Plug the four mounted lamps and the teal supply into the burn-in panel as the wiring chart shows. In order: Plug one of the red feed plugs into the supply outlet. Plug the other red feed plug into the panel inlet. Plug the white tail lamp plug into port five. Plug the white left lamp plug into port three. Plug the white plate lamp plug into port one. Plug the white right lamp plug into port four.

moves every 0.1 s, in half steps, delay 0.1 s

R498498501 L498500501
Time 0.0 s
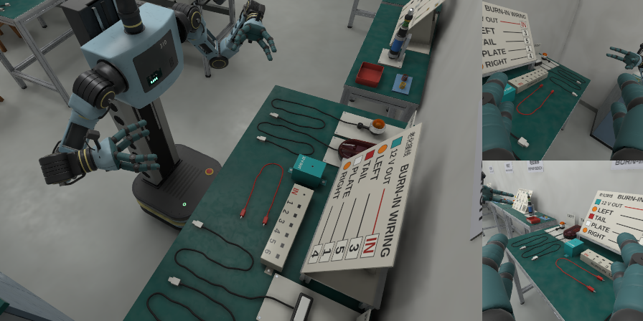C553 R434656381593507537538497407111t519434631i519566631m481566631r481434631e349704404 L507656486497507400405468501112t519566631i519434631m481434631r481566631e468714561

R498494501 L498494501
R498484501e500486500 L498484501e500486500
R500470503e501470502 L500468503e500470500
R500452503e500454500 L500454503e500454500
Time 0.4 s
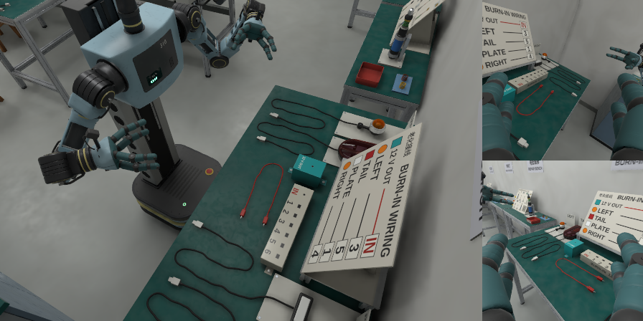C553 R434654381593507537538497407111t519434631i519566631m481566631r481434631e349704404 L507655486497507400405468501112t519566631i519434631m481434631r481566631e469713561

R498440504e501446494 L497440502e506446501
R497438502e501444494 L497438502e508444501
R498440501e501446494 L498440501e507444503
R498444501e500448497 L498446501e503448500
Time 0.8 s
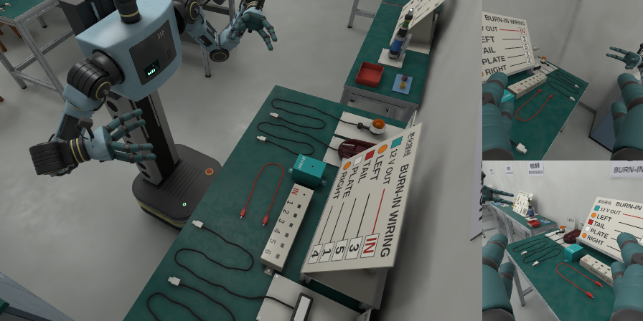C553 R434644381593507537538497407111t519434631i519566631m481566631r481434631e349695403 L507645486497507400405468501112t519566631i519434631m481434631r481566631e470704562

R498446501e500448500 L498448501e500450500
R498450501e500450503 L498450501e497450500
R498450501e500448503 L500448503e497450500
R498450501e500448503 L500450503e497450500
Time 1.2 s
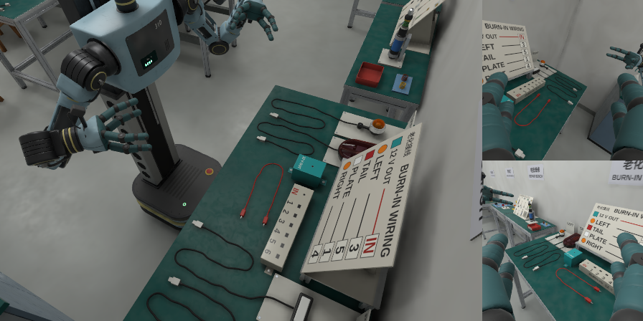C553 R434635381593507537538497407111t519434631i519566631m481566631r481434631e349686403 L507636486497507400405468501112t519566631i519434631m481434631r481566631e470695562

R498446504e500448500 L500448503e499448498
R498448504e500450503 L498450501e497450500
R500456503e500452507 L497456502e492452499
R498470501e500464510 L497470502e487464499
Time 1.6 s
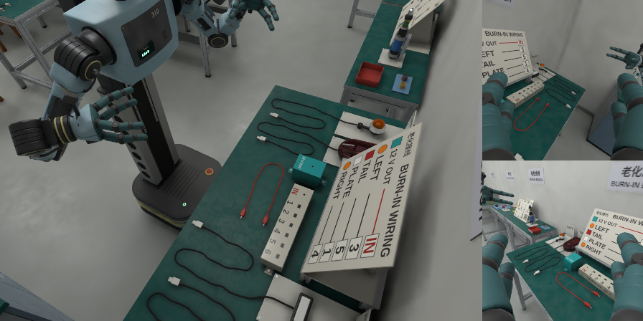C553 R434626381593507537537497407111t519434631i519566631m481566631r481434631e349677403 L507627486497507400405468501112t519566631i519434631m481434631r481566631e470686562

hold
hold
hold
hold
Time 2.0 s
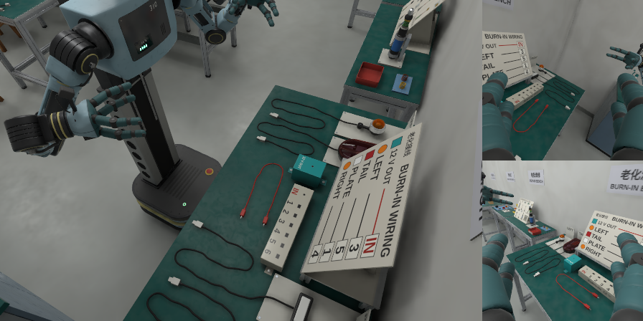C553 R434624381593507537537497407111t519434631i519566631m481566631r481434631e349672405 L507624487497507400405468501112t519566631i519434631m481434631r481566631e468682561

B500500503
B500500511
B500499524
B500498539
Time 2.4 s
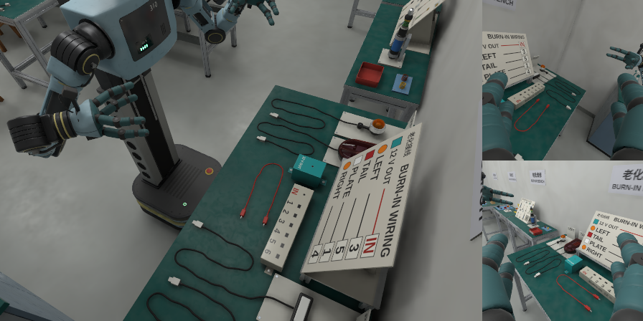C553 R436624382592507539539497408111t519434631i519566631m481566631r481434631e350672404 L507624489499507400405468499112t519566631i519434631m481434631r481566631e467682562

B500498551
B500498561
B500498568
B500498574
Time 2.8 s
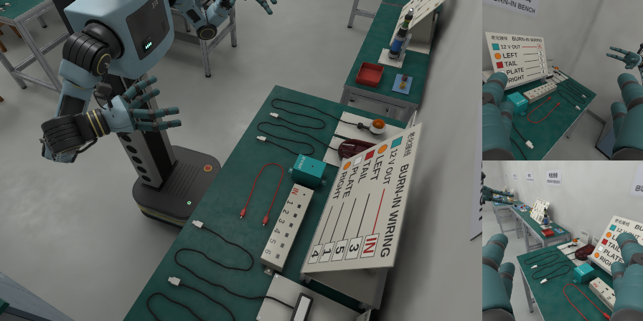C553 R454624389584507553554497416111t519434631i519566631m481566631r481434631e363672397 L507624505515507401407468484112t519566631i519434631m481434631r481566631e457682571

B500497576
B500497575
B500498572
B500498566
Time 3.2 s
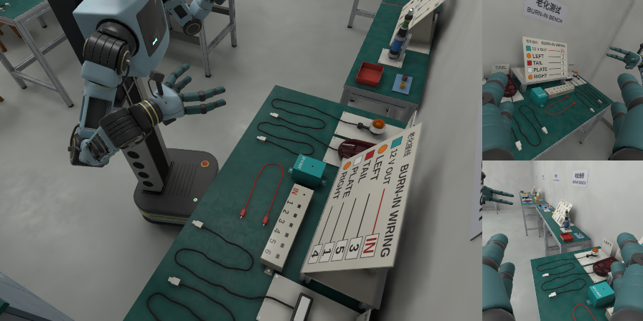C553 R475624402570507571571497430111t519434631i519566631m481566631r481434631e385672391 L501624528536507407413468463112t519566631i519434631m481434631r481566631e438682581

B500498558
B500498547
B500499535
B500499521
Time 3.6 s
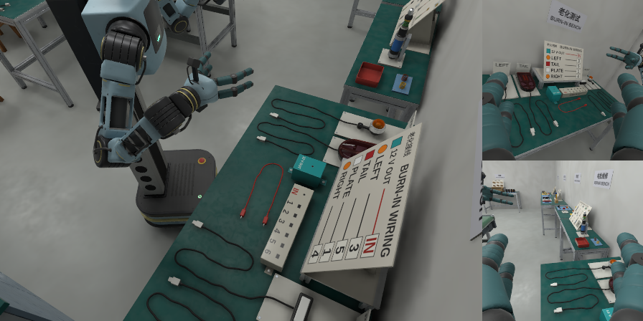C553 R489624415558507581581497442111t519434631i519566631m481566631r481434631e403672389 L494624543551507414420468450112t519566631i519434631m481434631r481566631e422682585

hold
hold
hold
hold
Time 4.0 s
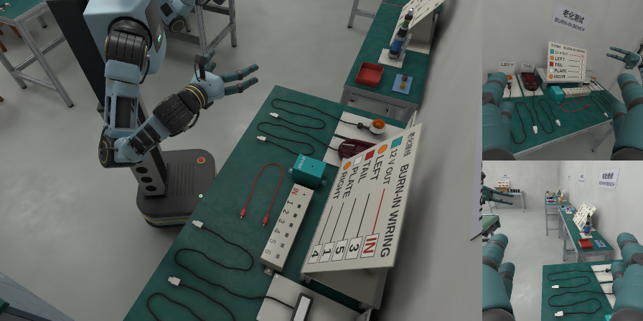C553 R491624417556507582583497444111t519434631i519566631m481566631r481434631e407672389 L493624545553507415421468448112t519566631i519434631m481434631r481566631e419682586

hold
E496500
E477500
E446500
E412500
E386500
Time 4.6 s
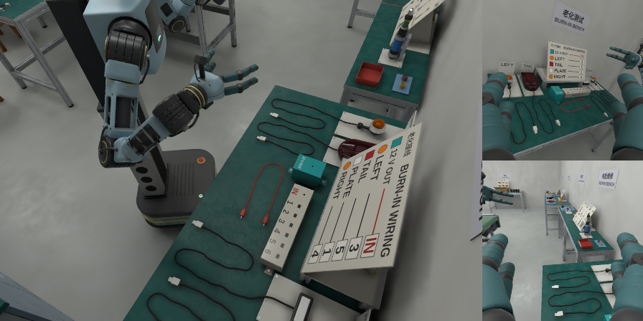C553 R491624417556507582583497444111t519434631i519566631m481566631r481434631e407672389 L493624545553507415421468448112t519566631i519434631m481434631r481566631e419682586

E376500
E383500
E406500
E441500
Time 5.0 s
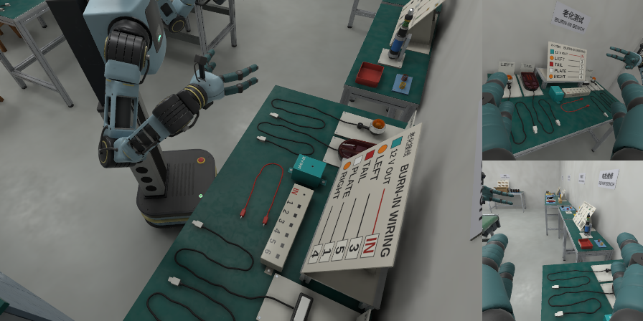C553 R491624417556507582583497444111t519434631i519566631m481566631r481434631e407672389 L493624545553507415421468448112t519566631i519434631m481434631r481566631e419682586

hold
hold
hold
hold
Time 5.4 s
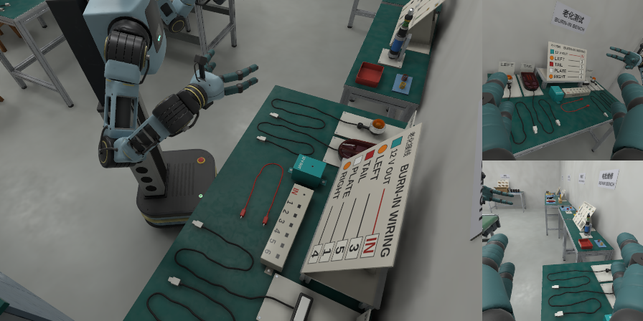C553 R491624417556507582583497444111t519434631i519566631m481566631r481434631e407672389 L493624545553507415421468448112t519566631i519434631m481434631r481566631e419682586

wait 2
R502522489496498502500t500506500i500494500m500494500r500506500
R510548474493498504500t500512500i500488500m500488500r500512500
R518578460488496507500t500511500i500489500m500489500r500511500
R525598450482494510500t500511499i500489499m500489499r500511499
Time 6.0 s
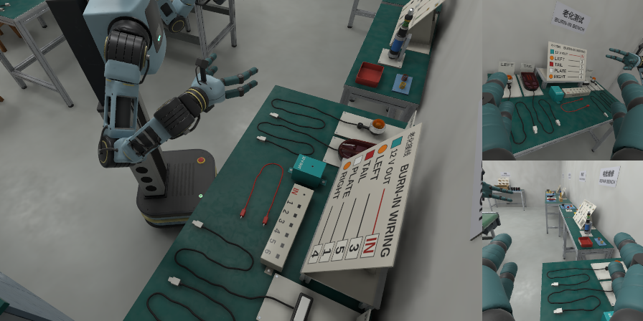C553 R491627415556508583583497444103t519441632i519560632m481560632r481440632e407672389 L493624546553507415421468448112t519566631i519434631m481434631r481566631e419682586

R527608445478492512500t500511500i500489500m500489500r500511500
R526610443475492515500t500512500i500489500m500489500r500511500
R526610443474492516500t500512500i500488500m500488500r500512500
R526610443471492517500t500512500i500489500m500489500r500511500
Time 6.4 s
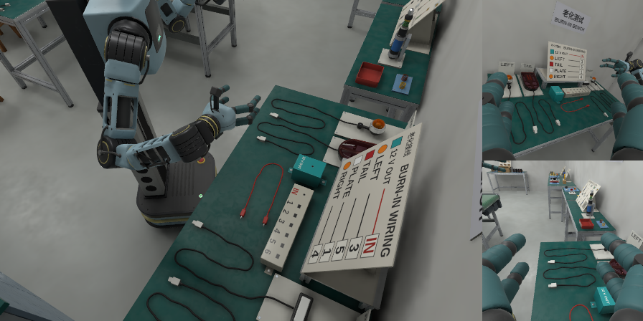C553 R496645406551521584586497449075t519455631i519547631m481547631r481453631e407671388 L493624545553507415421468448112t519566631i519434631m481434631r481566631e419682586

R528610444468490517500t500512500i500489500m500489500r500511500
R528610444467490518500t500505500i500489500m500489500r500511500e527460462
R528608444464490518500t500504500i500495500m500495500r500505500e531456461
R529608442464490518500t500501500i500499500m500499500r500501500
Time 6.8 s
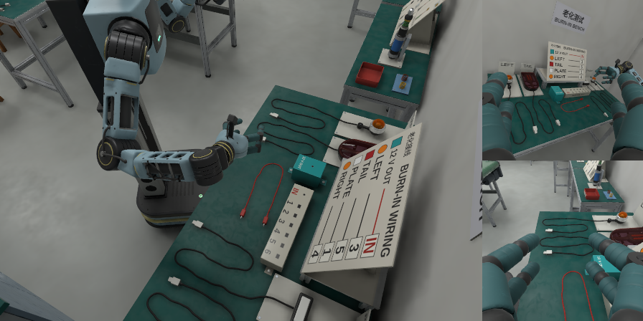C553 R501665396542539582589497455048t519469631i519534631m481534631r481466631e411666382 L493624545553507415421468448112t519566631i519434631m481434631r481566631e419682586

R528608444461490518500t500508498i500491498m500491498r500509498
R528606444458490518500t500501500i500498500m500498500r500502500
R528602447457490517500t500506499i500489498m500489498r500510498
R527598448457490517500t500497500i500502500m500502500r500498500
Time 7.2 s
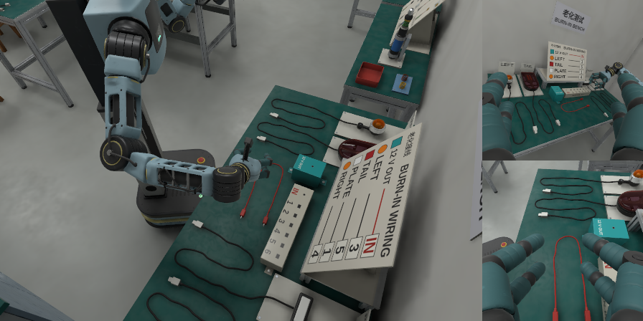C553 R506685386531560574592499462038t519474630i519528631m481528631r481472631e419659376 L493624545553507415421468448112t519566631i519434631m481434631r481566631e419682586

R525596450455490516500t500498500
R524592451455490516500r500496501
R524588454455490513500
R523586458455490513500
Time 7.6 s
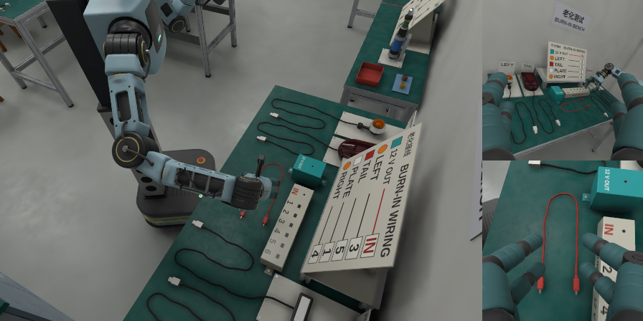C553 R510703377519579558595500469040t519472631i519528631m481528631r481472631e429654375 L493624545553507415421468448112t519566631i519434631m481434631r481566631e419682586

R523578464458490510500
R520566470462490508500
R515542481473494505500
hold
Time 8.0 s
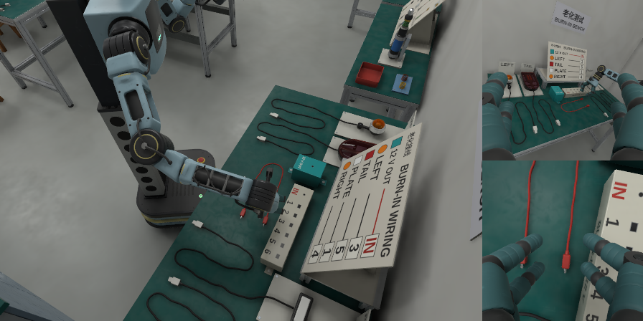C553 R513718369509592539597501475041t519472631i519529631m481529631r481471631e439655378 L493624545553507415421468448112t519566631i519434631m481434631r481566631e419682586

R503504500
hold
R500498503499500499500
hold
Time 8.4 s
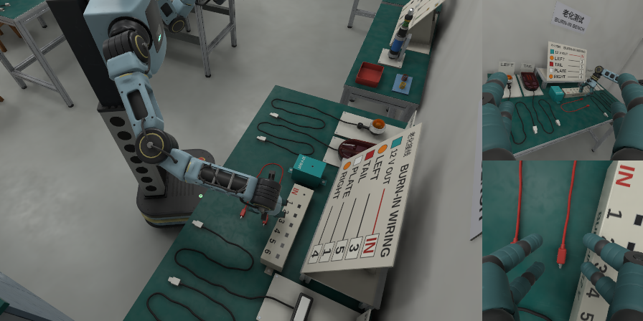C553 R514721368508594533597501477041t519472631i519529631m481529631r481471631e441655378 L493624545553507415421468448112t519566631i519434631m481434631r481566631e419682586

hold
hold
R497496503
hold
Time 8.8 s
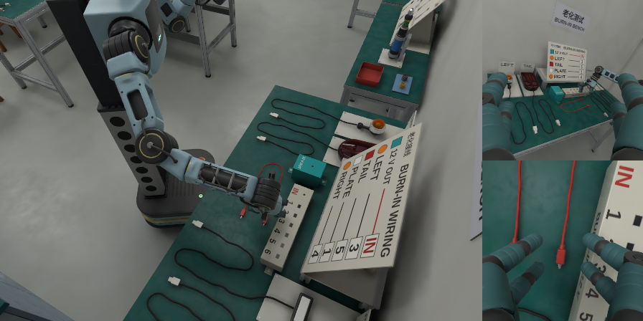C553 R515721368508594533597500477041t519472631i519529631m481529631r481471631e441655378 L493624545553507415421468448112t519566631i519434631m481434631r481566631e419682586

hold
hold
R500512508486506503500t500504501i500496501m500496501r500505500
R502526516475512506500
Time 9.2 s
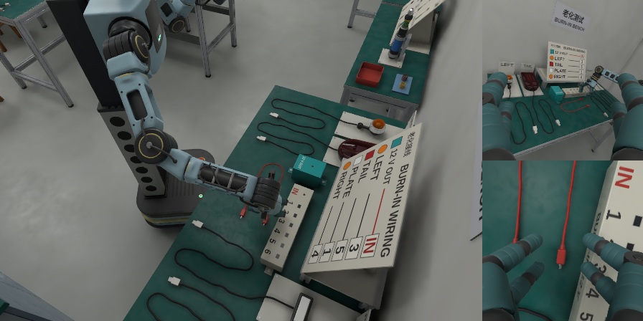C553 R515721368508594533597500476041t519472631i519529631m481529631r481471631e440655378 L493624545553507415421468448112t519566631i519434631m481434631r481566631e419682586

R502536518465514508500t500505500i500495500m500495500r500505500
R502540516464516510500t500504500i500495500m500495500r500504500
R502540513462516511500t500507498i500489497m500489497r500511497
R502540510465516511500t500502500i500497500m500497500r500502500
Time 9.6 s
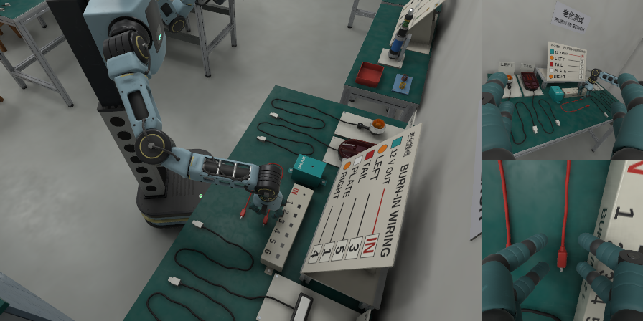C553 R515728370504599513595501468029t519478631i519523631m481523631r481477631e440657379 L493624545553507415421468448112t519566631i519434631m481434631r481566631e419682586

R500536506475510506500
R500530503486506503500t500503501i500497501m500497501r500502501
R499520501
R497514500t500505500i500495500m500496501r500505500
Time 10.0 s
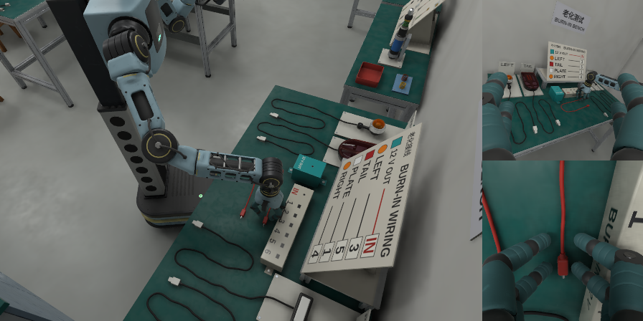C553 R515734371500600499593500462021t519481631i519519631m481517631r481481631e442660382 L493624546553507415421468448112t519566631i519434631m481434631r481566631e419682586

R499508499t500506500i500495500m500496501r500505500
Rt500506500i500495500m500496500r500505500
Rt500505500i500495500m500502500r500505500
Rt500506500i500495500r500499500
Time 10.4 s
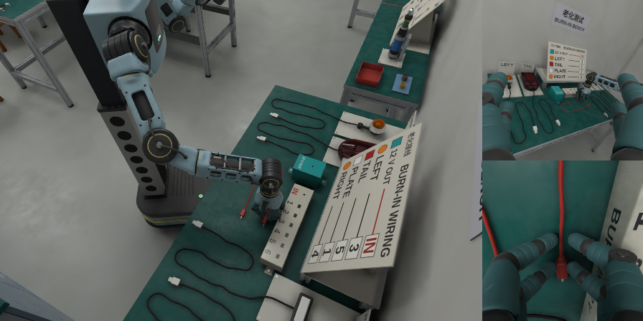C553 R515735371500600498592499462008t519488631i519513631m481512631r481485631e442660382 L493624546553507415421468448112t519566631i519434631m481434631r481566631e419682586

Rt500506500i500495500r500499500
R500502500t500506500i500495500
Ri500495500
Rt500503498i500495498m500496499r500506498
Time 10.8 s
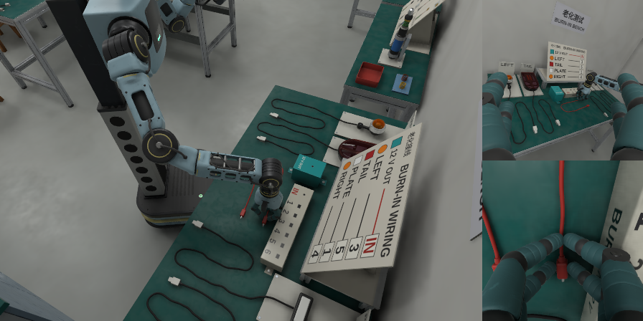C553 R515735371500600498592499462000t519494632i519508631m481513630r481484631e442660382 L493624546553507415421468448112t519566631i519434631m481434631r481566631e419682586

Rt500506497i500491496m500492498r500511497
Rt500514492i500480488m500480491r500522490
Rt500522486i500468478m500469481r500534480
Rt500525483i500464472m500464475r500539474
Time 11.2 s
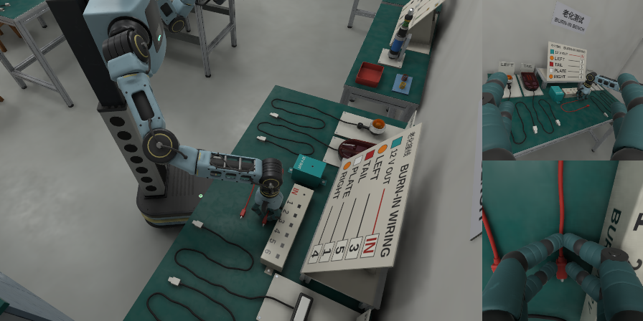C553 R515735371500600498592499462000t519496630i519506631m481510630r481487631e442660382 L493624546553507415421468448112t519566631i519434631m481434631r481566631e419682586

Rt500522486i500468476m500468479r500536477
Rt500515491i500475484m500476486r500528485
Rt500509495i500484491m500485493r500519491
Rt500502498i500494496m500498499r500503499
Rt500500499i500499498m500502501r500499500
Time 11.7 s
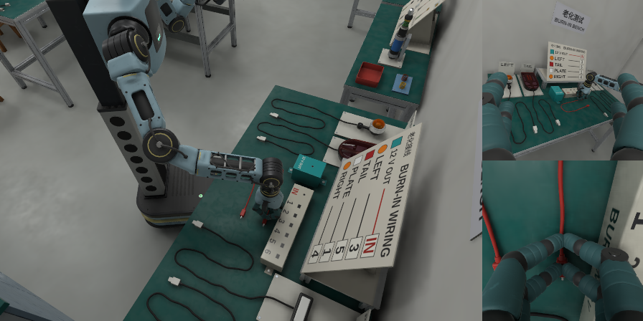C553 R515734371500600498592500462000t519496630i519506631m481506628r481493629e443660382 L493624546553507415421468448112t519566631i519434631m481434631r481566631e419682586

Rt500500499i500499499r500499501
Rt500496501i500503500m500505502r500496502
R497504500t500486502i500513502m500513503r500487503
Rt500477501i500522501m500521503r500480503
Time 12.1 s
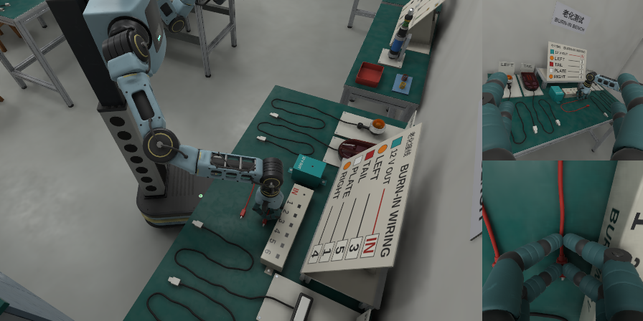C553 R515734371499600498592500462001t519492630i519509630m481507628r481493629e443660382 L493624546553507415421468448112t519566631i519434631m481434631r481566631e419682586

Rt500479500i500521500m500521502r500478502
Ri500513500m500518501r500480502
Rt500496500i500511500m500517501r500490501
Rm500517501r500497500
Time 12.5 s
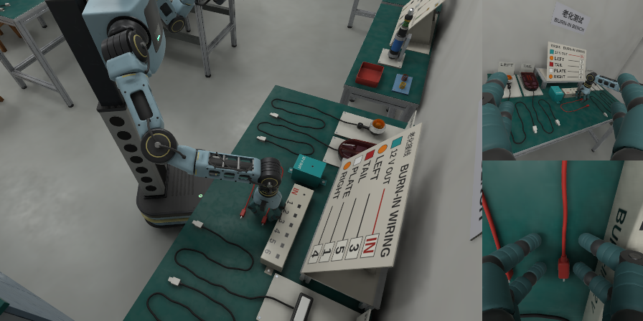C553 R514735371500600498592499462040t519469631i519525631m481521630r481471631e442660382 L492624546553507415421468448112t519566631i519434631m481434631r481566631e419682586

Ri500508500m500517501r500501500
Rt500501500m500518501
R510498495i500507500m500519500
R510496495m500519500
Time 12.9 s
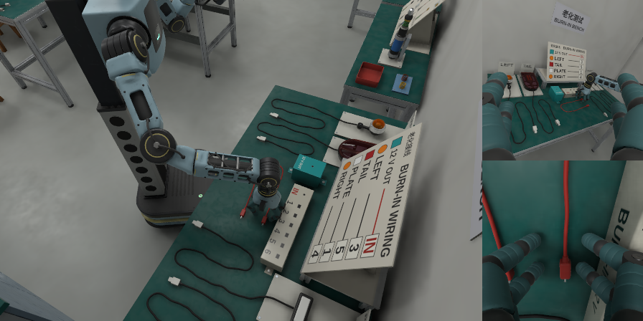C553 R514735371500600498592499462042t519470631i519528631m481524630r481470631e441660382 L492624546553507415421468448112t519566631i519434631m481434631r481566631e419682586

Rt500501500m500520500
R510490495m500520500
R510484495m500520500
R508474491511498500500m500520500
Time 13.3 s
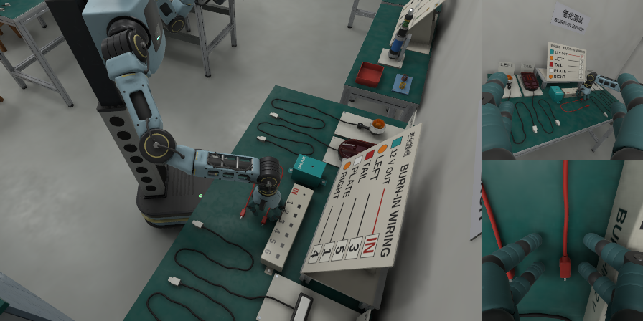C553 R514734372500600498592499461043t519471631i519530631m481527630r481470631e441660382 L492624546553507415421468448112t519566631i519434631m481434631r481566631e419682586

R504466487522498494500i500503501m500519500
R498460482532498489500m500519500
R494458478538498486500i500498500
R492456476539498487500i500496500
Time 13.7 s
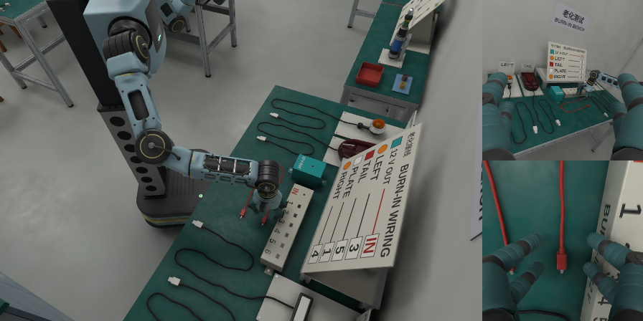C553 R515728370505599510592499462046t519471631i519534631m481533630r481470631e439658379 L493624546553507415421468448112t519566631i519434631m481434631r481566631e419682586

R492456479539500487500m500511501
R495464485529500489500m500509501
Rm500504501
Ri500499500m500490500
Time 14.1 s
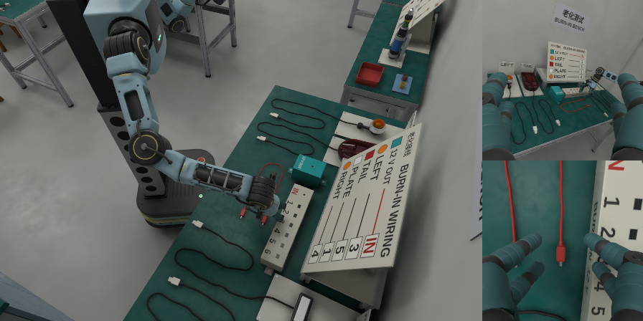C553 R514722367512595530592500462043t519471631i519530631m481543631r481470631e437656377 L493624545553507415421468448112t519566631i519434631m481434631r481566631e419682586

Rm500486500
R496498502501500499500
hold
hold
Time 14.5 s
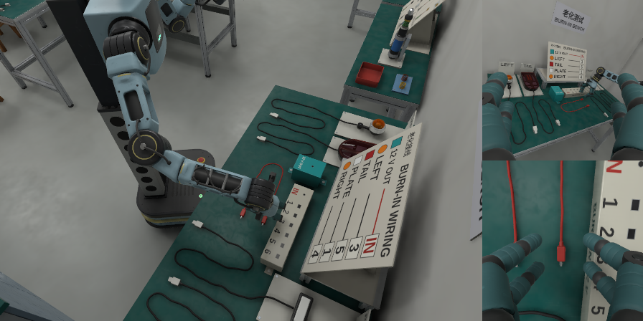C553 R514721367513594532593500462042t519471631i519529631m481531632r481470631e436655377 L493624545553507415421468448112t519566631i519434631m481434631r481566631e419682586

R502510510487500505500t500503500i500497500m500497500r500503500
R503524520473500511500t500505500i500495500m500494500r500505500
R505536524465502514500t500505500i500494500r500505500
R504540523462502514500t500505500i500494500m500494500r500505500
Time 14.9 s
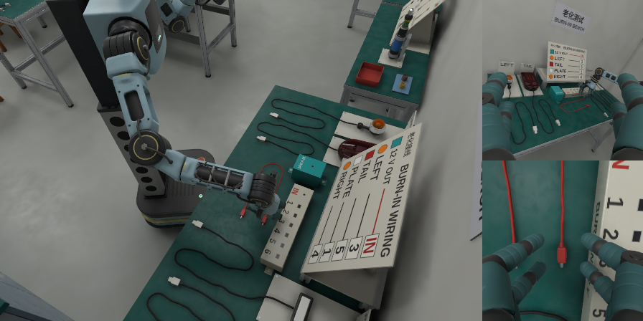C553 R514724369509597523593500462036t519474631i519526631m481527632r481473631e437656377 L493624545553507415421468448112t519566631i519434631m481434631r481566631e419682586

R503540517464502513500t500504499i500494499m500494499r500506499
R503540511466502512500t500512496i500483494m500482494r500518494
R502536507476502508500t500501500i500499500m500499500r500501500
R500530503t500502501i500498501m500497501r500502501
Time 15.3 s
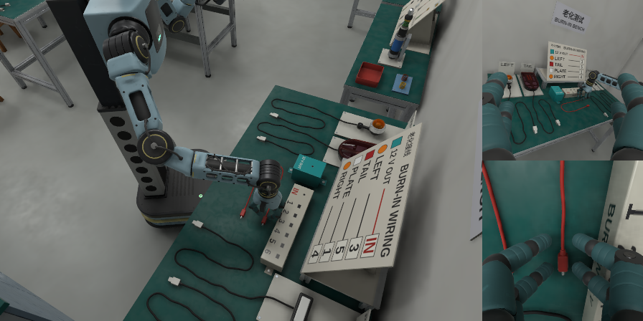C553 R515732371501600502592500461015t519483629i519515629m481515629r481485629e440658380 L493624545553507415421468448112t519566631i519434631m481434631r481566631e419682586

R499522501t500501502i500500502m500500502r500500502
R497512500m500497501
Rt500505500i500496500m500496500r500504500
Rt500505500i500496500m500495500r500504500
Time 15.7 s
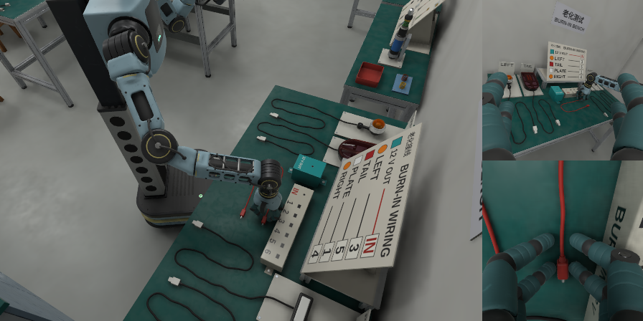C553 R514735371500600499592499460014t519484631i519515631m481514631r481485631e441660382 L493624545553507415421468448112t519566631i519434631m481434631r481566631e419682586

Rt500505500i500496500m500499500r500504500
Rt500505500i500496500m500501500r500499500
Rt500505500i500496501
Rt500505500i500496501
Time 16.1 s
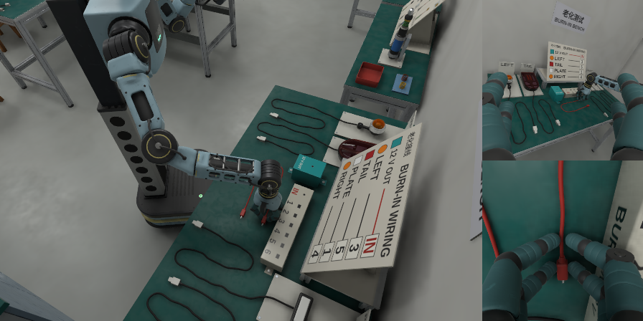C553 R514736371500600499592500460003t519491631i519510631m481514631r481485631e441660382 L493624545553507415421468448112t519566631i519434631m481434631r481566631e419682586

Rt500504500i500495500
Rt500505500i500494500
Rt500506500i500493499
Ri500492499
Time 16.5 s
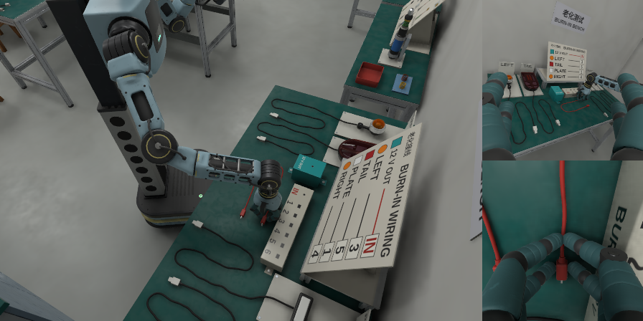C553 R514736371500600499592499460000t519494632i519508633m481513631r481484631e441660382 L493624545553507415421468448112t519566631i519434631m481434631r481566631e419682586

Rt500512494i500482491m500485494r500515494
Rt500522487i500467479m500470484r500530485
Rt500529479i500458466m500461473r500539474
Ri500459467r500538475
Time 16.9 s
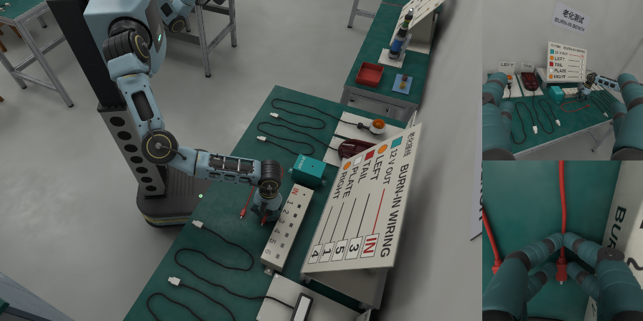C553 R515736371500600499592500460000t519497632i519507633m481511630r481487630e441660382 L493624545553507415421468448112t519566631i519434631m481434631r481566631e419682586

R499500501499500501500t500527481m500463474
Rt500526482
hold
hold
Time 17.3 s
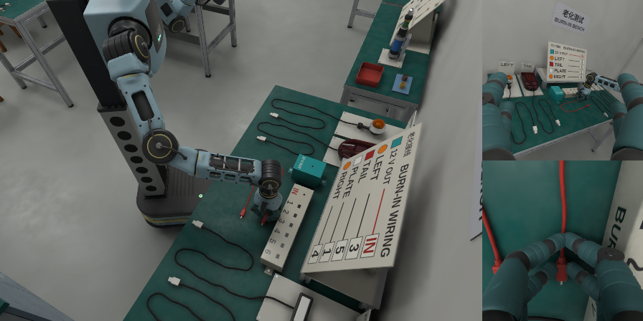C553 R515736371500600499592500460000t519498631i519507633m481511630r481487630e442660382 L493624545553507415421468448112t519566631i519434631m481434631r481566631e419682586

R497490500
R499478501503500500500
R500462503515502492500
R502452507529504486500
R503448508538506483500
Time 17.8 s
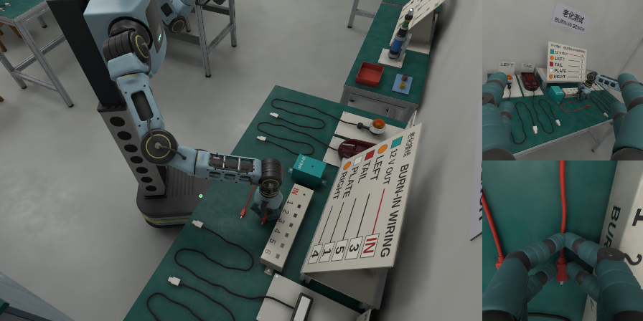C553 R515733371500600501592500460000t519498631i519507633m481511630r481487630e441659381 L493624545553507415421468448112t519566631i519434631m481434631r481566631e419682586

R505448513543506483500e481484482
R509448517545508482500
R509450522543510480500r500537475
R509450525542514479500
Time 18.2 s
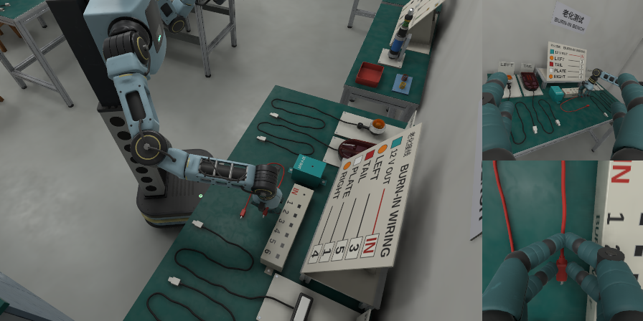C553 R516724373511596524590500457000t519498631i519507633m481511630r481487630e437657378 L493624545553507415421468448112t519566631i519434631m481434631r481566631e419682586

R509452528542516479500
R511454532540518477500
R513456536539518479500
R514458538537520478500t500523484i500462470m500466477r500534478
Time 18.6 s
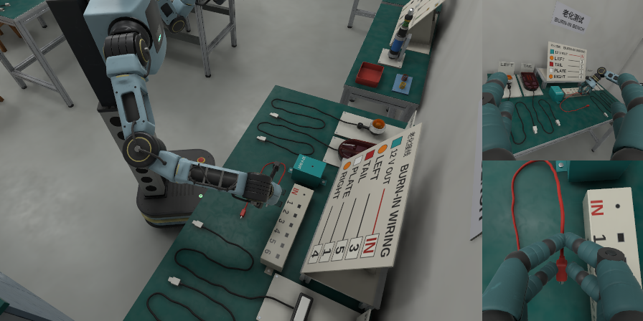C553 R519715378527585545586500449000t519498631i519507633m481511630r481487630e432657377 L493624545553507415421468448112t519566631i519434631m481434631r481566631e419682586

R516462542536522476500t500517489i500470479m500473485r500527486
R517464543533526476500t500511493i500479487m500481491r500518492
R517466546532528475500t500504497i500489494m500491497r500509497
R519468548529530475500t500502499i500494497m500495499r500505499
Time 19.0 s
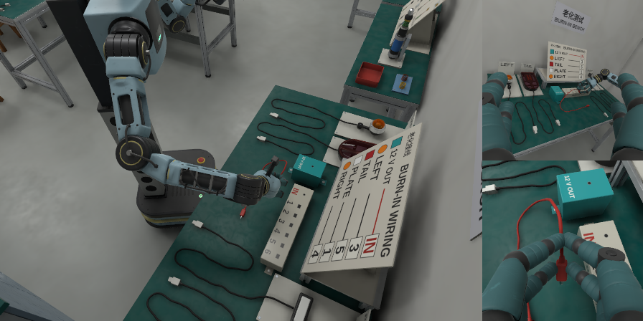C553 R522708385544569557578501438000t519497631i519506632m481511631r481487631e426662379 L493624545553507415421468448112t519566631i519434631m481434631r481566631e419682586

R519472548527530474500t500502498i500495497
R521474547525532474500t500502498m500494498
R524478547523534472500r500506498
R526480549520536472500
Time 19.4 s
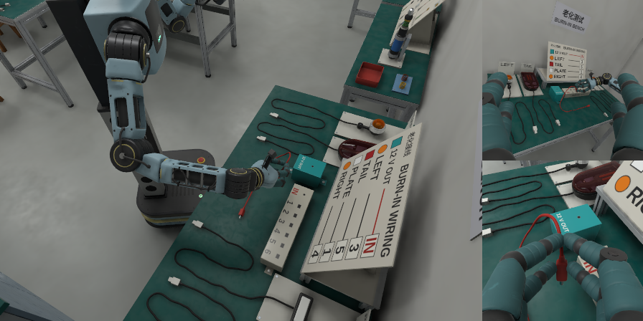C553 R527703393564552557566501425000t519495630i519507632m481512632r481486631e418669384 L493624545553507415421468448112t519566631i519434631m481434631r481566631e419682586

R527484547519538474500
R528486546516538474500
R530488544513540474500t500502499i500495498
R531492543509540476500
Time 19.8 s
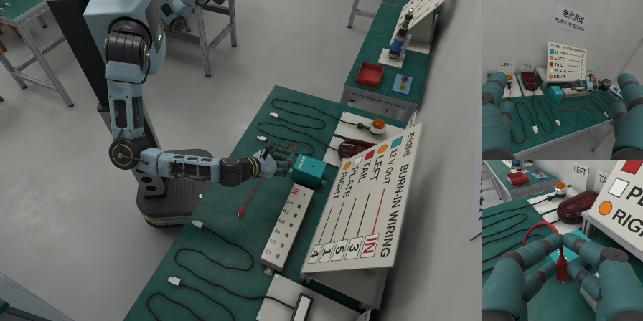C553 R532700401582535545548501412000t519494630i519507631m481512632r481486631e413677394 L493624545553507415421468448112t519566631i519434631m481434631r481566631e419682586

R535494541508542477500i500496498
R538498536506542476500
R541500533505544477500
R541504527504544479500
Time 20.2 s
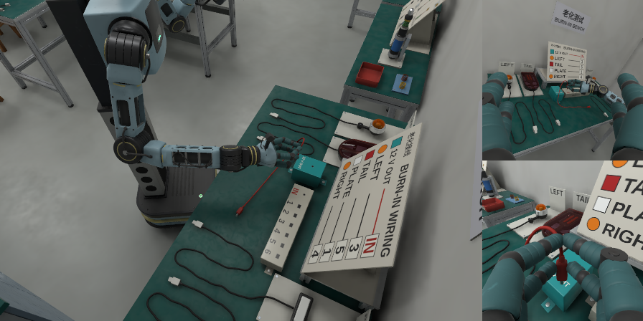C553 R539699407595521524525501403000t519494630i519507631m481512632r481486631e411684405 L493624545553507415421468448112t519566631i519434631m481434631r481566631e419682586

R543508524502544480500
R543512518498544482500
R544514514497544483500i500496498
R543518507497546486500t500502499
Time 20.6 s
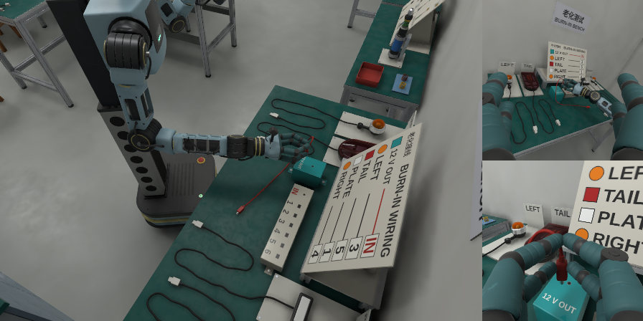C553 R547700410600509499499501400000t519494630i519507631m481512632r481486631e417690423 L493624546553507415421468448112t519566631i519434631m481434631r481566631e419682586

R540518504497544486500
R527514503497532492500
hold
hold
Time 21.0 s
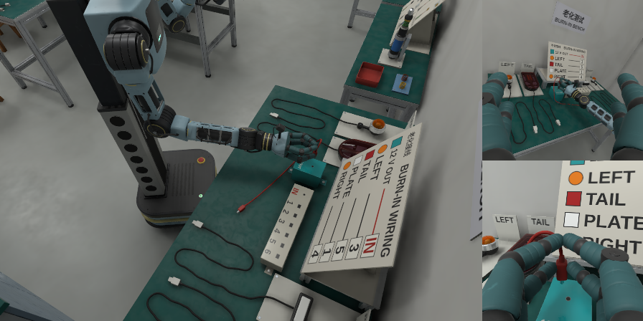C553 R553702410597500474474500403000t519494630i519507631m481512632r481486631e426691438 L493624546553507415421468448112t519566631i519434631m481434631r481566631e419682586

hold
hold
hold
hold
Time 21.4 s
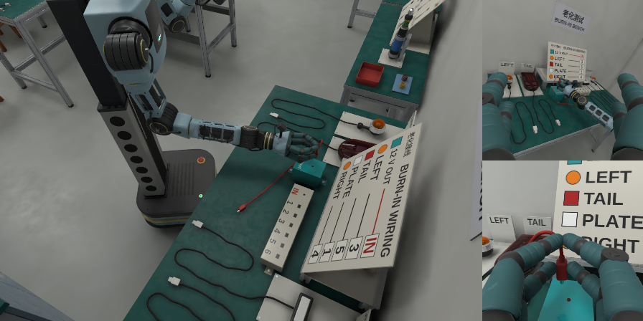C553 R554703410596500471471500404000t519494630i519507631m481512632r481486631e427690439 L493624546553507415421468448112t519566631i519434631m481434631r481566631e419682586

hold
R497500497
Rt500501499
hold
hold
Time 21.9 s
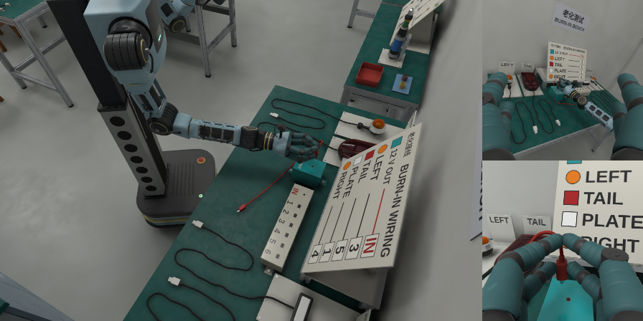C553 R554703410596500472472500404000t519494630i519507631m481512632r481486631e427690439 L493624546553507415421468448112t519566631i519434631m481434631r481566631e419682586

R499498499
hold
R497504494
R495518487
R495530485
R497536489
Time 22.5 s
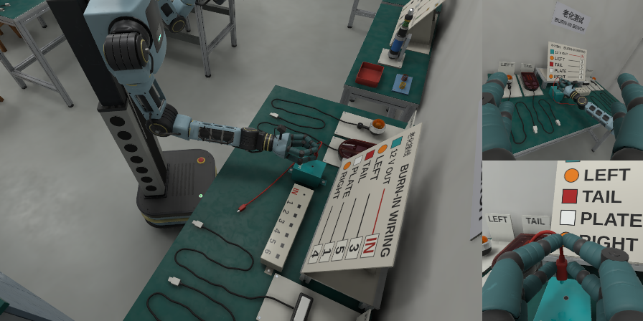C553 R554705409596500471471499404000t519494630i519507631m481512632r481486631e427690438 L493624546553507415421468448112t519566631i519434631m481434631r481566631e419682586

R497532492
R497526497
R499522499
R497520500
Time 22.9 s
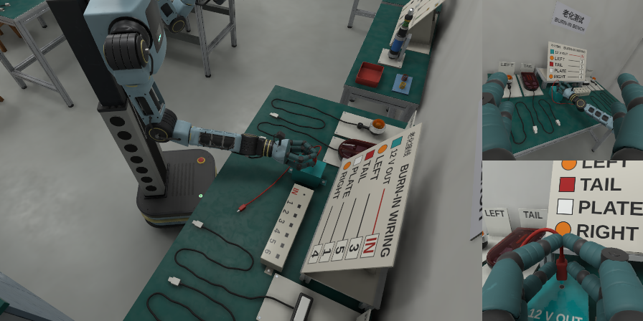C553 R553710408596500471471500404000t519494630i519507631m481512632r481486631e427690431 L493624546553507415421468448112t519566631i519434631m481434631r481566631e419682586

R499514499
hold
R499504499
hold
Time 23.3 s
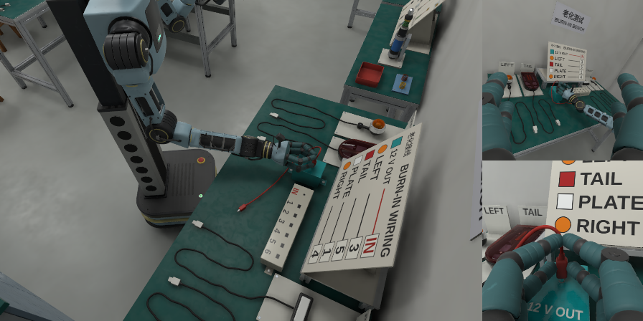C553 R553712408596500471471499404000t519494630i519507631m481512632r481486631e428690429 L493624546553507415421468448112t519566631i519434631m481434631r481566631e419682586

hold
R500508500
R500514500
R500516500
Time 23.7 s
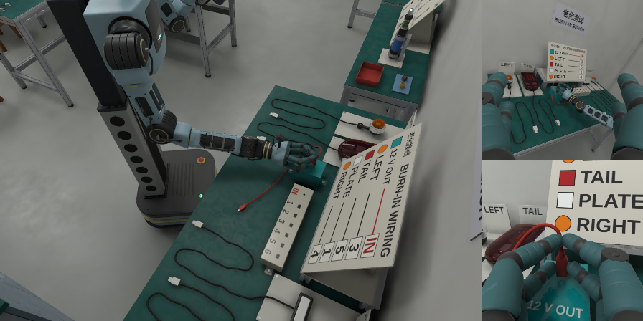C553 R553713408596500471471499404000t519494630i519507631m481512632r481486631e428690429 L493624546553507415421468448112t519566631i519434631m481434631r481566631e419682586

R499516499
hold
hold
Rt500502499
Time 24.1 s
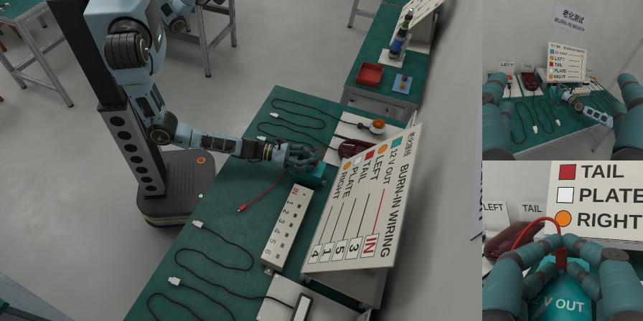C553 R553715408596500471471499404000t519494630i519507631m481512632r481486631e429690428 L493624546553507415421468448112t519566631i519434631m481434631r481566631e419682586

hold
R499496499
R499488499
R499484499
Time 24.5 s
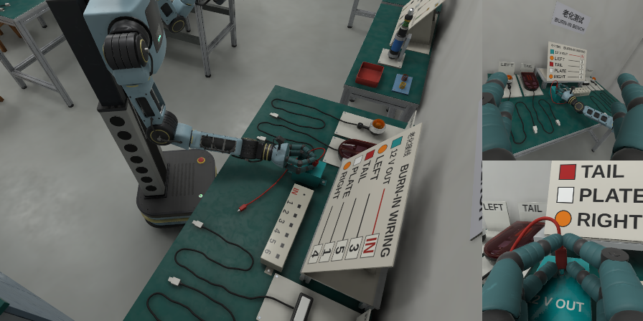C553 R553715408596500471471499404000t519494629i519507631m481512632r481486631e429690428 L493624546553507415421468448112t519566631i519434631m481434631r481566631e419682586

R499486499
R497490500
hold
hold
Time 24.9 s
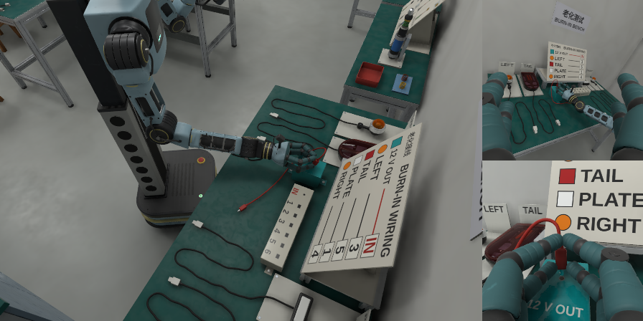C553 R553713408596500471471499404000t519494629i519507631m481512632r481486631e428690429 L493624546553507415421468448112t519566631i519434631m481434631r481566631e419682586

hold
R499504499
R499512499
R499516499
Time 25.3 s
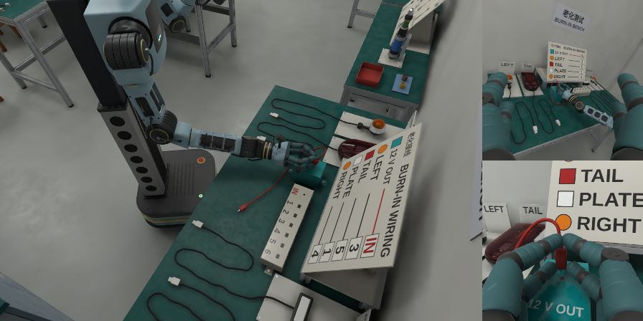C553 R553714408596500471471499404000t519494629i519507631m481512632r481486631e428690429 L493624546553507415421468448112t519566631i519434631m481434631r481566631e419682586

R499516499
R499512499
hold
hold
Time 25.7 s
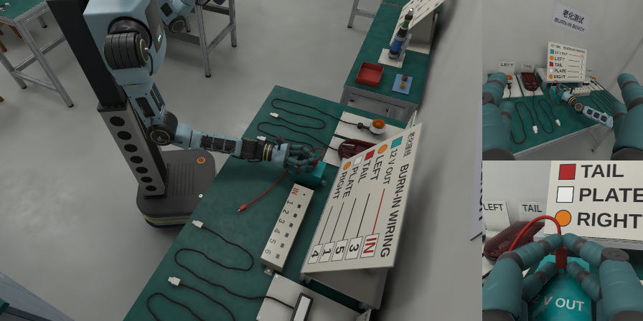C553 R553716408596500471471500404000t519494629i519507631m481512632r481486631e429690427 L493624546553507415421468448112t519566631i519434631m481434631r481566631e419682586

R500504500
R500494500
R499486499
R499482499
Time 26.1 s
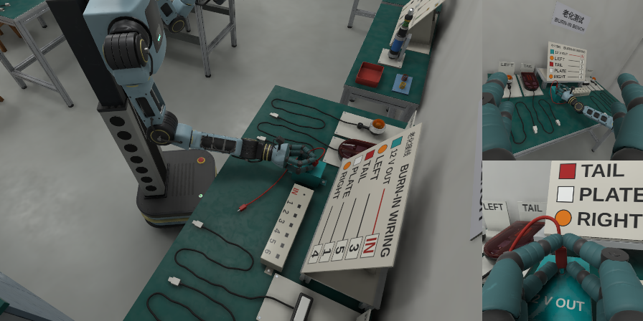C553 R553715408596500471471499404000t519494629i519507631m481512632r481486631e429690428 L493624546553507415421468448112t519566631i519434631m481434631r481566631e419682586

R497482500
hold
hold
hold
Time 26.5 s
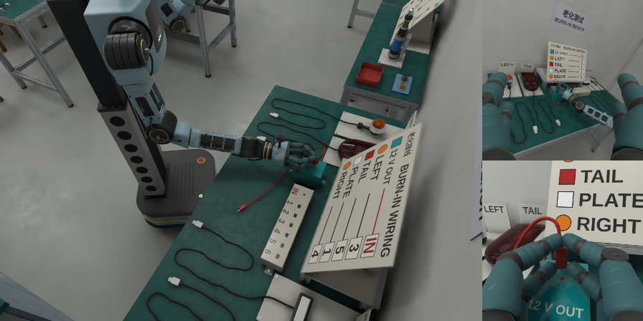C553 R553713408596500471471499404000t519494629i519507631m481512632r481486631e428690429 L493624546553507415421468448112t519566631i519434631m481434631r481566631e419682586

hold
R499486499
R497472500499498501500
R489464500500488511500
R479462499501476520500
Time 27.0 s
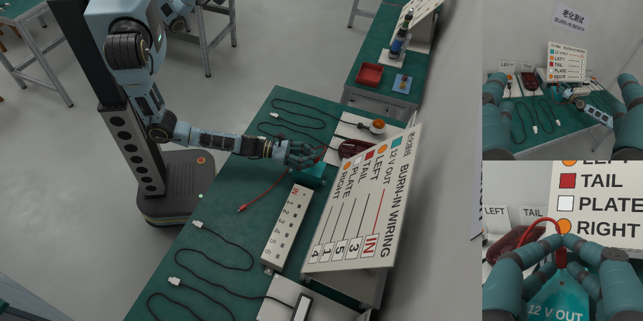C553 R553710408596501472472499404000t519494629i519507631m481512632r481486631e427690430 L493624546553507415421468448112t519566631i519434631m481434631r481566631e419682586

R469464495501466525500i500497498
R466466490500464530500
R463470484498464531500
R461474480497464533500
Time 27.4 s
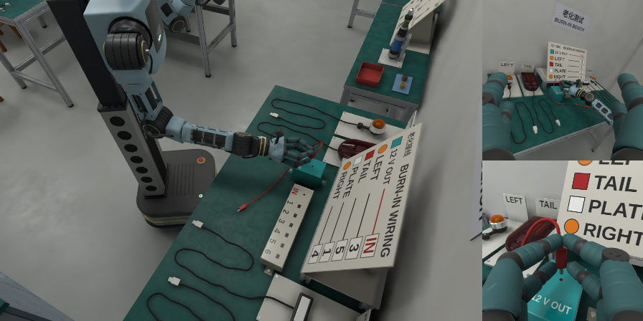C553 R549704408598516491492497400000t519494629i519507630m481512632r481486631e422691436 L493624546553507415421468448112t519566631i519434631m481434631r481566631e419682586

R461478477495464531500
R461482474495464531500
R462484470494462530500
R462486467491462530500
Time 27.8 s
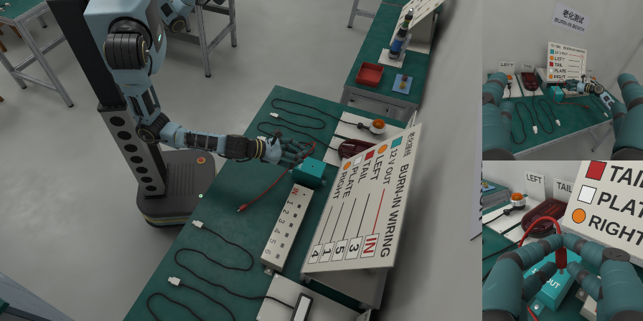C553 R542701405593534511514495401000t519494629i519507630m481512632r481486631e420691429 L493624546553507415421468448112t519566631i519434631m481434631r481566631e419682586

R462490464490462531500
R461494463490464531500t500502500
R462498462487464532500
R462500459485464530500
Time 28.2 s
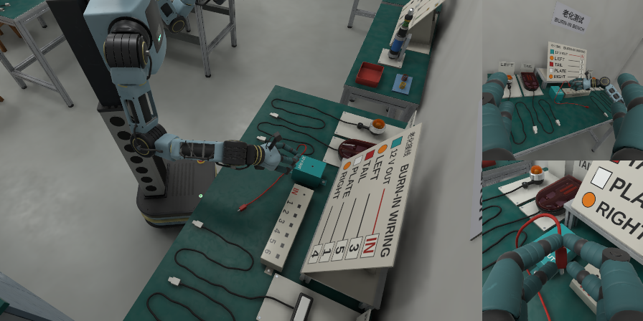C553 R535700399581552528537493407000t519494630i519507630m481512632r481486631e421688413 L493624545553507415421468448112t519566631i519434631m481434631r481566631e419682586

R463504457484466532500i500496499
R465506456483466530500
R465510456481466529500
R463514455481466529500
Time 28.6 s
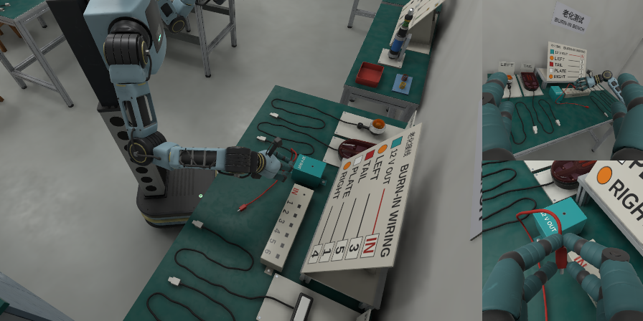C553 R528702392563568538556493418000t519494630i519507631m481512632r481486631e423682400 L493624545553507415421468448112t519566631i519434631m481434631r481566631e419682586

R462518453478468529500
R463520455477468530500
R462524453475470529500
R462530453473470529500
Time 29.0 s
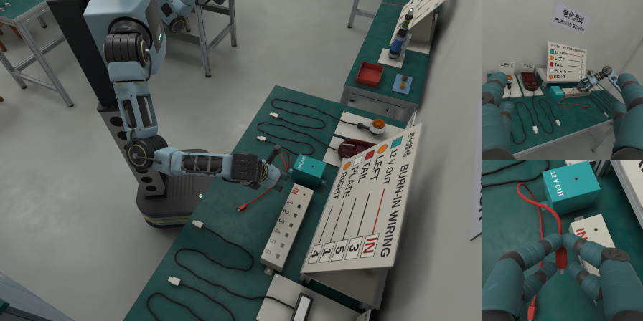C553 R522705385542582539573495431000t519494630i519507631m481512632r481486631e427674390 L493624545553507415421468448112t519566631i519434631m481434631r481566631e419682586

R462536453471472528500
R462542453470474526500
R463550455467476527500
R462558456465478525500
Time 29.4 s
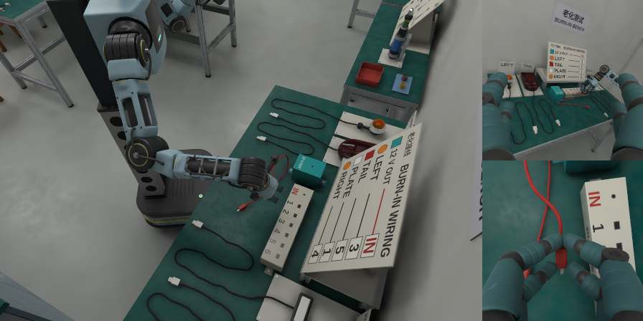C553 R515713376522593529584498445000t519494630i519507631m481512632r481486631e430668384 L493624545553507415421468448112t519566631i519434631m481434631r481566631e419682586

R465568459463482525500
R466574463463486522500
R474574473464490518500
R480566481469494515500
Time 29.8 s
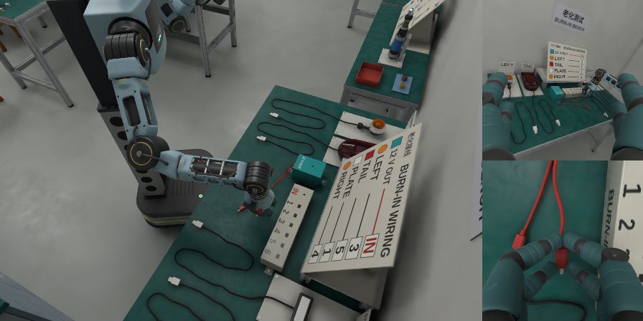C553 R508725368505599510589500455000t519494630i519507631m481512632r481486631e432666383 L493624545553507415421468448112t519566631i519434631m481434631r481566631e419682586

R487550491479496511500
R494534497
R497520500
R499512501t500501499
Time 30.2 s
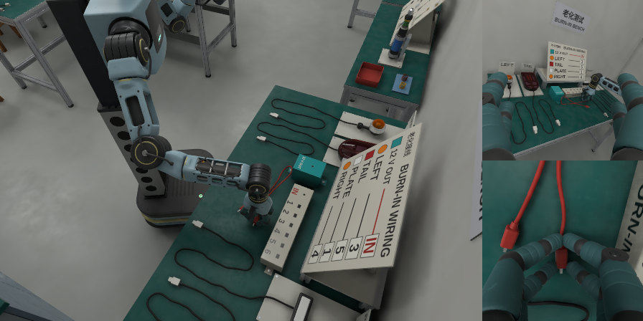C553 R506734366499600499590501457000t519494630i519507631m481512632r481486631e433667384 L493624545553507415421468448112t519566631i519434631m481434631r481566631e419682586

Rt500496500i500502499m500498498r500502498
Rt500485501i500513501m500505500r500496500
Rt500480501i500520501m500510500r500493500
Rm500511500r500492500
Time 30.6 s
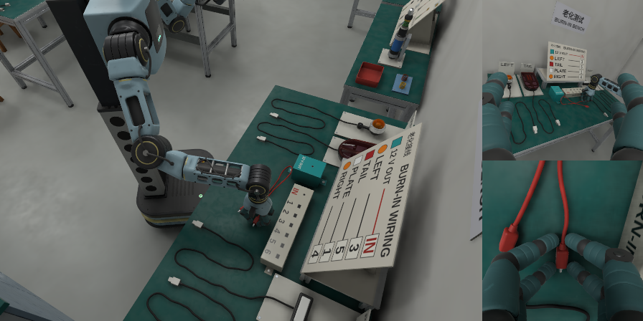C553 R506735366499600499590500457012t519485631i519514631m481514631r481484631e434667384 L493624545553507415421468448112t519566631i519434631m481434631r481566631e419682586

Rt500493500i500509500m500507500r500495500
Rt500499500i500502500
Rt500501500
Rt500502500
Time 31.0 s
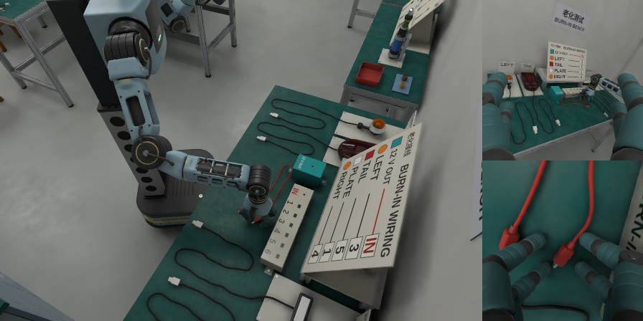C553 R506735366499600499590500457035t519474631i519526632m481522631r481478631e433667384 L493624545553507415421468448112t519566631i519434631m481434631r481566631e419682586

Ri500499499
Ri500498499
Rt500501500
R499498501i500499500
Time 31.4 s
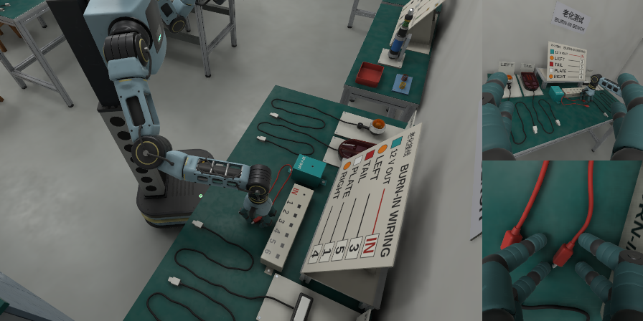C553 R506735366499600499590500457032t519476631i519524631m481523631r481478631e433667384 L493624545553507415421468448112t519566631i519434631m481434631r481566631e419682586

R502496507i500499500
R503494514t500501500i500499500
R508492521i500499500
R509494525
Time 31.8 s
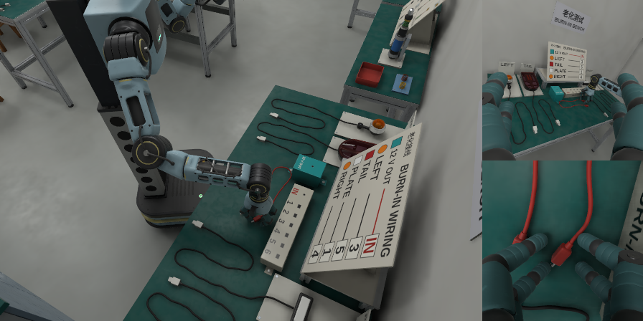C553 R507735368499600499590500457030t519477631i519523631m481523631r481478631e434667385 L493624545553507415421468448112t519566631i519434631m481434631r481566631e419682586

R506494520
hold
hold
R499500501
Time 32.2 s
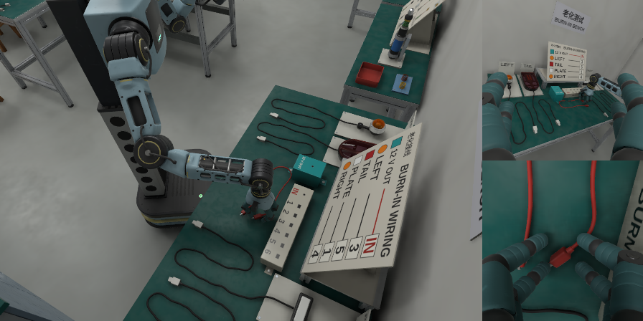C553 R508734370499600499590500457029t519477631i519523631m481523631r481478631e434668385 L493624545553507415421468448112t519566631i519434631m481434631r481566631e419682586

hold
hold
R499490501i500499500m500499500r500501500
R499482501500502500500t500505499i500492498m500492498r500508498
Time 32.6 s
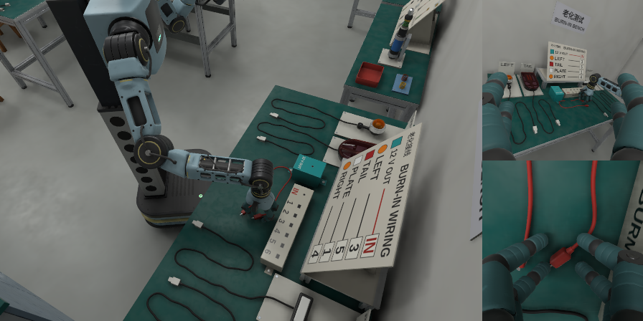C553 R508734370499600499590500457029t519477631i519523631m481523631r481478631e434668385 L493624545553507415421468448112t519566631i519434631m481434631r481566631e419682586

R500480500500514500500t500500501i500499500m500499500r500501500
R503484500499528499500t500506498i500491497m500490497r500510497
R506490500499540499500t500499501i500502501m500502501r500498501
R506492500500544500500t500499500m500503501r500497501
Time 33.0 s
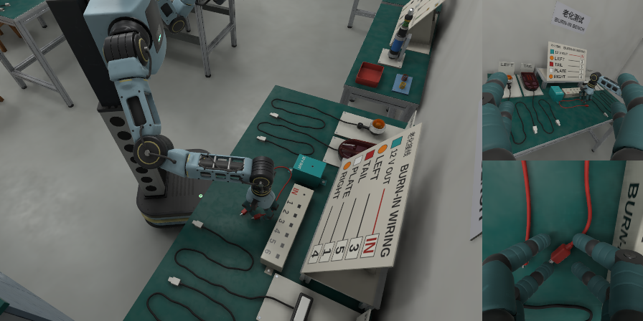C553 R509731370499600498586500448019t519481630i519517630m481516630r481484630e434668385 L493624545553507415421468448112t519566631i519434631m481434631r481566631e419682586

R507494501501544499500
R507496501501542499500t500499500
R507498501499542499500
R507498501500542500500
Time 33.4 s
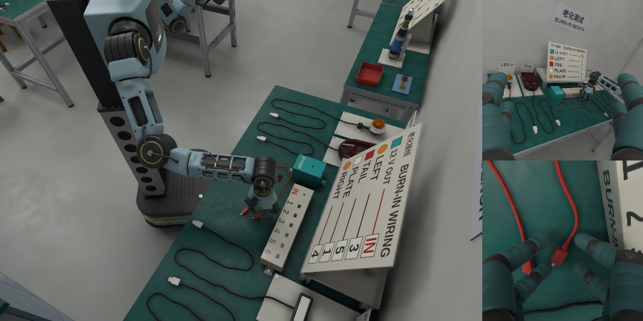C553 R510731370499600499569500428025t519479631i519520631m481520631r481480631e436669387 L493624545553507415421468448112t519566631i519434631m481434631r481566631e419682586

R506500500500544500500
R506502500500542500500
R506504500499542499500
R504504501499542499500
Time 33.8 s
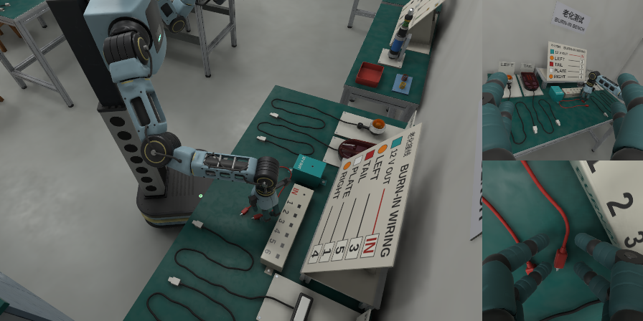C553 R512731370499600500548500412025t519479631i519521631m481521631r481479631e438670389 L493624545553507415421468448112t519566631i519434631m481434631r481566631e419682586

R501506501499544499500
R501508501500540500500
R500514500500528500500
R499518501
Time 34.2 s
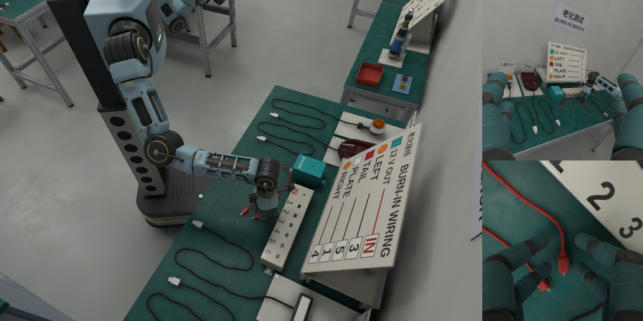C553 R512733370499600500525500403025t519479631i519521631m481521631r481479631e440672391 L493624545553507415421468448112t519566631i519434631m481434631r481566631e419682586

R499518501
R497514500t500504500i500495500m500495500r500505500
R497508500
R497506500t500504500i500495500m500495500r500505500
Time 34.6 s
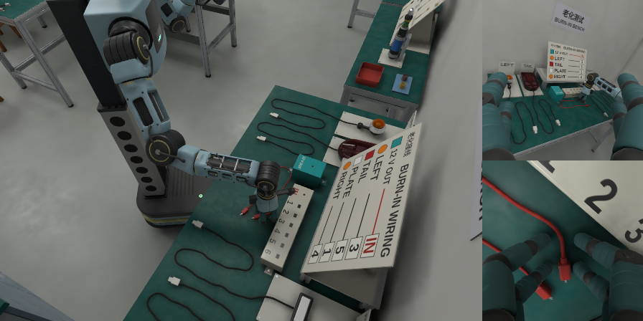C553 R513736370499600500521500402021t519481631i519519631m481519631r481481631e440672393 L493624545553507415421468448112t519566631i519434631m481434631r481566631e419682586

Rt500504500i500495500m500495500r500505500
Rt500504500i500495500m500495500r500505500
Rt500504500i500495500m500495500r500505500
Rt500504500i500495500m500500499r500501500
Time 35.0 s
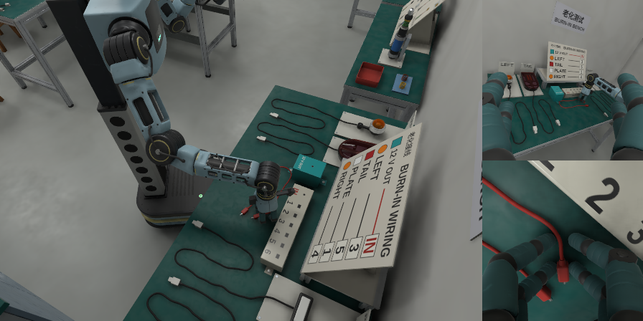C553 R512736370499600500521500402011t519486631i519513631m481514631r481486631e440672393 L493624545553507415421468448112t519566631i519434631m481434631r481566631e419682586

R499500501t500504500i500495500m500500499r500500499
Rt500505500i500495500
Rt500505500i500495500
Rt500505500i500494500
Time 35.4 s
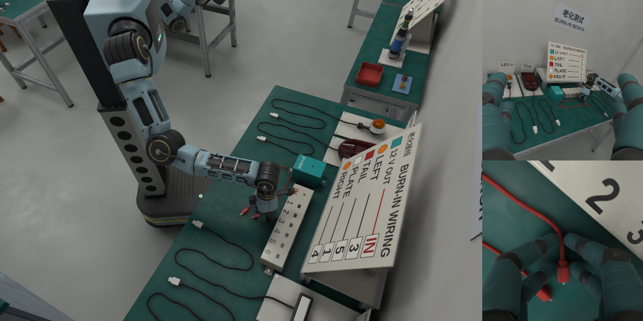C553 R512736370499600500521500402002t519490631i519509632m481515631r481486631e441672393 L493624545553507415421468448112t519566631i519434631m481434631r481566631e419682586

Rt500506499i500493499
Rt500505499i500495499
Rt500512494i500482491m500485494r500515494
Rt500522487i500468479m500471484r500529484
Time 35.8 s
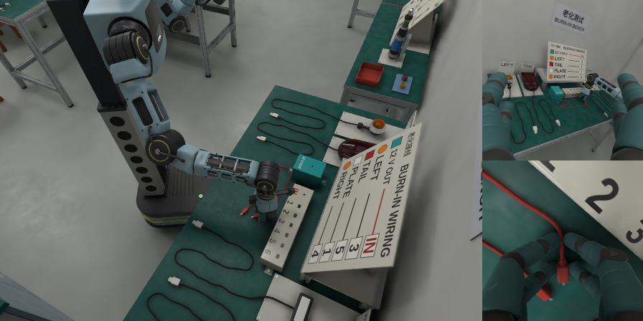C553 R512736370499600500521500402001t519491632i519509633m481514631r481486631e440672393 L493624546553507415421468448112t519566631i519434631m481434631r481566631e419682586

Rt500529481i500459468m500463475r500537475
Ri500460469
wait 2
R499490501
R499478501500500497500
R500464503504500484500
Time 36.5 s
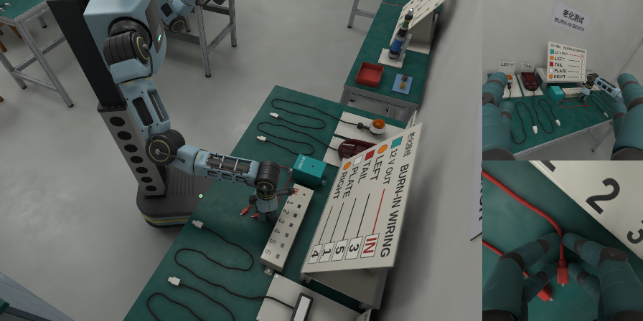C553 R512736370499600500521500402000t519491632i519508632m481512630r481488630e440672393 L493624545553507415421468448112t519566631i519434631m481434631r481566631e419682586

R502454507507498469500
R502448513510498457500
R503444517511498453500
R508446521511500453500
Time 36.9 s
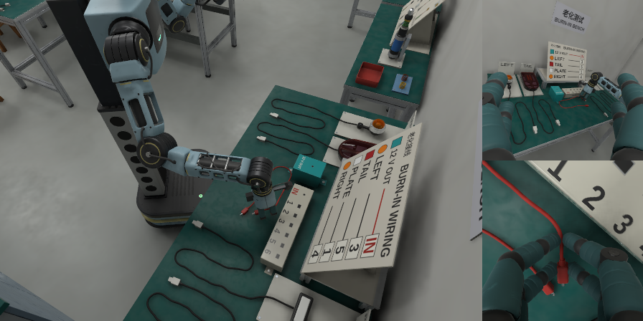C553 R513729371514599503522500402000t519491632i519508632m481512630r481488630e432674391 L493624545553507415421468448112t519566631i519434631m481434631r481566631e419682586

R511448524513500454500
R512448528513502454500
R512448534513502451500
R514450538513504451500
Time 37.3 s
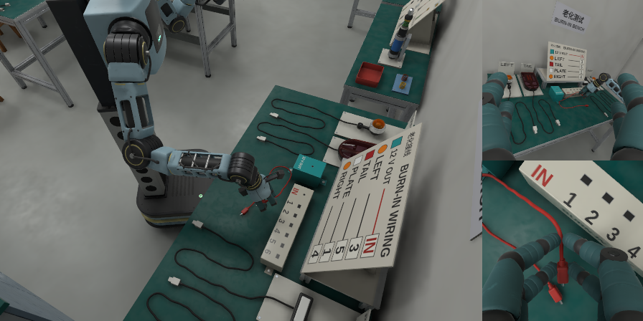C553 R516720375540591509522500402000t519491632i519508632m481512630r481488630e421678394 L493624545553507415421468448112t519566631i519434631m481434631r481566631e419682586

R517452540513504451500
R518456545511506453500
R523456549510508452500
R524460553510510452500
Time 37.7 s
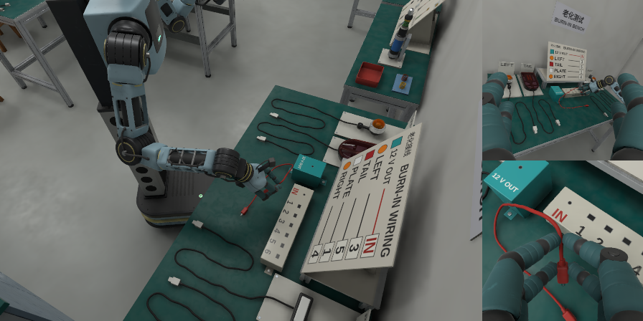C553 R519711382564575513519501402000t519491632i519508632m481512630r481488630e414682402 L493624545553507415421468448112t519566631i519434631m481434631r481566631e419682586

R530460556510512452500
R533466558507514452500
R537468562506516453500
R543474565504518455500
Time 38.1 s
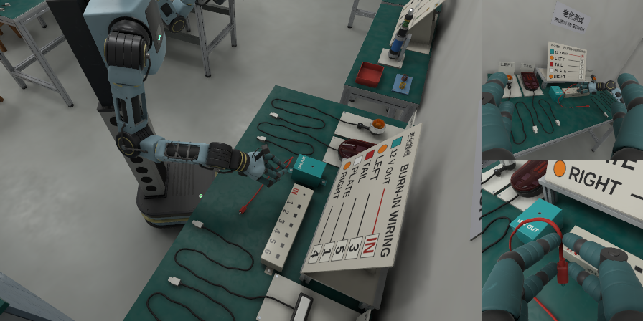C553 R525704391584554511513501401000t519491632i519508632m481512630r481488630e410687414 L493624545553507415421468448112t519566631i519434631m481434631r481566631e419682586

R550478563504522455500
R557486562501524458500
R564494557499528458500
R572504549496530461500
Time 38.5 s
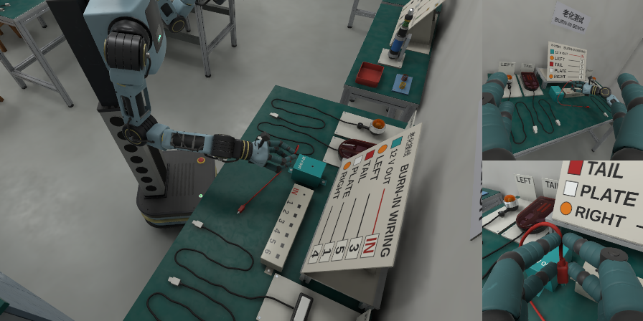C553 R534700402596530501500501400000t519491632i519507632m481512630r481488630e411690429 L493624546553507415421468448112t519566631i519434631m481434631r481566631e419682586

R578514540496532463500
R577522523495534468500
R570526510494532475500
R545520501494522483500
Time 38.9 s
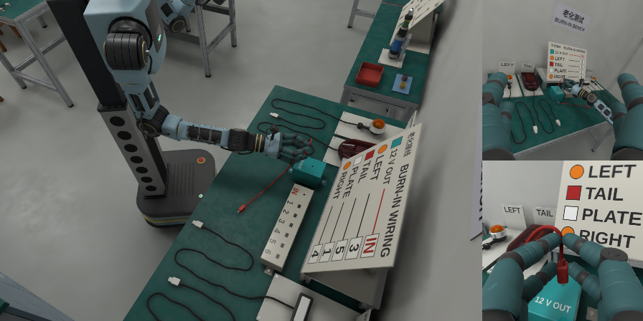C553 R548701408598507482482501402000t519491632i519507632m481512630r481488630e420691438 L493624546553507415421468448112t519566631i519434631m481434631r481566631e419682586

R523510499497512492500
hold
hold
hold
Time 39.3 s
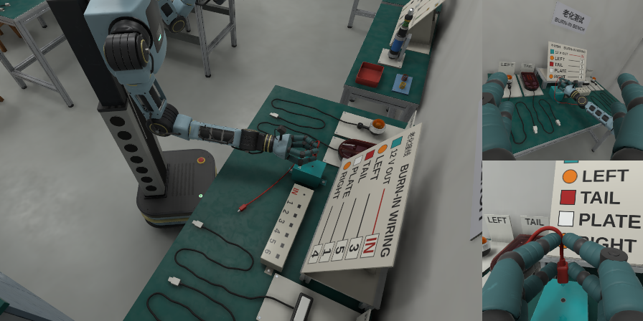C553 R554703408596500472472500404000t519491632i519507632m481512630r481488630e427690438 L493624546553507415421468448112t519566631i519434631m481434631r481566631e419682586

R499512499501500499500
R500524497503500497500
R500532497504500496500
R499530499503498494500
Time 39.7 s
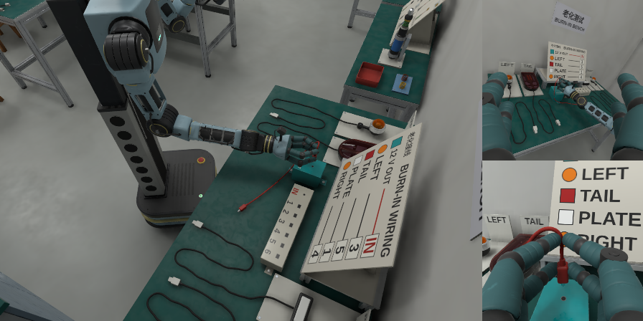C553 R554705408596499471471501404000t519491632i519508632m481512630r481488630e427690436 L493624546553507415421468448112t519566631i519434631m481434631r481566631e419682586

R497526497
R497522497
R499520499500500500500
R497516500
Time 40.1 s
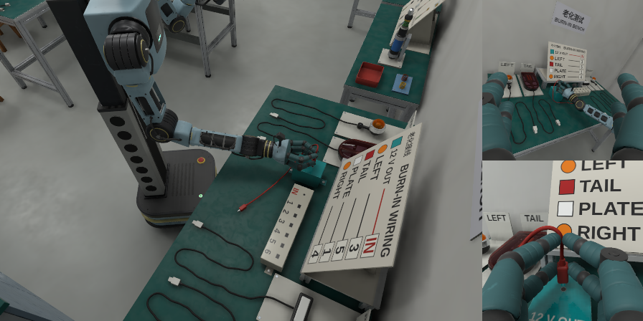C553 R554710408596497472472502404000t519491632i519508632m481512630r481488630e428690431 L493624546553507415421468448112t519566631i519434631m481434631r481566631e419682586

R497512500
hold
hold
hold
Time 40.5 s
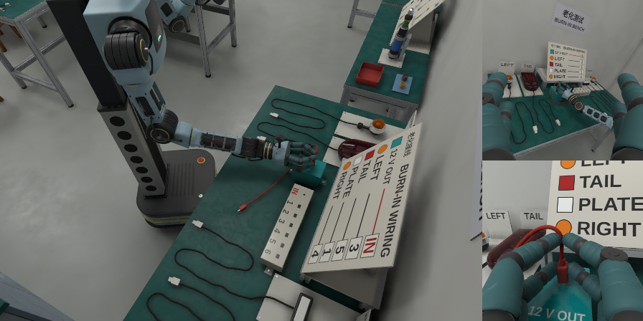C553 R554712408596496472472502404000t519491632i519508632m481512630r481488630e429690430 L493624546553507415421468448112t519566631i519434631m481434631r481566631e419682586

R500510500
R499516499
R499522499
R499524499
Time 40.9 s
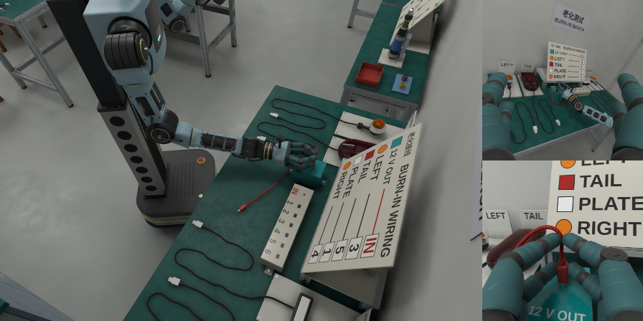C553 R554712408596496472472502404000t519491632i519508632m481512630r481488630e429690429 L493624546553507415421468448112t519566631i519434631m481434631r481566631e419682586

hold
hold
R499514499
hold
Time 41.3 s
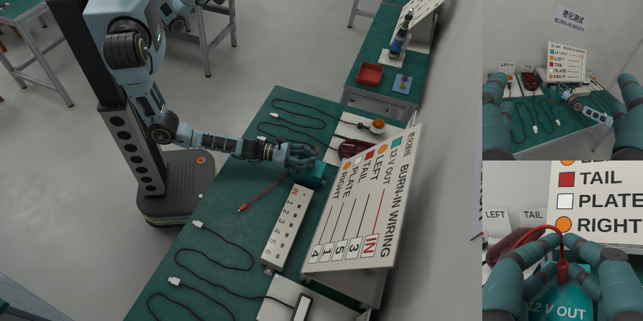C553 R554714408596496472472502404000t519491632i519508632m481512630r481488630e430690428 L492624546553507415421468448112t519566631i519434631m481434631r481566631e419682586

R497506500
R497500500
R497496500
R497494500
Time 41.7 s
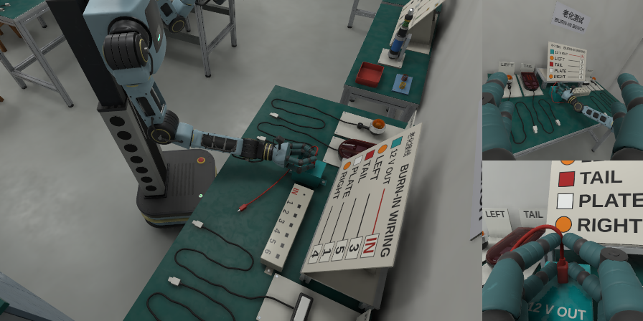C553 R554713408596497472472502404000t519491632i519508632m481512630r481488630e430690429 L493624546553507415421468448112t519566631i519434631m481434631r481566631e419682586

R497494500
R497494500
hold
hold
R497504500
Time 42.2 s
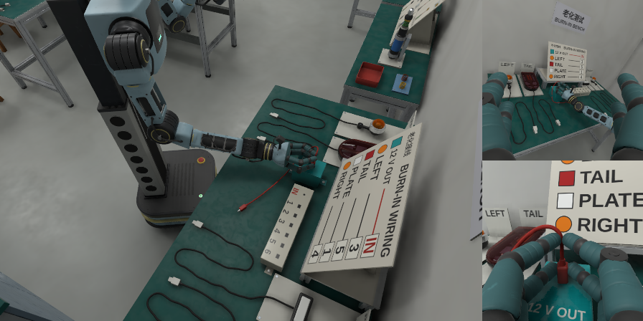C553 R554713408596497472472502404000t519491632i519508632m481512630r481488630e429690429 L493624545553507415421468448112t519566631i519434631m481434631r481566631e419682586

R497512500
R497514500
Rt500528482i500461470m500465476
R497510500t500520488i500471480m500473484r500527484
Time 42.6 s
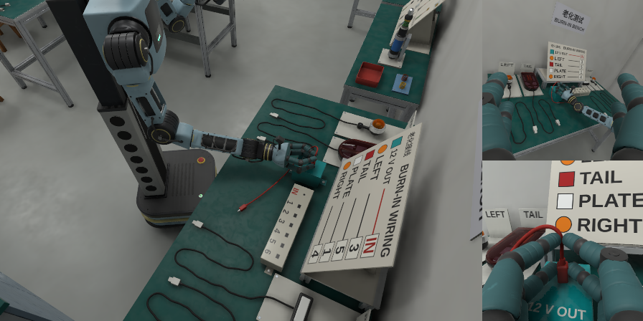C553 R554714408596496472472502404000t519491632i519508632m481512630r481488630e430690428 L492624546553507415421468448112t519566631i519434631m481434631r481566631e419682586

R497506500t500504496i500492494m500491496r500509496
Rt500492499i500509499m500506501r500495501
R497504500t500490500i500512500m500507501r500493501
R497502500t500489501i500513501m500507501r500492501
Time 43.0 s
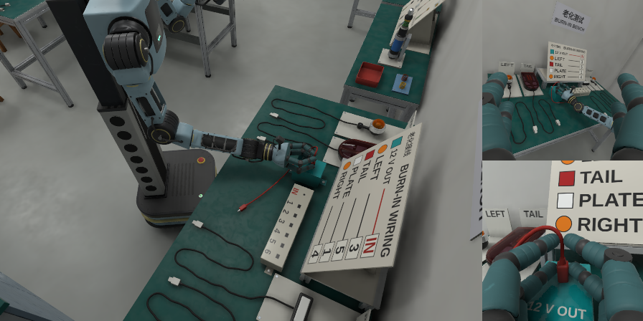C553 R554714408596497472472502404007t519487630i519511630m481515631r481486631e430690429 L493624546553507415421468448112t519566631i519434631m481434631r481566631e419682586

R499496499t500495500i500507500r500495500
R497494500t500499500i500502500m500502500r500498500
R496496499t500501500
R490496502m500499500r500501500
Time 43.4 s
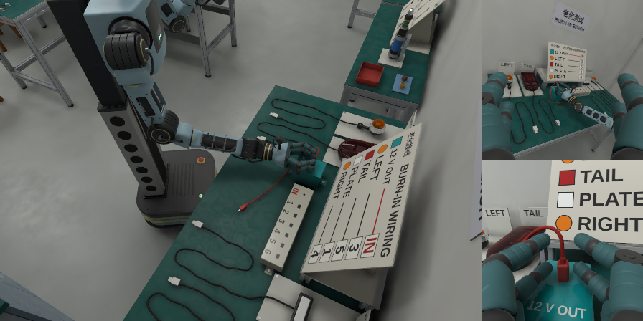C553 R554714408596497472472502404023t519480631i519520631m481520631r481480631e429690429 L493624546553507415421468448112t519566631i519434631m481434631r481566631e419682586

R480498503
R468496508
R455494510501498501500t500494500i500506500m500506500r500494500
R445482512503490511500t500490500i500509500m500510500r500490500
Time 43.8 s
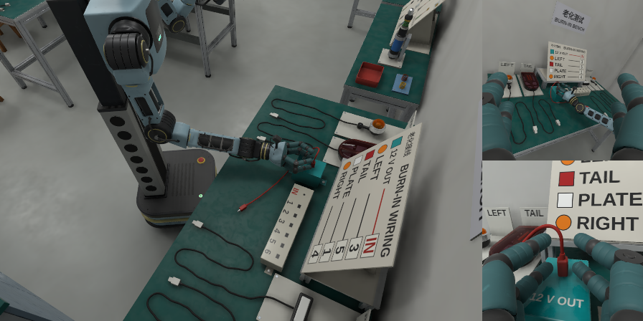C553 R550713409596497472472502404023t519480631i519520631m481519631r481481631e426690430 L493624546553507415421468448112t519566631i519434631m481434631r481566631e419682586

R441468508505480524500
R438460502505474532500i500505500
R435460494504470537500
R433466484503470538500
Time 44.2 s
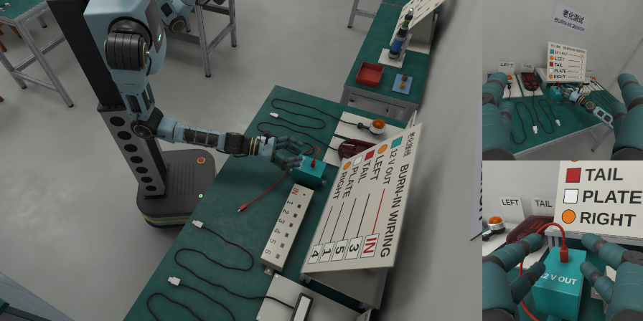C553 R540709411598512483483502401041t519471631i519528631m481528631r481471631e414691436 L493624546553507415421468448112t519566631i519434631m481434631r481566631e419682586

R431472477501470537500
R434478468500470538500
R435484464498470537500
R438490458497470538500
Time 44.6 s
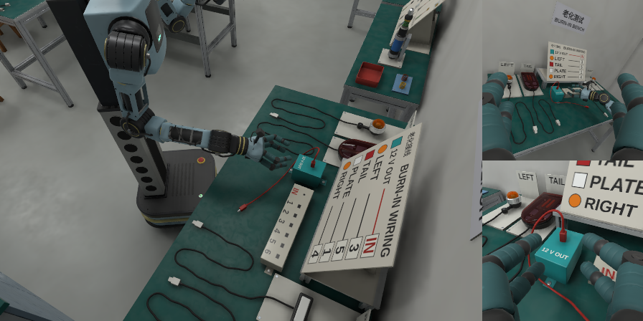C553 R529704407594534501501501400042t519471631i519529631m481529631r481471631e407690436 L493624546553507415421468448112t519566631i519434631m481434631r481566631e419682586

R442496454496468537500e481482395
R445502451494468538500e488476390
R447506448493468537500
R449512446490470537500
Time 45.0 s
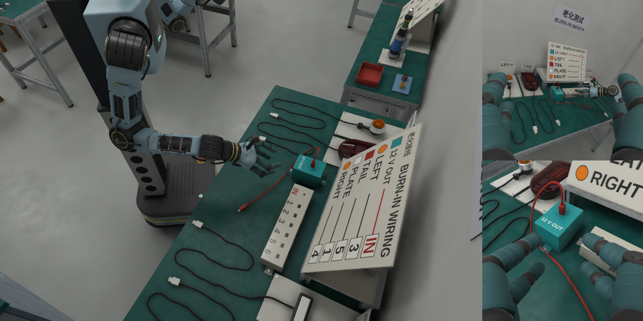C553 R518704400582554516519500402042t519471631i519529631m481529631r481471631e403687420 L493624546553507415421468448112t519566631i519434631m481434631r481566631e419682586

R452516446490470537500
R454520446487470537500
R457524446486470536500
R459530448483468536500
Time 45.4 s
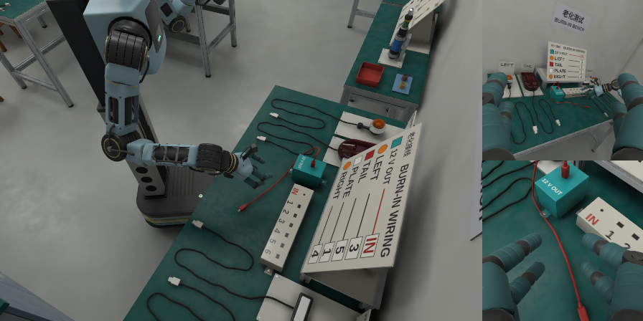C553 R509708392565572526537500407042t519471631i519529631m481529631r481471631e403682405 L493624546553507415421468448112t519566631i519434631m481434631r481566631e419682586

R460534452481468535500
R463538455480470533500
R465542459478470532500
R466546466477470530500
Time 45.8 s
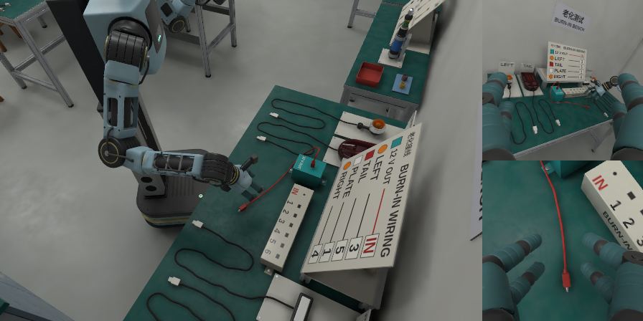C553 R502714383544586528554500416042t519471631i519529631m481529631r481471631e406676394 L493624545553507415421468448112t519566631i519434631m481434631r481566631e419682586

R471548473478472529500
R478534482485480519500
hold
R494504497497498503500
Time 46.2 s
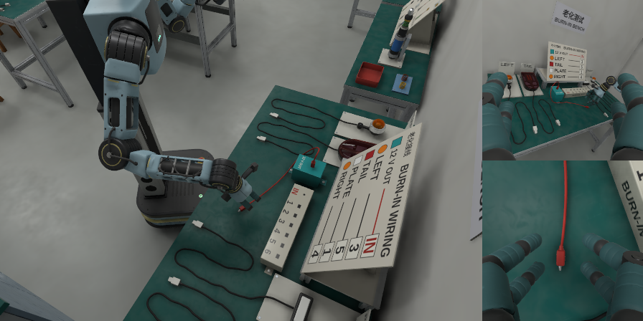C553 R497722379526594523566500425042t519471631i519529631m481529631r481471631e409671387 L493624545553507415421468448112t519566631i519434631m481434631r481566631e419682586

hold
hold
R504510507490502510500t500505500i500495500m500495500r500505500
R509522514482504519500
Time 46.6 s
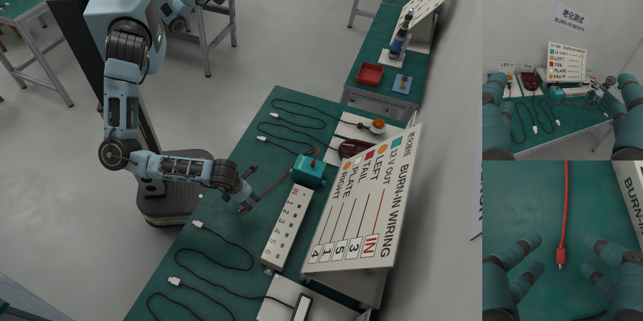C553 R497722378525594522566500425041t519471631i519529631m481529631r481471631e410671387 L493624545553507415421468448112t519566631i519434631m481434631r481566631e419682586

R512532517475506526500t500505500i500495500m500495500r500505500
R510536515475508529500t500501500i500498500m500498500r500502500
R507536510474508531500t500508498i500488497m500488497r500512497
R503536506477506528500t500503500i500498500m500498500r500503500
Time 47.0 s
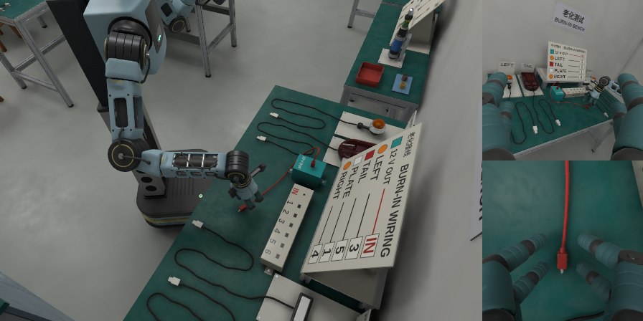C553 R499729381510599509563501423031t519476631i519523631m481524631r481476631e416670385 L493624545553507415421468448112t519566631i519434631m481434631r481566631e419682586

R500534503482504519500t500508498i500488497m500488497r500512497
R499530501t500503501i500497501m500497501r500502501
R499520501t500503501r500502501
R499512501t500502501i500499501m500498501r500501501
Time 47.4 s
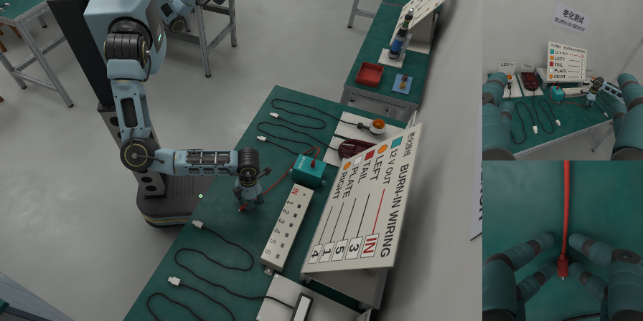C553 R499735381499600499562500421015t519483630i519514630m481515630r481485630e424671386 L493624545553507415421468448112t519566631i519434631m481434631r481566631e419682586

Rt500504501i500497501m500497501r500503501
Rt500505500i500496500m500496500r500504500
Rt500505500i500496500m500501500r500499500
Rt500506500i500495500m500501500r500499500
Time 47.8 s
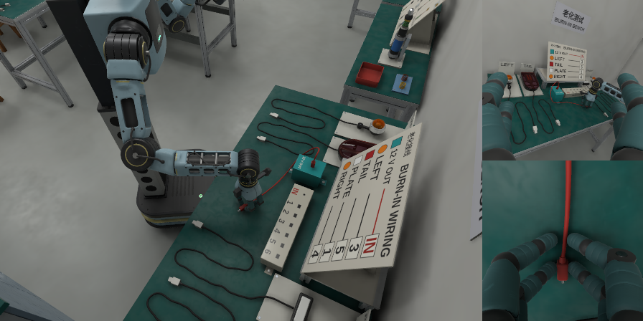C553 R499736381499600499562500421008t519488631i519512631m481514631r481486631e424671387 L493624545553507415421468448112t519566631i519434631m481434631r481566631e419682586

Rt500505500i500495500
Rt500506500i500495500
Rt500506500i500495500
Rt500507499i500493499
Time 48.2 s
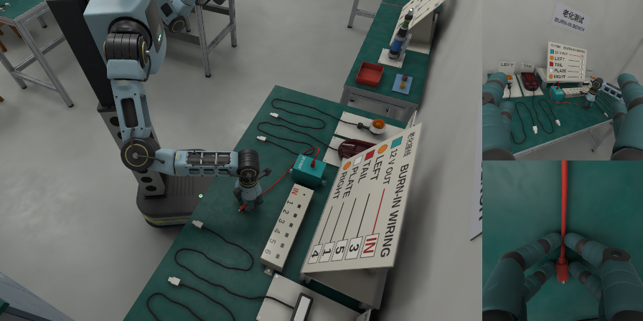C553 R499736381499600499562500421001t519492632i519510632m481515631r481485631e424671387 L493624545553507415421468448112t519566631i519434631m481434631r481566631e419682586

Rt500504498i500495498m500498499r500502499
Rt500515493i500480490m500482493r500518493
Rt500524485i500467478m500469482r500531483
Rt500530480i500459469m500462474r500538475
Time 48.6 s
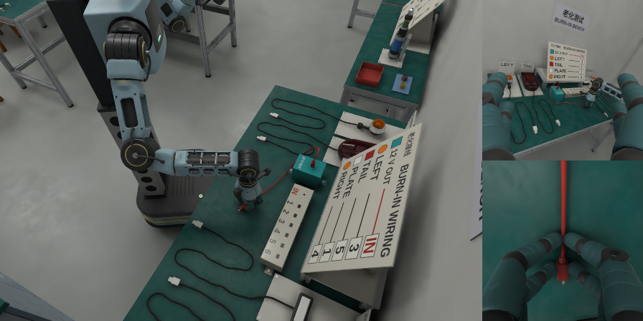C553 R499736381499600499562500421000t519493633i519509632m481512631r481487630e424671387 L493624545553507415421468448112t519566631i519434631m481434631r481566631e419682586

Ri500460469
Rr500536475
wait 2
R497488500
R497476500500502500500
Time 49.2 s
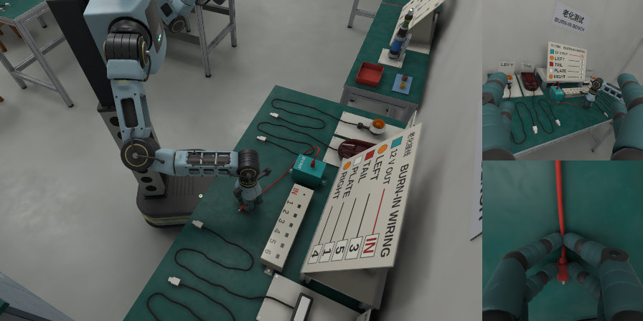C553 R499736381499600499562500421000t519494632i519508632m481512630r481488630e424671387 L493624545553507415421468448112t519566631i519434631m481434631r481566631e419682586

R501464501503514494500
R504456501507528490500
R507452501509538484500
R509448503511542483500
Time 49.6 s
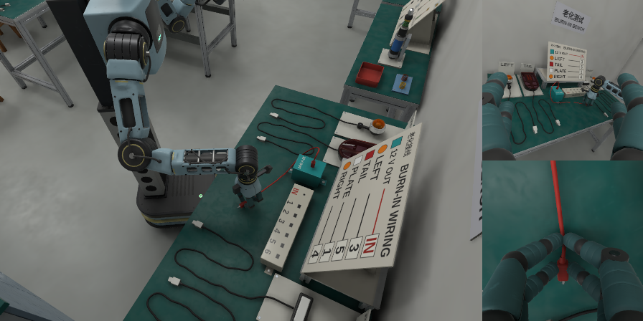C553 R500730381503600501553500415000t519494632i519508632m481512630r481488630e422671386 L493624545553507415421468448112t519566631i519434631m481434631r481566631e419682586

R510448504511540480500i500461470
R513448507509540476500
R516450507508538474500
R519450509508538471500
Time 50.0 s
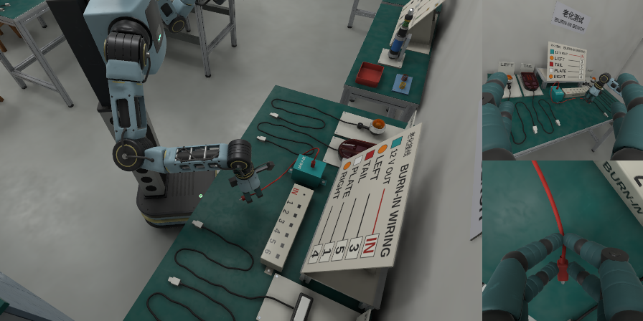C553 R502721382517598505531500405000t519494632i519508632m481512630r481488630e418673388 L493624545553507415421468448112t519566631i519434631m481434631r481566631e419682586

R520452511506536470500
R524452512505534469500
R529456513503532467500
R533460514502530463500
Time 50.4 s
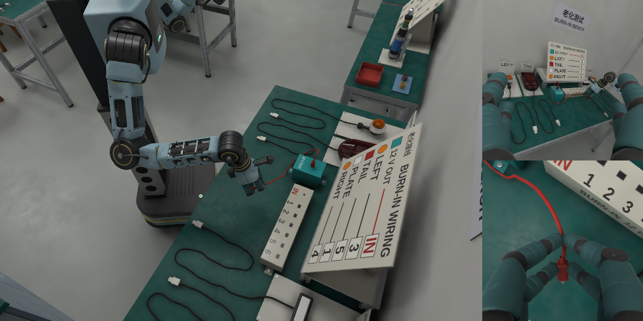C553 R507712384535594503510499400000t519494632i519508632m481512630r481488630e414676392 L493624545553507415421468448112t519566631i519434631m481434631r481566631e419682586

R536464514500528462500
R539468517499526460500
R543474516497524459500
R546480515496522458500e487522546
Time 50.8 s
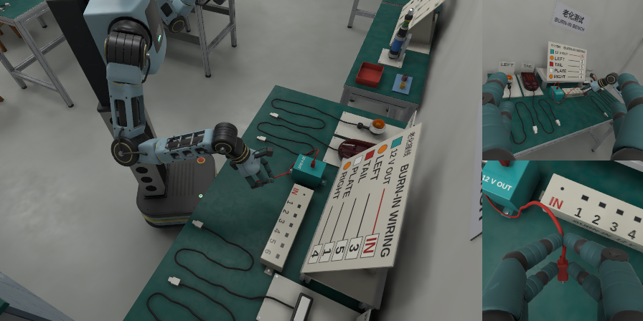C553 R514706386555584495492499400000t519494632i519508632m481512630r481488630e412680399 L493624545553507415421468448112t519566631i519434631m481434631r481566631e419682586

R547486514493520458500
R547492511492518456500
R548498510492516456500
R548504507490514455500
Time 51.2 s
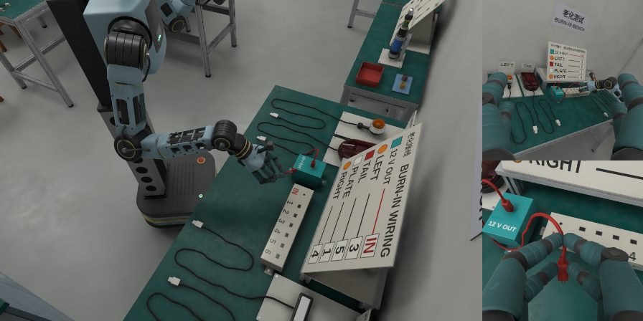C553 R523703387572567484480499402000t519494632i519508632m481512630r481488630e411684407 L493624545553507415421468448112t519566631i519434631m481434631r481566631e419681586

R548508504489512454500
R547512503489510454500
R545514501487508452500
R545518499486506454500
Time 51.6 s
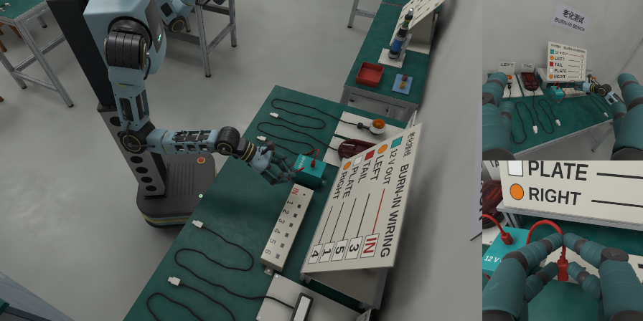C553 R532704387586545475472499404000t518494632i519508632m481512630r481488630e411688418 L493624546553507415421468448112t519566631i519434631m481434631r481566631e419681586

R542520496486506454500
R541522494486504454500
R539522493486502454500
R537522493487500458500
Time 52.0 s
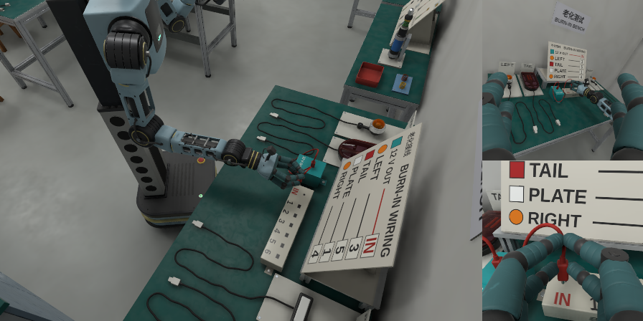C553 R540707386593517469469499405000t518495631i519508632m481512630r481488630e416690426 L493624546553507415421468448112t519566631i519434631m481434631r481566631e419681586

R524516495492500471500
R510508498495500485500
hold
hold
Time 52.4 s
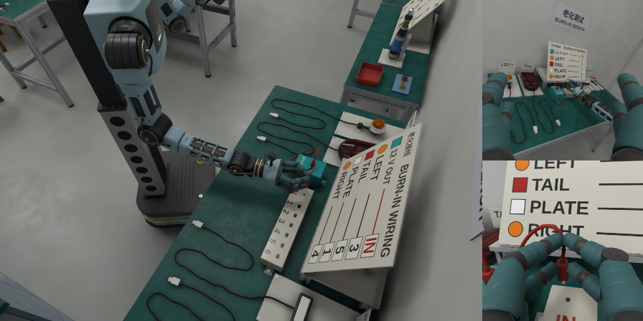C553 R544709385595500468468500405000t518495631i519508632m481512630r481488630e422690427 L493624546553507415421468448112t519566631i519434631m481434631r481566631e419681586

hold
hold
R498514493503500500500
R497526486506502497500
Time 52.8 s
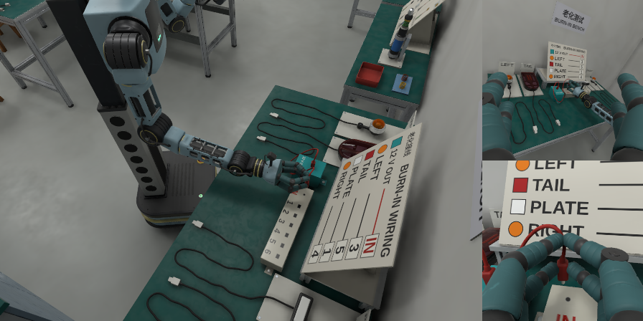C553 R544709385595500468468500405000t518495631i519508632m481512630r481488630e422690428 L493624546553507415421468448112t519566631i519434631m481434631r481566631e419682586

R497534486507502498500
R498532490506502497500
R498528496504502498500
R499524499
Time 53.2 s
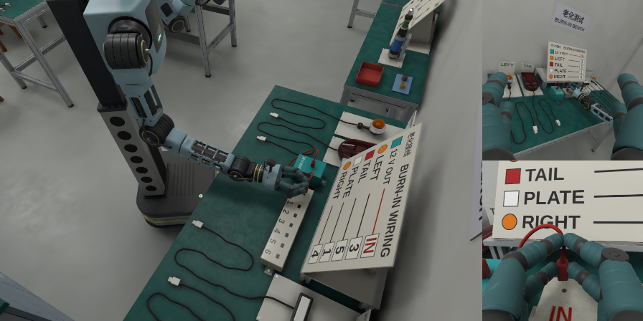C553 R544715383595500467467503405000t518495631i519508632m481512630r481488630e424690426 L493624546553507415421468448112t519566631i519434631m481434631r481566631e419681586

R497520500
R499518499t500525483
R499512499
hold
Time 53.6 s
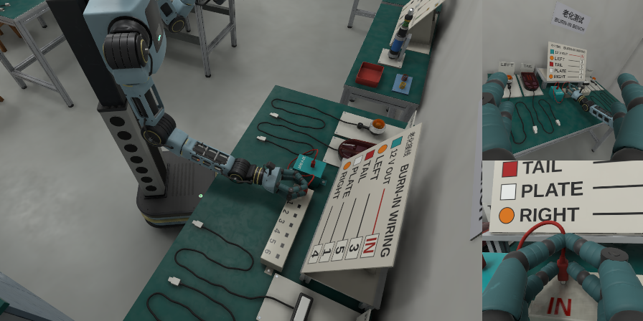C553 R544718383594499467467504406000t518498630i519507631m481512630r481488630e426690426 L493624546553507415421468448112t519566631i519434631m481434631r481566631e419681586

hold
hold
hold
R497512500
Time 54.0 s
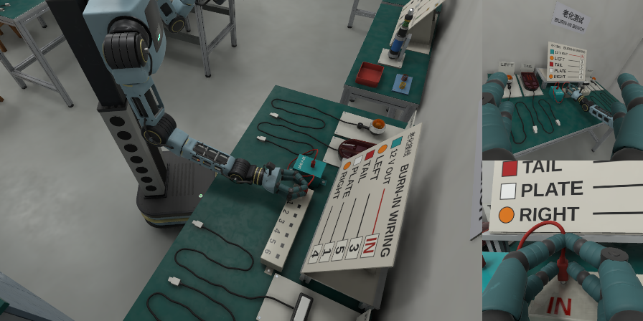C553 R544718383594499467467504406000t518498630i519507631m481512630r481488630e426690426 L493624546553507415421468448112t519566631i519434631m481434631r481566631e419681586

R499518501
R500524500
R500526500
hold
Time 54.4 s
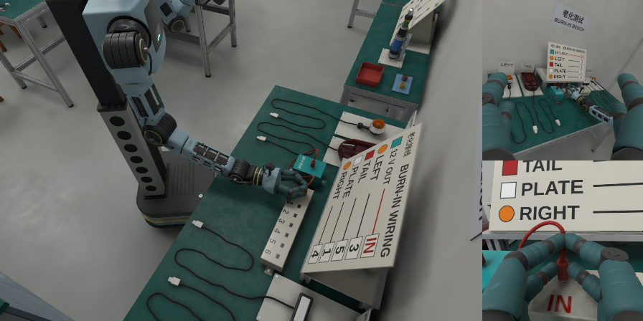C553 R544719383594498467467504406000t518498630i519507631m481512630r481488630e427690426 L492624546553507415421468448112t519566631i519434631m481434631r481566631e419681586

R501518499
R500516500502500504500
hold
R501508499
R501502499
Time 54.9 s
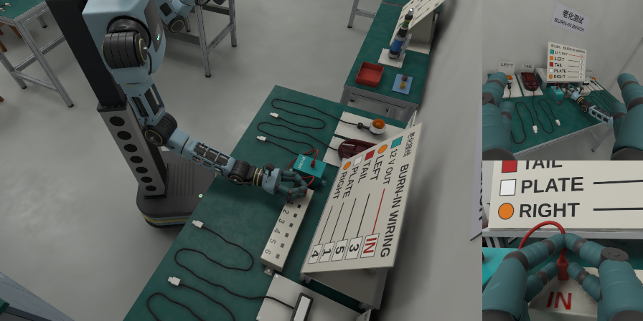C553 R544720383594499467467504406000t518498630i519507631m481512630r481488630e427690426 L492624546553507415421468448112t519566631i519434631m481434631r481566631e419681586

R500498500
R499496499
hold
hold
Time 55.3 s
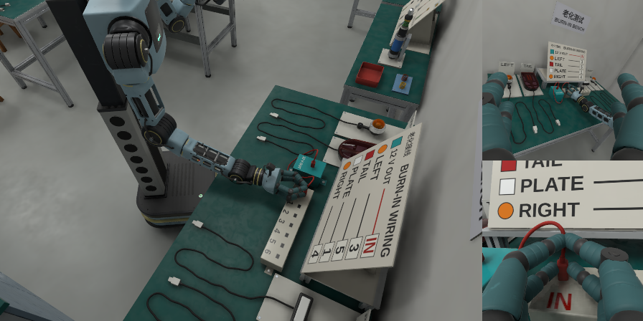C553 R544720383594500467467504406000t518498630i519507631m481512630r481488630e426690426 L493624546553507415421468448112t519566631i519434631m481434631r481566631e419682586

R500496500
hold
hold
R500504500
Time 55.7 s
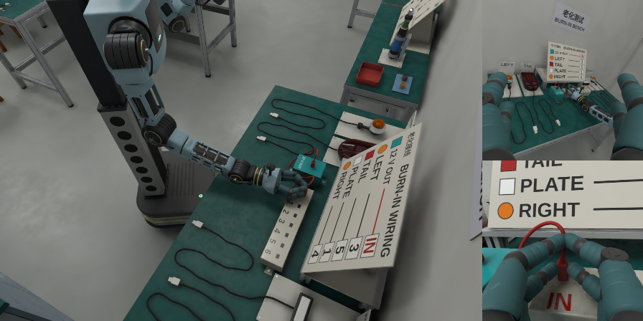C553 R544720383594501467467504406000t518498630i519507631m481512630r481488630e426690426 L493624546553507415421468448112t519566631i519434631m481434631r481566631e419681586

R499510499
R499512499
R499512499t500524484i500462471m500464475r500535476
R500510500t500515490i500472481m500472484r500527484
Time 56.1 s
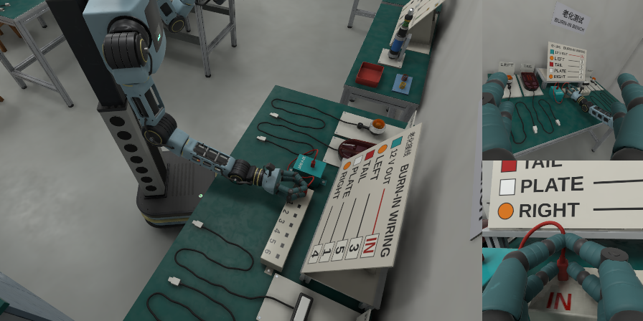C553 R544720383594499467467504406000t518498630i519507631m481512630r481488630e427690426 L492624546553507415421468448112t519566631i519434631m481434631r481566631e419681586

R500506500t500498498i500493494m500491495r500509496
R500504500t500485501i500510499m500505500r500494500
Rt500484502i500513501m500507501r500492501
R499502499t500488502i500512502m500507501r500492501
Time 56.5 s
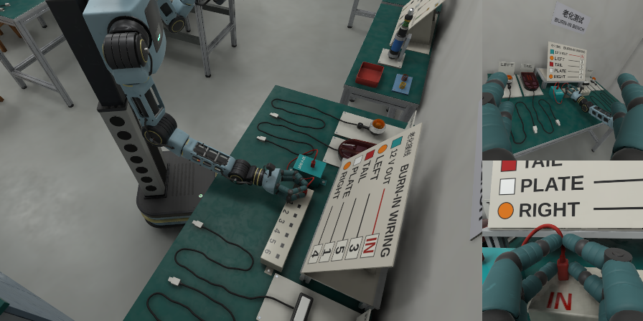C553 R544720383594500467467504406005t518489630i519510630m481515630r481486630e427690426 L493624546553507415421468448112t519566631i519434631m481434631r481566631e419681586

R499496499r500496501
R496494499t500499500m500502500
R494494500i500501500
R489496503m500499500r500501500
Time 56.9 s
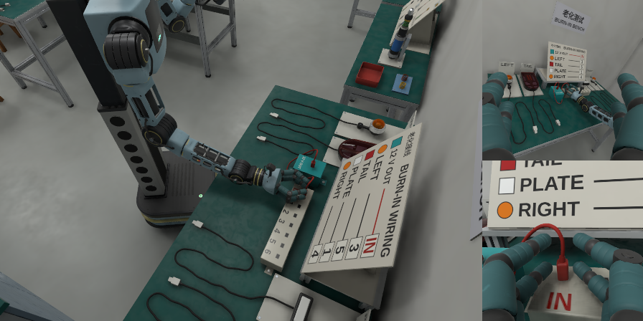C553 R544720383594500467467504406022t518481631i519519631m481520631r481480631e426690426 L493624546553507415421468448112t519566631i519434631m481434631r481566631e419682586

R480498506
R468498511
R458494513500498500500t500495500i500505500m500505500r500495500
R451482514496490510500t500490500i500510500m500510500r500490500
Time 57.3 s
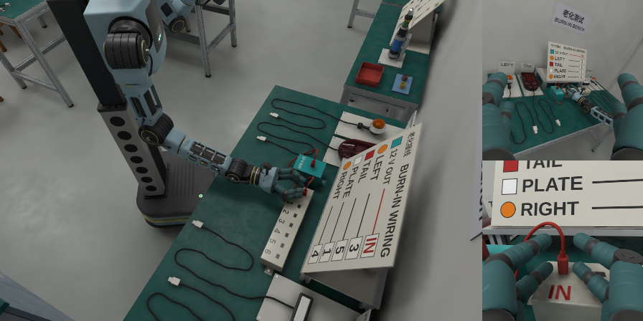C553 R540720385594501467467504406022t518481631i519519631m481519631r481481631e423690427 L493624546553507415421468448112t519566631i519434631m481434631r481566631e419681586

R451472517494482521500
R453464524493476531500
R454464531493474534500
R459464541491474536500
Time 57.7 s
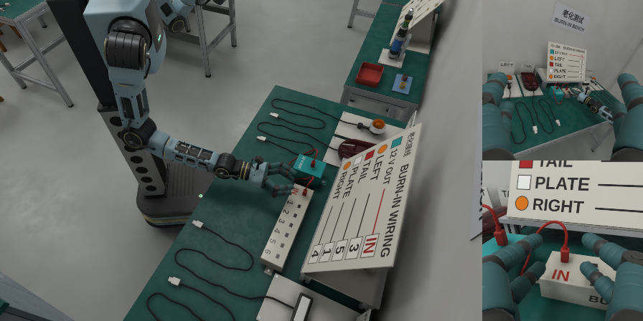C553 R532715388596512476476497403041t518471631i519529631m481528631r481472631e410689423 L493624546553507415421468448112t519566631i519434631m481434631r481566631e419682586

R462466549491474536500e445458413
R465468558491476536500e459456415
R467470565493478537500e475456422
R470474573493480540500e491464434
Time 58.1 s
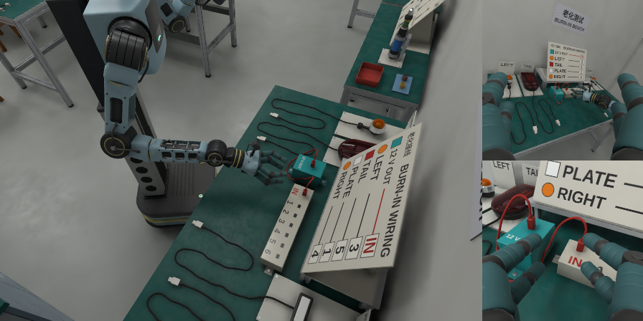C553 R526710397594532489492489401042t518471631i519529631m481529631r481471631e399683409 L493624546553507415421468448112t519566631i519434631m481434631r481566631e419682586

R471478580494482541500
R475484589496486543500
R479488595497490544500
R483496600499498545500e563522509
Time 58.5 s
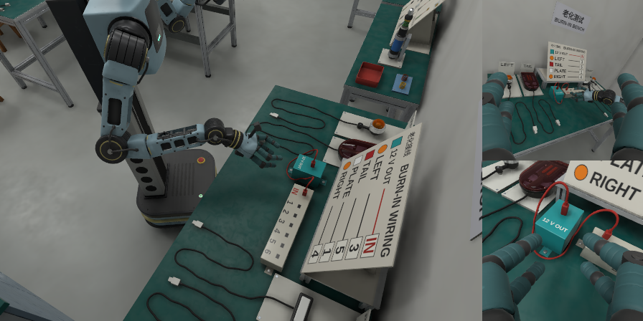C553 R521707412584554496505485401042t518471631i519529631m481529631r481471631e399678401 L493624545553507415421468448112t519566631i519434631m481434631r481566631e419682586

R488500601501504545500e576532527
R492508599504512542500e584538548
R493512595508518541500e584540565
R494518591510524536500e579536577
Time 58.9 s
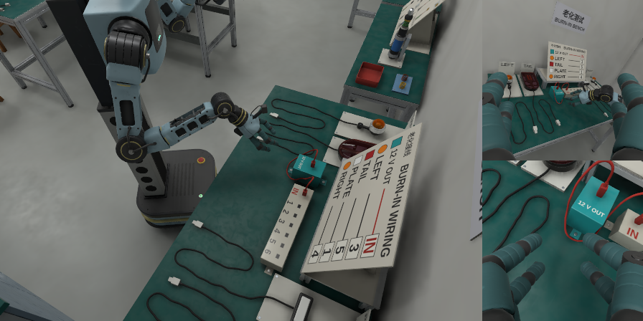C553 R519708429567574494505488401042t518471631i519529631m481529631r481471631e410683405 L493624546553507415421468448112t519566631i519434631m481434631r481566631e419681586

R496522584511528532500
R495528575511530529500
R495532567512534528500
R495534558514536524500
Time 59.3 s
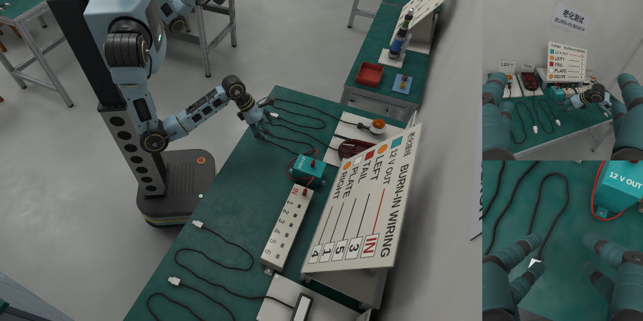C553 R518713443550586490490494401042t518471631i519529631m481529631r481471631e423689418 L493624546553507415421468448112t519566631i519434631m481434631r481566631e419682586

R496538551513536521500
R496540543512538517500
R495540534510536515500
R495528520507526510500
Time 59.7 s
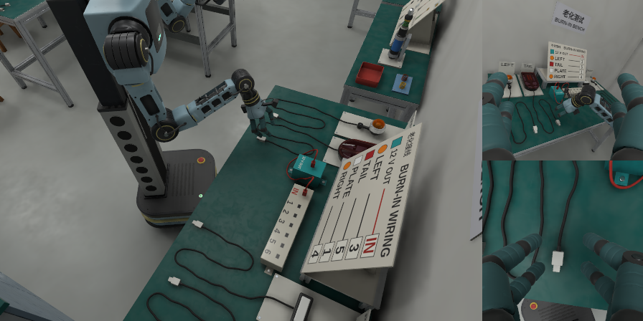C553 R517720452536592487468499405042t518471631i519529631m481529631r481471631e429690431 L493624546553507415421468448112t519566631i519434631m481434631r481566631e419682586

hold
R497504500501504501500
R499500499
hold
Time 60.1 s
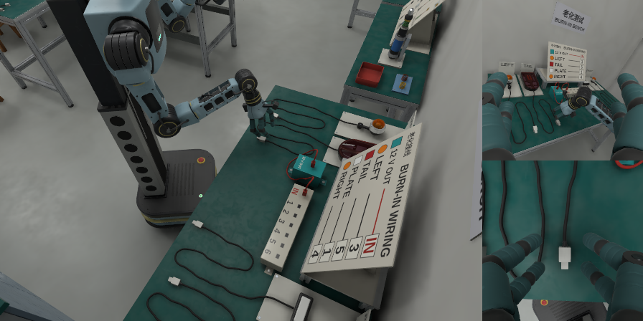C553 R517723454532594486460500408042t518471631i519529631m481529631r481471631e430690436 L493624546553507415421468448112t519566631i519434631m481434631r481566631e419682586

R500500497501500501500t500506500i500494500m500495500r500505500
R507512493505500513500
R514524488511500524500t500503499i500495499m500495499r500505499e545490501
R518532487515502533500t500511497i500483495m500483495r500517495
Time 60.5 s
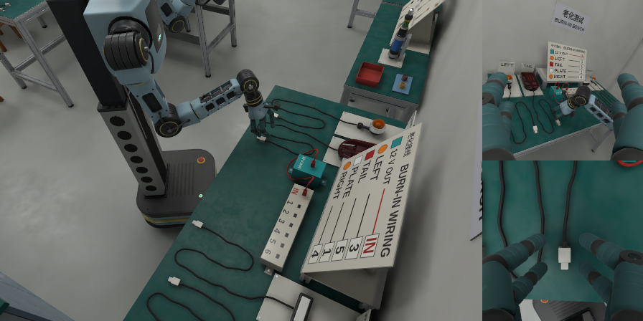C553 R518724453528595487460499408032t518476631i519525631m481525631r481475631e431690436 L493624546553507415421468448112t519566631i519434631m481434631r481566631e419682586

R515536487515502536500t500501500i500499500m500499500r500501500
R512538490515502536500i500503501
R507538493515500533500
R503534497512500522500
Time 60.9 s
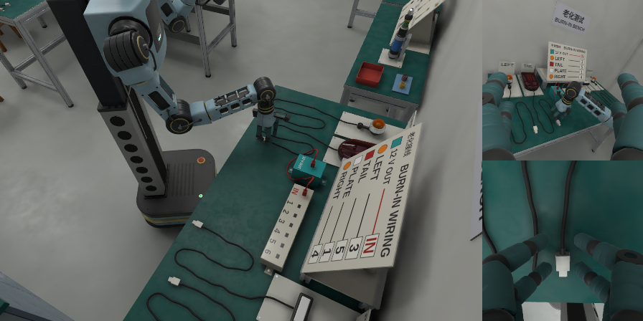C553 R520731452506600496459499409027t518478631i519521631m481522631r481479631e441687437 L493624546553507415421468448112t519566631i519434631m481434631r481566631e419682586

R500528497t500505500i500495500m500496500r500504500
R499520499i500495500
R499512499t500505500i500495500m500495500r500505500
Rt500505500i500495500m500496500r500505500
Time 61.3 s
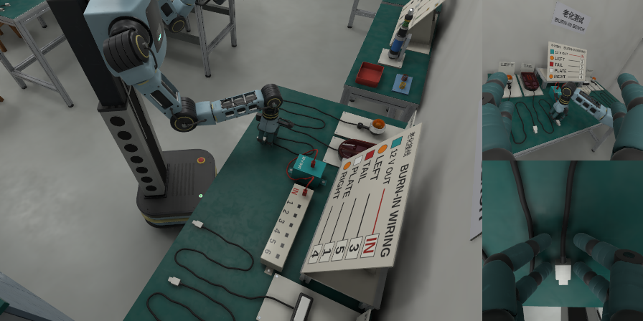C553 R520736452499600500459500409021t518482631i519519631m481520631r481481631e446685438 L493624546553507415421468448112t519566631i519434631m481434631r481566631e419682586

R499502499t500505500i500495500m500496500r500504500
R499500499500500500500t500505500i500495500m500496500r500505500
Rt500505500i500495500m500501500r500500501
Rt500505500i500495500m500501500r500499500
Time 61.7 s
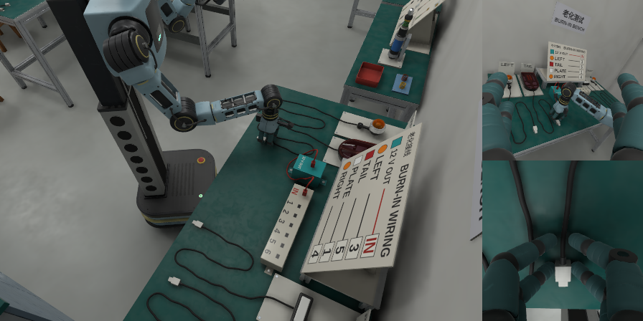C553 R520736452499600500459500409009t518487631i519513631m481517631r481484631e446685438 L493624546553507415421468448112t519566631i519434631m481434631r481566631e419682586

Rt500505500i500495500
Rt500505500i500495500
Rt500505500i500495500
Rt500506500i500494500
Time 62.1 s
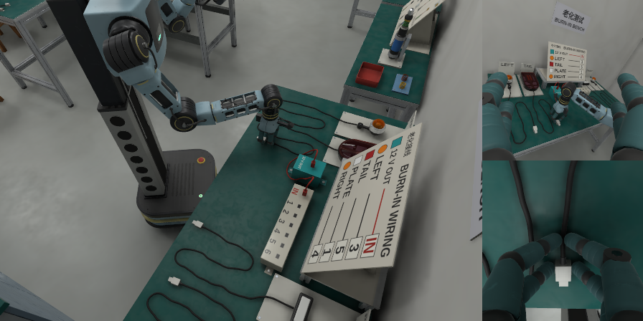C553 R520736452499600500459500409001t518492632i519510632m481518631r481483631e446685438 L493624546553507415421468448112t519566631i519434631m481434631r481566631e419682586

Rt500507499i500493499
Rt500504499i500496499m500499500r500501500
Rt500514493i500480490m500483494r500517494
Rt500523486i500467478m500469484r500531484
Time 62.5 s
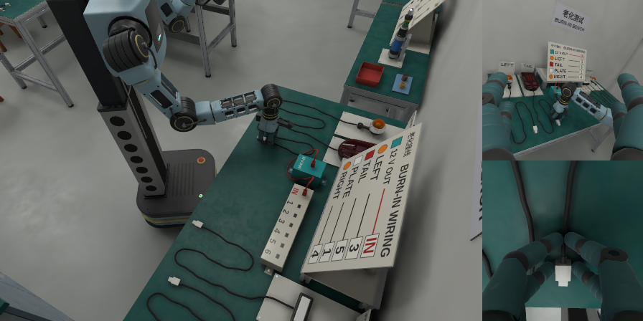C553 R520736452499600500459500409000t518493633i519509633m481517631r481484631e446685438 L493624546553507415421468448112t519566631i519434631m481434631r481566631e419682586

Rt500530480i500458468m500461475r500538475
Ri500459468
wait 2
R497492497
R497478494499500499500
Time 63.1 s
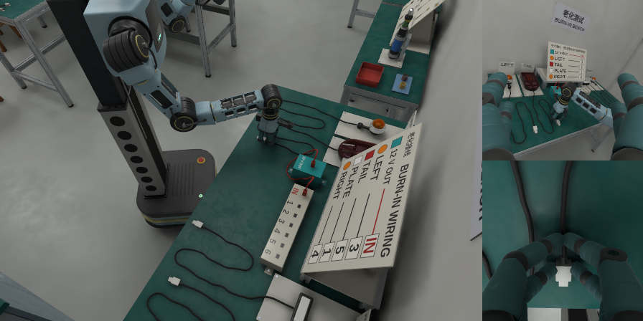C553 R520736452499600500459500409000t518494632i519508632m481515631r481487630e446685438 L493624546553507415421468448112t519566631i519434631m481434631r481566631e419682586

R497456483494500486500
R493440466488500472500
R490432449483500462500
R485432437479502458500i500461469
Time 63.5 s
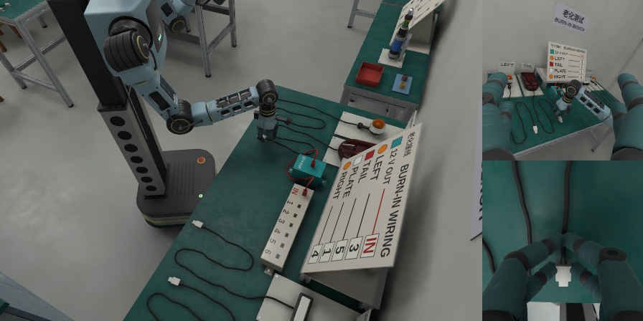C553 R520729448509599496459500409000t518496631i519507632m481515631r481487631e442687437 L493624546553507415421468448112t519566631i519434631m481434631r481566631e419682586

R485438426477502457500e433514446
R485444420477502457500t500526482e430510440
R483450413476500458500e426504436
R481454406476500458500e422498437
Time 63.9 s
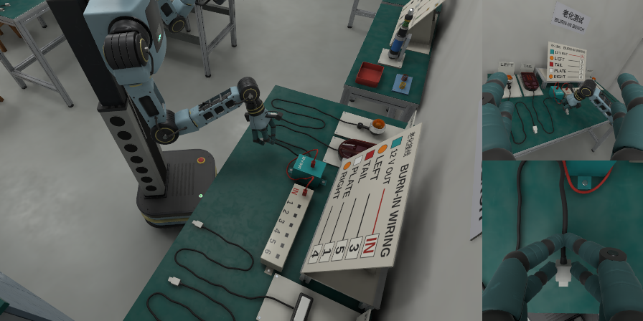C553 R518718435534593483458499409000t518496631i519507632m481515631r481487631e430690428 L493624546553507415421468448112t519566631i519434631m481434631r481566631e419682586

R481458400476500458500e416492438
R481462394475502457500e412484439
R482466390475502457500e408478441
R482470385475502457500e408470446
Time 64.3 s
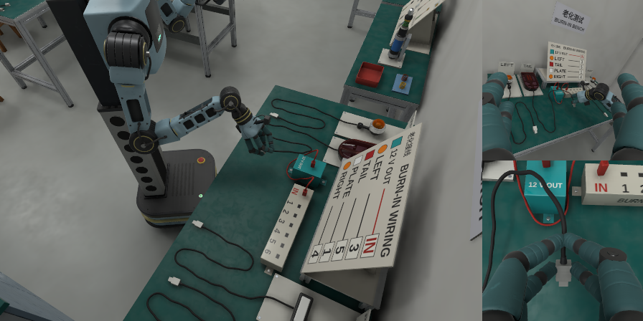C553 R516711417555578470457496410000t518497631i519507632m481515631r481487631e416689418 L493624546553507415421468448112t519566631i519434631m481434631r481566631e419682586

R483474380475502457500e409466453
R483476375475502457500e414462463
R486480369476502456500e423464474
R487486365476500456500e436472489
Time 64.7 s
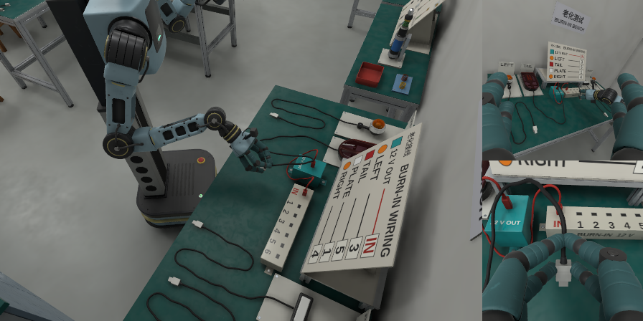C553 R513706396572557459454494411000t518497631i519507632m481515631r481487631e400683409 L493624546553507415421468448112t519566631i519434631m481434631r481566631e419682586

R490490362477500457500e456484503
R494496360479500458500e478498518
R500500360482500461500e505514527
R505508360483500462500e535530536
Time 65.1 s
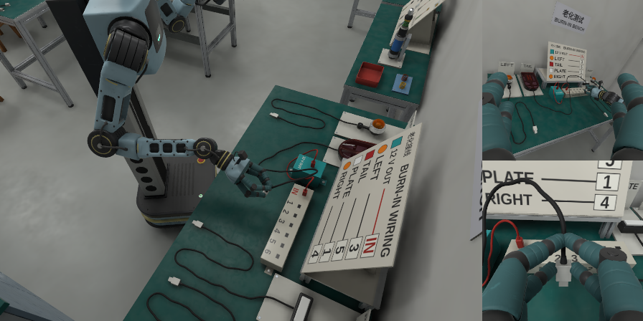C553 R513703372583531454453495412000t518497631i519507632m481515631r481487630e392679408 L493624546553507415421468448112t519566631i519434631m481434631r481566631e419682586

R517516362486498462500
R527524369489498465500
R540532393492496471500
R546534422495498476500
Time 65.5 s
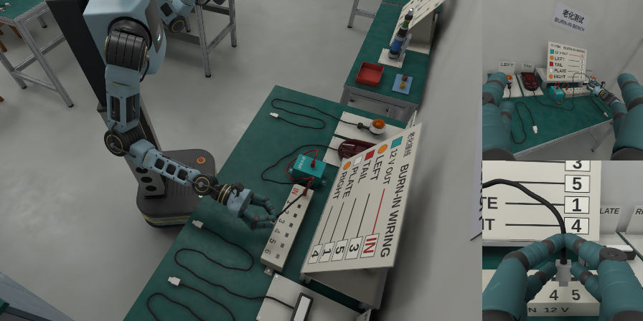C553 R516705348588508454454497411000t518497631i519507632m481515631r481487630e402685413 L493624545553507415421468448112t519566631i519434631m481434631r481566631e419682586

R535524456
hold
hold
R499498501501500499500
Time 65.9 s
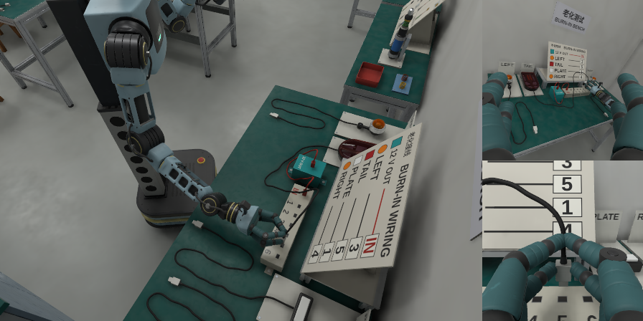C553 R522709340589500454454499411000t518497631i519507632m481515631r481487630e417688414 L493624545553507415421468448112t519566631i519434631m481434631r481566631e419682586

hold
hold
hold
hold
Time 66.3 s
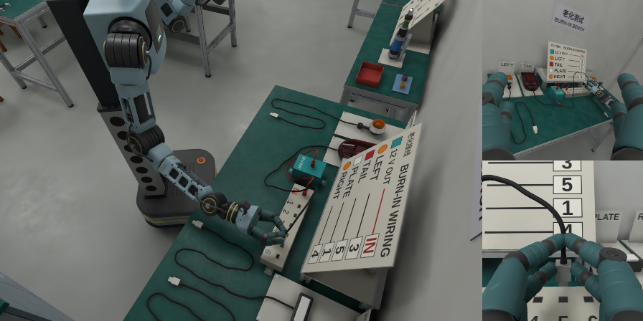C553 R522709340589500454454500411000t518497631i519507632m481515631r481487630e418688414 L493624545553507415421468448112t519566631i519434631m481434631r481566631e419682586

R500510500500500503500
R503522500500500506500
R503530500502500507500
R501528501502500507500
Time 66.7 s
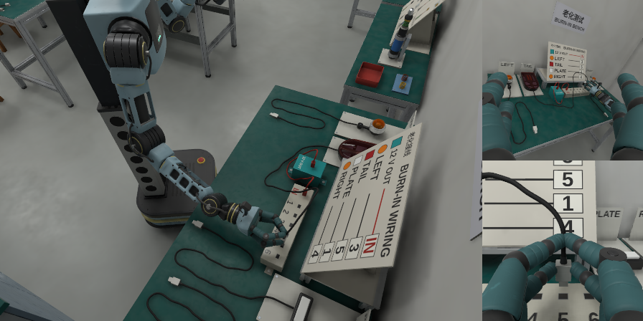C553 R522711340589502454454499411000t518497631i519507632m481515631r481487630e418688413 L493624545553507415421468448112t519566631i519434631m481434631r481566631e419682586

R500524500
R499520501
R497520500
R499518501
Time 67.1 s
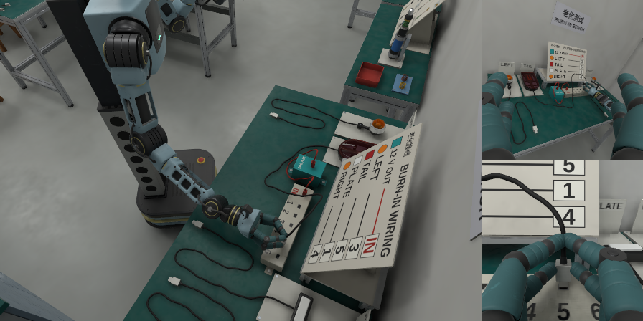C553 R523716340589504455455499411000t518497631i519507632m481515631r481487630e420687413 L493624545553507415421468448112t519566631i519434631m481434631r481566631e419682586

R499512501
R499506501
hold
hold
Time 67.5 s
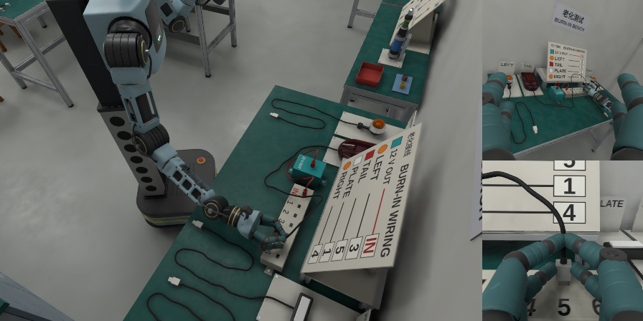C553 R523718340589504454454499411000t518497631i519507632m481515631r481487630e422688414 L493624546553507415421468448112t519566631i519434631m481434631r481566631e419682586

hold
R497510500
R497518500
R497524500
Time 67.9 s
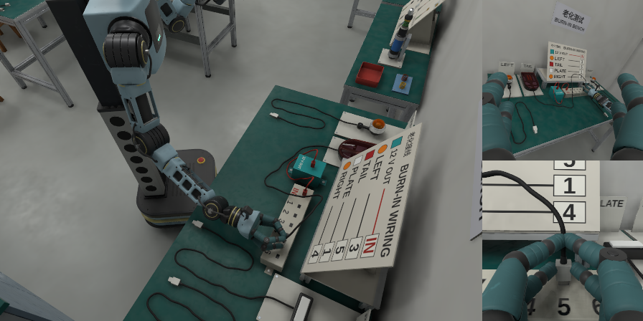C553 R523718340589504455455498411000t518497631i519507632m481515631r481487630e422688414 L493624546553507415421468448112t519566631i519434631m481434631r481566631e419682586

R499526499
hold
R499522499
hold
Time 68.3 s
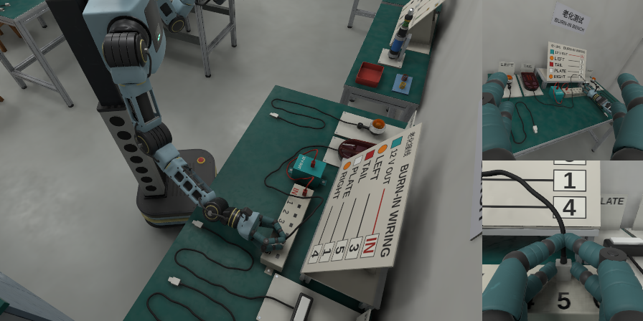C553 R522720340589503454455498411000t518497631i519507632m481515631r481487630e424687414 L492624546553507415421468448112t519566631i519434631m481434631r481566631e419682586

R500512500
R500506500
R500500500
R500496500
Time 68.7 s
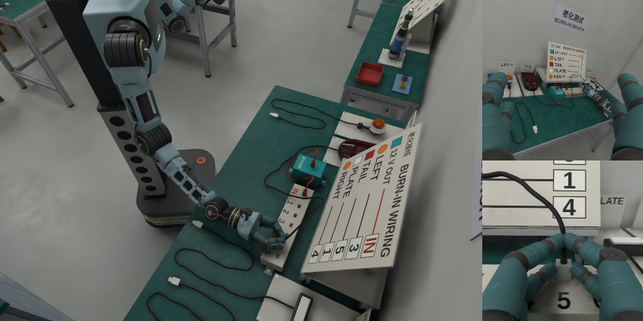C553 R522720340589504454454498411000t518497630i519507632m481515631r481487630e424688414 L492624546553507415421468448112t519566631i519434631m481434631r481566631e419682586

R500492500
R500492500
hold
hold
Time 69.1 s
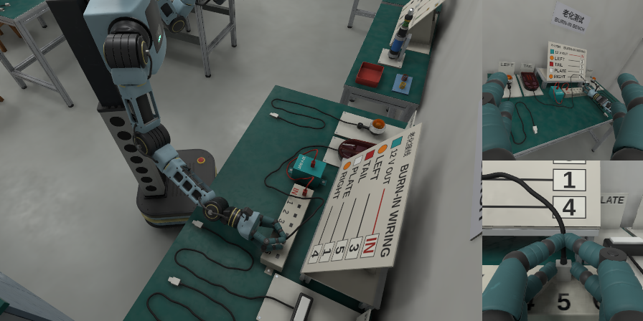C553 R523720340589505454454499411000t518497630i519507632m481515631r481487630e422688414 L493624545553507415421468448112t519566631i519434631m481434631r481566631e419682586

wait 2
R497502500
R499510501
R499514501
Rt500525483i500462470m500463476r500536476
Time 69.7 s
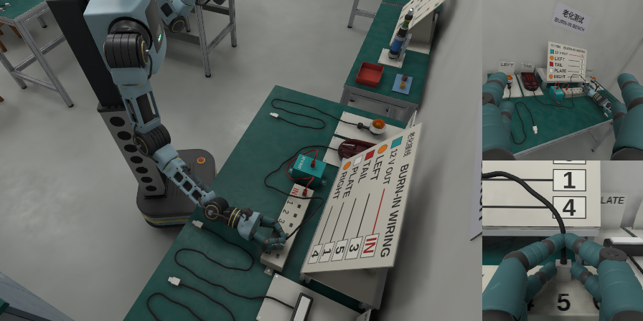C553 R523720340589504455455499411000t518497630i519507632m481515631r481487630e423688414 L493624545553507415421468448112t519566631i519434631m481434631r481566631e419682586

R499510499t500516489i500471480m500471484r500527484
R499506499t500497498i500494494m500489495r500509496
R499504499t500484500i500512499m500503500r500495500
Rt500483501i500516500m500505500r500493500
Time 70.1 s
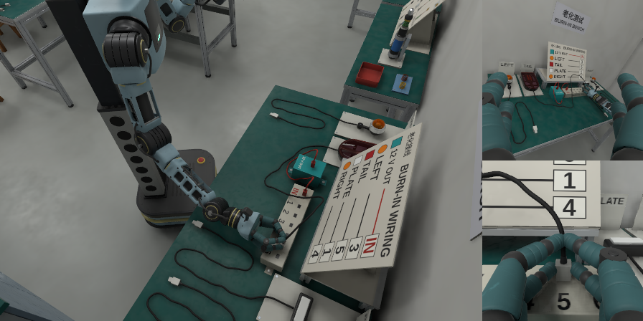C553 R522720340589504455455498411000t518495630i519506631m481516631r481486631e424687414 L493624546553507415421468448112t519566631i519434631m481434631r481566631e419682586

R500502500t500485501i500514501m500505500r500493500
R499498501t500495501i500507501r500495501
R496494502m500501500r500498500
hold
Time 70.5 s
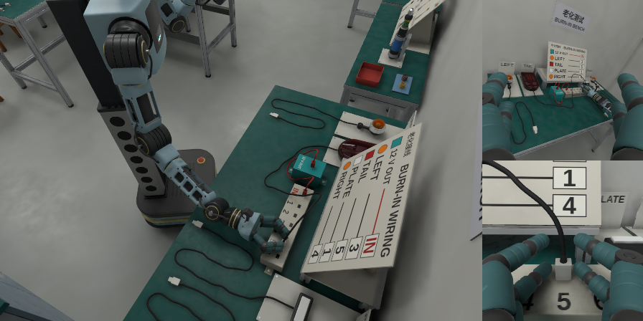C553 R523720340589504454454499411026t518478631i519520631m481521631r481479631e423688414 L493624545553507415421468448112t519566631i519434631m481434631r481566631e419682586

R490496505t500501500r500501500
R483496509
R469496515e471506522
R457492523501500501500t500494500i500506500m500506500r500494500
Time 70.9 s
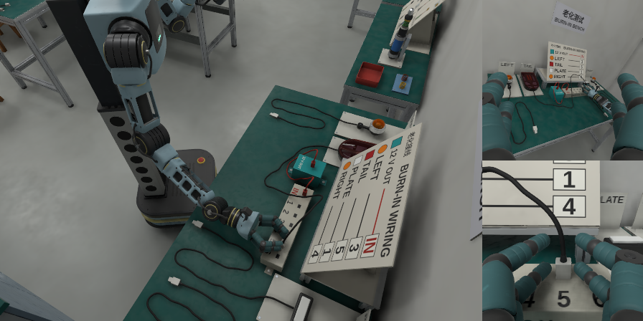C553 R522720341589505454454499411025t518479631i519521631m481521631r481479631e421688414 L493624545553507415421468448112t519566631i519434631m481434631r481566631e419682586

R447474539506498511500t500492500i500508500m500508500r500492500
R445454558511496521500
R455444589517494529500r500496500
R468448616518492533500e374420412
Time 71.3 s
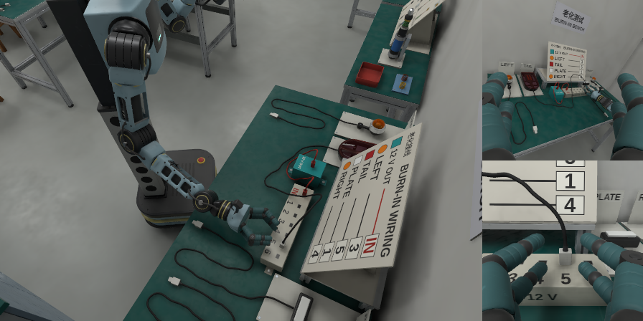C553 R514716346589512455455499411039t518472631i519527631m481527631r481473631e407687415 L493624545553507415421468448112t519566631i519434631m481434631r481566631e419682586

R483460635521492536500e417422416
R495470643520492538500e458436428
R503476643520492538500
R510480641517494538500
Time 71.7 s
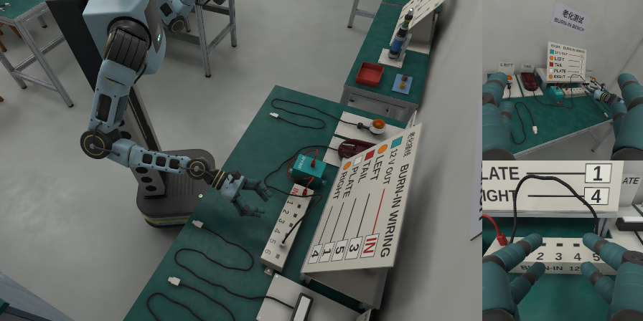C553 R510709367585534461458500409041t518471631i519529631m481529631r481472631e389674402 L493624545553507415421468448112t519566631i519434631m481434631r481566631e419682586

R514484640515494536500e546500466
R517486640514496535500e567518481
R520488637515498533500e583532496
R523490637514498532500e597544517
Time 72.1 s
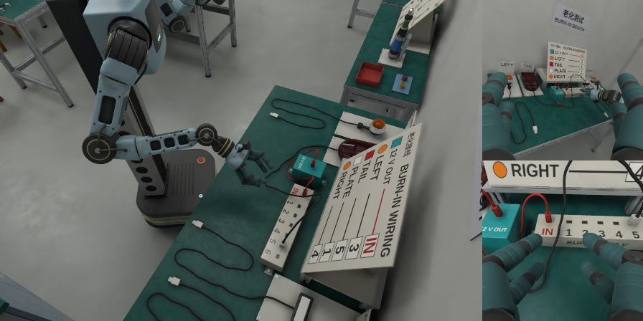C553 R512706392577555467460500408041t518471631i519529631m481529631r481471631e395673396 L493624545553507415421468448112t519566631i519434631m481434631r481566631e419682586

R527494635514500532500e606552539
R529498636514500529500e612552559
R531500636514502529500e614546574
R531502636512502528500e612538585
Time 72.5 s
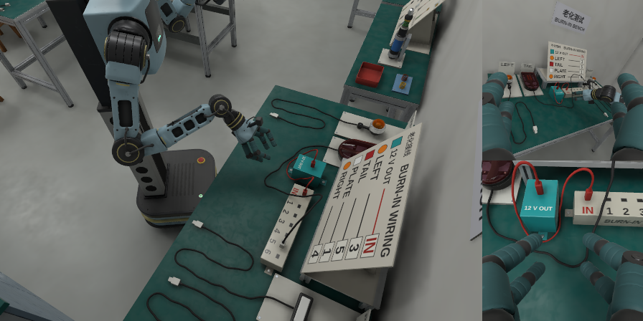C553 R516706416564571472460500409041t518471631i519529631m481529631r481471631e412682401 L493624545553507415421468448112t519566631i519434631m481434631r481566631e419682586

R531504636512502525500e606528594
R530508638511502524500e598518600
R531512636512504522500e591508605
R530516635511506521500e583496608
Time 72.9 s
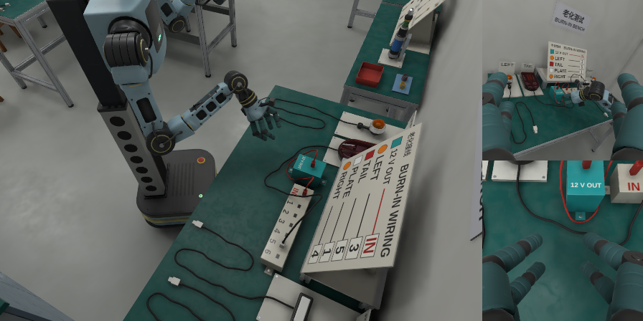C553 R522708440552582476458500409041t518471631i519529631m481529631r481471631e431687417 L493624546553507415421468448112t519566631i519434631m481434631r481566631e419682586

R531522633511506521500e574488605
R530528632510508518500e566478603
R528538628512508517500
R525544622510510515500
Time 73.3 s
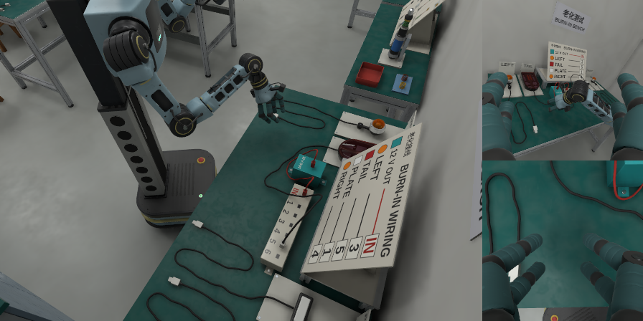C553 R527712463539589479454499411041t518471631i519529631m481529631r481471631e445686435 L493624546553507415421468448112t519566631i519434631m481434631r481566631e419682586

R519550606510508512500
R513550583507508510500
R506536549
R502518521
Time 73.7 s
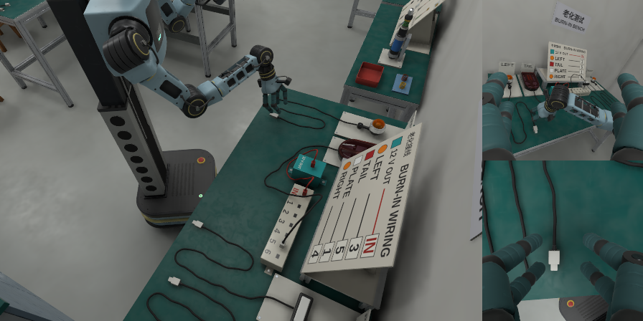C553 R531720483530593481449499414041t518471631i519529631m481529631r481471631e452680451 L493624546553507415421468448112t519566631i519434631m481434631r481566631e419682586

hold
hold
hold
hold
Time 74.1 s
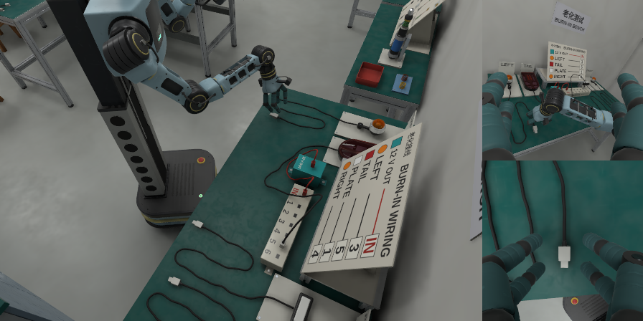C553 R532722486529594482448499415041t518471631i519529631m481529631r481471631e453679453 L493624546553507415421468448112t519566631i519434631m481434631r481566631e419682586

hold
hold
R498500496
hold
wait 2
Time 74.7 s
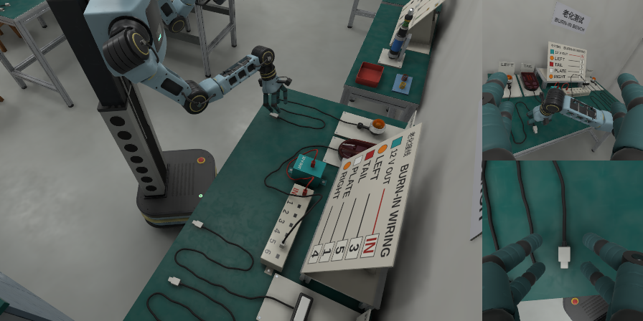C553 R532723486529594482448500415041t518471631i519529631m481529631r481471631e453679452 L493624546553507415421468448112t519566631i519434631m481434631r481566631e419682586

R505510491507500512500t500505500i500495500m500495500r500505500
R514522485514500524500
R519532482519502532500t500502500i500498500m500499500r500501500
R515536484521502533500t500507498i500489497m500490498r500510498
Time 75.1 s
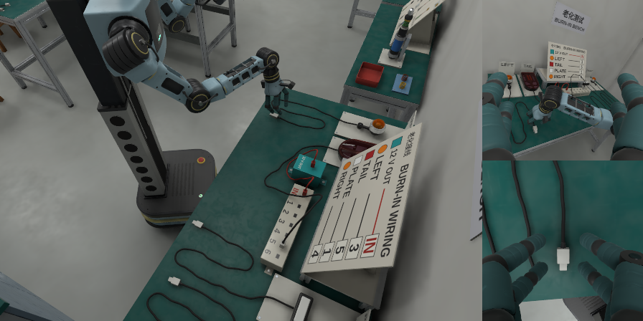C553 R533725484521597486448499415033t518475631i519525631m481525631r481475631e455678453 L493624546553507415421468448112t519566631i519434631m481434631r481566631e419682586

R511538488521502533500t500501500i500498500m500499500r500501500
R505538491521502530500t500506499i500491498m500492498r500508498
R503534494516502521500t500498501i500503501m500502501r500497501
R498528496t500504501i500497501m500497501r500503501
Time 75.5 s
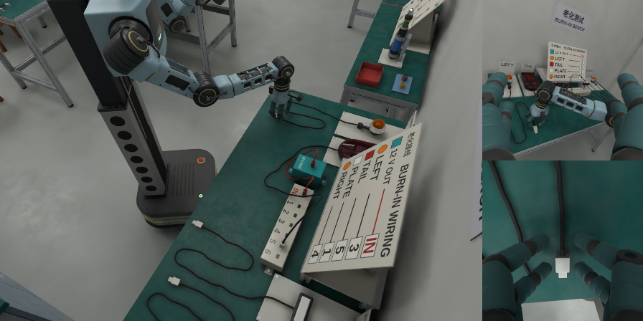C553 R535732483501600498447499415023t518480630i519519630m481520630r481480630e463671453 L493624546553507415421468448112t519566631i519434631m481434631r481566631e419682586

R499520499503500503500t500504500i500497501m500498501
R499512499t500505500m500496500r500504500
Rt500506500i500495500m500495500r500505500
Ri500495500r500505500
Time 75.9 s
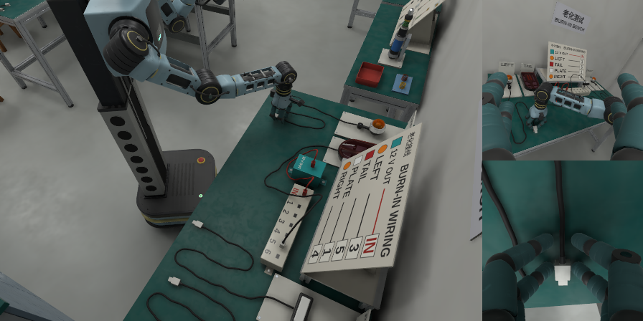C553 R535736483499600501447500415016t518484631i519517631m481518631r481482631e465669454 L493624546553507415421468448112t519566631i519434631m481434631r481566631e418682586

Rt500505500i500495500m500496500r500505500
Rt500505500i500495500m500501500r500499500
R497500497t500505500i500495500
Rt500505500i500495500
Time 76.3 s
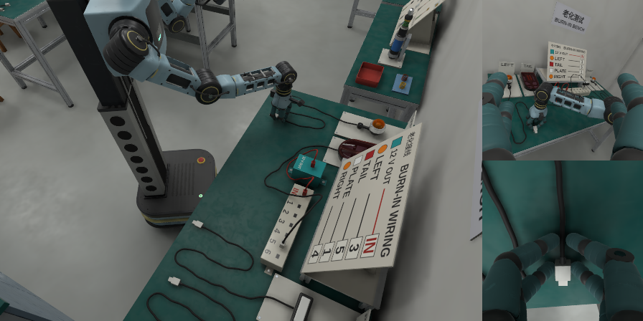C553 R535736483499600501447500415004t518490631i519511631m481517631r481483632e465669454 L493624546553507415421468448112t519566631i519434631m481434631r481566631e419682586

Rt500506500i500495500
Rt500506500i500494500
Rt500507499i500493499
Rt500503499i500492499
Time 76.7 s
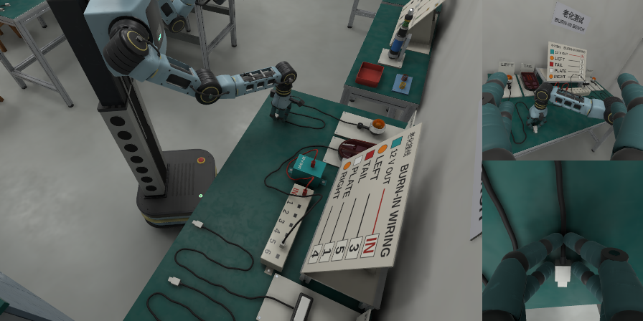C553 R535736483499600501447500415000t518494633i519509633m481518631r481483631e465669454 L493624546553507415421468448112t519566631i519434631m481434631r481566631e419682586

Rt500509496i500488494m500491497r500509497
Rt500519489i500473484m500476489r500525489
Rt500528482i500462472m500464479r500536479
Rt500529480i500460468m500463476r500537475
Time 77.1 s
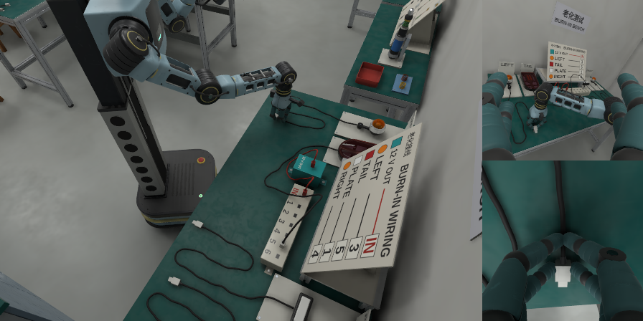C553 R535736483499600500447500415000t518495632i519507632m481515630r481486631e465669454 L493624546553507415421468448112t519566631i519434631m481434631r481566631e419682586

Rm500463476
hold
Rr500536476
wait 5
R496486499
R496474496499498499500
R495452479497488494500
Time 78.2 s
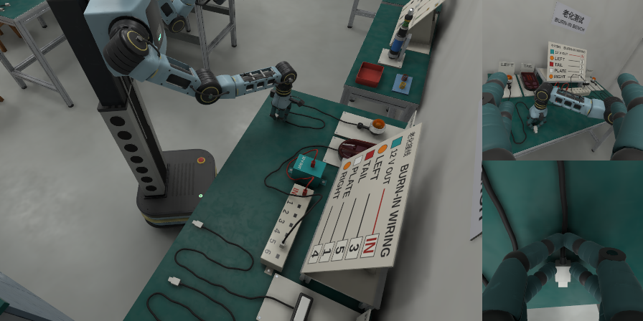C553 R535736483499600501447500415000t518496631i519506632m481515630r481486630e465669454 L493624546553507415421468448112t519566631i519434631m481434631r481566631e419682586

R493438458494478489500e476534464
R489428432491470483500
R483426413489466479500
R478430397489466476500
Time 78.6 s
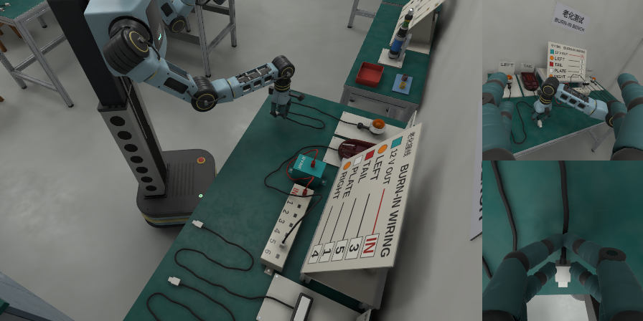C553 R534726477505600498456500410000t518496631i519506632m481515630r481486630e461675448 L493624546553507415421468448112t519566631i519434631m481434631r481566631e419682586

R475438386489466473500
R473446379491470472500
R475454375491474469500e434528395
R475462372492478468500
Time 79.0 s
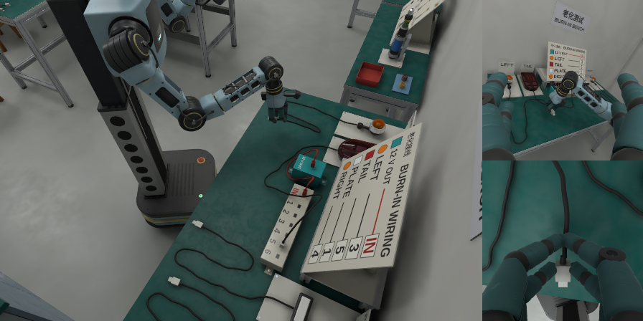C553 R531715459522597495475501403000t518496631i519506632m481515630r481486630e451683434 L493624546553507415421468448112t519566631i519434631m481434631r481566631e419682586

R476466371492482465500
R476470368493486463500
R476474368493490461500
R477478369493494458500t500527482
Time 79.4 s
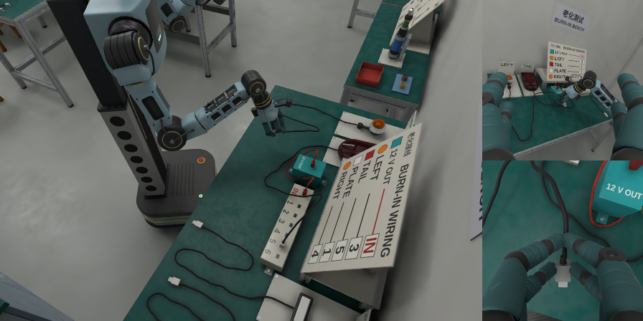C553 R527708437542590495486501401000t518496631i519506632m481515630r481486630e436686416 L493624546553507415421468448112t519566631i519434631m481434631r481566631e419682586

R479480368493496458500e386480429
R480482369493500455500e388476444
R483486372493504455500e393474462
R486490377493508455500
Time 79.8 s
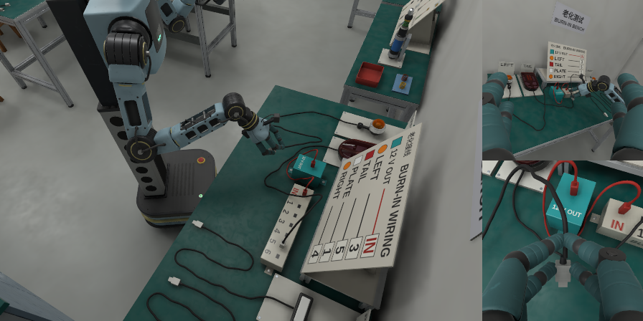C553 R524705414564577493489500401000t518497631i519506632m481515630r481486630e417684404 L493624546553507415421468448112t519566631i519434631m481434631r481566631e419682586

R488494382493510455500
R491500384493514455500
R492502388491516454500
R497504393490518455500
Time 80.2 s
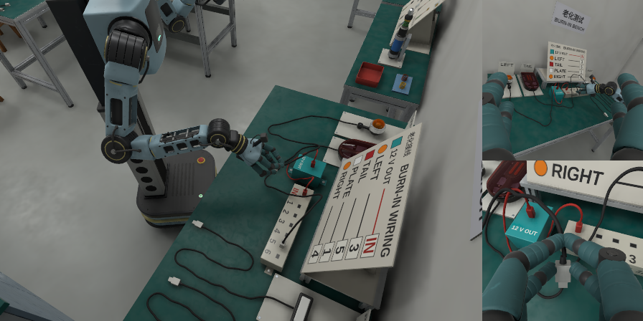C553 R522703393581557487485500401000t518497631i519506632m481515630r481486630e402680402 L493624546553507415421468448112t519566631i519434631m481434631r481566631e419682586

R500506398490520458500
R504510405489522459500
R510514408489524459500
R517518415487524461500
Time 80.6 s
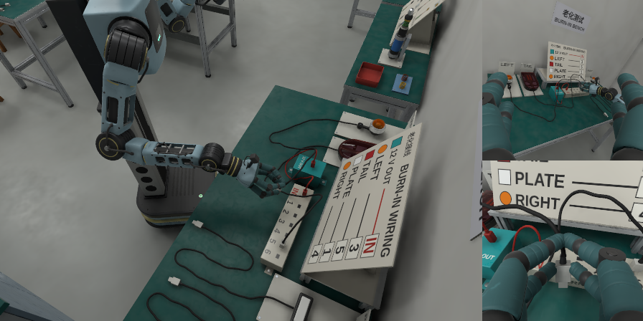C553 R523703375591534475474500403000t518497631i519506632m481515630r481486630e399681406 L493624545553507415421468448112t519566631i519434631m481434631r481566631e419682586

R524522421486524462500
R533526435485524464500
R537526449486524468500
R529520472491516478500
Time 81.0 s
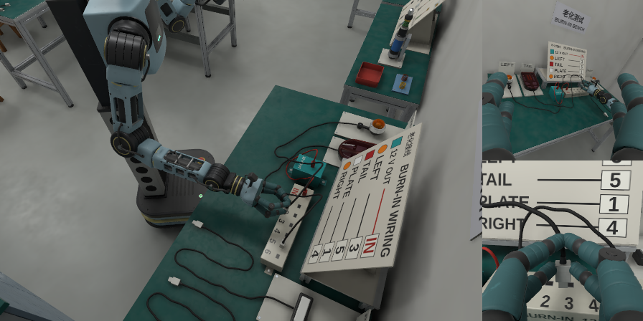C553 R527706360592510461461500408000t518497631i519506632m481515630r481486630e408686413 L493624545553507415421468448112t519566631i519434631m481434631r481566631e419681586

hold
hold
hold
R499498499500502500500
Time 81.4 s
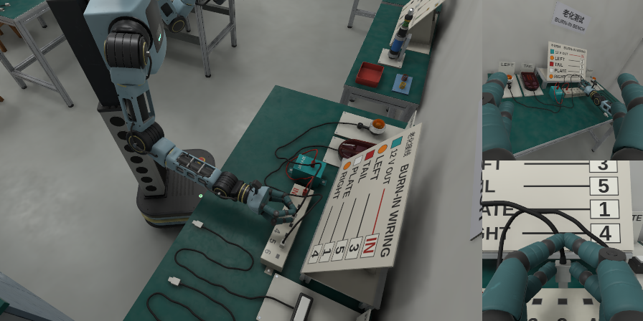C553 R530708356589500455455500411000t518497631i519506632m481515630r481486630e417688417 L493624545553507415421468448112t519566631i519434631m481434631r481566631e419682586

hold
R500500500
hold
R499506501
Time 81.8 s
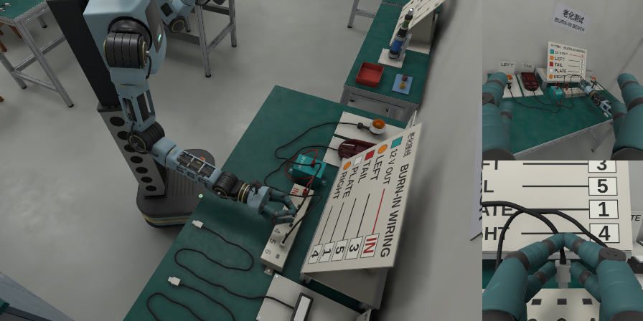C553 R530708356589500454454500411000t518497631i519506632m481515630r481486630e417689418 L493624546553507415421468448112t519566631i519434631m481434631r481566631e419682586

R500518503499500499500
R502530504497500497500
R500534503497500497500
R499530501498500496500
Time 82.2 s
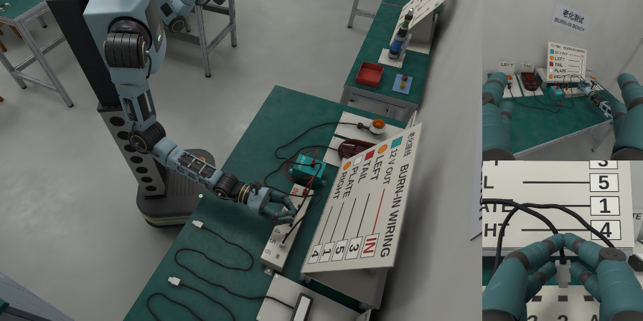C553 R531711357589499454454499411000t518497631i519506632m481515630r481486630e418689418 L493624546553507415421468448112t519566631i519434631m481434631r481566631e419682586

R499524499
R499520499
R500520500
R499518501
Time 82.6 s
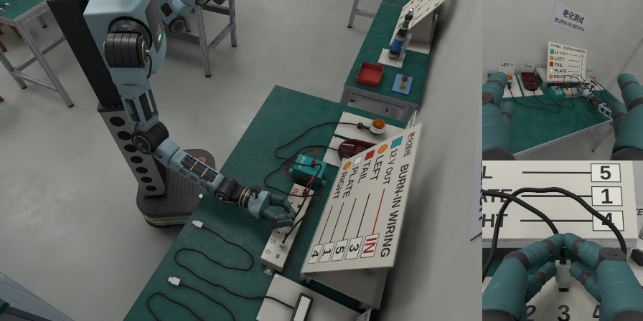C553 R531716356589497454454499411000t518497631i519506632m481515630r481486630e421688417 L493624546553507415421468448112t519566631i519434631m481434631r481566631e419682586

hold
hold
hold
hold
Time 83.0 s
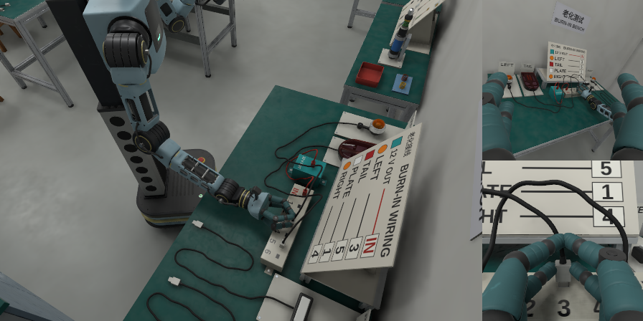C553 R531718357589496454454499411000t518497631i519506632m481515630r481486630e422688417 L493624546553507415421468448112t519566631i519434631m481434631r481566631e419682586

R500512500
R497518500
R500524500
R499528501
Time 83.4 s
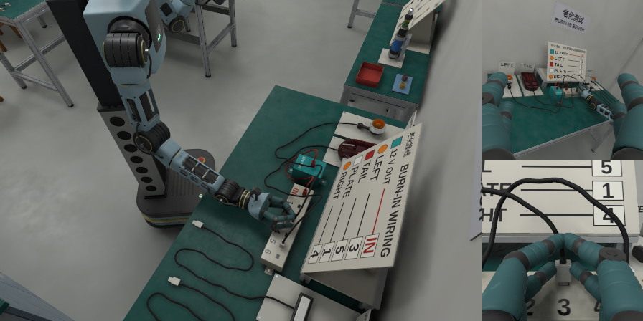C553 R531718357589496454454499411000t518497631i519506632m481515630r481486630e422688417 L493624546553507415421468448112t519566631i519434631m481434631r481566631e419682586

R500526500
hold
Ri500461469
hold
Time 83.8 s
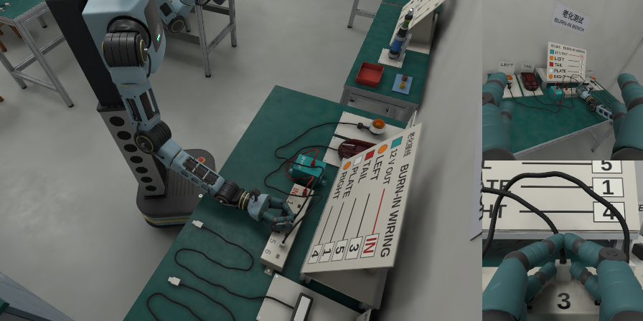C553 R530720357589495454454499411000t518497631i519506632m481515630r481486630e424688416 L492624546553507415421468448112t519566631i519434631m481434631r481566631e419682586

R501508499
R501502499
R501498499
R501494499
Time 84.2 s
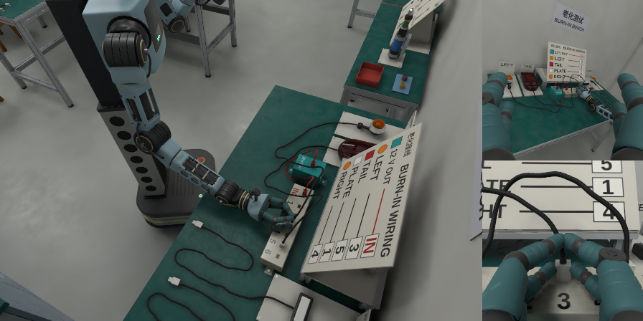C553 R530720357589496454454499411000t518497631i519506632m481515630r481486630e423688416 L492624546553507415421468448112t519566631i519434631m481434631r481566631e419682586

hold
hold
hold
R500504500
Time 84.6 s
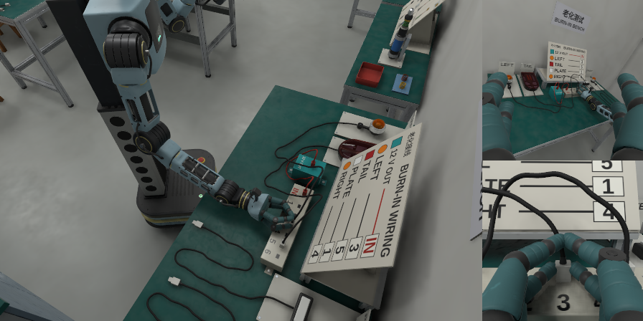C553 R531720357589497454454499411000t518497631i519506632m481515630r481486630e422688417 L493624545553507415421468448112t519566631i519434631m481434631r481566631e419682586

R501510501
R501514501
Ri500462470
R500510500t500516489i500472480m500472484r500527484
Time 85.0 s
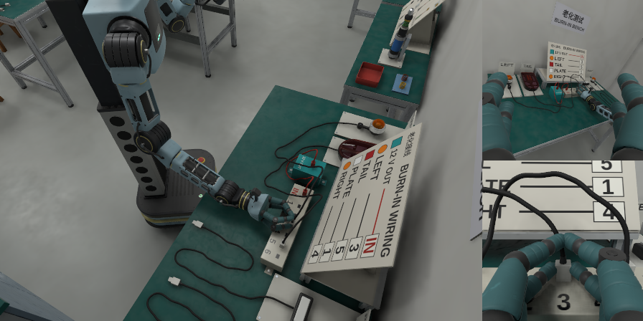C553 R530720357589496454454499411000t518497631i519506632m481515630r481486630e423688416 L492624546553507415421468448112t519566631i519434631m481434631r481566631e419681586

R500506500t500498498i500494494m500490496r500509496
R500504500t500484500i500512498m500504500r500495500
Rt500482501i500514500m500506501r500493501
R500502500t500482502m500506501r500493501
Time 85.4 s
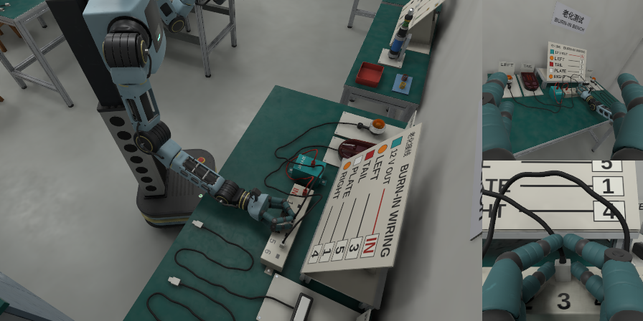C553 R530720357589497454454499411004t518491629i519511630m481517630r481483630e423688416 L493624546553507415421468448112t519566631i519434631m481434631r481566631e419682586

R500498500t500485502m500504501r500495501
R499494501t500493501m500501500r500499500
Rt500501500
R489496503t500504500
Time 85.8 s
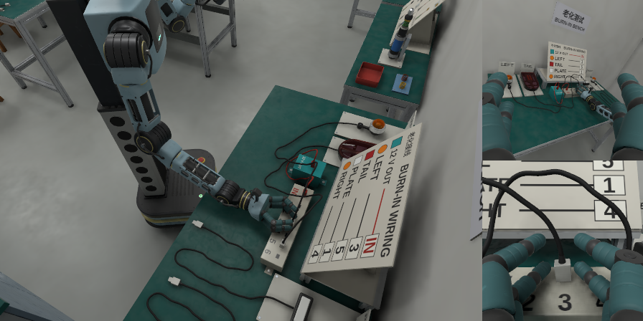C553 R531720357589497454454499411029t518475631i519520631m481521631r481478631e423688416 L493624546553507415421468448112t519566631i519434631m481434631r481566631e419682586

R482498508t500504500r500501500e483504512
R469496515e468506519
R458492521500500503500t500494500i500507500m500507500r500494500e456506524
R451482523505500515500t500492500i500509500m500508500r500492500e435504532
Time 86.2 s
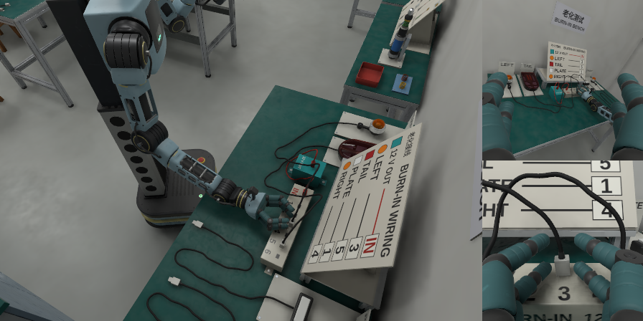C553 R527720358589498454454499411025t518479631i519520631m481521631r481479631e420689418 L493624545553507415421468448112t519566631i519434631m481434631r481566631e419682586

R447470522509504531500m500507500e425500536
R443460520513506539500e422494534
R438458519516504542500e427490525
R433460514517504543500e432486511
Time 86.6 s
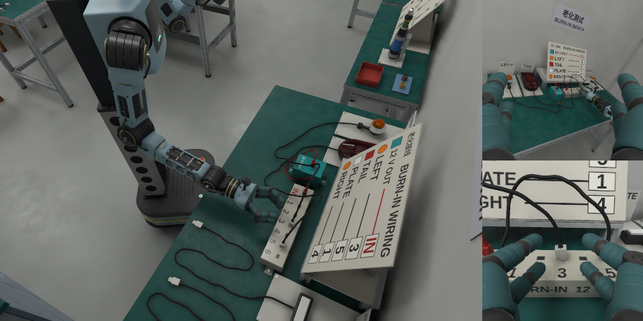C553 R518715363587516453453496412041t518471631i519529631m481528631r481472631e408689424 L493624546553507415421468448112t519566631i519434631m481434631r481566631e419682586

R431464512520502543500e439482495
R425466510520502543500e443478482
R421470505520502543500e447474469
R415476503523502543500e449470461
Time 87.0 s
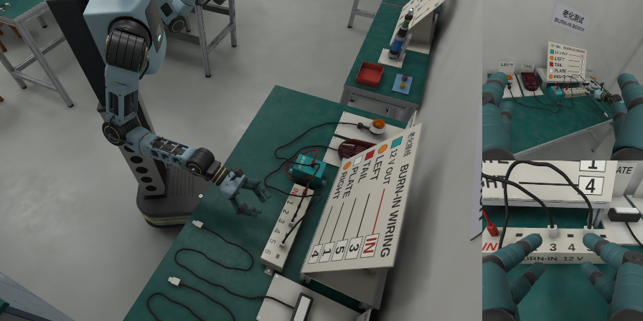C553 R506710365578543455453494412042t518471631i519529631m481529631r481471631e396686425 L493624546553507415421468448112t519566631i519434631m481434631r481566631e419682586

R412482500523502543500e452466452
R408490496524500542500
R405498493525500543500
R399508491527500542500
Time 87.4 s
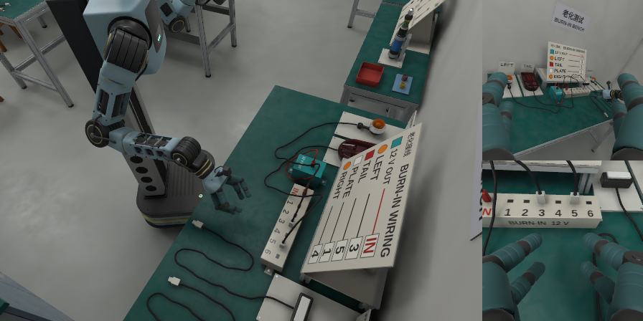C553 R490707365564567462454494412042t518471631i519529631m481529631r481471631e387680418 L493624546553507415421468448112t519566631i519434631m481434631r481566631e419682586

R396520488527500542500
R392540484527500542500
R396556482527500542500
R412566486524502536500e481474477
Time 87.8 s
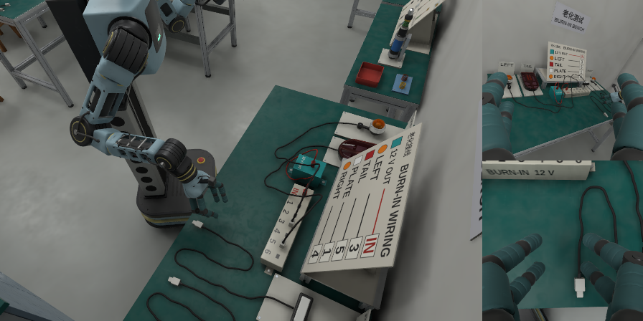C553 R472712364545585475455497411042t518471631i519529631m481529631r481471631e380674412 L493624546553507415421468448112t519566631i519434631m481434631r481566631e419682586

R433566489519502529500
R460548493
R480524498506500508500
hold
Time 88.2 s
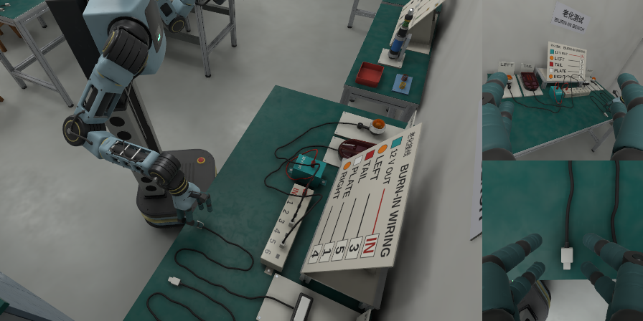C553 R460722362531594484455500411042t518471631i519529631m481529631r481471631e377670409 L493624545553507415421468448112t519566631i519434631m481434631r481566631e419682586

hold
R500500500
R501502499500500503500t500505500i500495500m500495500r500505500
R508512494507500512500
R515524487512500525500t500502500i500498500m500498500r500502500
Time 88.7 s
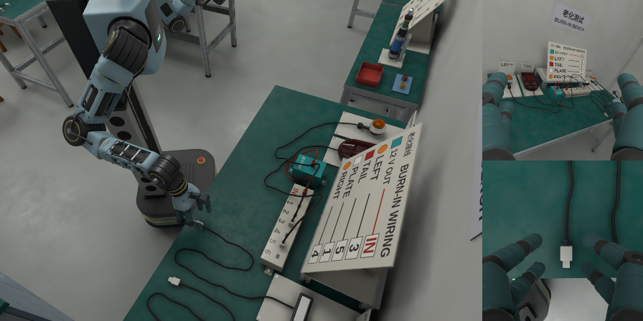C553 R460722362530594484455500411040t518472631i519528631m481528631r481472631e377670409 L493624545553507415421468448112t519566631i519434631m481434631r481566631e419682586

R519534482517502532500t500507498i500490497m500489497r500511497
R516538482517502535500t500501500i500499500m500499500r500501500
R512538487517502535500t500506499i500491498m500490498r500510498
R508538491515500533500t500498501i500502501m500503501r500497501
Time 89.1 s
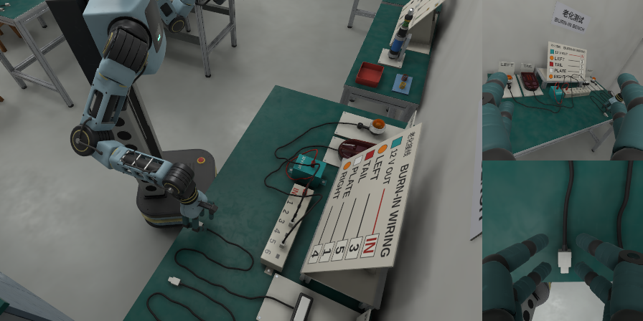C553 R462728360514599493454500411027t518478630i519521630m481521630r481480630e387672399 L493624545553507415421468448112t519566631i519434631m481434631r481566631e419682586

R504534496511500524500
R501530499t500504500i500498501m500497501r500503501
R499520501t500505500m500496501r500504501
R499512501t500505500m500495500
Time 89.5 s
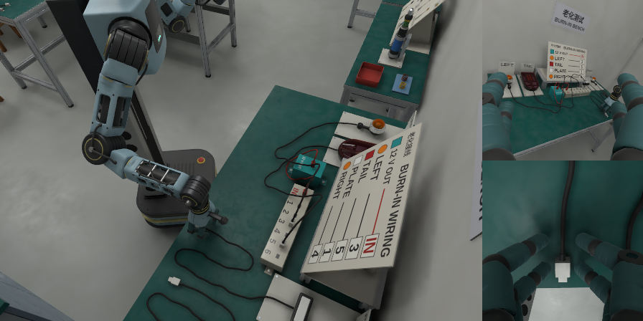C553 R463735359499600501454500411027t518478631i519521631m481521631r481479631e396672393 L493624545553507415421468448112t519566631i519434631m481434631r481566631e419682586

Rt500504500i500496500m500495500r500505500
Rt500505500i500496500m500494500r500506500
Rt500505500i500496500m500499500r500501500
R497502500t500505500i500496500
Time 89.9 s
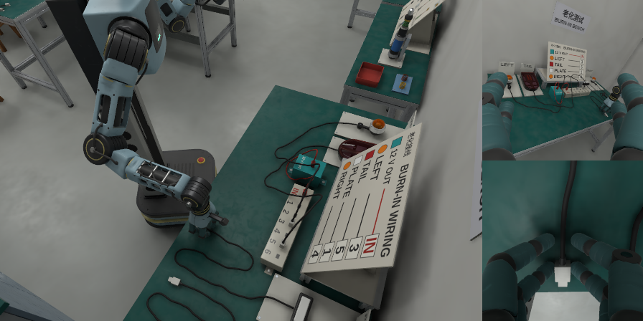C553 R463736359499600501454500411015t518485631i519516631m481516632r481483632e397672393 L493624546553507415421468448112t519566631i519434631m481434631r481566631e419682586

Rt500505500i500496500m500500499r500501499
Rt500505500i500496500
Rt500505500i500496500
Rt500505500i500496500
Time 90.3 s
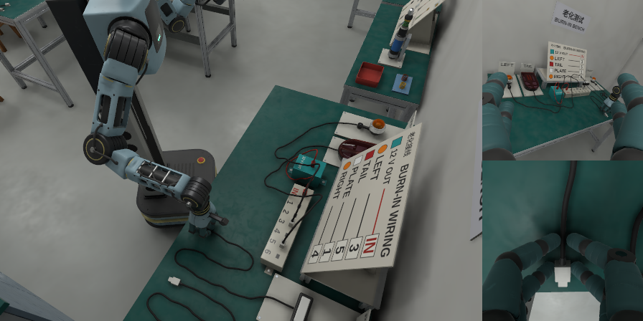C553 R463736359499600501454500411004t518491631i519511631m481517631r481483631e397672393 L493624546553507415421468448112t519566631i519434631m481434631r481566631e419682586

Rt500505500i500496500
Rt500506500i500495500
Rt500507500i500494500
Rt500506499i500492499
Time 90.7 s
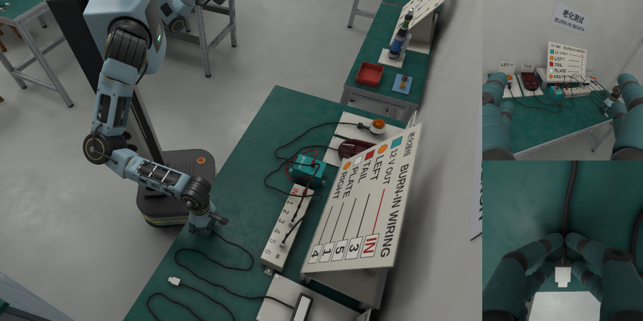C553 R463736359499600500454500411001t518494632i519511632m481517631r481483631e396672393 L493624546553507415421468448112t519566631i519434631m481434631r481566631e419682586

Rt500508496i500489495m500492497r500508497
Rt500519489i500473485m500476489r500524489
Rt500528482i500462473m500464479r500535479
Rt500531479i500459468m500461475r500538475
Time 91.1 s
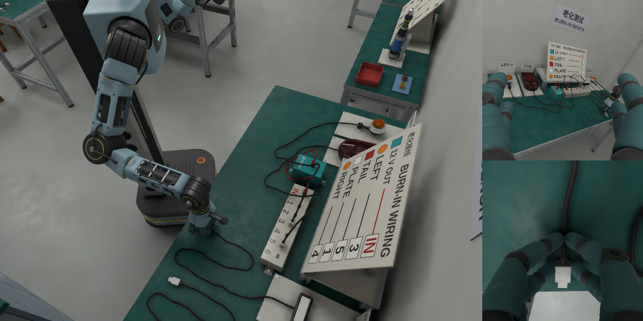C553 R463736359499600500454500411000t518494633i519510633m481516631r481486631e396672393 L493624546553507415421468448112t519566631i519434631m481434631r481566631e419682586

hold
Ri500460469
R497496497
R497484497t500530480
R504464501496494493500
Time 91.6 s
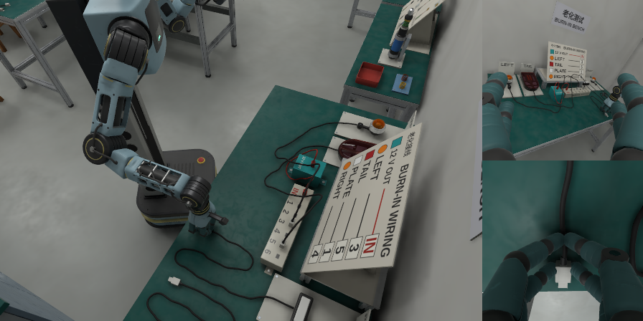C553 R463736359499600501454500411000t518495632i519509632m481515631r481487630e396672393 L493624546553507415421468448112t519566631i519434631m481434631r481566631e419682586

R516444507491484480500
R526432513488476472500e462488508
R534428516488472466500
R542430520487474464500t500527481
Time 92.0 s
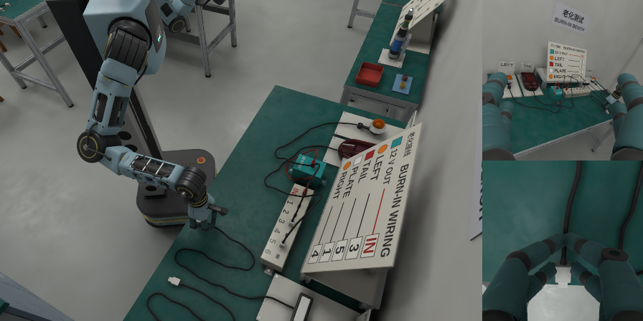C553 R467726360510599496463500407000t518498631i519508632m481515631r481487630e392671394 L493624545553507415421468448112t519566631i519434631m481434631r481566631e419682586

R552432521487476461500
R559438525489478457500
R565442528489480457500
R570450530490484455500
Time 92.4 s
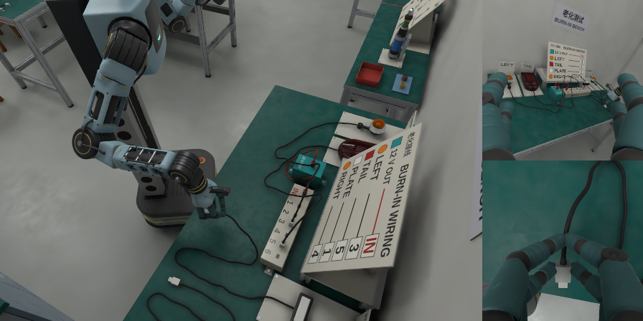C553 R476715364534594491477500403000t518498631i519508632m481515631r481487630e388671397 L493624545553507415421468448112t519566631i519434631m481434631r481566631e419682586

R575456532491488454500
R579462530491492451500
R582468530491496451500e510526536
R584474530491498451500
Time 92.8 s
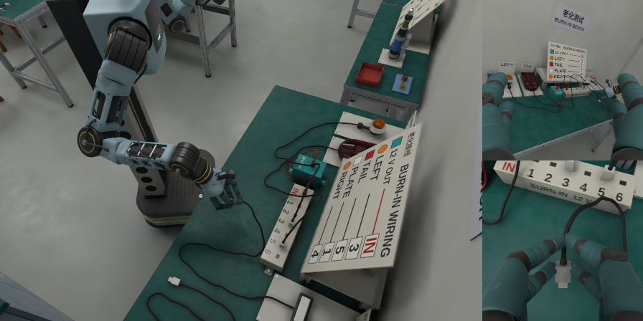C553 R490707368558580489483499401000t518498631i519508632m481515631r481487630e388675402 L493624545553507415421468448112t519566631i519434631m481434631r481566631e419682586

R584480530491502451500
R584486527491504451500
R584492524491508451500
R584498521490512452500
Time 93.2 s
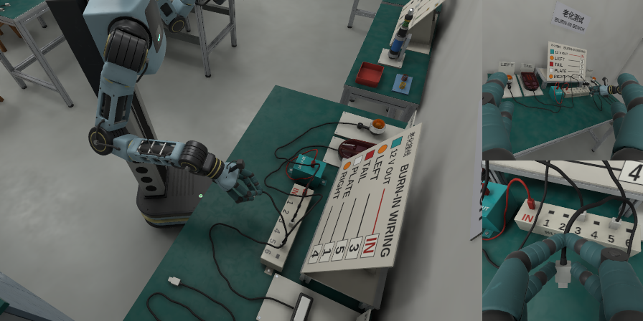C553 R506704373578560484481499402000t518498631i519508632m481515631r481487630e392680409 L493624545553507415421468448112t519566631i519434631m481434631r481566631e419682586

R584502518490514452500
R583506514489516454500
R580510509489518457500
R578516505489520457500
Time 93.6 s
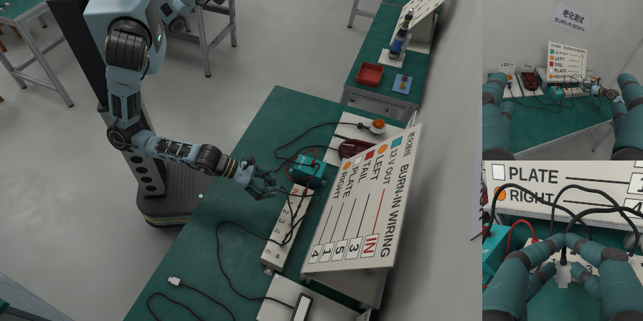C553 R521704375590536474473499404000t518498631i519508632m481515631r481487630e401687420 L493624546553507415421468448112t519566631i519434631m481434631r481566631e419682586

R574520500487522458500
R571524495486522459500
R563526491486524462500
R546520491488518472500t500526482
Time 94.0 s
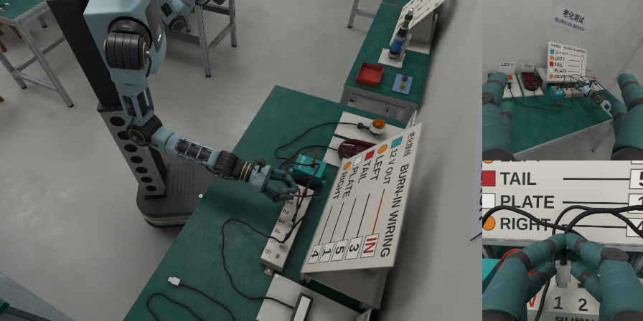C553 R534707374591510461460500408000t519498631i519508632m481515631r481487630e414690427 L493624546553507415421468448112t519566631i519434631m481434631r481566631e419682586

R524512495
R507504498497504494500
hold
R497500500
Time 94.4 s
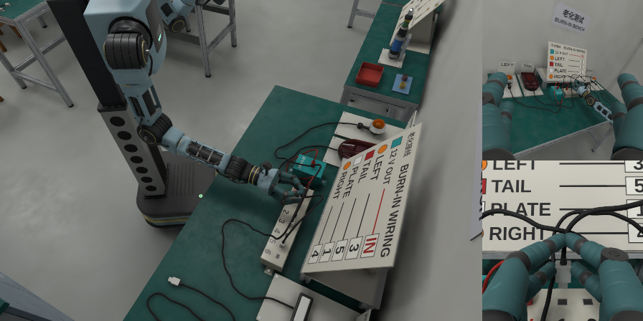C553 R539709373589500455455500411000t519498631i519508632m481515631r481487630e422690428 L493624546553507415421468448112t519566631i519434631m481434631r481566631e419682586

hold
R500506500
R500518503496500499500
R500530503493500496500
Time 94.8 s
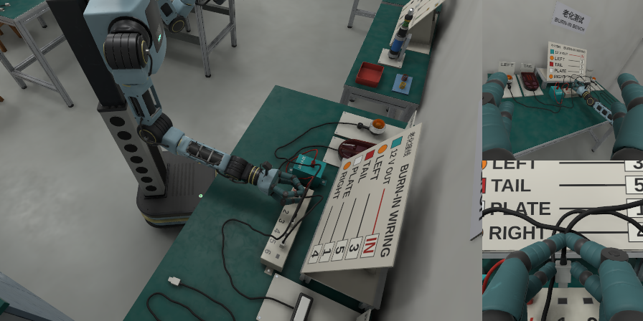C553 R539709373589500454454500411000t519498631i519508632m481515631r481487630e422690428 L493624546553507415421468448112t519566631i519434631m481434631r481566631e419682586

R500536503493500496500
R499532501494500497500
R500526500
R497522500
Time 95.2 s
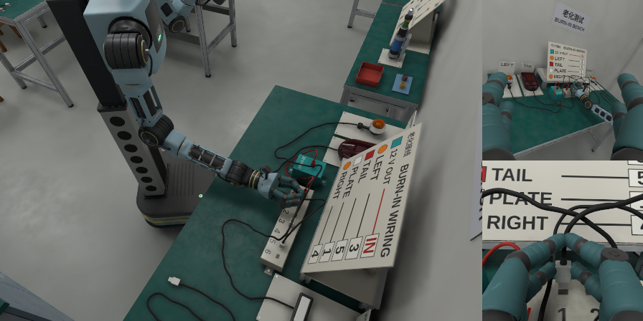C553 R539715373589496454454497411000t519498631i519508632m481515631r481487630e424690425 L493624546553507415421468448112t519566631i519434631m481434631r481566631e419682586

R497520500
R497516500
hold
R499508499
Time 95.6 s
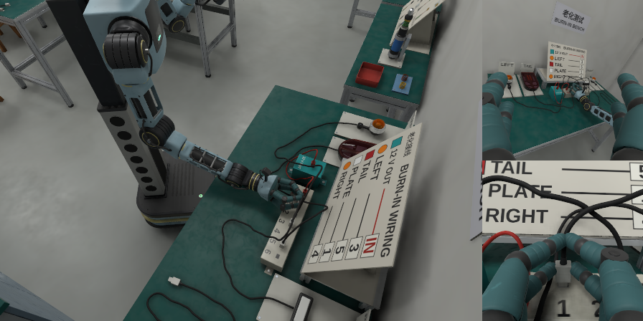C553 R539718373589496454454497411000t519498631i519508632m481515631r481487630e425690424 L493624546553507415421468448112t519566631i519434631m481434631r481566631e419682586

hold
hold
hold
R497510500
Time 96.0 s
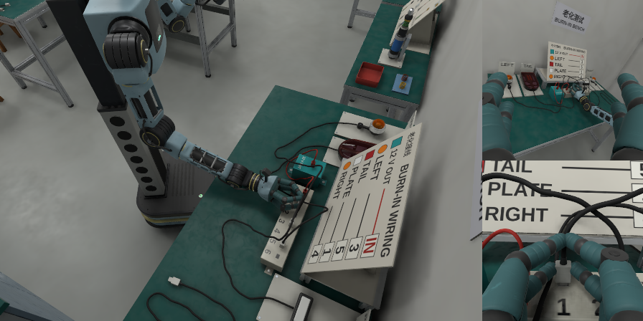C553 R539718373589496454454497411000t519498631i519508632m481515631r481487630e425690424 L493624546553507415421468448112t519566631i519434631m481434631r481566631e419682586

R499518499
R500524500
R499528499
hold
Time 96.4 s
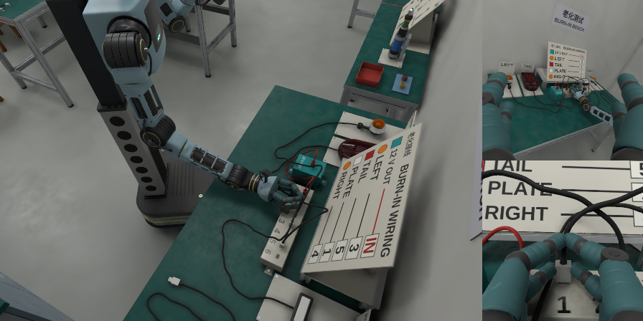C553 R539719373589495454454497411000t519498631i519508632m481515631r481487630e426689423 L492624546553507415421468448112t519566631i519434631m481434631r481566631e419681586

hold
R499518499
R500516500
R500510500
R500504500
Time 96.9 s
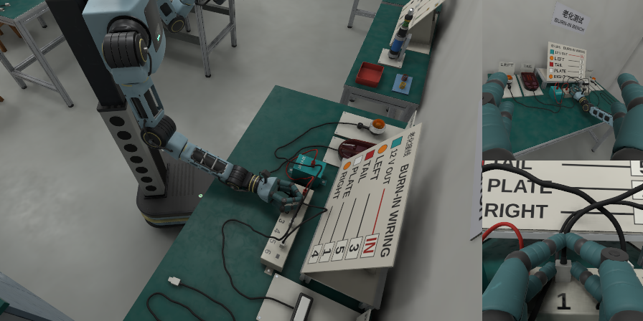C553 R539720373589494454454497411000t519498631i519508632m481515631r481487630e427689423 L492624546553507415421468448112t519566631i519434631m481434631r481566631e419682586

R500500500
R500496500
hold
hold
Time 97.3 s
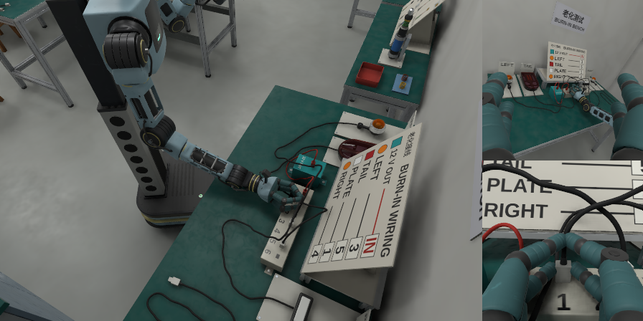C553 R539720373589496454454497411000t519498631i519508632m481515631r481487630e426690423 L493624546553507415421468448112t519566631i519434631m481434631r481566631e419682586

hold
R500504500
R500510500
R500512500
R500514500i500461470
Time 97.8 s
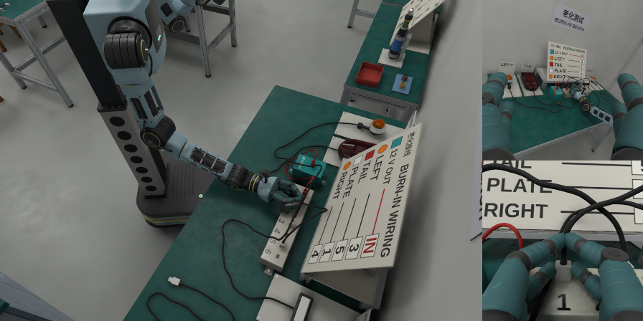C553 R539720373589496454454497411000t519498631i519508632m481515631r481487630e426689423 L493624546553507415421468448112t519566631i519434631m481434631r481566631e419682586

R500510500t500516489i500471480m500470484r500528484
R500506500t500497497i500493494m500489495r500509496
Rt500484500i500510499m500504500r500495500
R500504500t500482501i500514500m500506500r500493501
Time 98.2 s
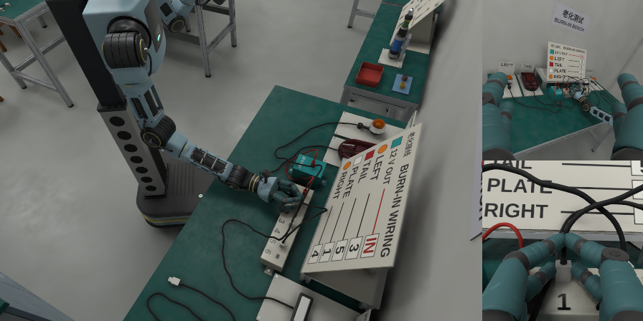C553 R539720373589495454454497411000t519496630i519508631m481515631r481486630e426689423 L492624546553507415421468448112t519566631i519434631m481434631r481566631e419682586

R500502500i500515501r500493501
R499496499t500494500r500493500
R497494500t500499500i500503500m500501500r500495500
R494494500i500499500r500496500
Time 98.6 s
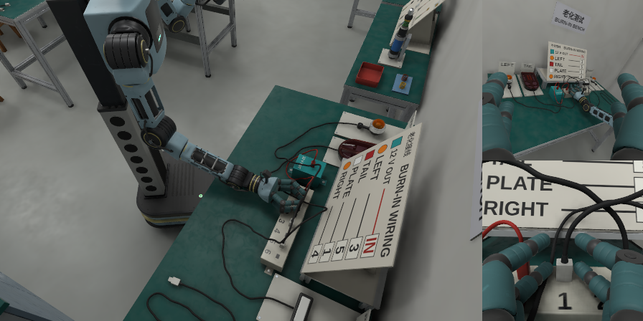C553 R539721373589496454454497411026t519479631i519522631m481521631r481480631e426690423 L493624546553507415421468448112t519566631i519434631m481434631r481566631e419682586

R490496505
R482498508
R469498515r500500501
R457494520501500501500t500493500i500506500m500506500r500493500
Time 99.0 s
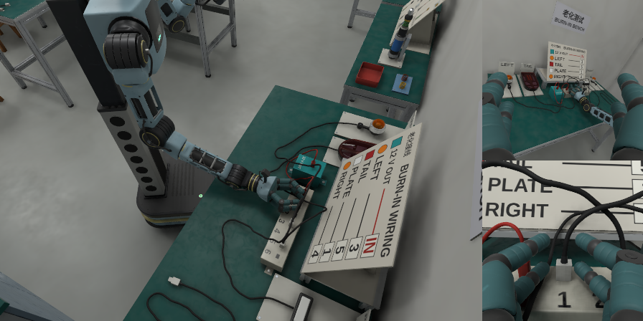C553 R538720374589496454454497411025t519479631i519521631m481521631r481476631e424690424 L493624546553507415421468448112t519566631i519434631m481434631r481566631e419682586

R443476520505500513500t500492500i500508500m500508500r500491500
R430460514509502525500r500491500
R416450498511500535500r500497500
R406450483514500541500r500501500
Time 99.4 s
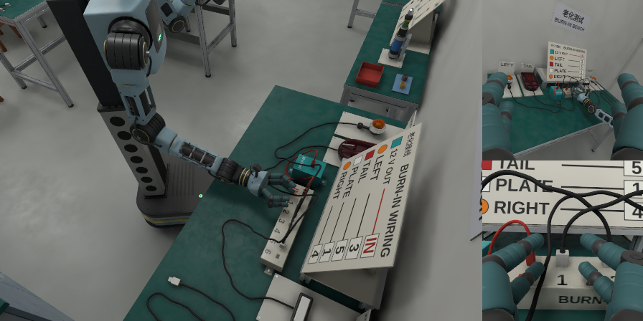C553 R529717377589504454454496411039t519472631i519527631m481528631r481469631e414690431 L493624545553507415421468448112t519566631i519434631m481434631r481566631e419682586

R403454466516500542500r500503500e443488540
R401462454516500542500e449488513
R400468442517500540500e453490477
R400474434518498542500
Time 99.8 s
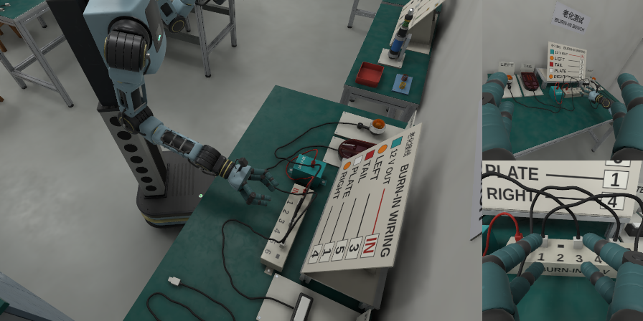C553 R513710373585530456456493410041t519471631i519529631m481529631r481470631e403689440 L493624546553507415421468448112t519566631i519434631m481434631r481566631e419682586

R400480425518498542500
R400484420518498542500
R401490413520498540500
R401494410520498540500
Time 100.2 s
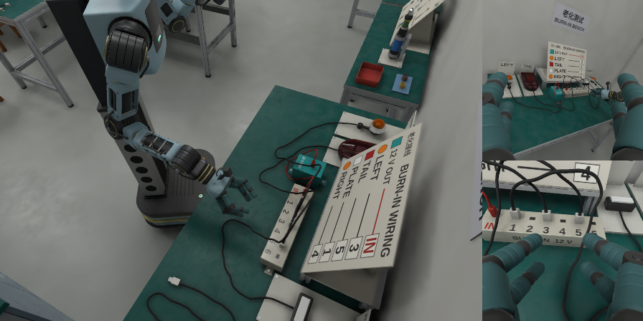C553 R495706362575554462460492409041t519471631i519529631m481529631r481471631e394686429 L493624546553507415421468448112t519566631i519434631m481434631r481566631e419682586

R404500407520498538500
R404504407518498536500
R406510407518498533500
R409514407517496532500
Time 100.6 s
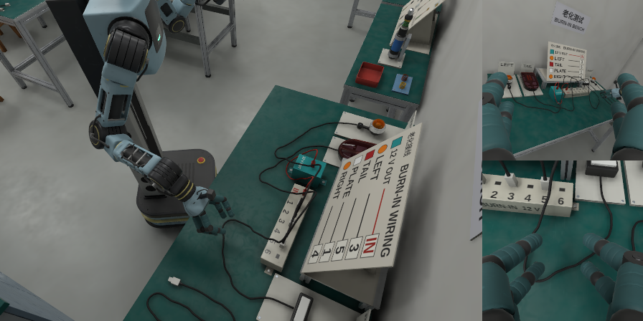C553 R478707347561574471463495407041t519471631i519529631m481529631r481471631e389680413 L493624545553507415421468448112t519566631i519434631m481434631r481566631e419682586

R411522408517496532500
R409530410515498531500
R412542412514500529500
R417552419511500527500
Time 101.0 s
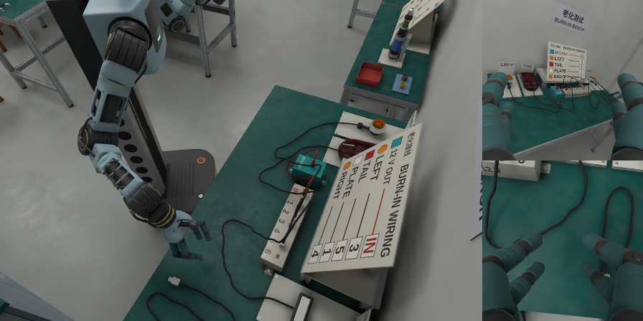C553 R461711331547586481466498406041t519471631i519529631m481529631r481471631e388673400 L493624545553507415421468448112t519566631i519434631m481434631r481566631e419682586

R430558434509500522500
R446556452508500518500
R467538474
hold
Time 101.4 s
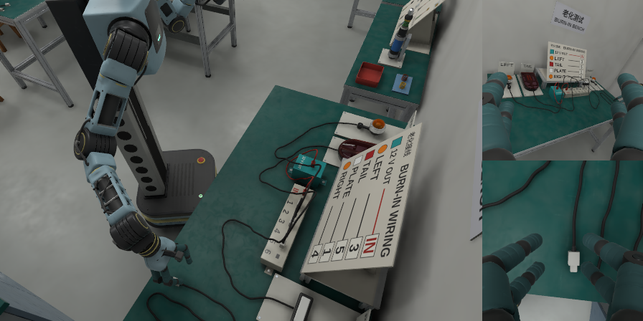C553 R448720319535593488467500406041t519471631i519529631m481529631r481471631e391668392 L493624545553507415421468448112t519566631i519434631m481434631r481566631e419682586

R494504497
R497500500499500501500
hold
hold
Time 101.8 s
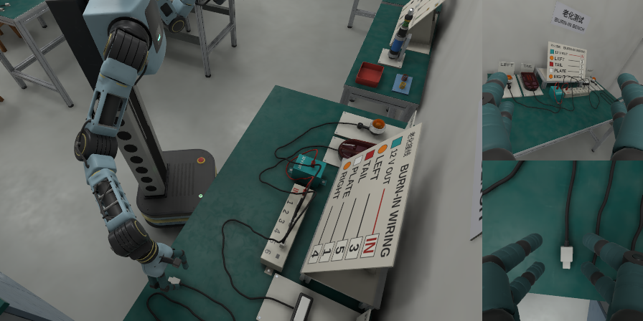C553 R446723317533594488467500406041t519471631i519529631m481529631r481471631e392668391 L493624545553507415421468448112t519566631i519434631m481434631r481566631e419682586

hold
hold
R502498504
hold
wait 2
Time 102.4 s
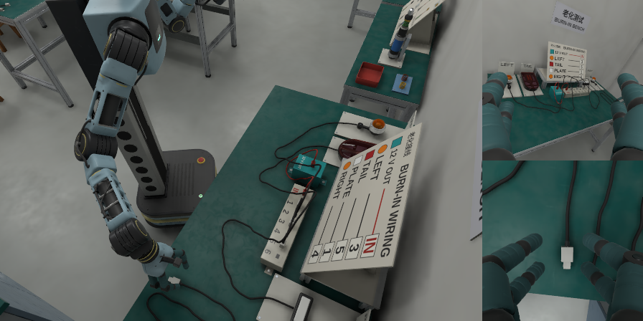C553 R447723317532594488467500406041t519471631i519529631m481529631r481471631e392668391 L493624545553507415421468448112t519566631i519434631m481434631r481566631e419682586

hold
R507512496505500513500t500505500i500495500m500495500r500505500
R515524490509502525500
R519534485511502535500m500495500r500505500
R518538487513502539500t500506499i500491498m500491498r500510498
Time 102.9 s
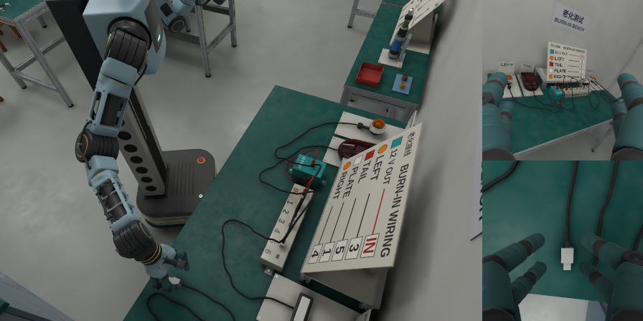C553 R448725317527596491467500406035t519475631i519526631m481526631r481474631e395666388 L493624545553507415421468448112t519566631i519434631m481434631r481566631e419682586

R512538490513502539500t500501500i500499500m500499500r500502500
R507536493511500535500r500499500
R501530496508500524500
R499526499502500513500t500504500i500496500m500496500r500504500
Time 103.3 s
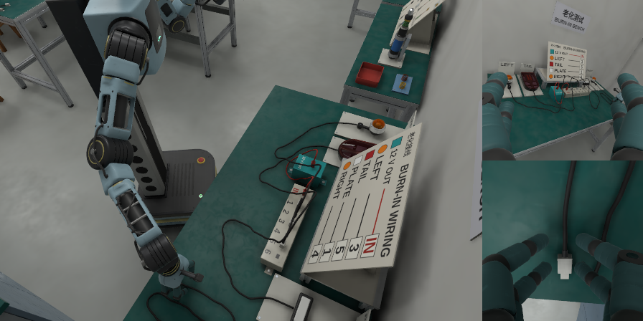C553 R450732315504600499466501406028t519478631i519522631m481522631r481478631e409662379 L493624545553507415421468448112t519566631i519434631m481434631r481566631e419682586

R497518500m500496500
R499512501t500505500m500496500
R499504501t500505500i500496500m500496500r500505500
Ri500496500m500496500r500504500
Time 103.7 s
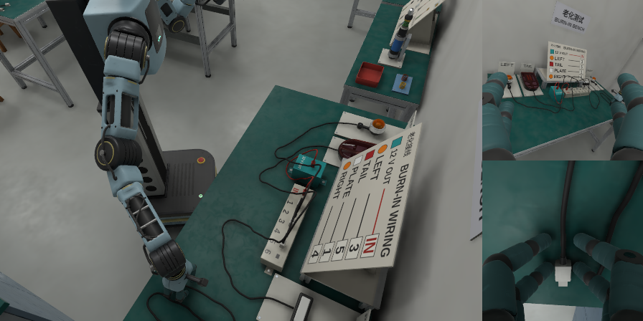C553 R450736314499600500466500406022t519481631i519519631m481519631r481482631e414661378 L493624545553507415421468448112t519566631i519434631m481434631r481566631e419682586

Rt500505500i500496500m500496500r500504500
Rt500505500i500496500m500501500r500499500
Rt500505500i500496500m500501500r500499500
Rt500505500i500496501
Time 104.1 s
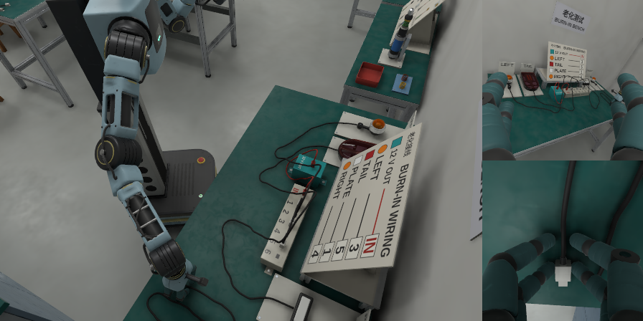C553 R450736315499600500466500406013t519485631i519515631m481517631r481484631e414661378 L493624546553507415421468448112t519566631i519434631m481434631r481566631e419682586

Rt500505500i500496500
Rt500505500i500496500
Rt500505500i500495500
Rt500505500i500495500
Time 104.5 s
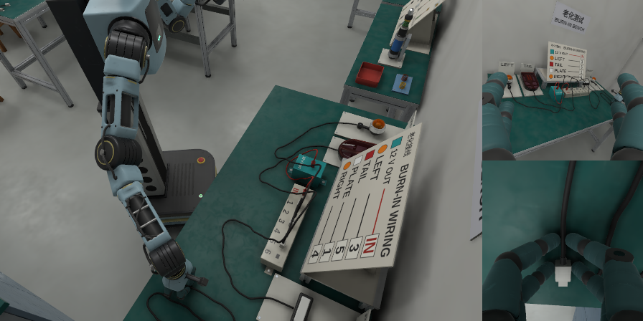C553 R450736314499600500466500406003t519491631i519510631m481518631r481483631e414661378 L493624546553507415421468448112t519566631i519434631m481434631r481566631e419682586

Rt500506500i500495500
Rt500507499i500494499
R497506500t500508499i500492499
Rt500508497i500490496m500493498r500507498
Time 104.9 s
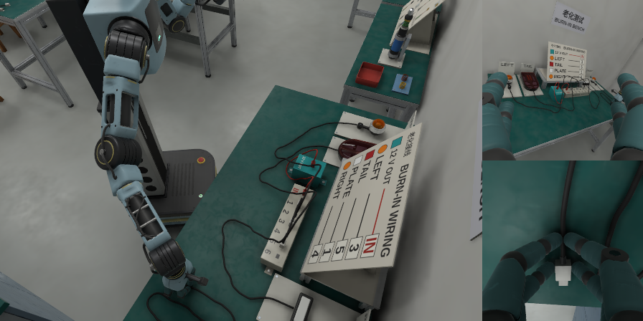C553 R450736315499600500466500406000t519492633i519509633m481518631r481483631e413661378 L493624546553507415421468448112t519566631i519434631m481434631r481566631e419682586

Rt500518490i500474486m500477491r500523490
Rt500527482i500462472m500465480r500535479
Rt500530480i500459468m500462476r500538475
Rm500463476
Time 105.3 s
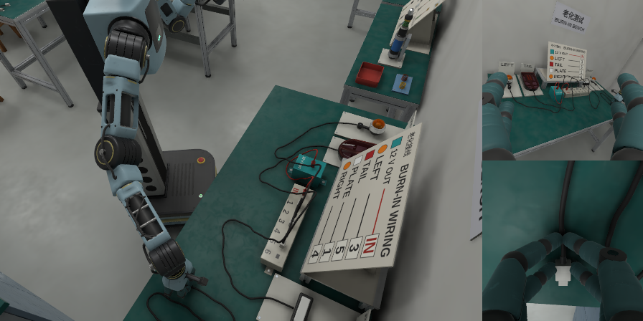C553 R450736315499600500466500406000t519493632i519507632m481515630r481486630e413661378 L493624546553507415421468448112t519566631i519434631m481434631r481566631e419682586

hold
R497498500
R497488500
R507464507498504496500e470494500
R520436516495510487500
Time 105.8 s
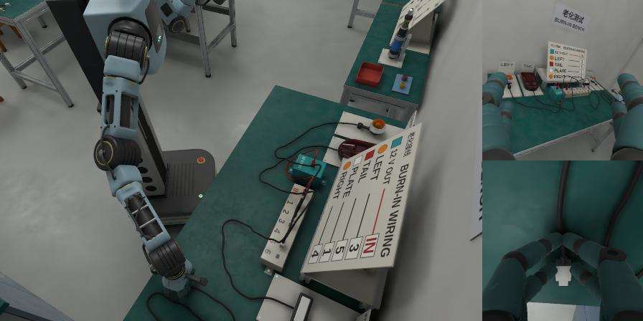C553 R450735314499600500466500406000t519493632i519507632m481515630r481487630e413661378 L493624545553507415421468448112t519566631i519434631m481434631r481566631e419682586

R538416530491514478500
R554406542488516469500
R567410554485514464500r500536476
R577418561482514461500
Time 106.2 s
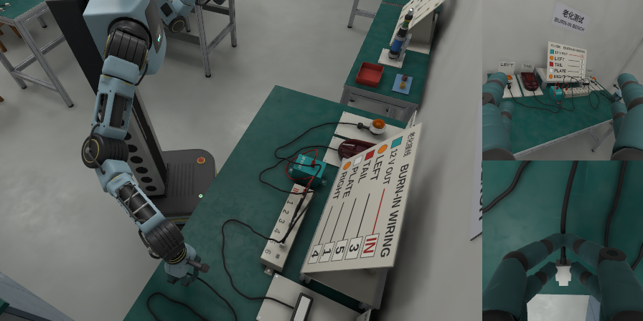C553 R458721319512599493458499409000t519496631i519506632m481515630r481487630e403662381 L493624545553507415421468448112t519566631i519434631m481434631r481566631e419682586

R581432565482512458500
R583444564480510457500
R581456562479508458500
R583466561479506458500
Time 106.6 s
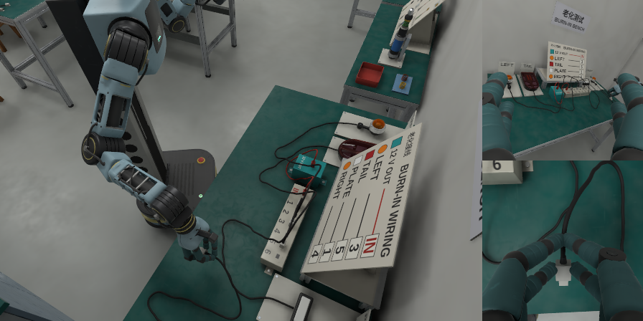C553 R472710329534592480452498412000t519496631i519506632m481515630r481487630e397669389 L493624545553507415421468448112t519566631i519434631m481434631r481566631e419682586

R581472560479504458500e492538555
R580478555477502457500
R577484550476500458500
R575488546476500458500
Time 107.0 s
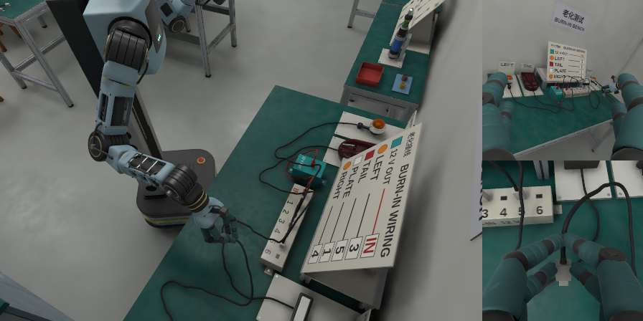C553 R487705339553578467449498414000t519496631i519506632m481515630r481487630e396676399 L493624545553507415421468448112t519566631i519434631m481434631r481566631e419682586

R575492543476498458500
R574496541477498457500
R572500537477496457500
R569504532477496457500
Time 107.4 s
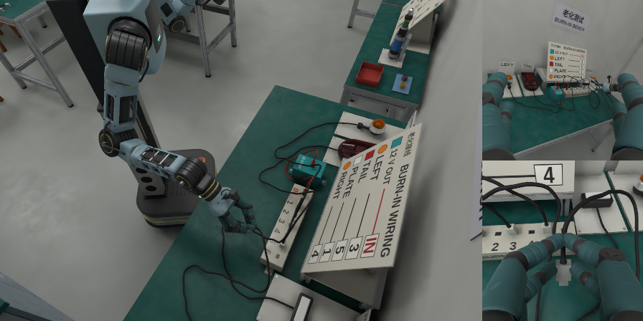C553 R501704346570557458449499414000t519497631i519506632m481515630r481487630e399683409 L493624545553507415421468448112t519566631i519434631m481434631r481566631e419682586

R569508526476496458500
R569514520477496460500t500526483
R567518513477494460500
R565522506479494458500
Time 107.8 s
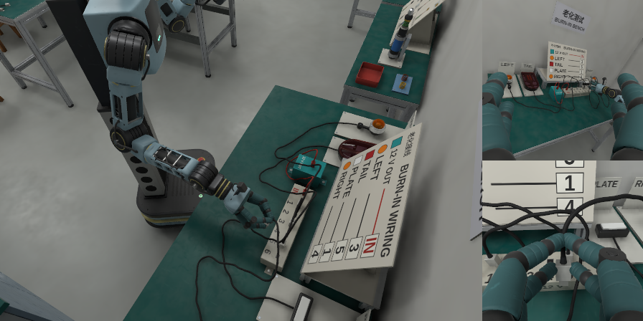C553 R514705350582532453451499413000t519497631i519506632m481515630r481487630e404687417 L493624546553507415421468448112t519566631i519434631m481434631r481566631e419682586

R562524498479494458500
R556526490480494460500
R539522487485496469500
hold
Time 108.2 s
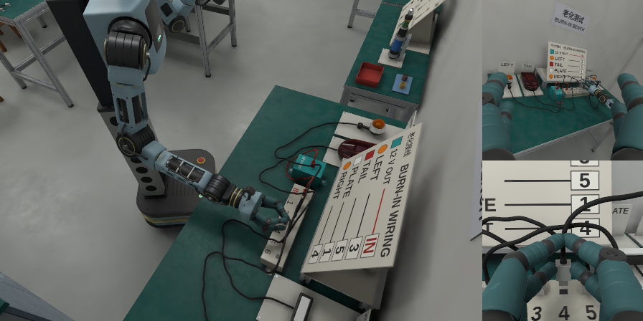C553 R525708349588505454454500411000t519497631i519506632m481515630r481487630e411686412 L493624546553507415421468448112t519566631i519434631m481434631r481566631e419682586

hold
R499498499499498499500
hold
hold
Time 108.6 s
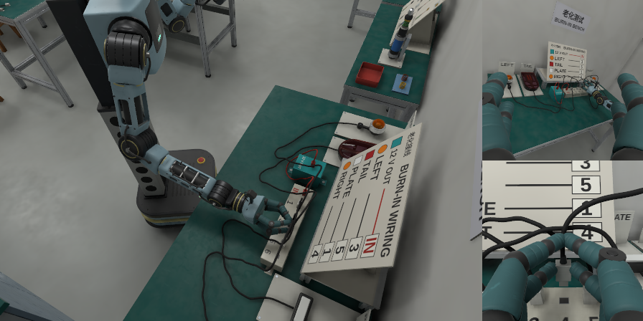C553 R526709348589500454454500411000t519497630i519506632m481515630r481487630e413685408 L493624546553507415421468448112t519566631i519434631m481434631r481566631e419682586

hold
R496514499
R496526499499500499500
R497534500498500496500
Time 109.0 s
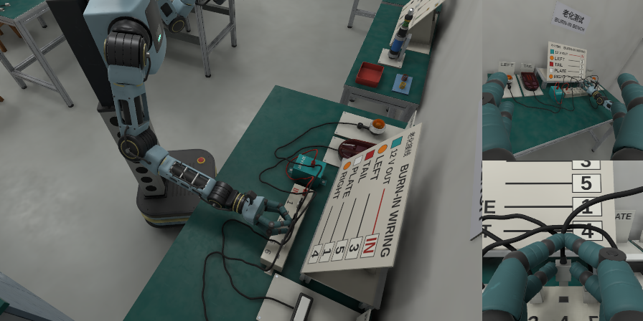C553 R526710348589500455455500411000t519497630i519506632m481515630r481487630e414685407 L493624545553507415421468448112t519566631i519434631m481434631r481566631e419682586

R499532499498500496500
R499526499
R499522501
R497520500
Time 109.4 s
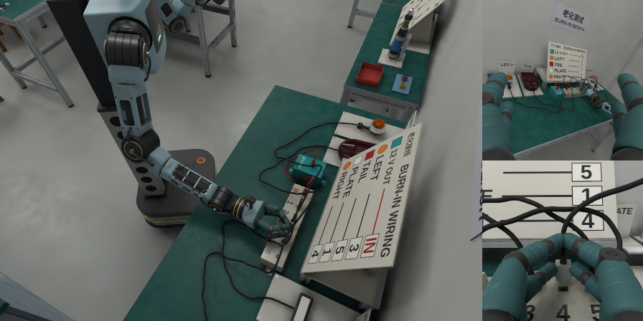C553 R526716348589497455455500411000t519497630i519506632m481515630r481487630e416684406 L493624545553507415421468448112t519566631i519434631m481434631r481566631e419682586

R499518501
hold
hold
hold
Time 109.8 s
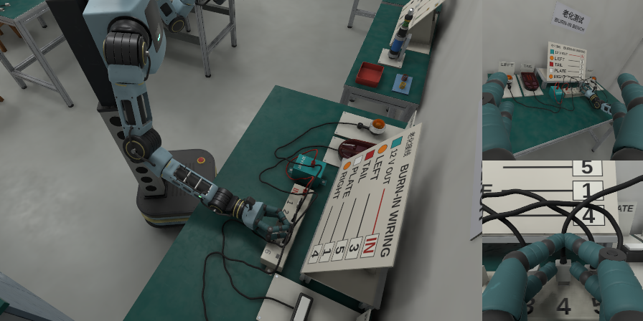C553 R526718348589497455455500411000t519497630i519506632m481515630r481487630e418684406 L493624546553507415421468448112t519566631i519434631m481434631r481566631e419682586

R499504499
hold
hold
R499510499
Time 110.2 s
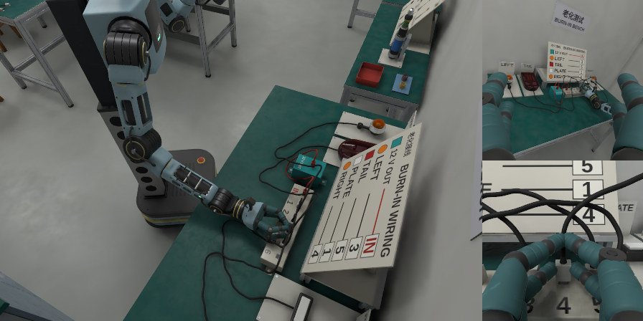C553 R526718348589497455455500411000t519497630i519506632m481515630r481487630e418684406 L493624546553507415421468448112t519566631i519434631m481434631r481566631e419682586

R499518499
R499526499
R499530499
hold
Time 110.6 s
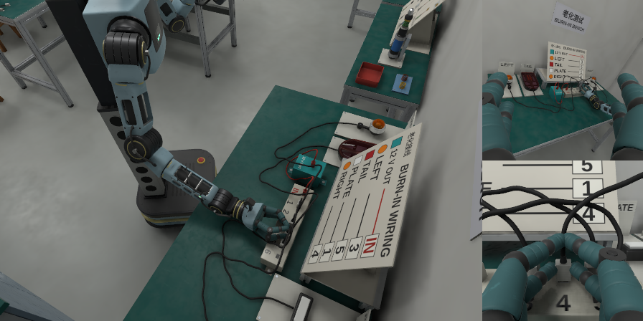C553 R526720348589497455455500411000t519497630i519506632m481515630r481487630e419684405 L492624546553507415421468448112t519566631i519434631m481434631r481566631e419682586

hold
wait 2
R501512499
R501506499
R501500499
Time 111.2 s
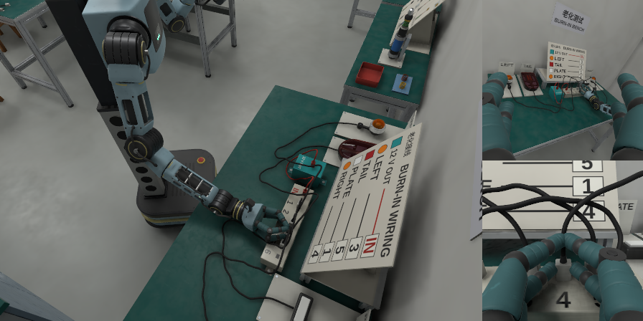C553 R526720348589496455455500411000t519497630i519506632m481515630r481487630e420684405 L492624546553507415421468448112t519566631i519434631m481434631r481566631e419682586

R501498499
R501498499
hold
hold
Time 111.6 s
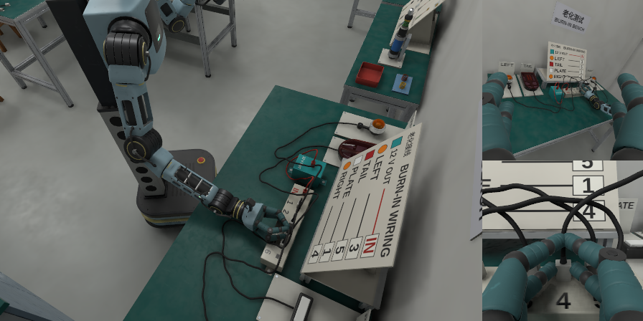C553 R526720348589498455455500411000t519497630i519506632m481515630r481487630e418684405 L493624546553507415421468448112t519566631i519434631m481434631r481566631e419682586

R500504500
R500512500
R500518500
R500524500
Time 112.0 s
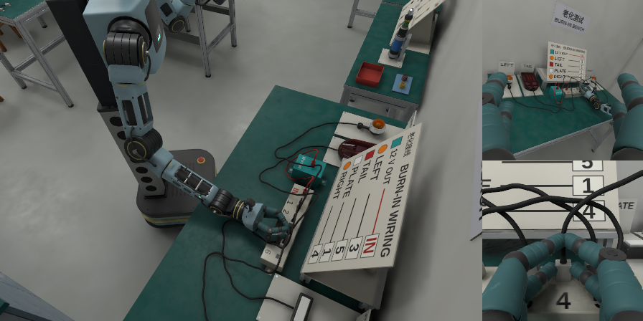C553 R526720348589497455454500411000t519497630i519506632m481515630r481487630e419684405 L493624546553507415421468448112t519566631i519434631m481434631r481566631e419682586

hold
hold
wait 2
R500512497
R500502497
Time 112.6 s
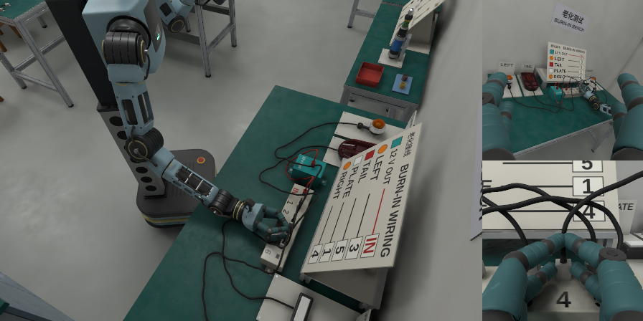C553 R526720348589496455454500411000t519497630i519506632m481515630r481487630e420684405 L492624546553507415421468448112t519566631i519434631m481434631r481566631e419682586

R500498497
R501496499
R501496499
R500496500
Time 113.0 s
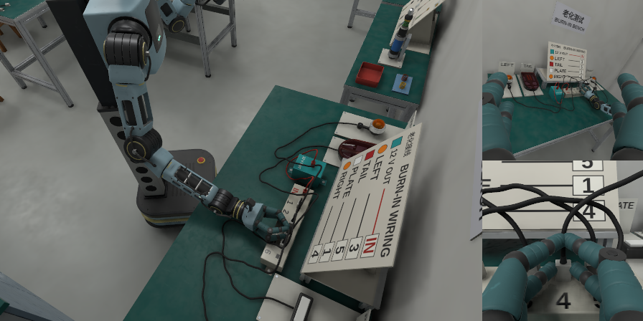C553 R526720348589498455455500411000t519497630i519506632m481515630r481487630e418684405 L493624546553507415421468448112t519566631i519434631m481434631r481566631e419682586

hold
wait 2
R500504500
R500510500
R500512500
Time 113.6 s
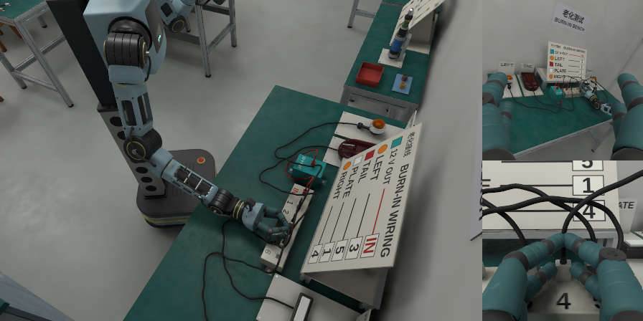C553 R526720348589498454454500411000t519497630i519506632m481515630r481487630e418684405 L493624545553507415421468448112t519566631i519434631m481434631r481566631e419682586

R500514500t500525483i500462469
R501510499t500516489i500472480m500472484r500528484
R500506497t500497498i500494494m500490496r500509496
R500504497t500484500i500512499m500504500r500495500
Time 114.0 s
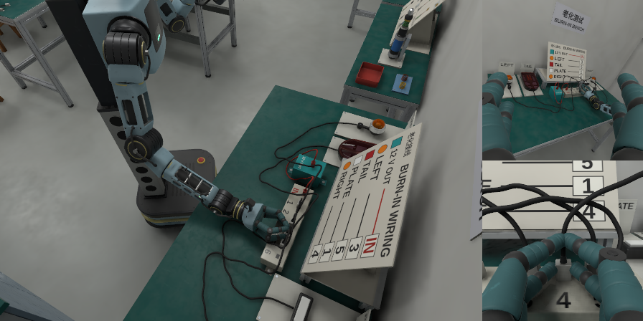C553 R526720348589497455454500411000t519497630i519506632m481515630r481487630e419684405 L492624546553507415421468448112t519566631i519434631m481434631r481566631e419682586

Rt500484501i500515500m500506500r500493500
R500502500i500516501m500506501r500493501
R500496500i500508501m500506501
Ri500502500
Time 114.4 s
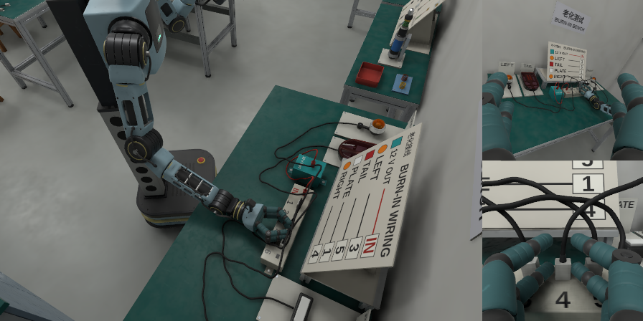C553 R526720348589498454454500411021t519481631i519519631m481517630r481482630e419684405 L493624546553507415421468448112t519566631i519434631m481434631r481566631e419682586

R497494500m500507501r500495501
R492496503m500508502r500494501
R482496508
R469496515m500508502r500494501
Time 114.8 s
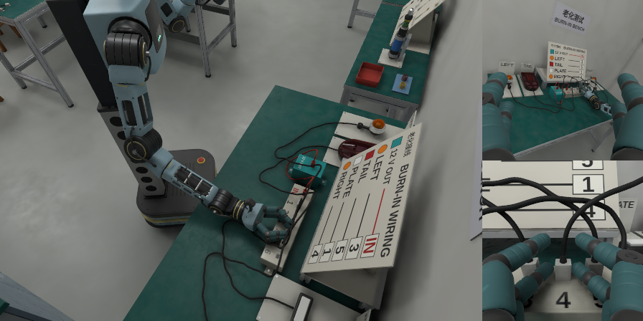C553 R526720348589498455454500411025t519480631i519521631m481518630r481481630e418684405 L493624545553507415421468448112t519566631i519434631m481434631r481566631e419682586

R457492520t500493500i500506500m500513501r500489501
R443484529503500506500t500481500i500518500m500522499r500482500
R429472535506500511500t500471500i500529500m500527499r500474500
R418452541509500517500t500465500i500536500m500531499r500467499
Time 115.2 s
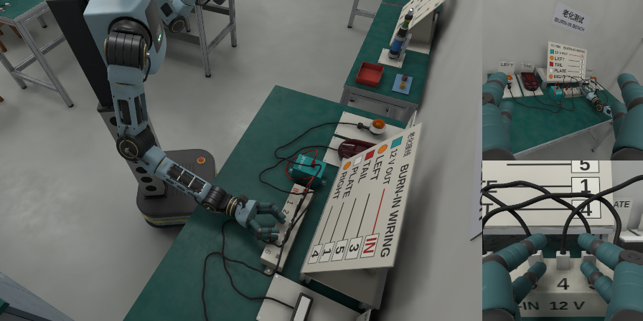C553 R519719351589499454454500411039t519472631i519527631m481532632r481470632e410685408 L493624545553507415421468448112t519566631i519434631m481434631r481566631e419682586

R414436542509500520500t500475500i500527500m500525499r500473499
R415424541509500522500t500486500i500519499m500516499r500482499
R421416538509500522500t500494499i500509499
R430408533511500521500e434476559
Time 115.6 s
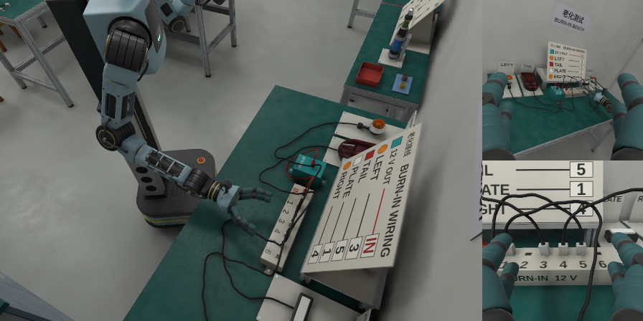C553 R505710359588513455454500411108t519437631i519562632m481564631r481437631e392683419 L493624545553507415421468448112t519566631i519434631m481434631r481566631e419682586

R441404527509500520500e449478543
R458410518509500517500t500499500e468484522
R473424511506500514500e485492508
R487450505505500510500e496496499
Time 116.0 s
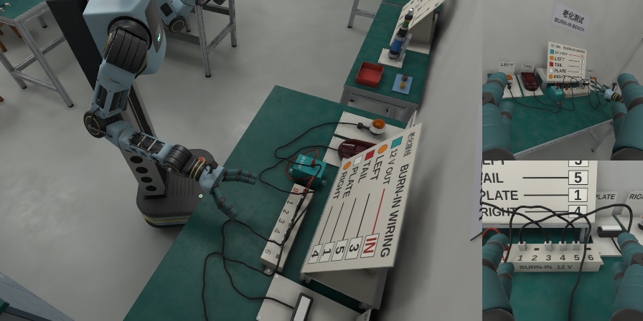C553 R495694364586527456454500411111t519434631i519566631m481566631r481434631e382680428 L493624546553507415421468448112t519566631i519434631m481434631r481566631e419682586

R496476502e500498497
Re501500499
hold
hold
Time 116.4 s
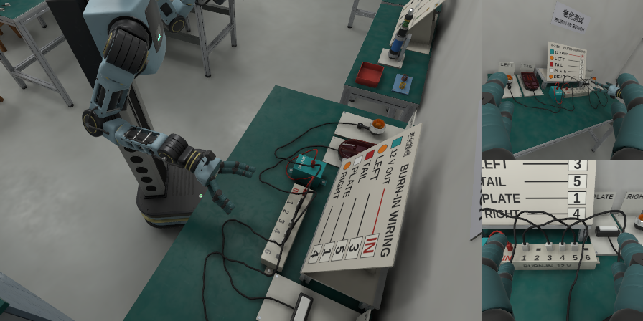C553 R493688365585531457455500411111t519434631i519566631m481566631r481434631e382679428 L493624546553507415421468448112t519566631i519434631m481434631r481566631e419681586

hold
hold
hold
hold
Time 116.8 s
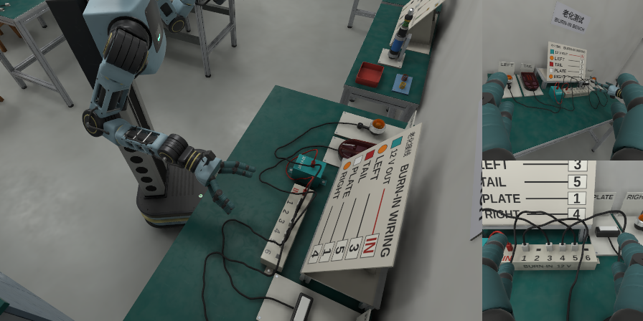C553 R493688365585531457455499411111t519434631i519566631m481566631r481434631e382679428 L493624546553507415421468448112t519566631i519434631m481434631r481566631e419682586

hold
hold
hold
hold
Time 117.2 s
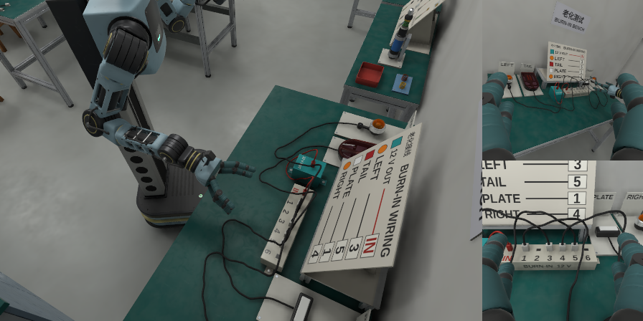C553 R493688365585531457455500411111t519434631i519566631m481566631r481434631e382679428 L493624546553507415421468448112t519566631i519434631m481434631r481566631e419682586

done
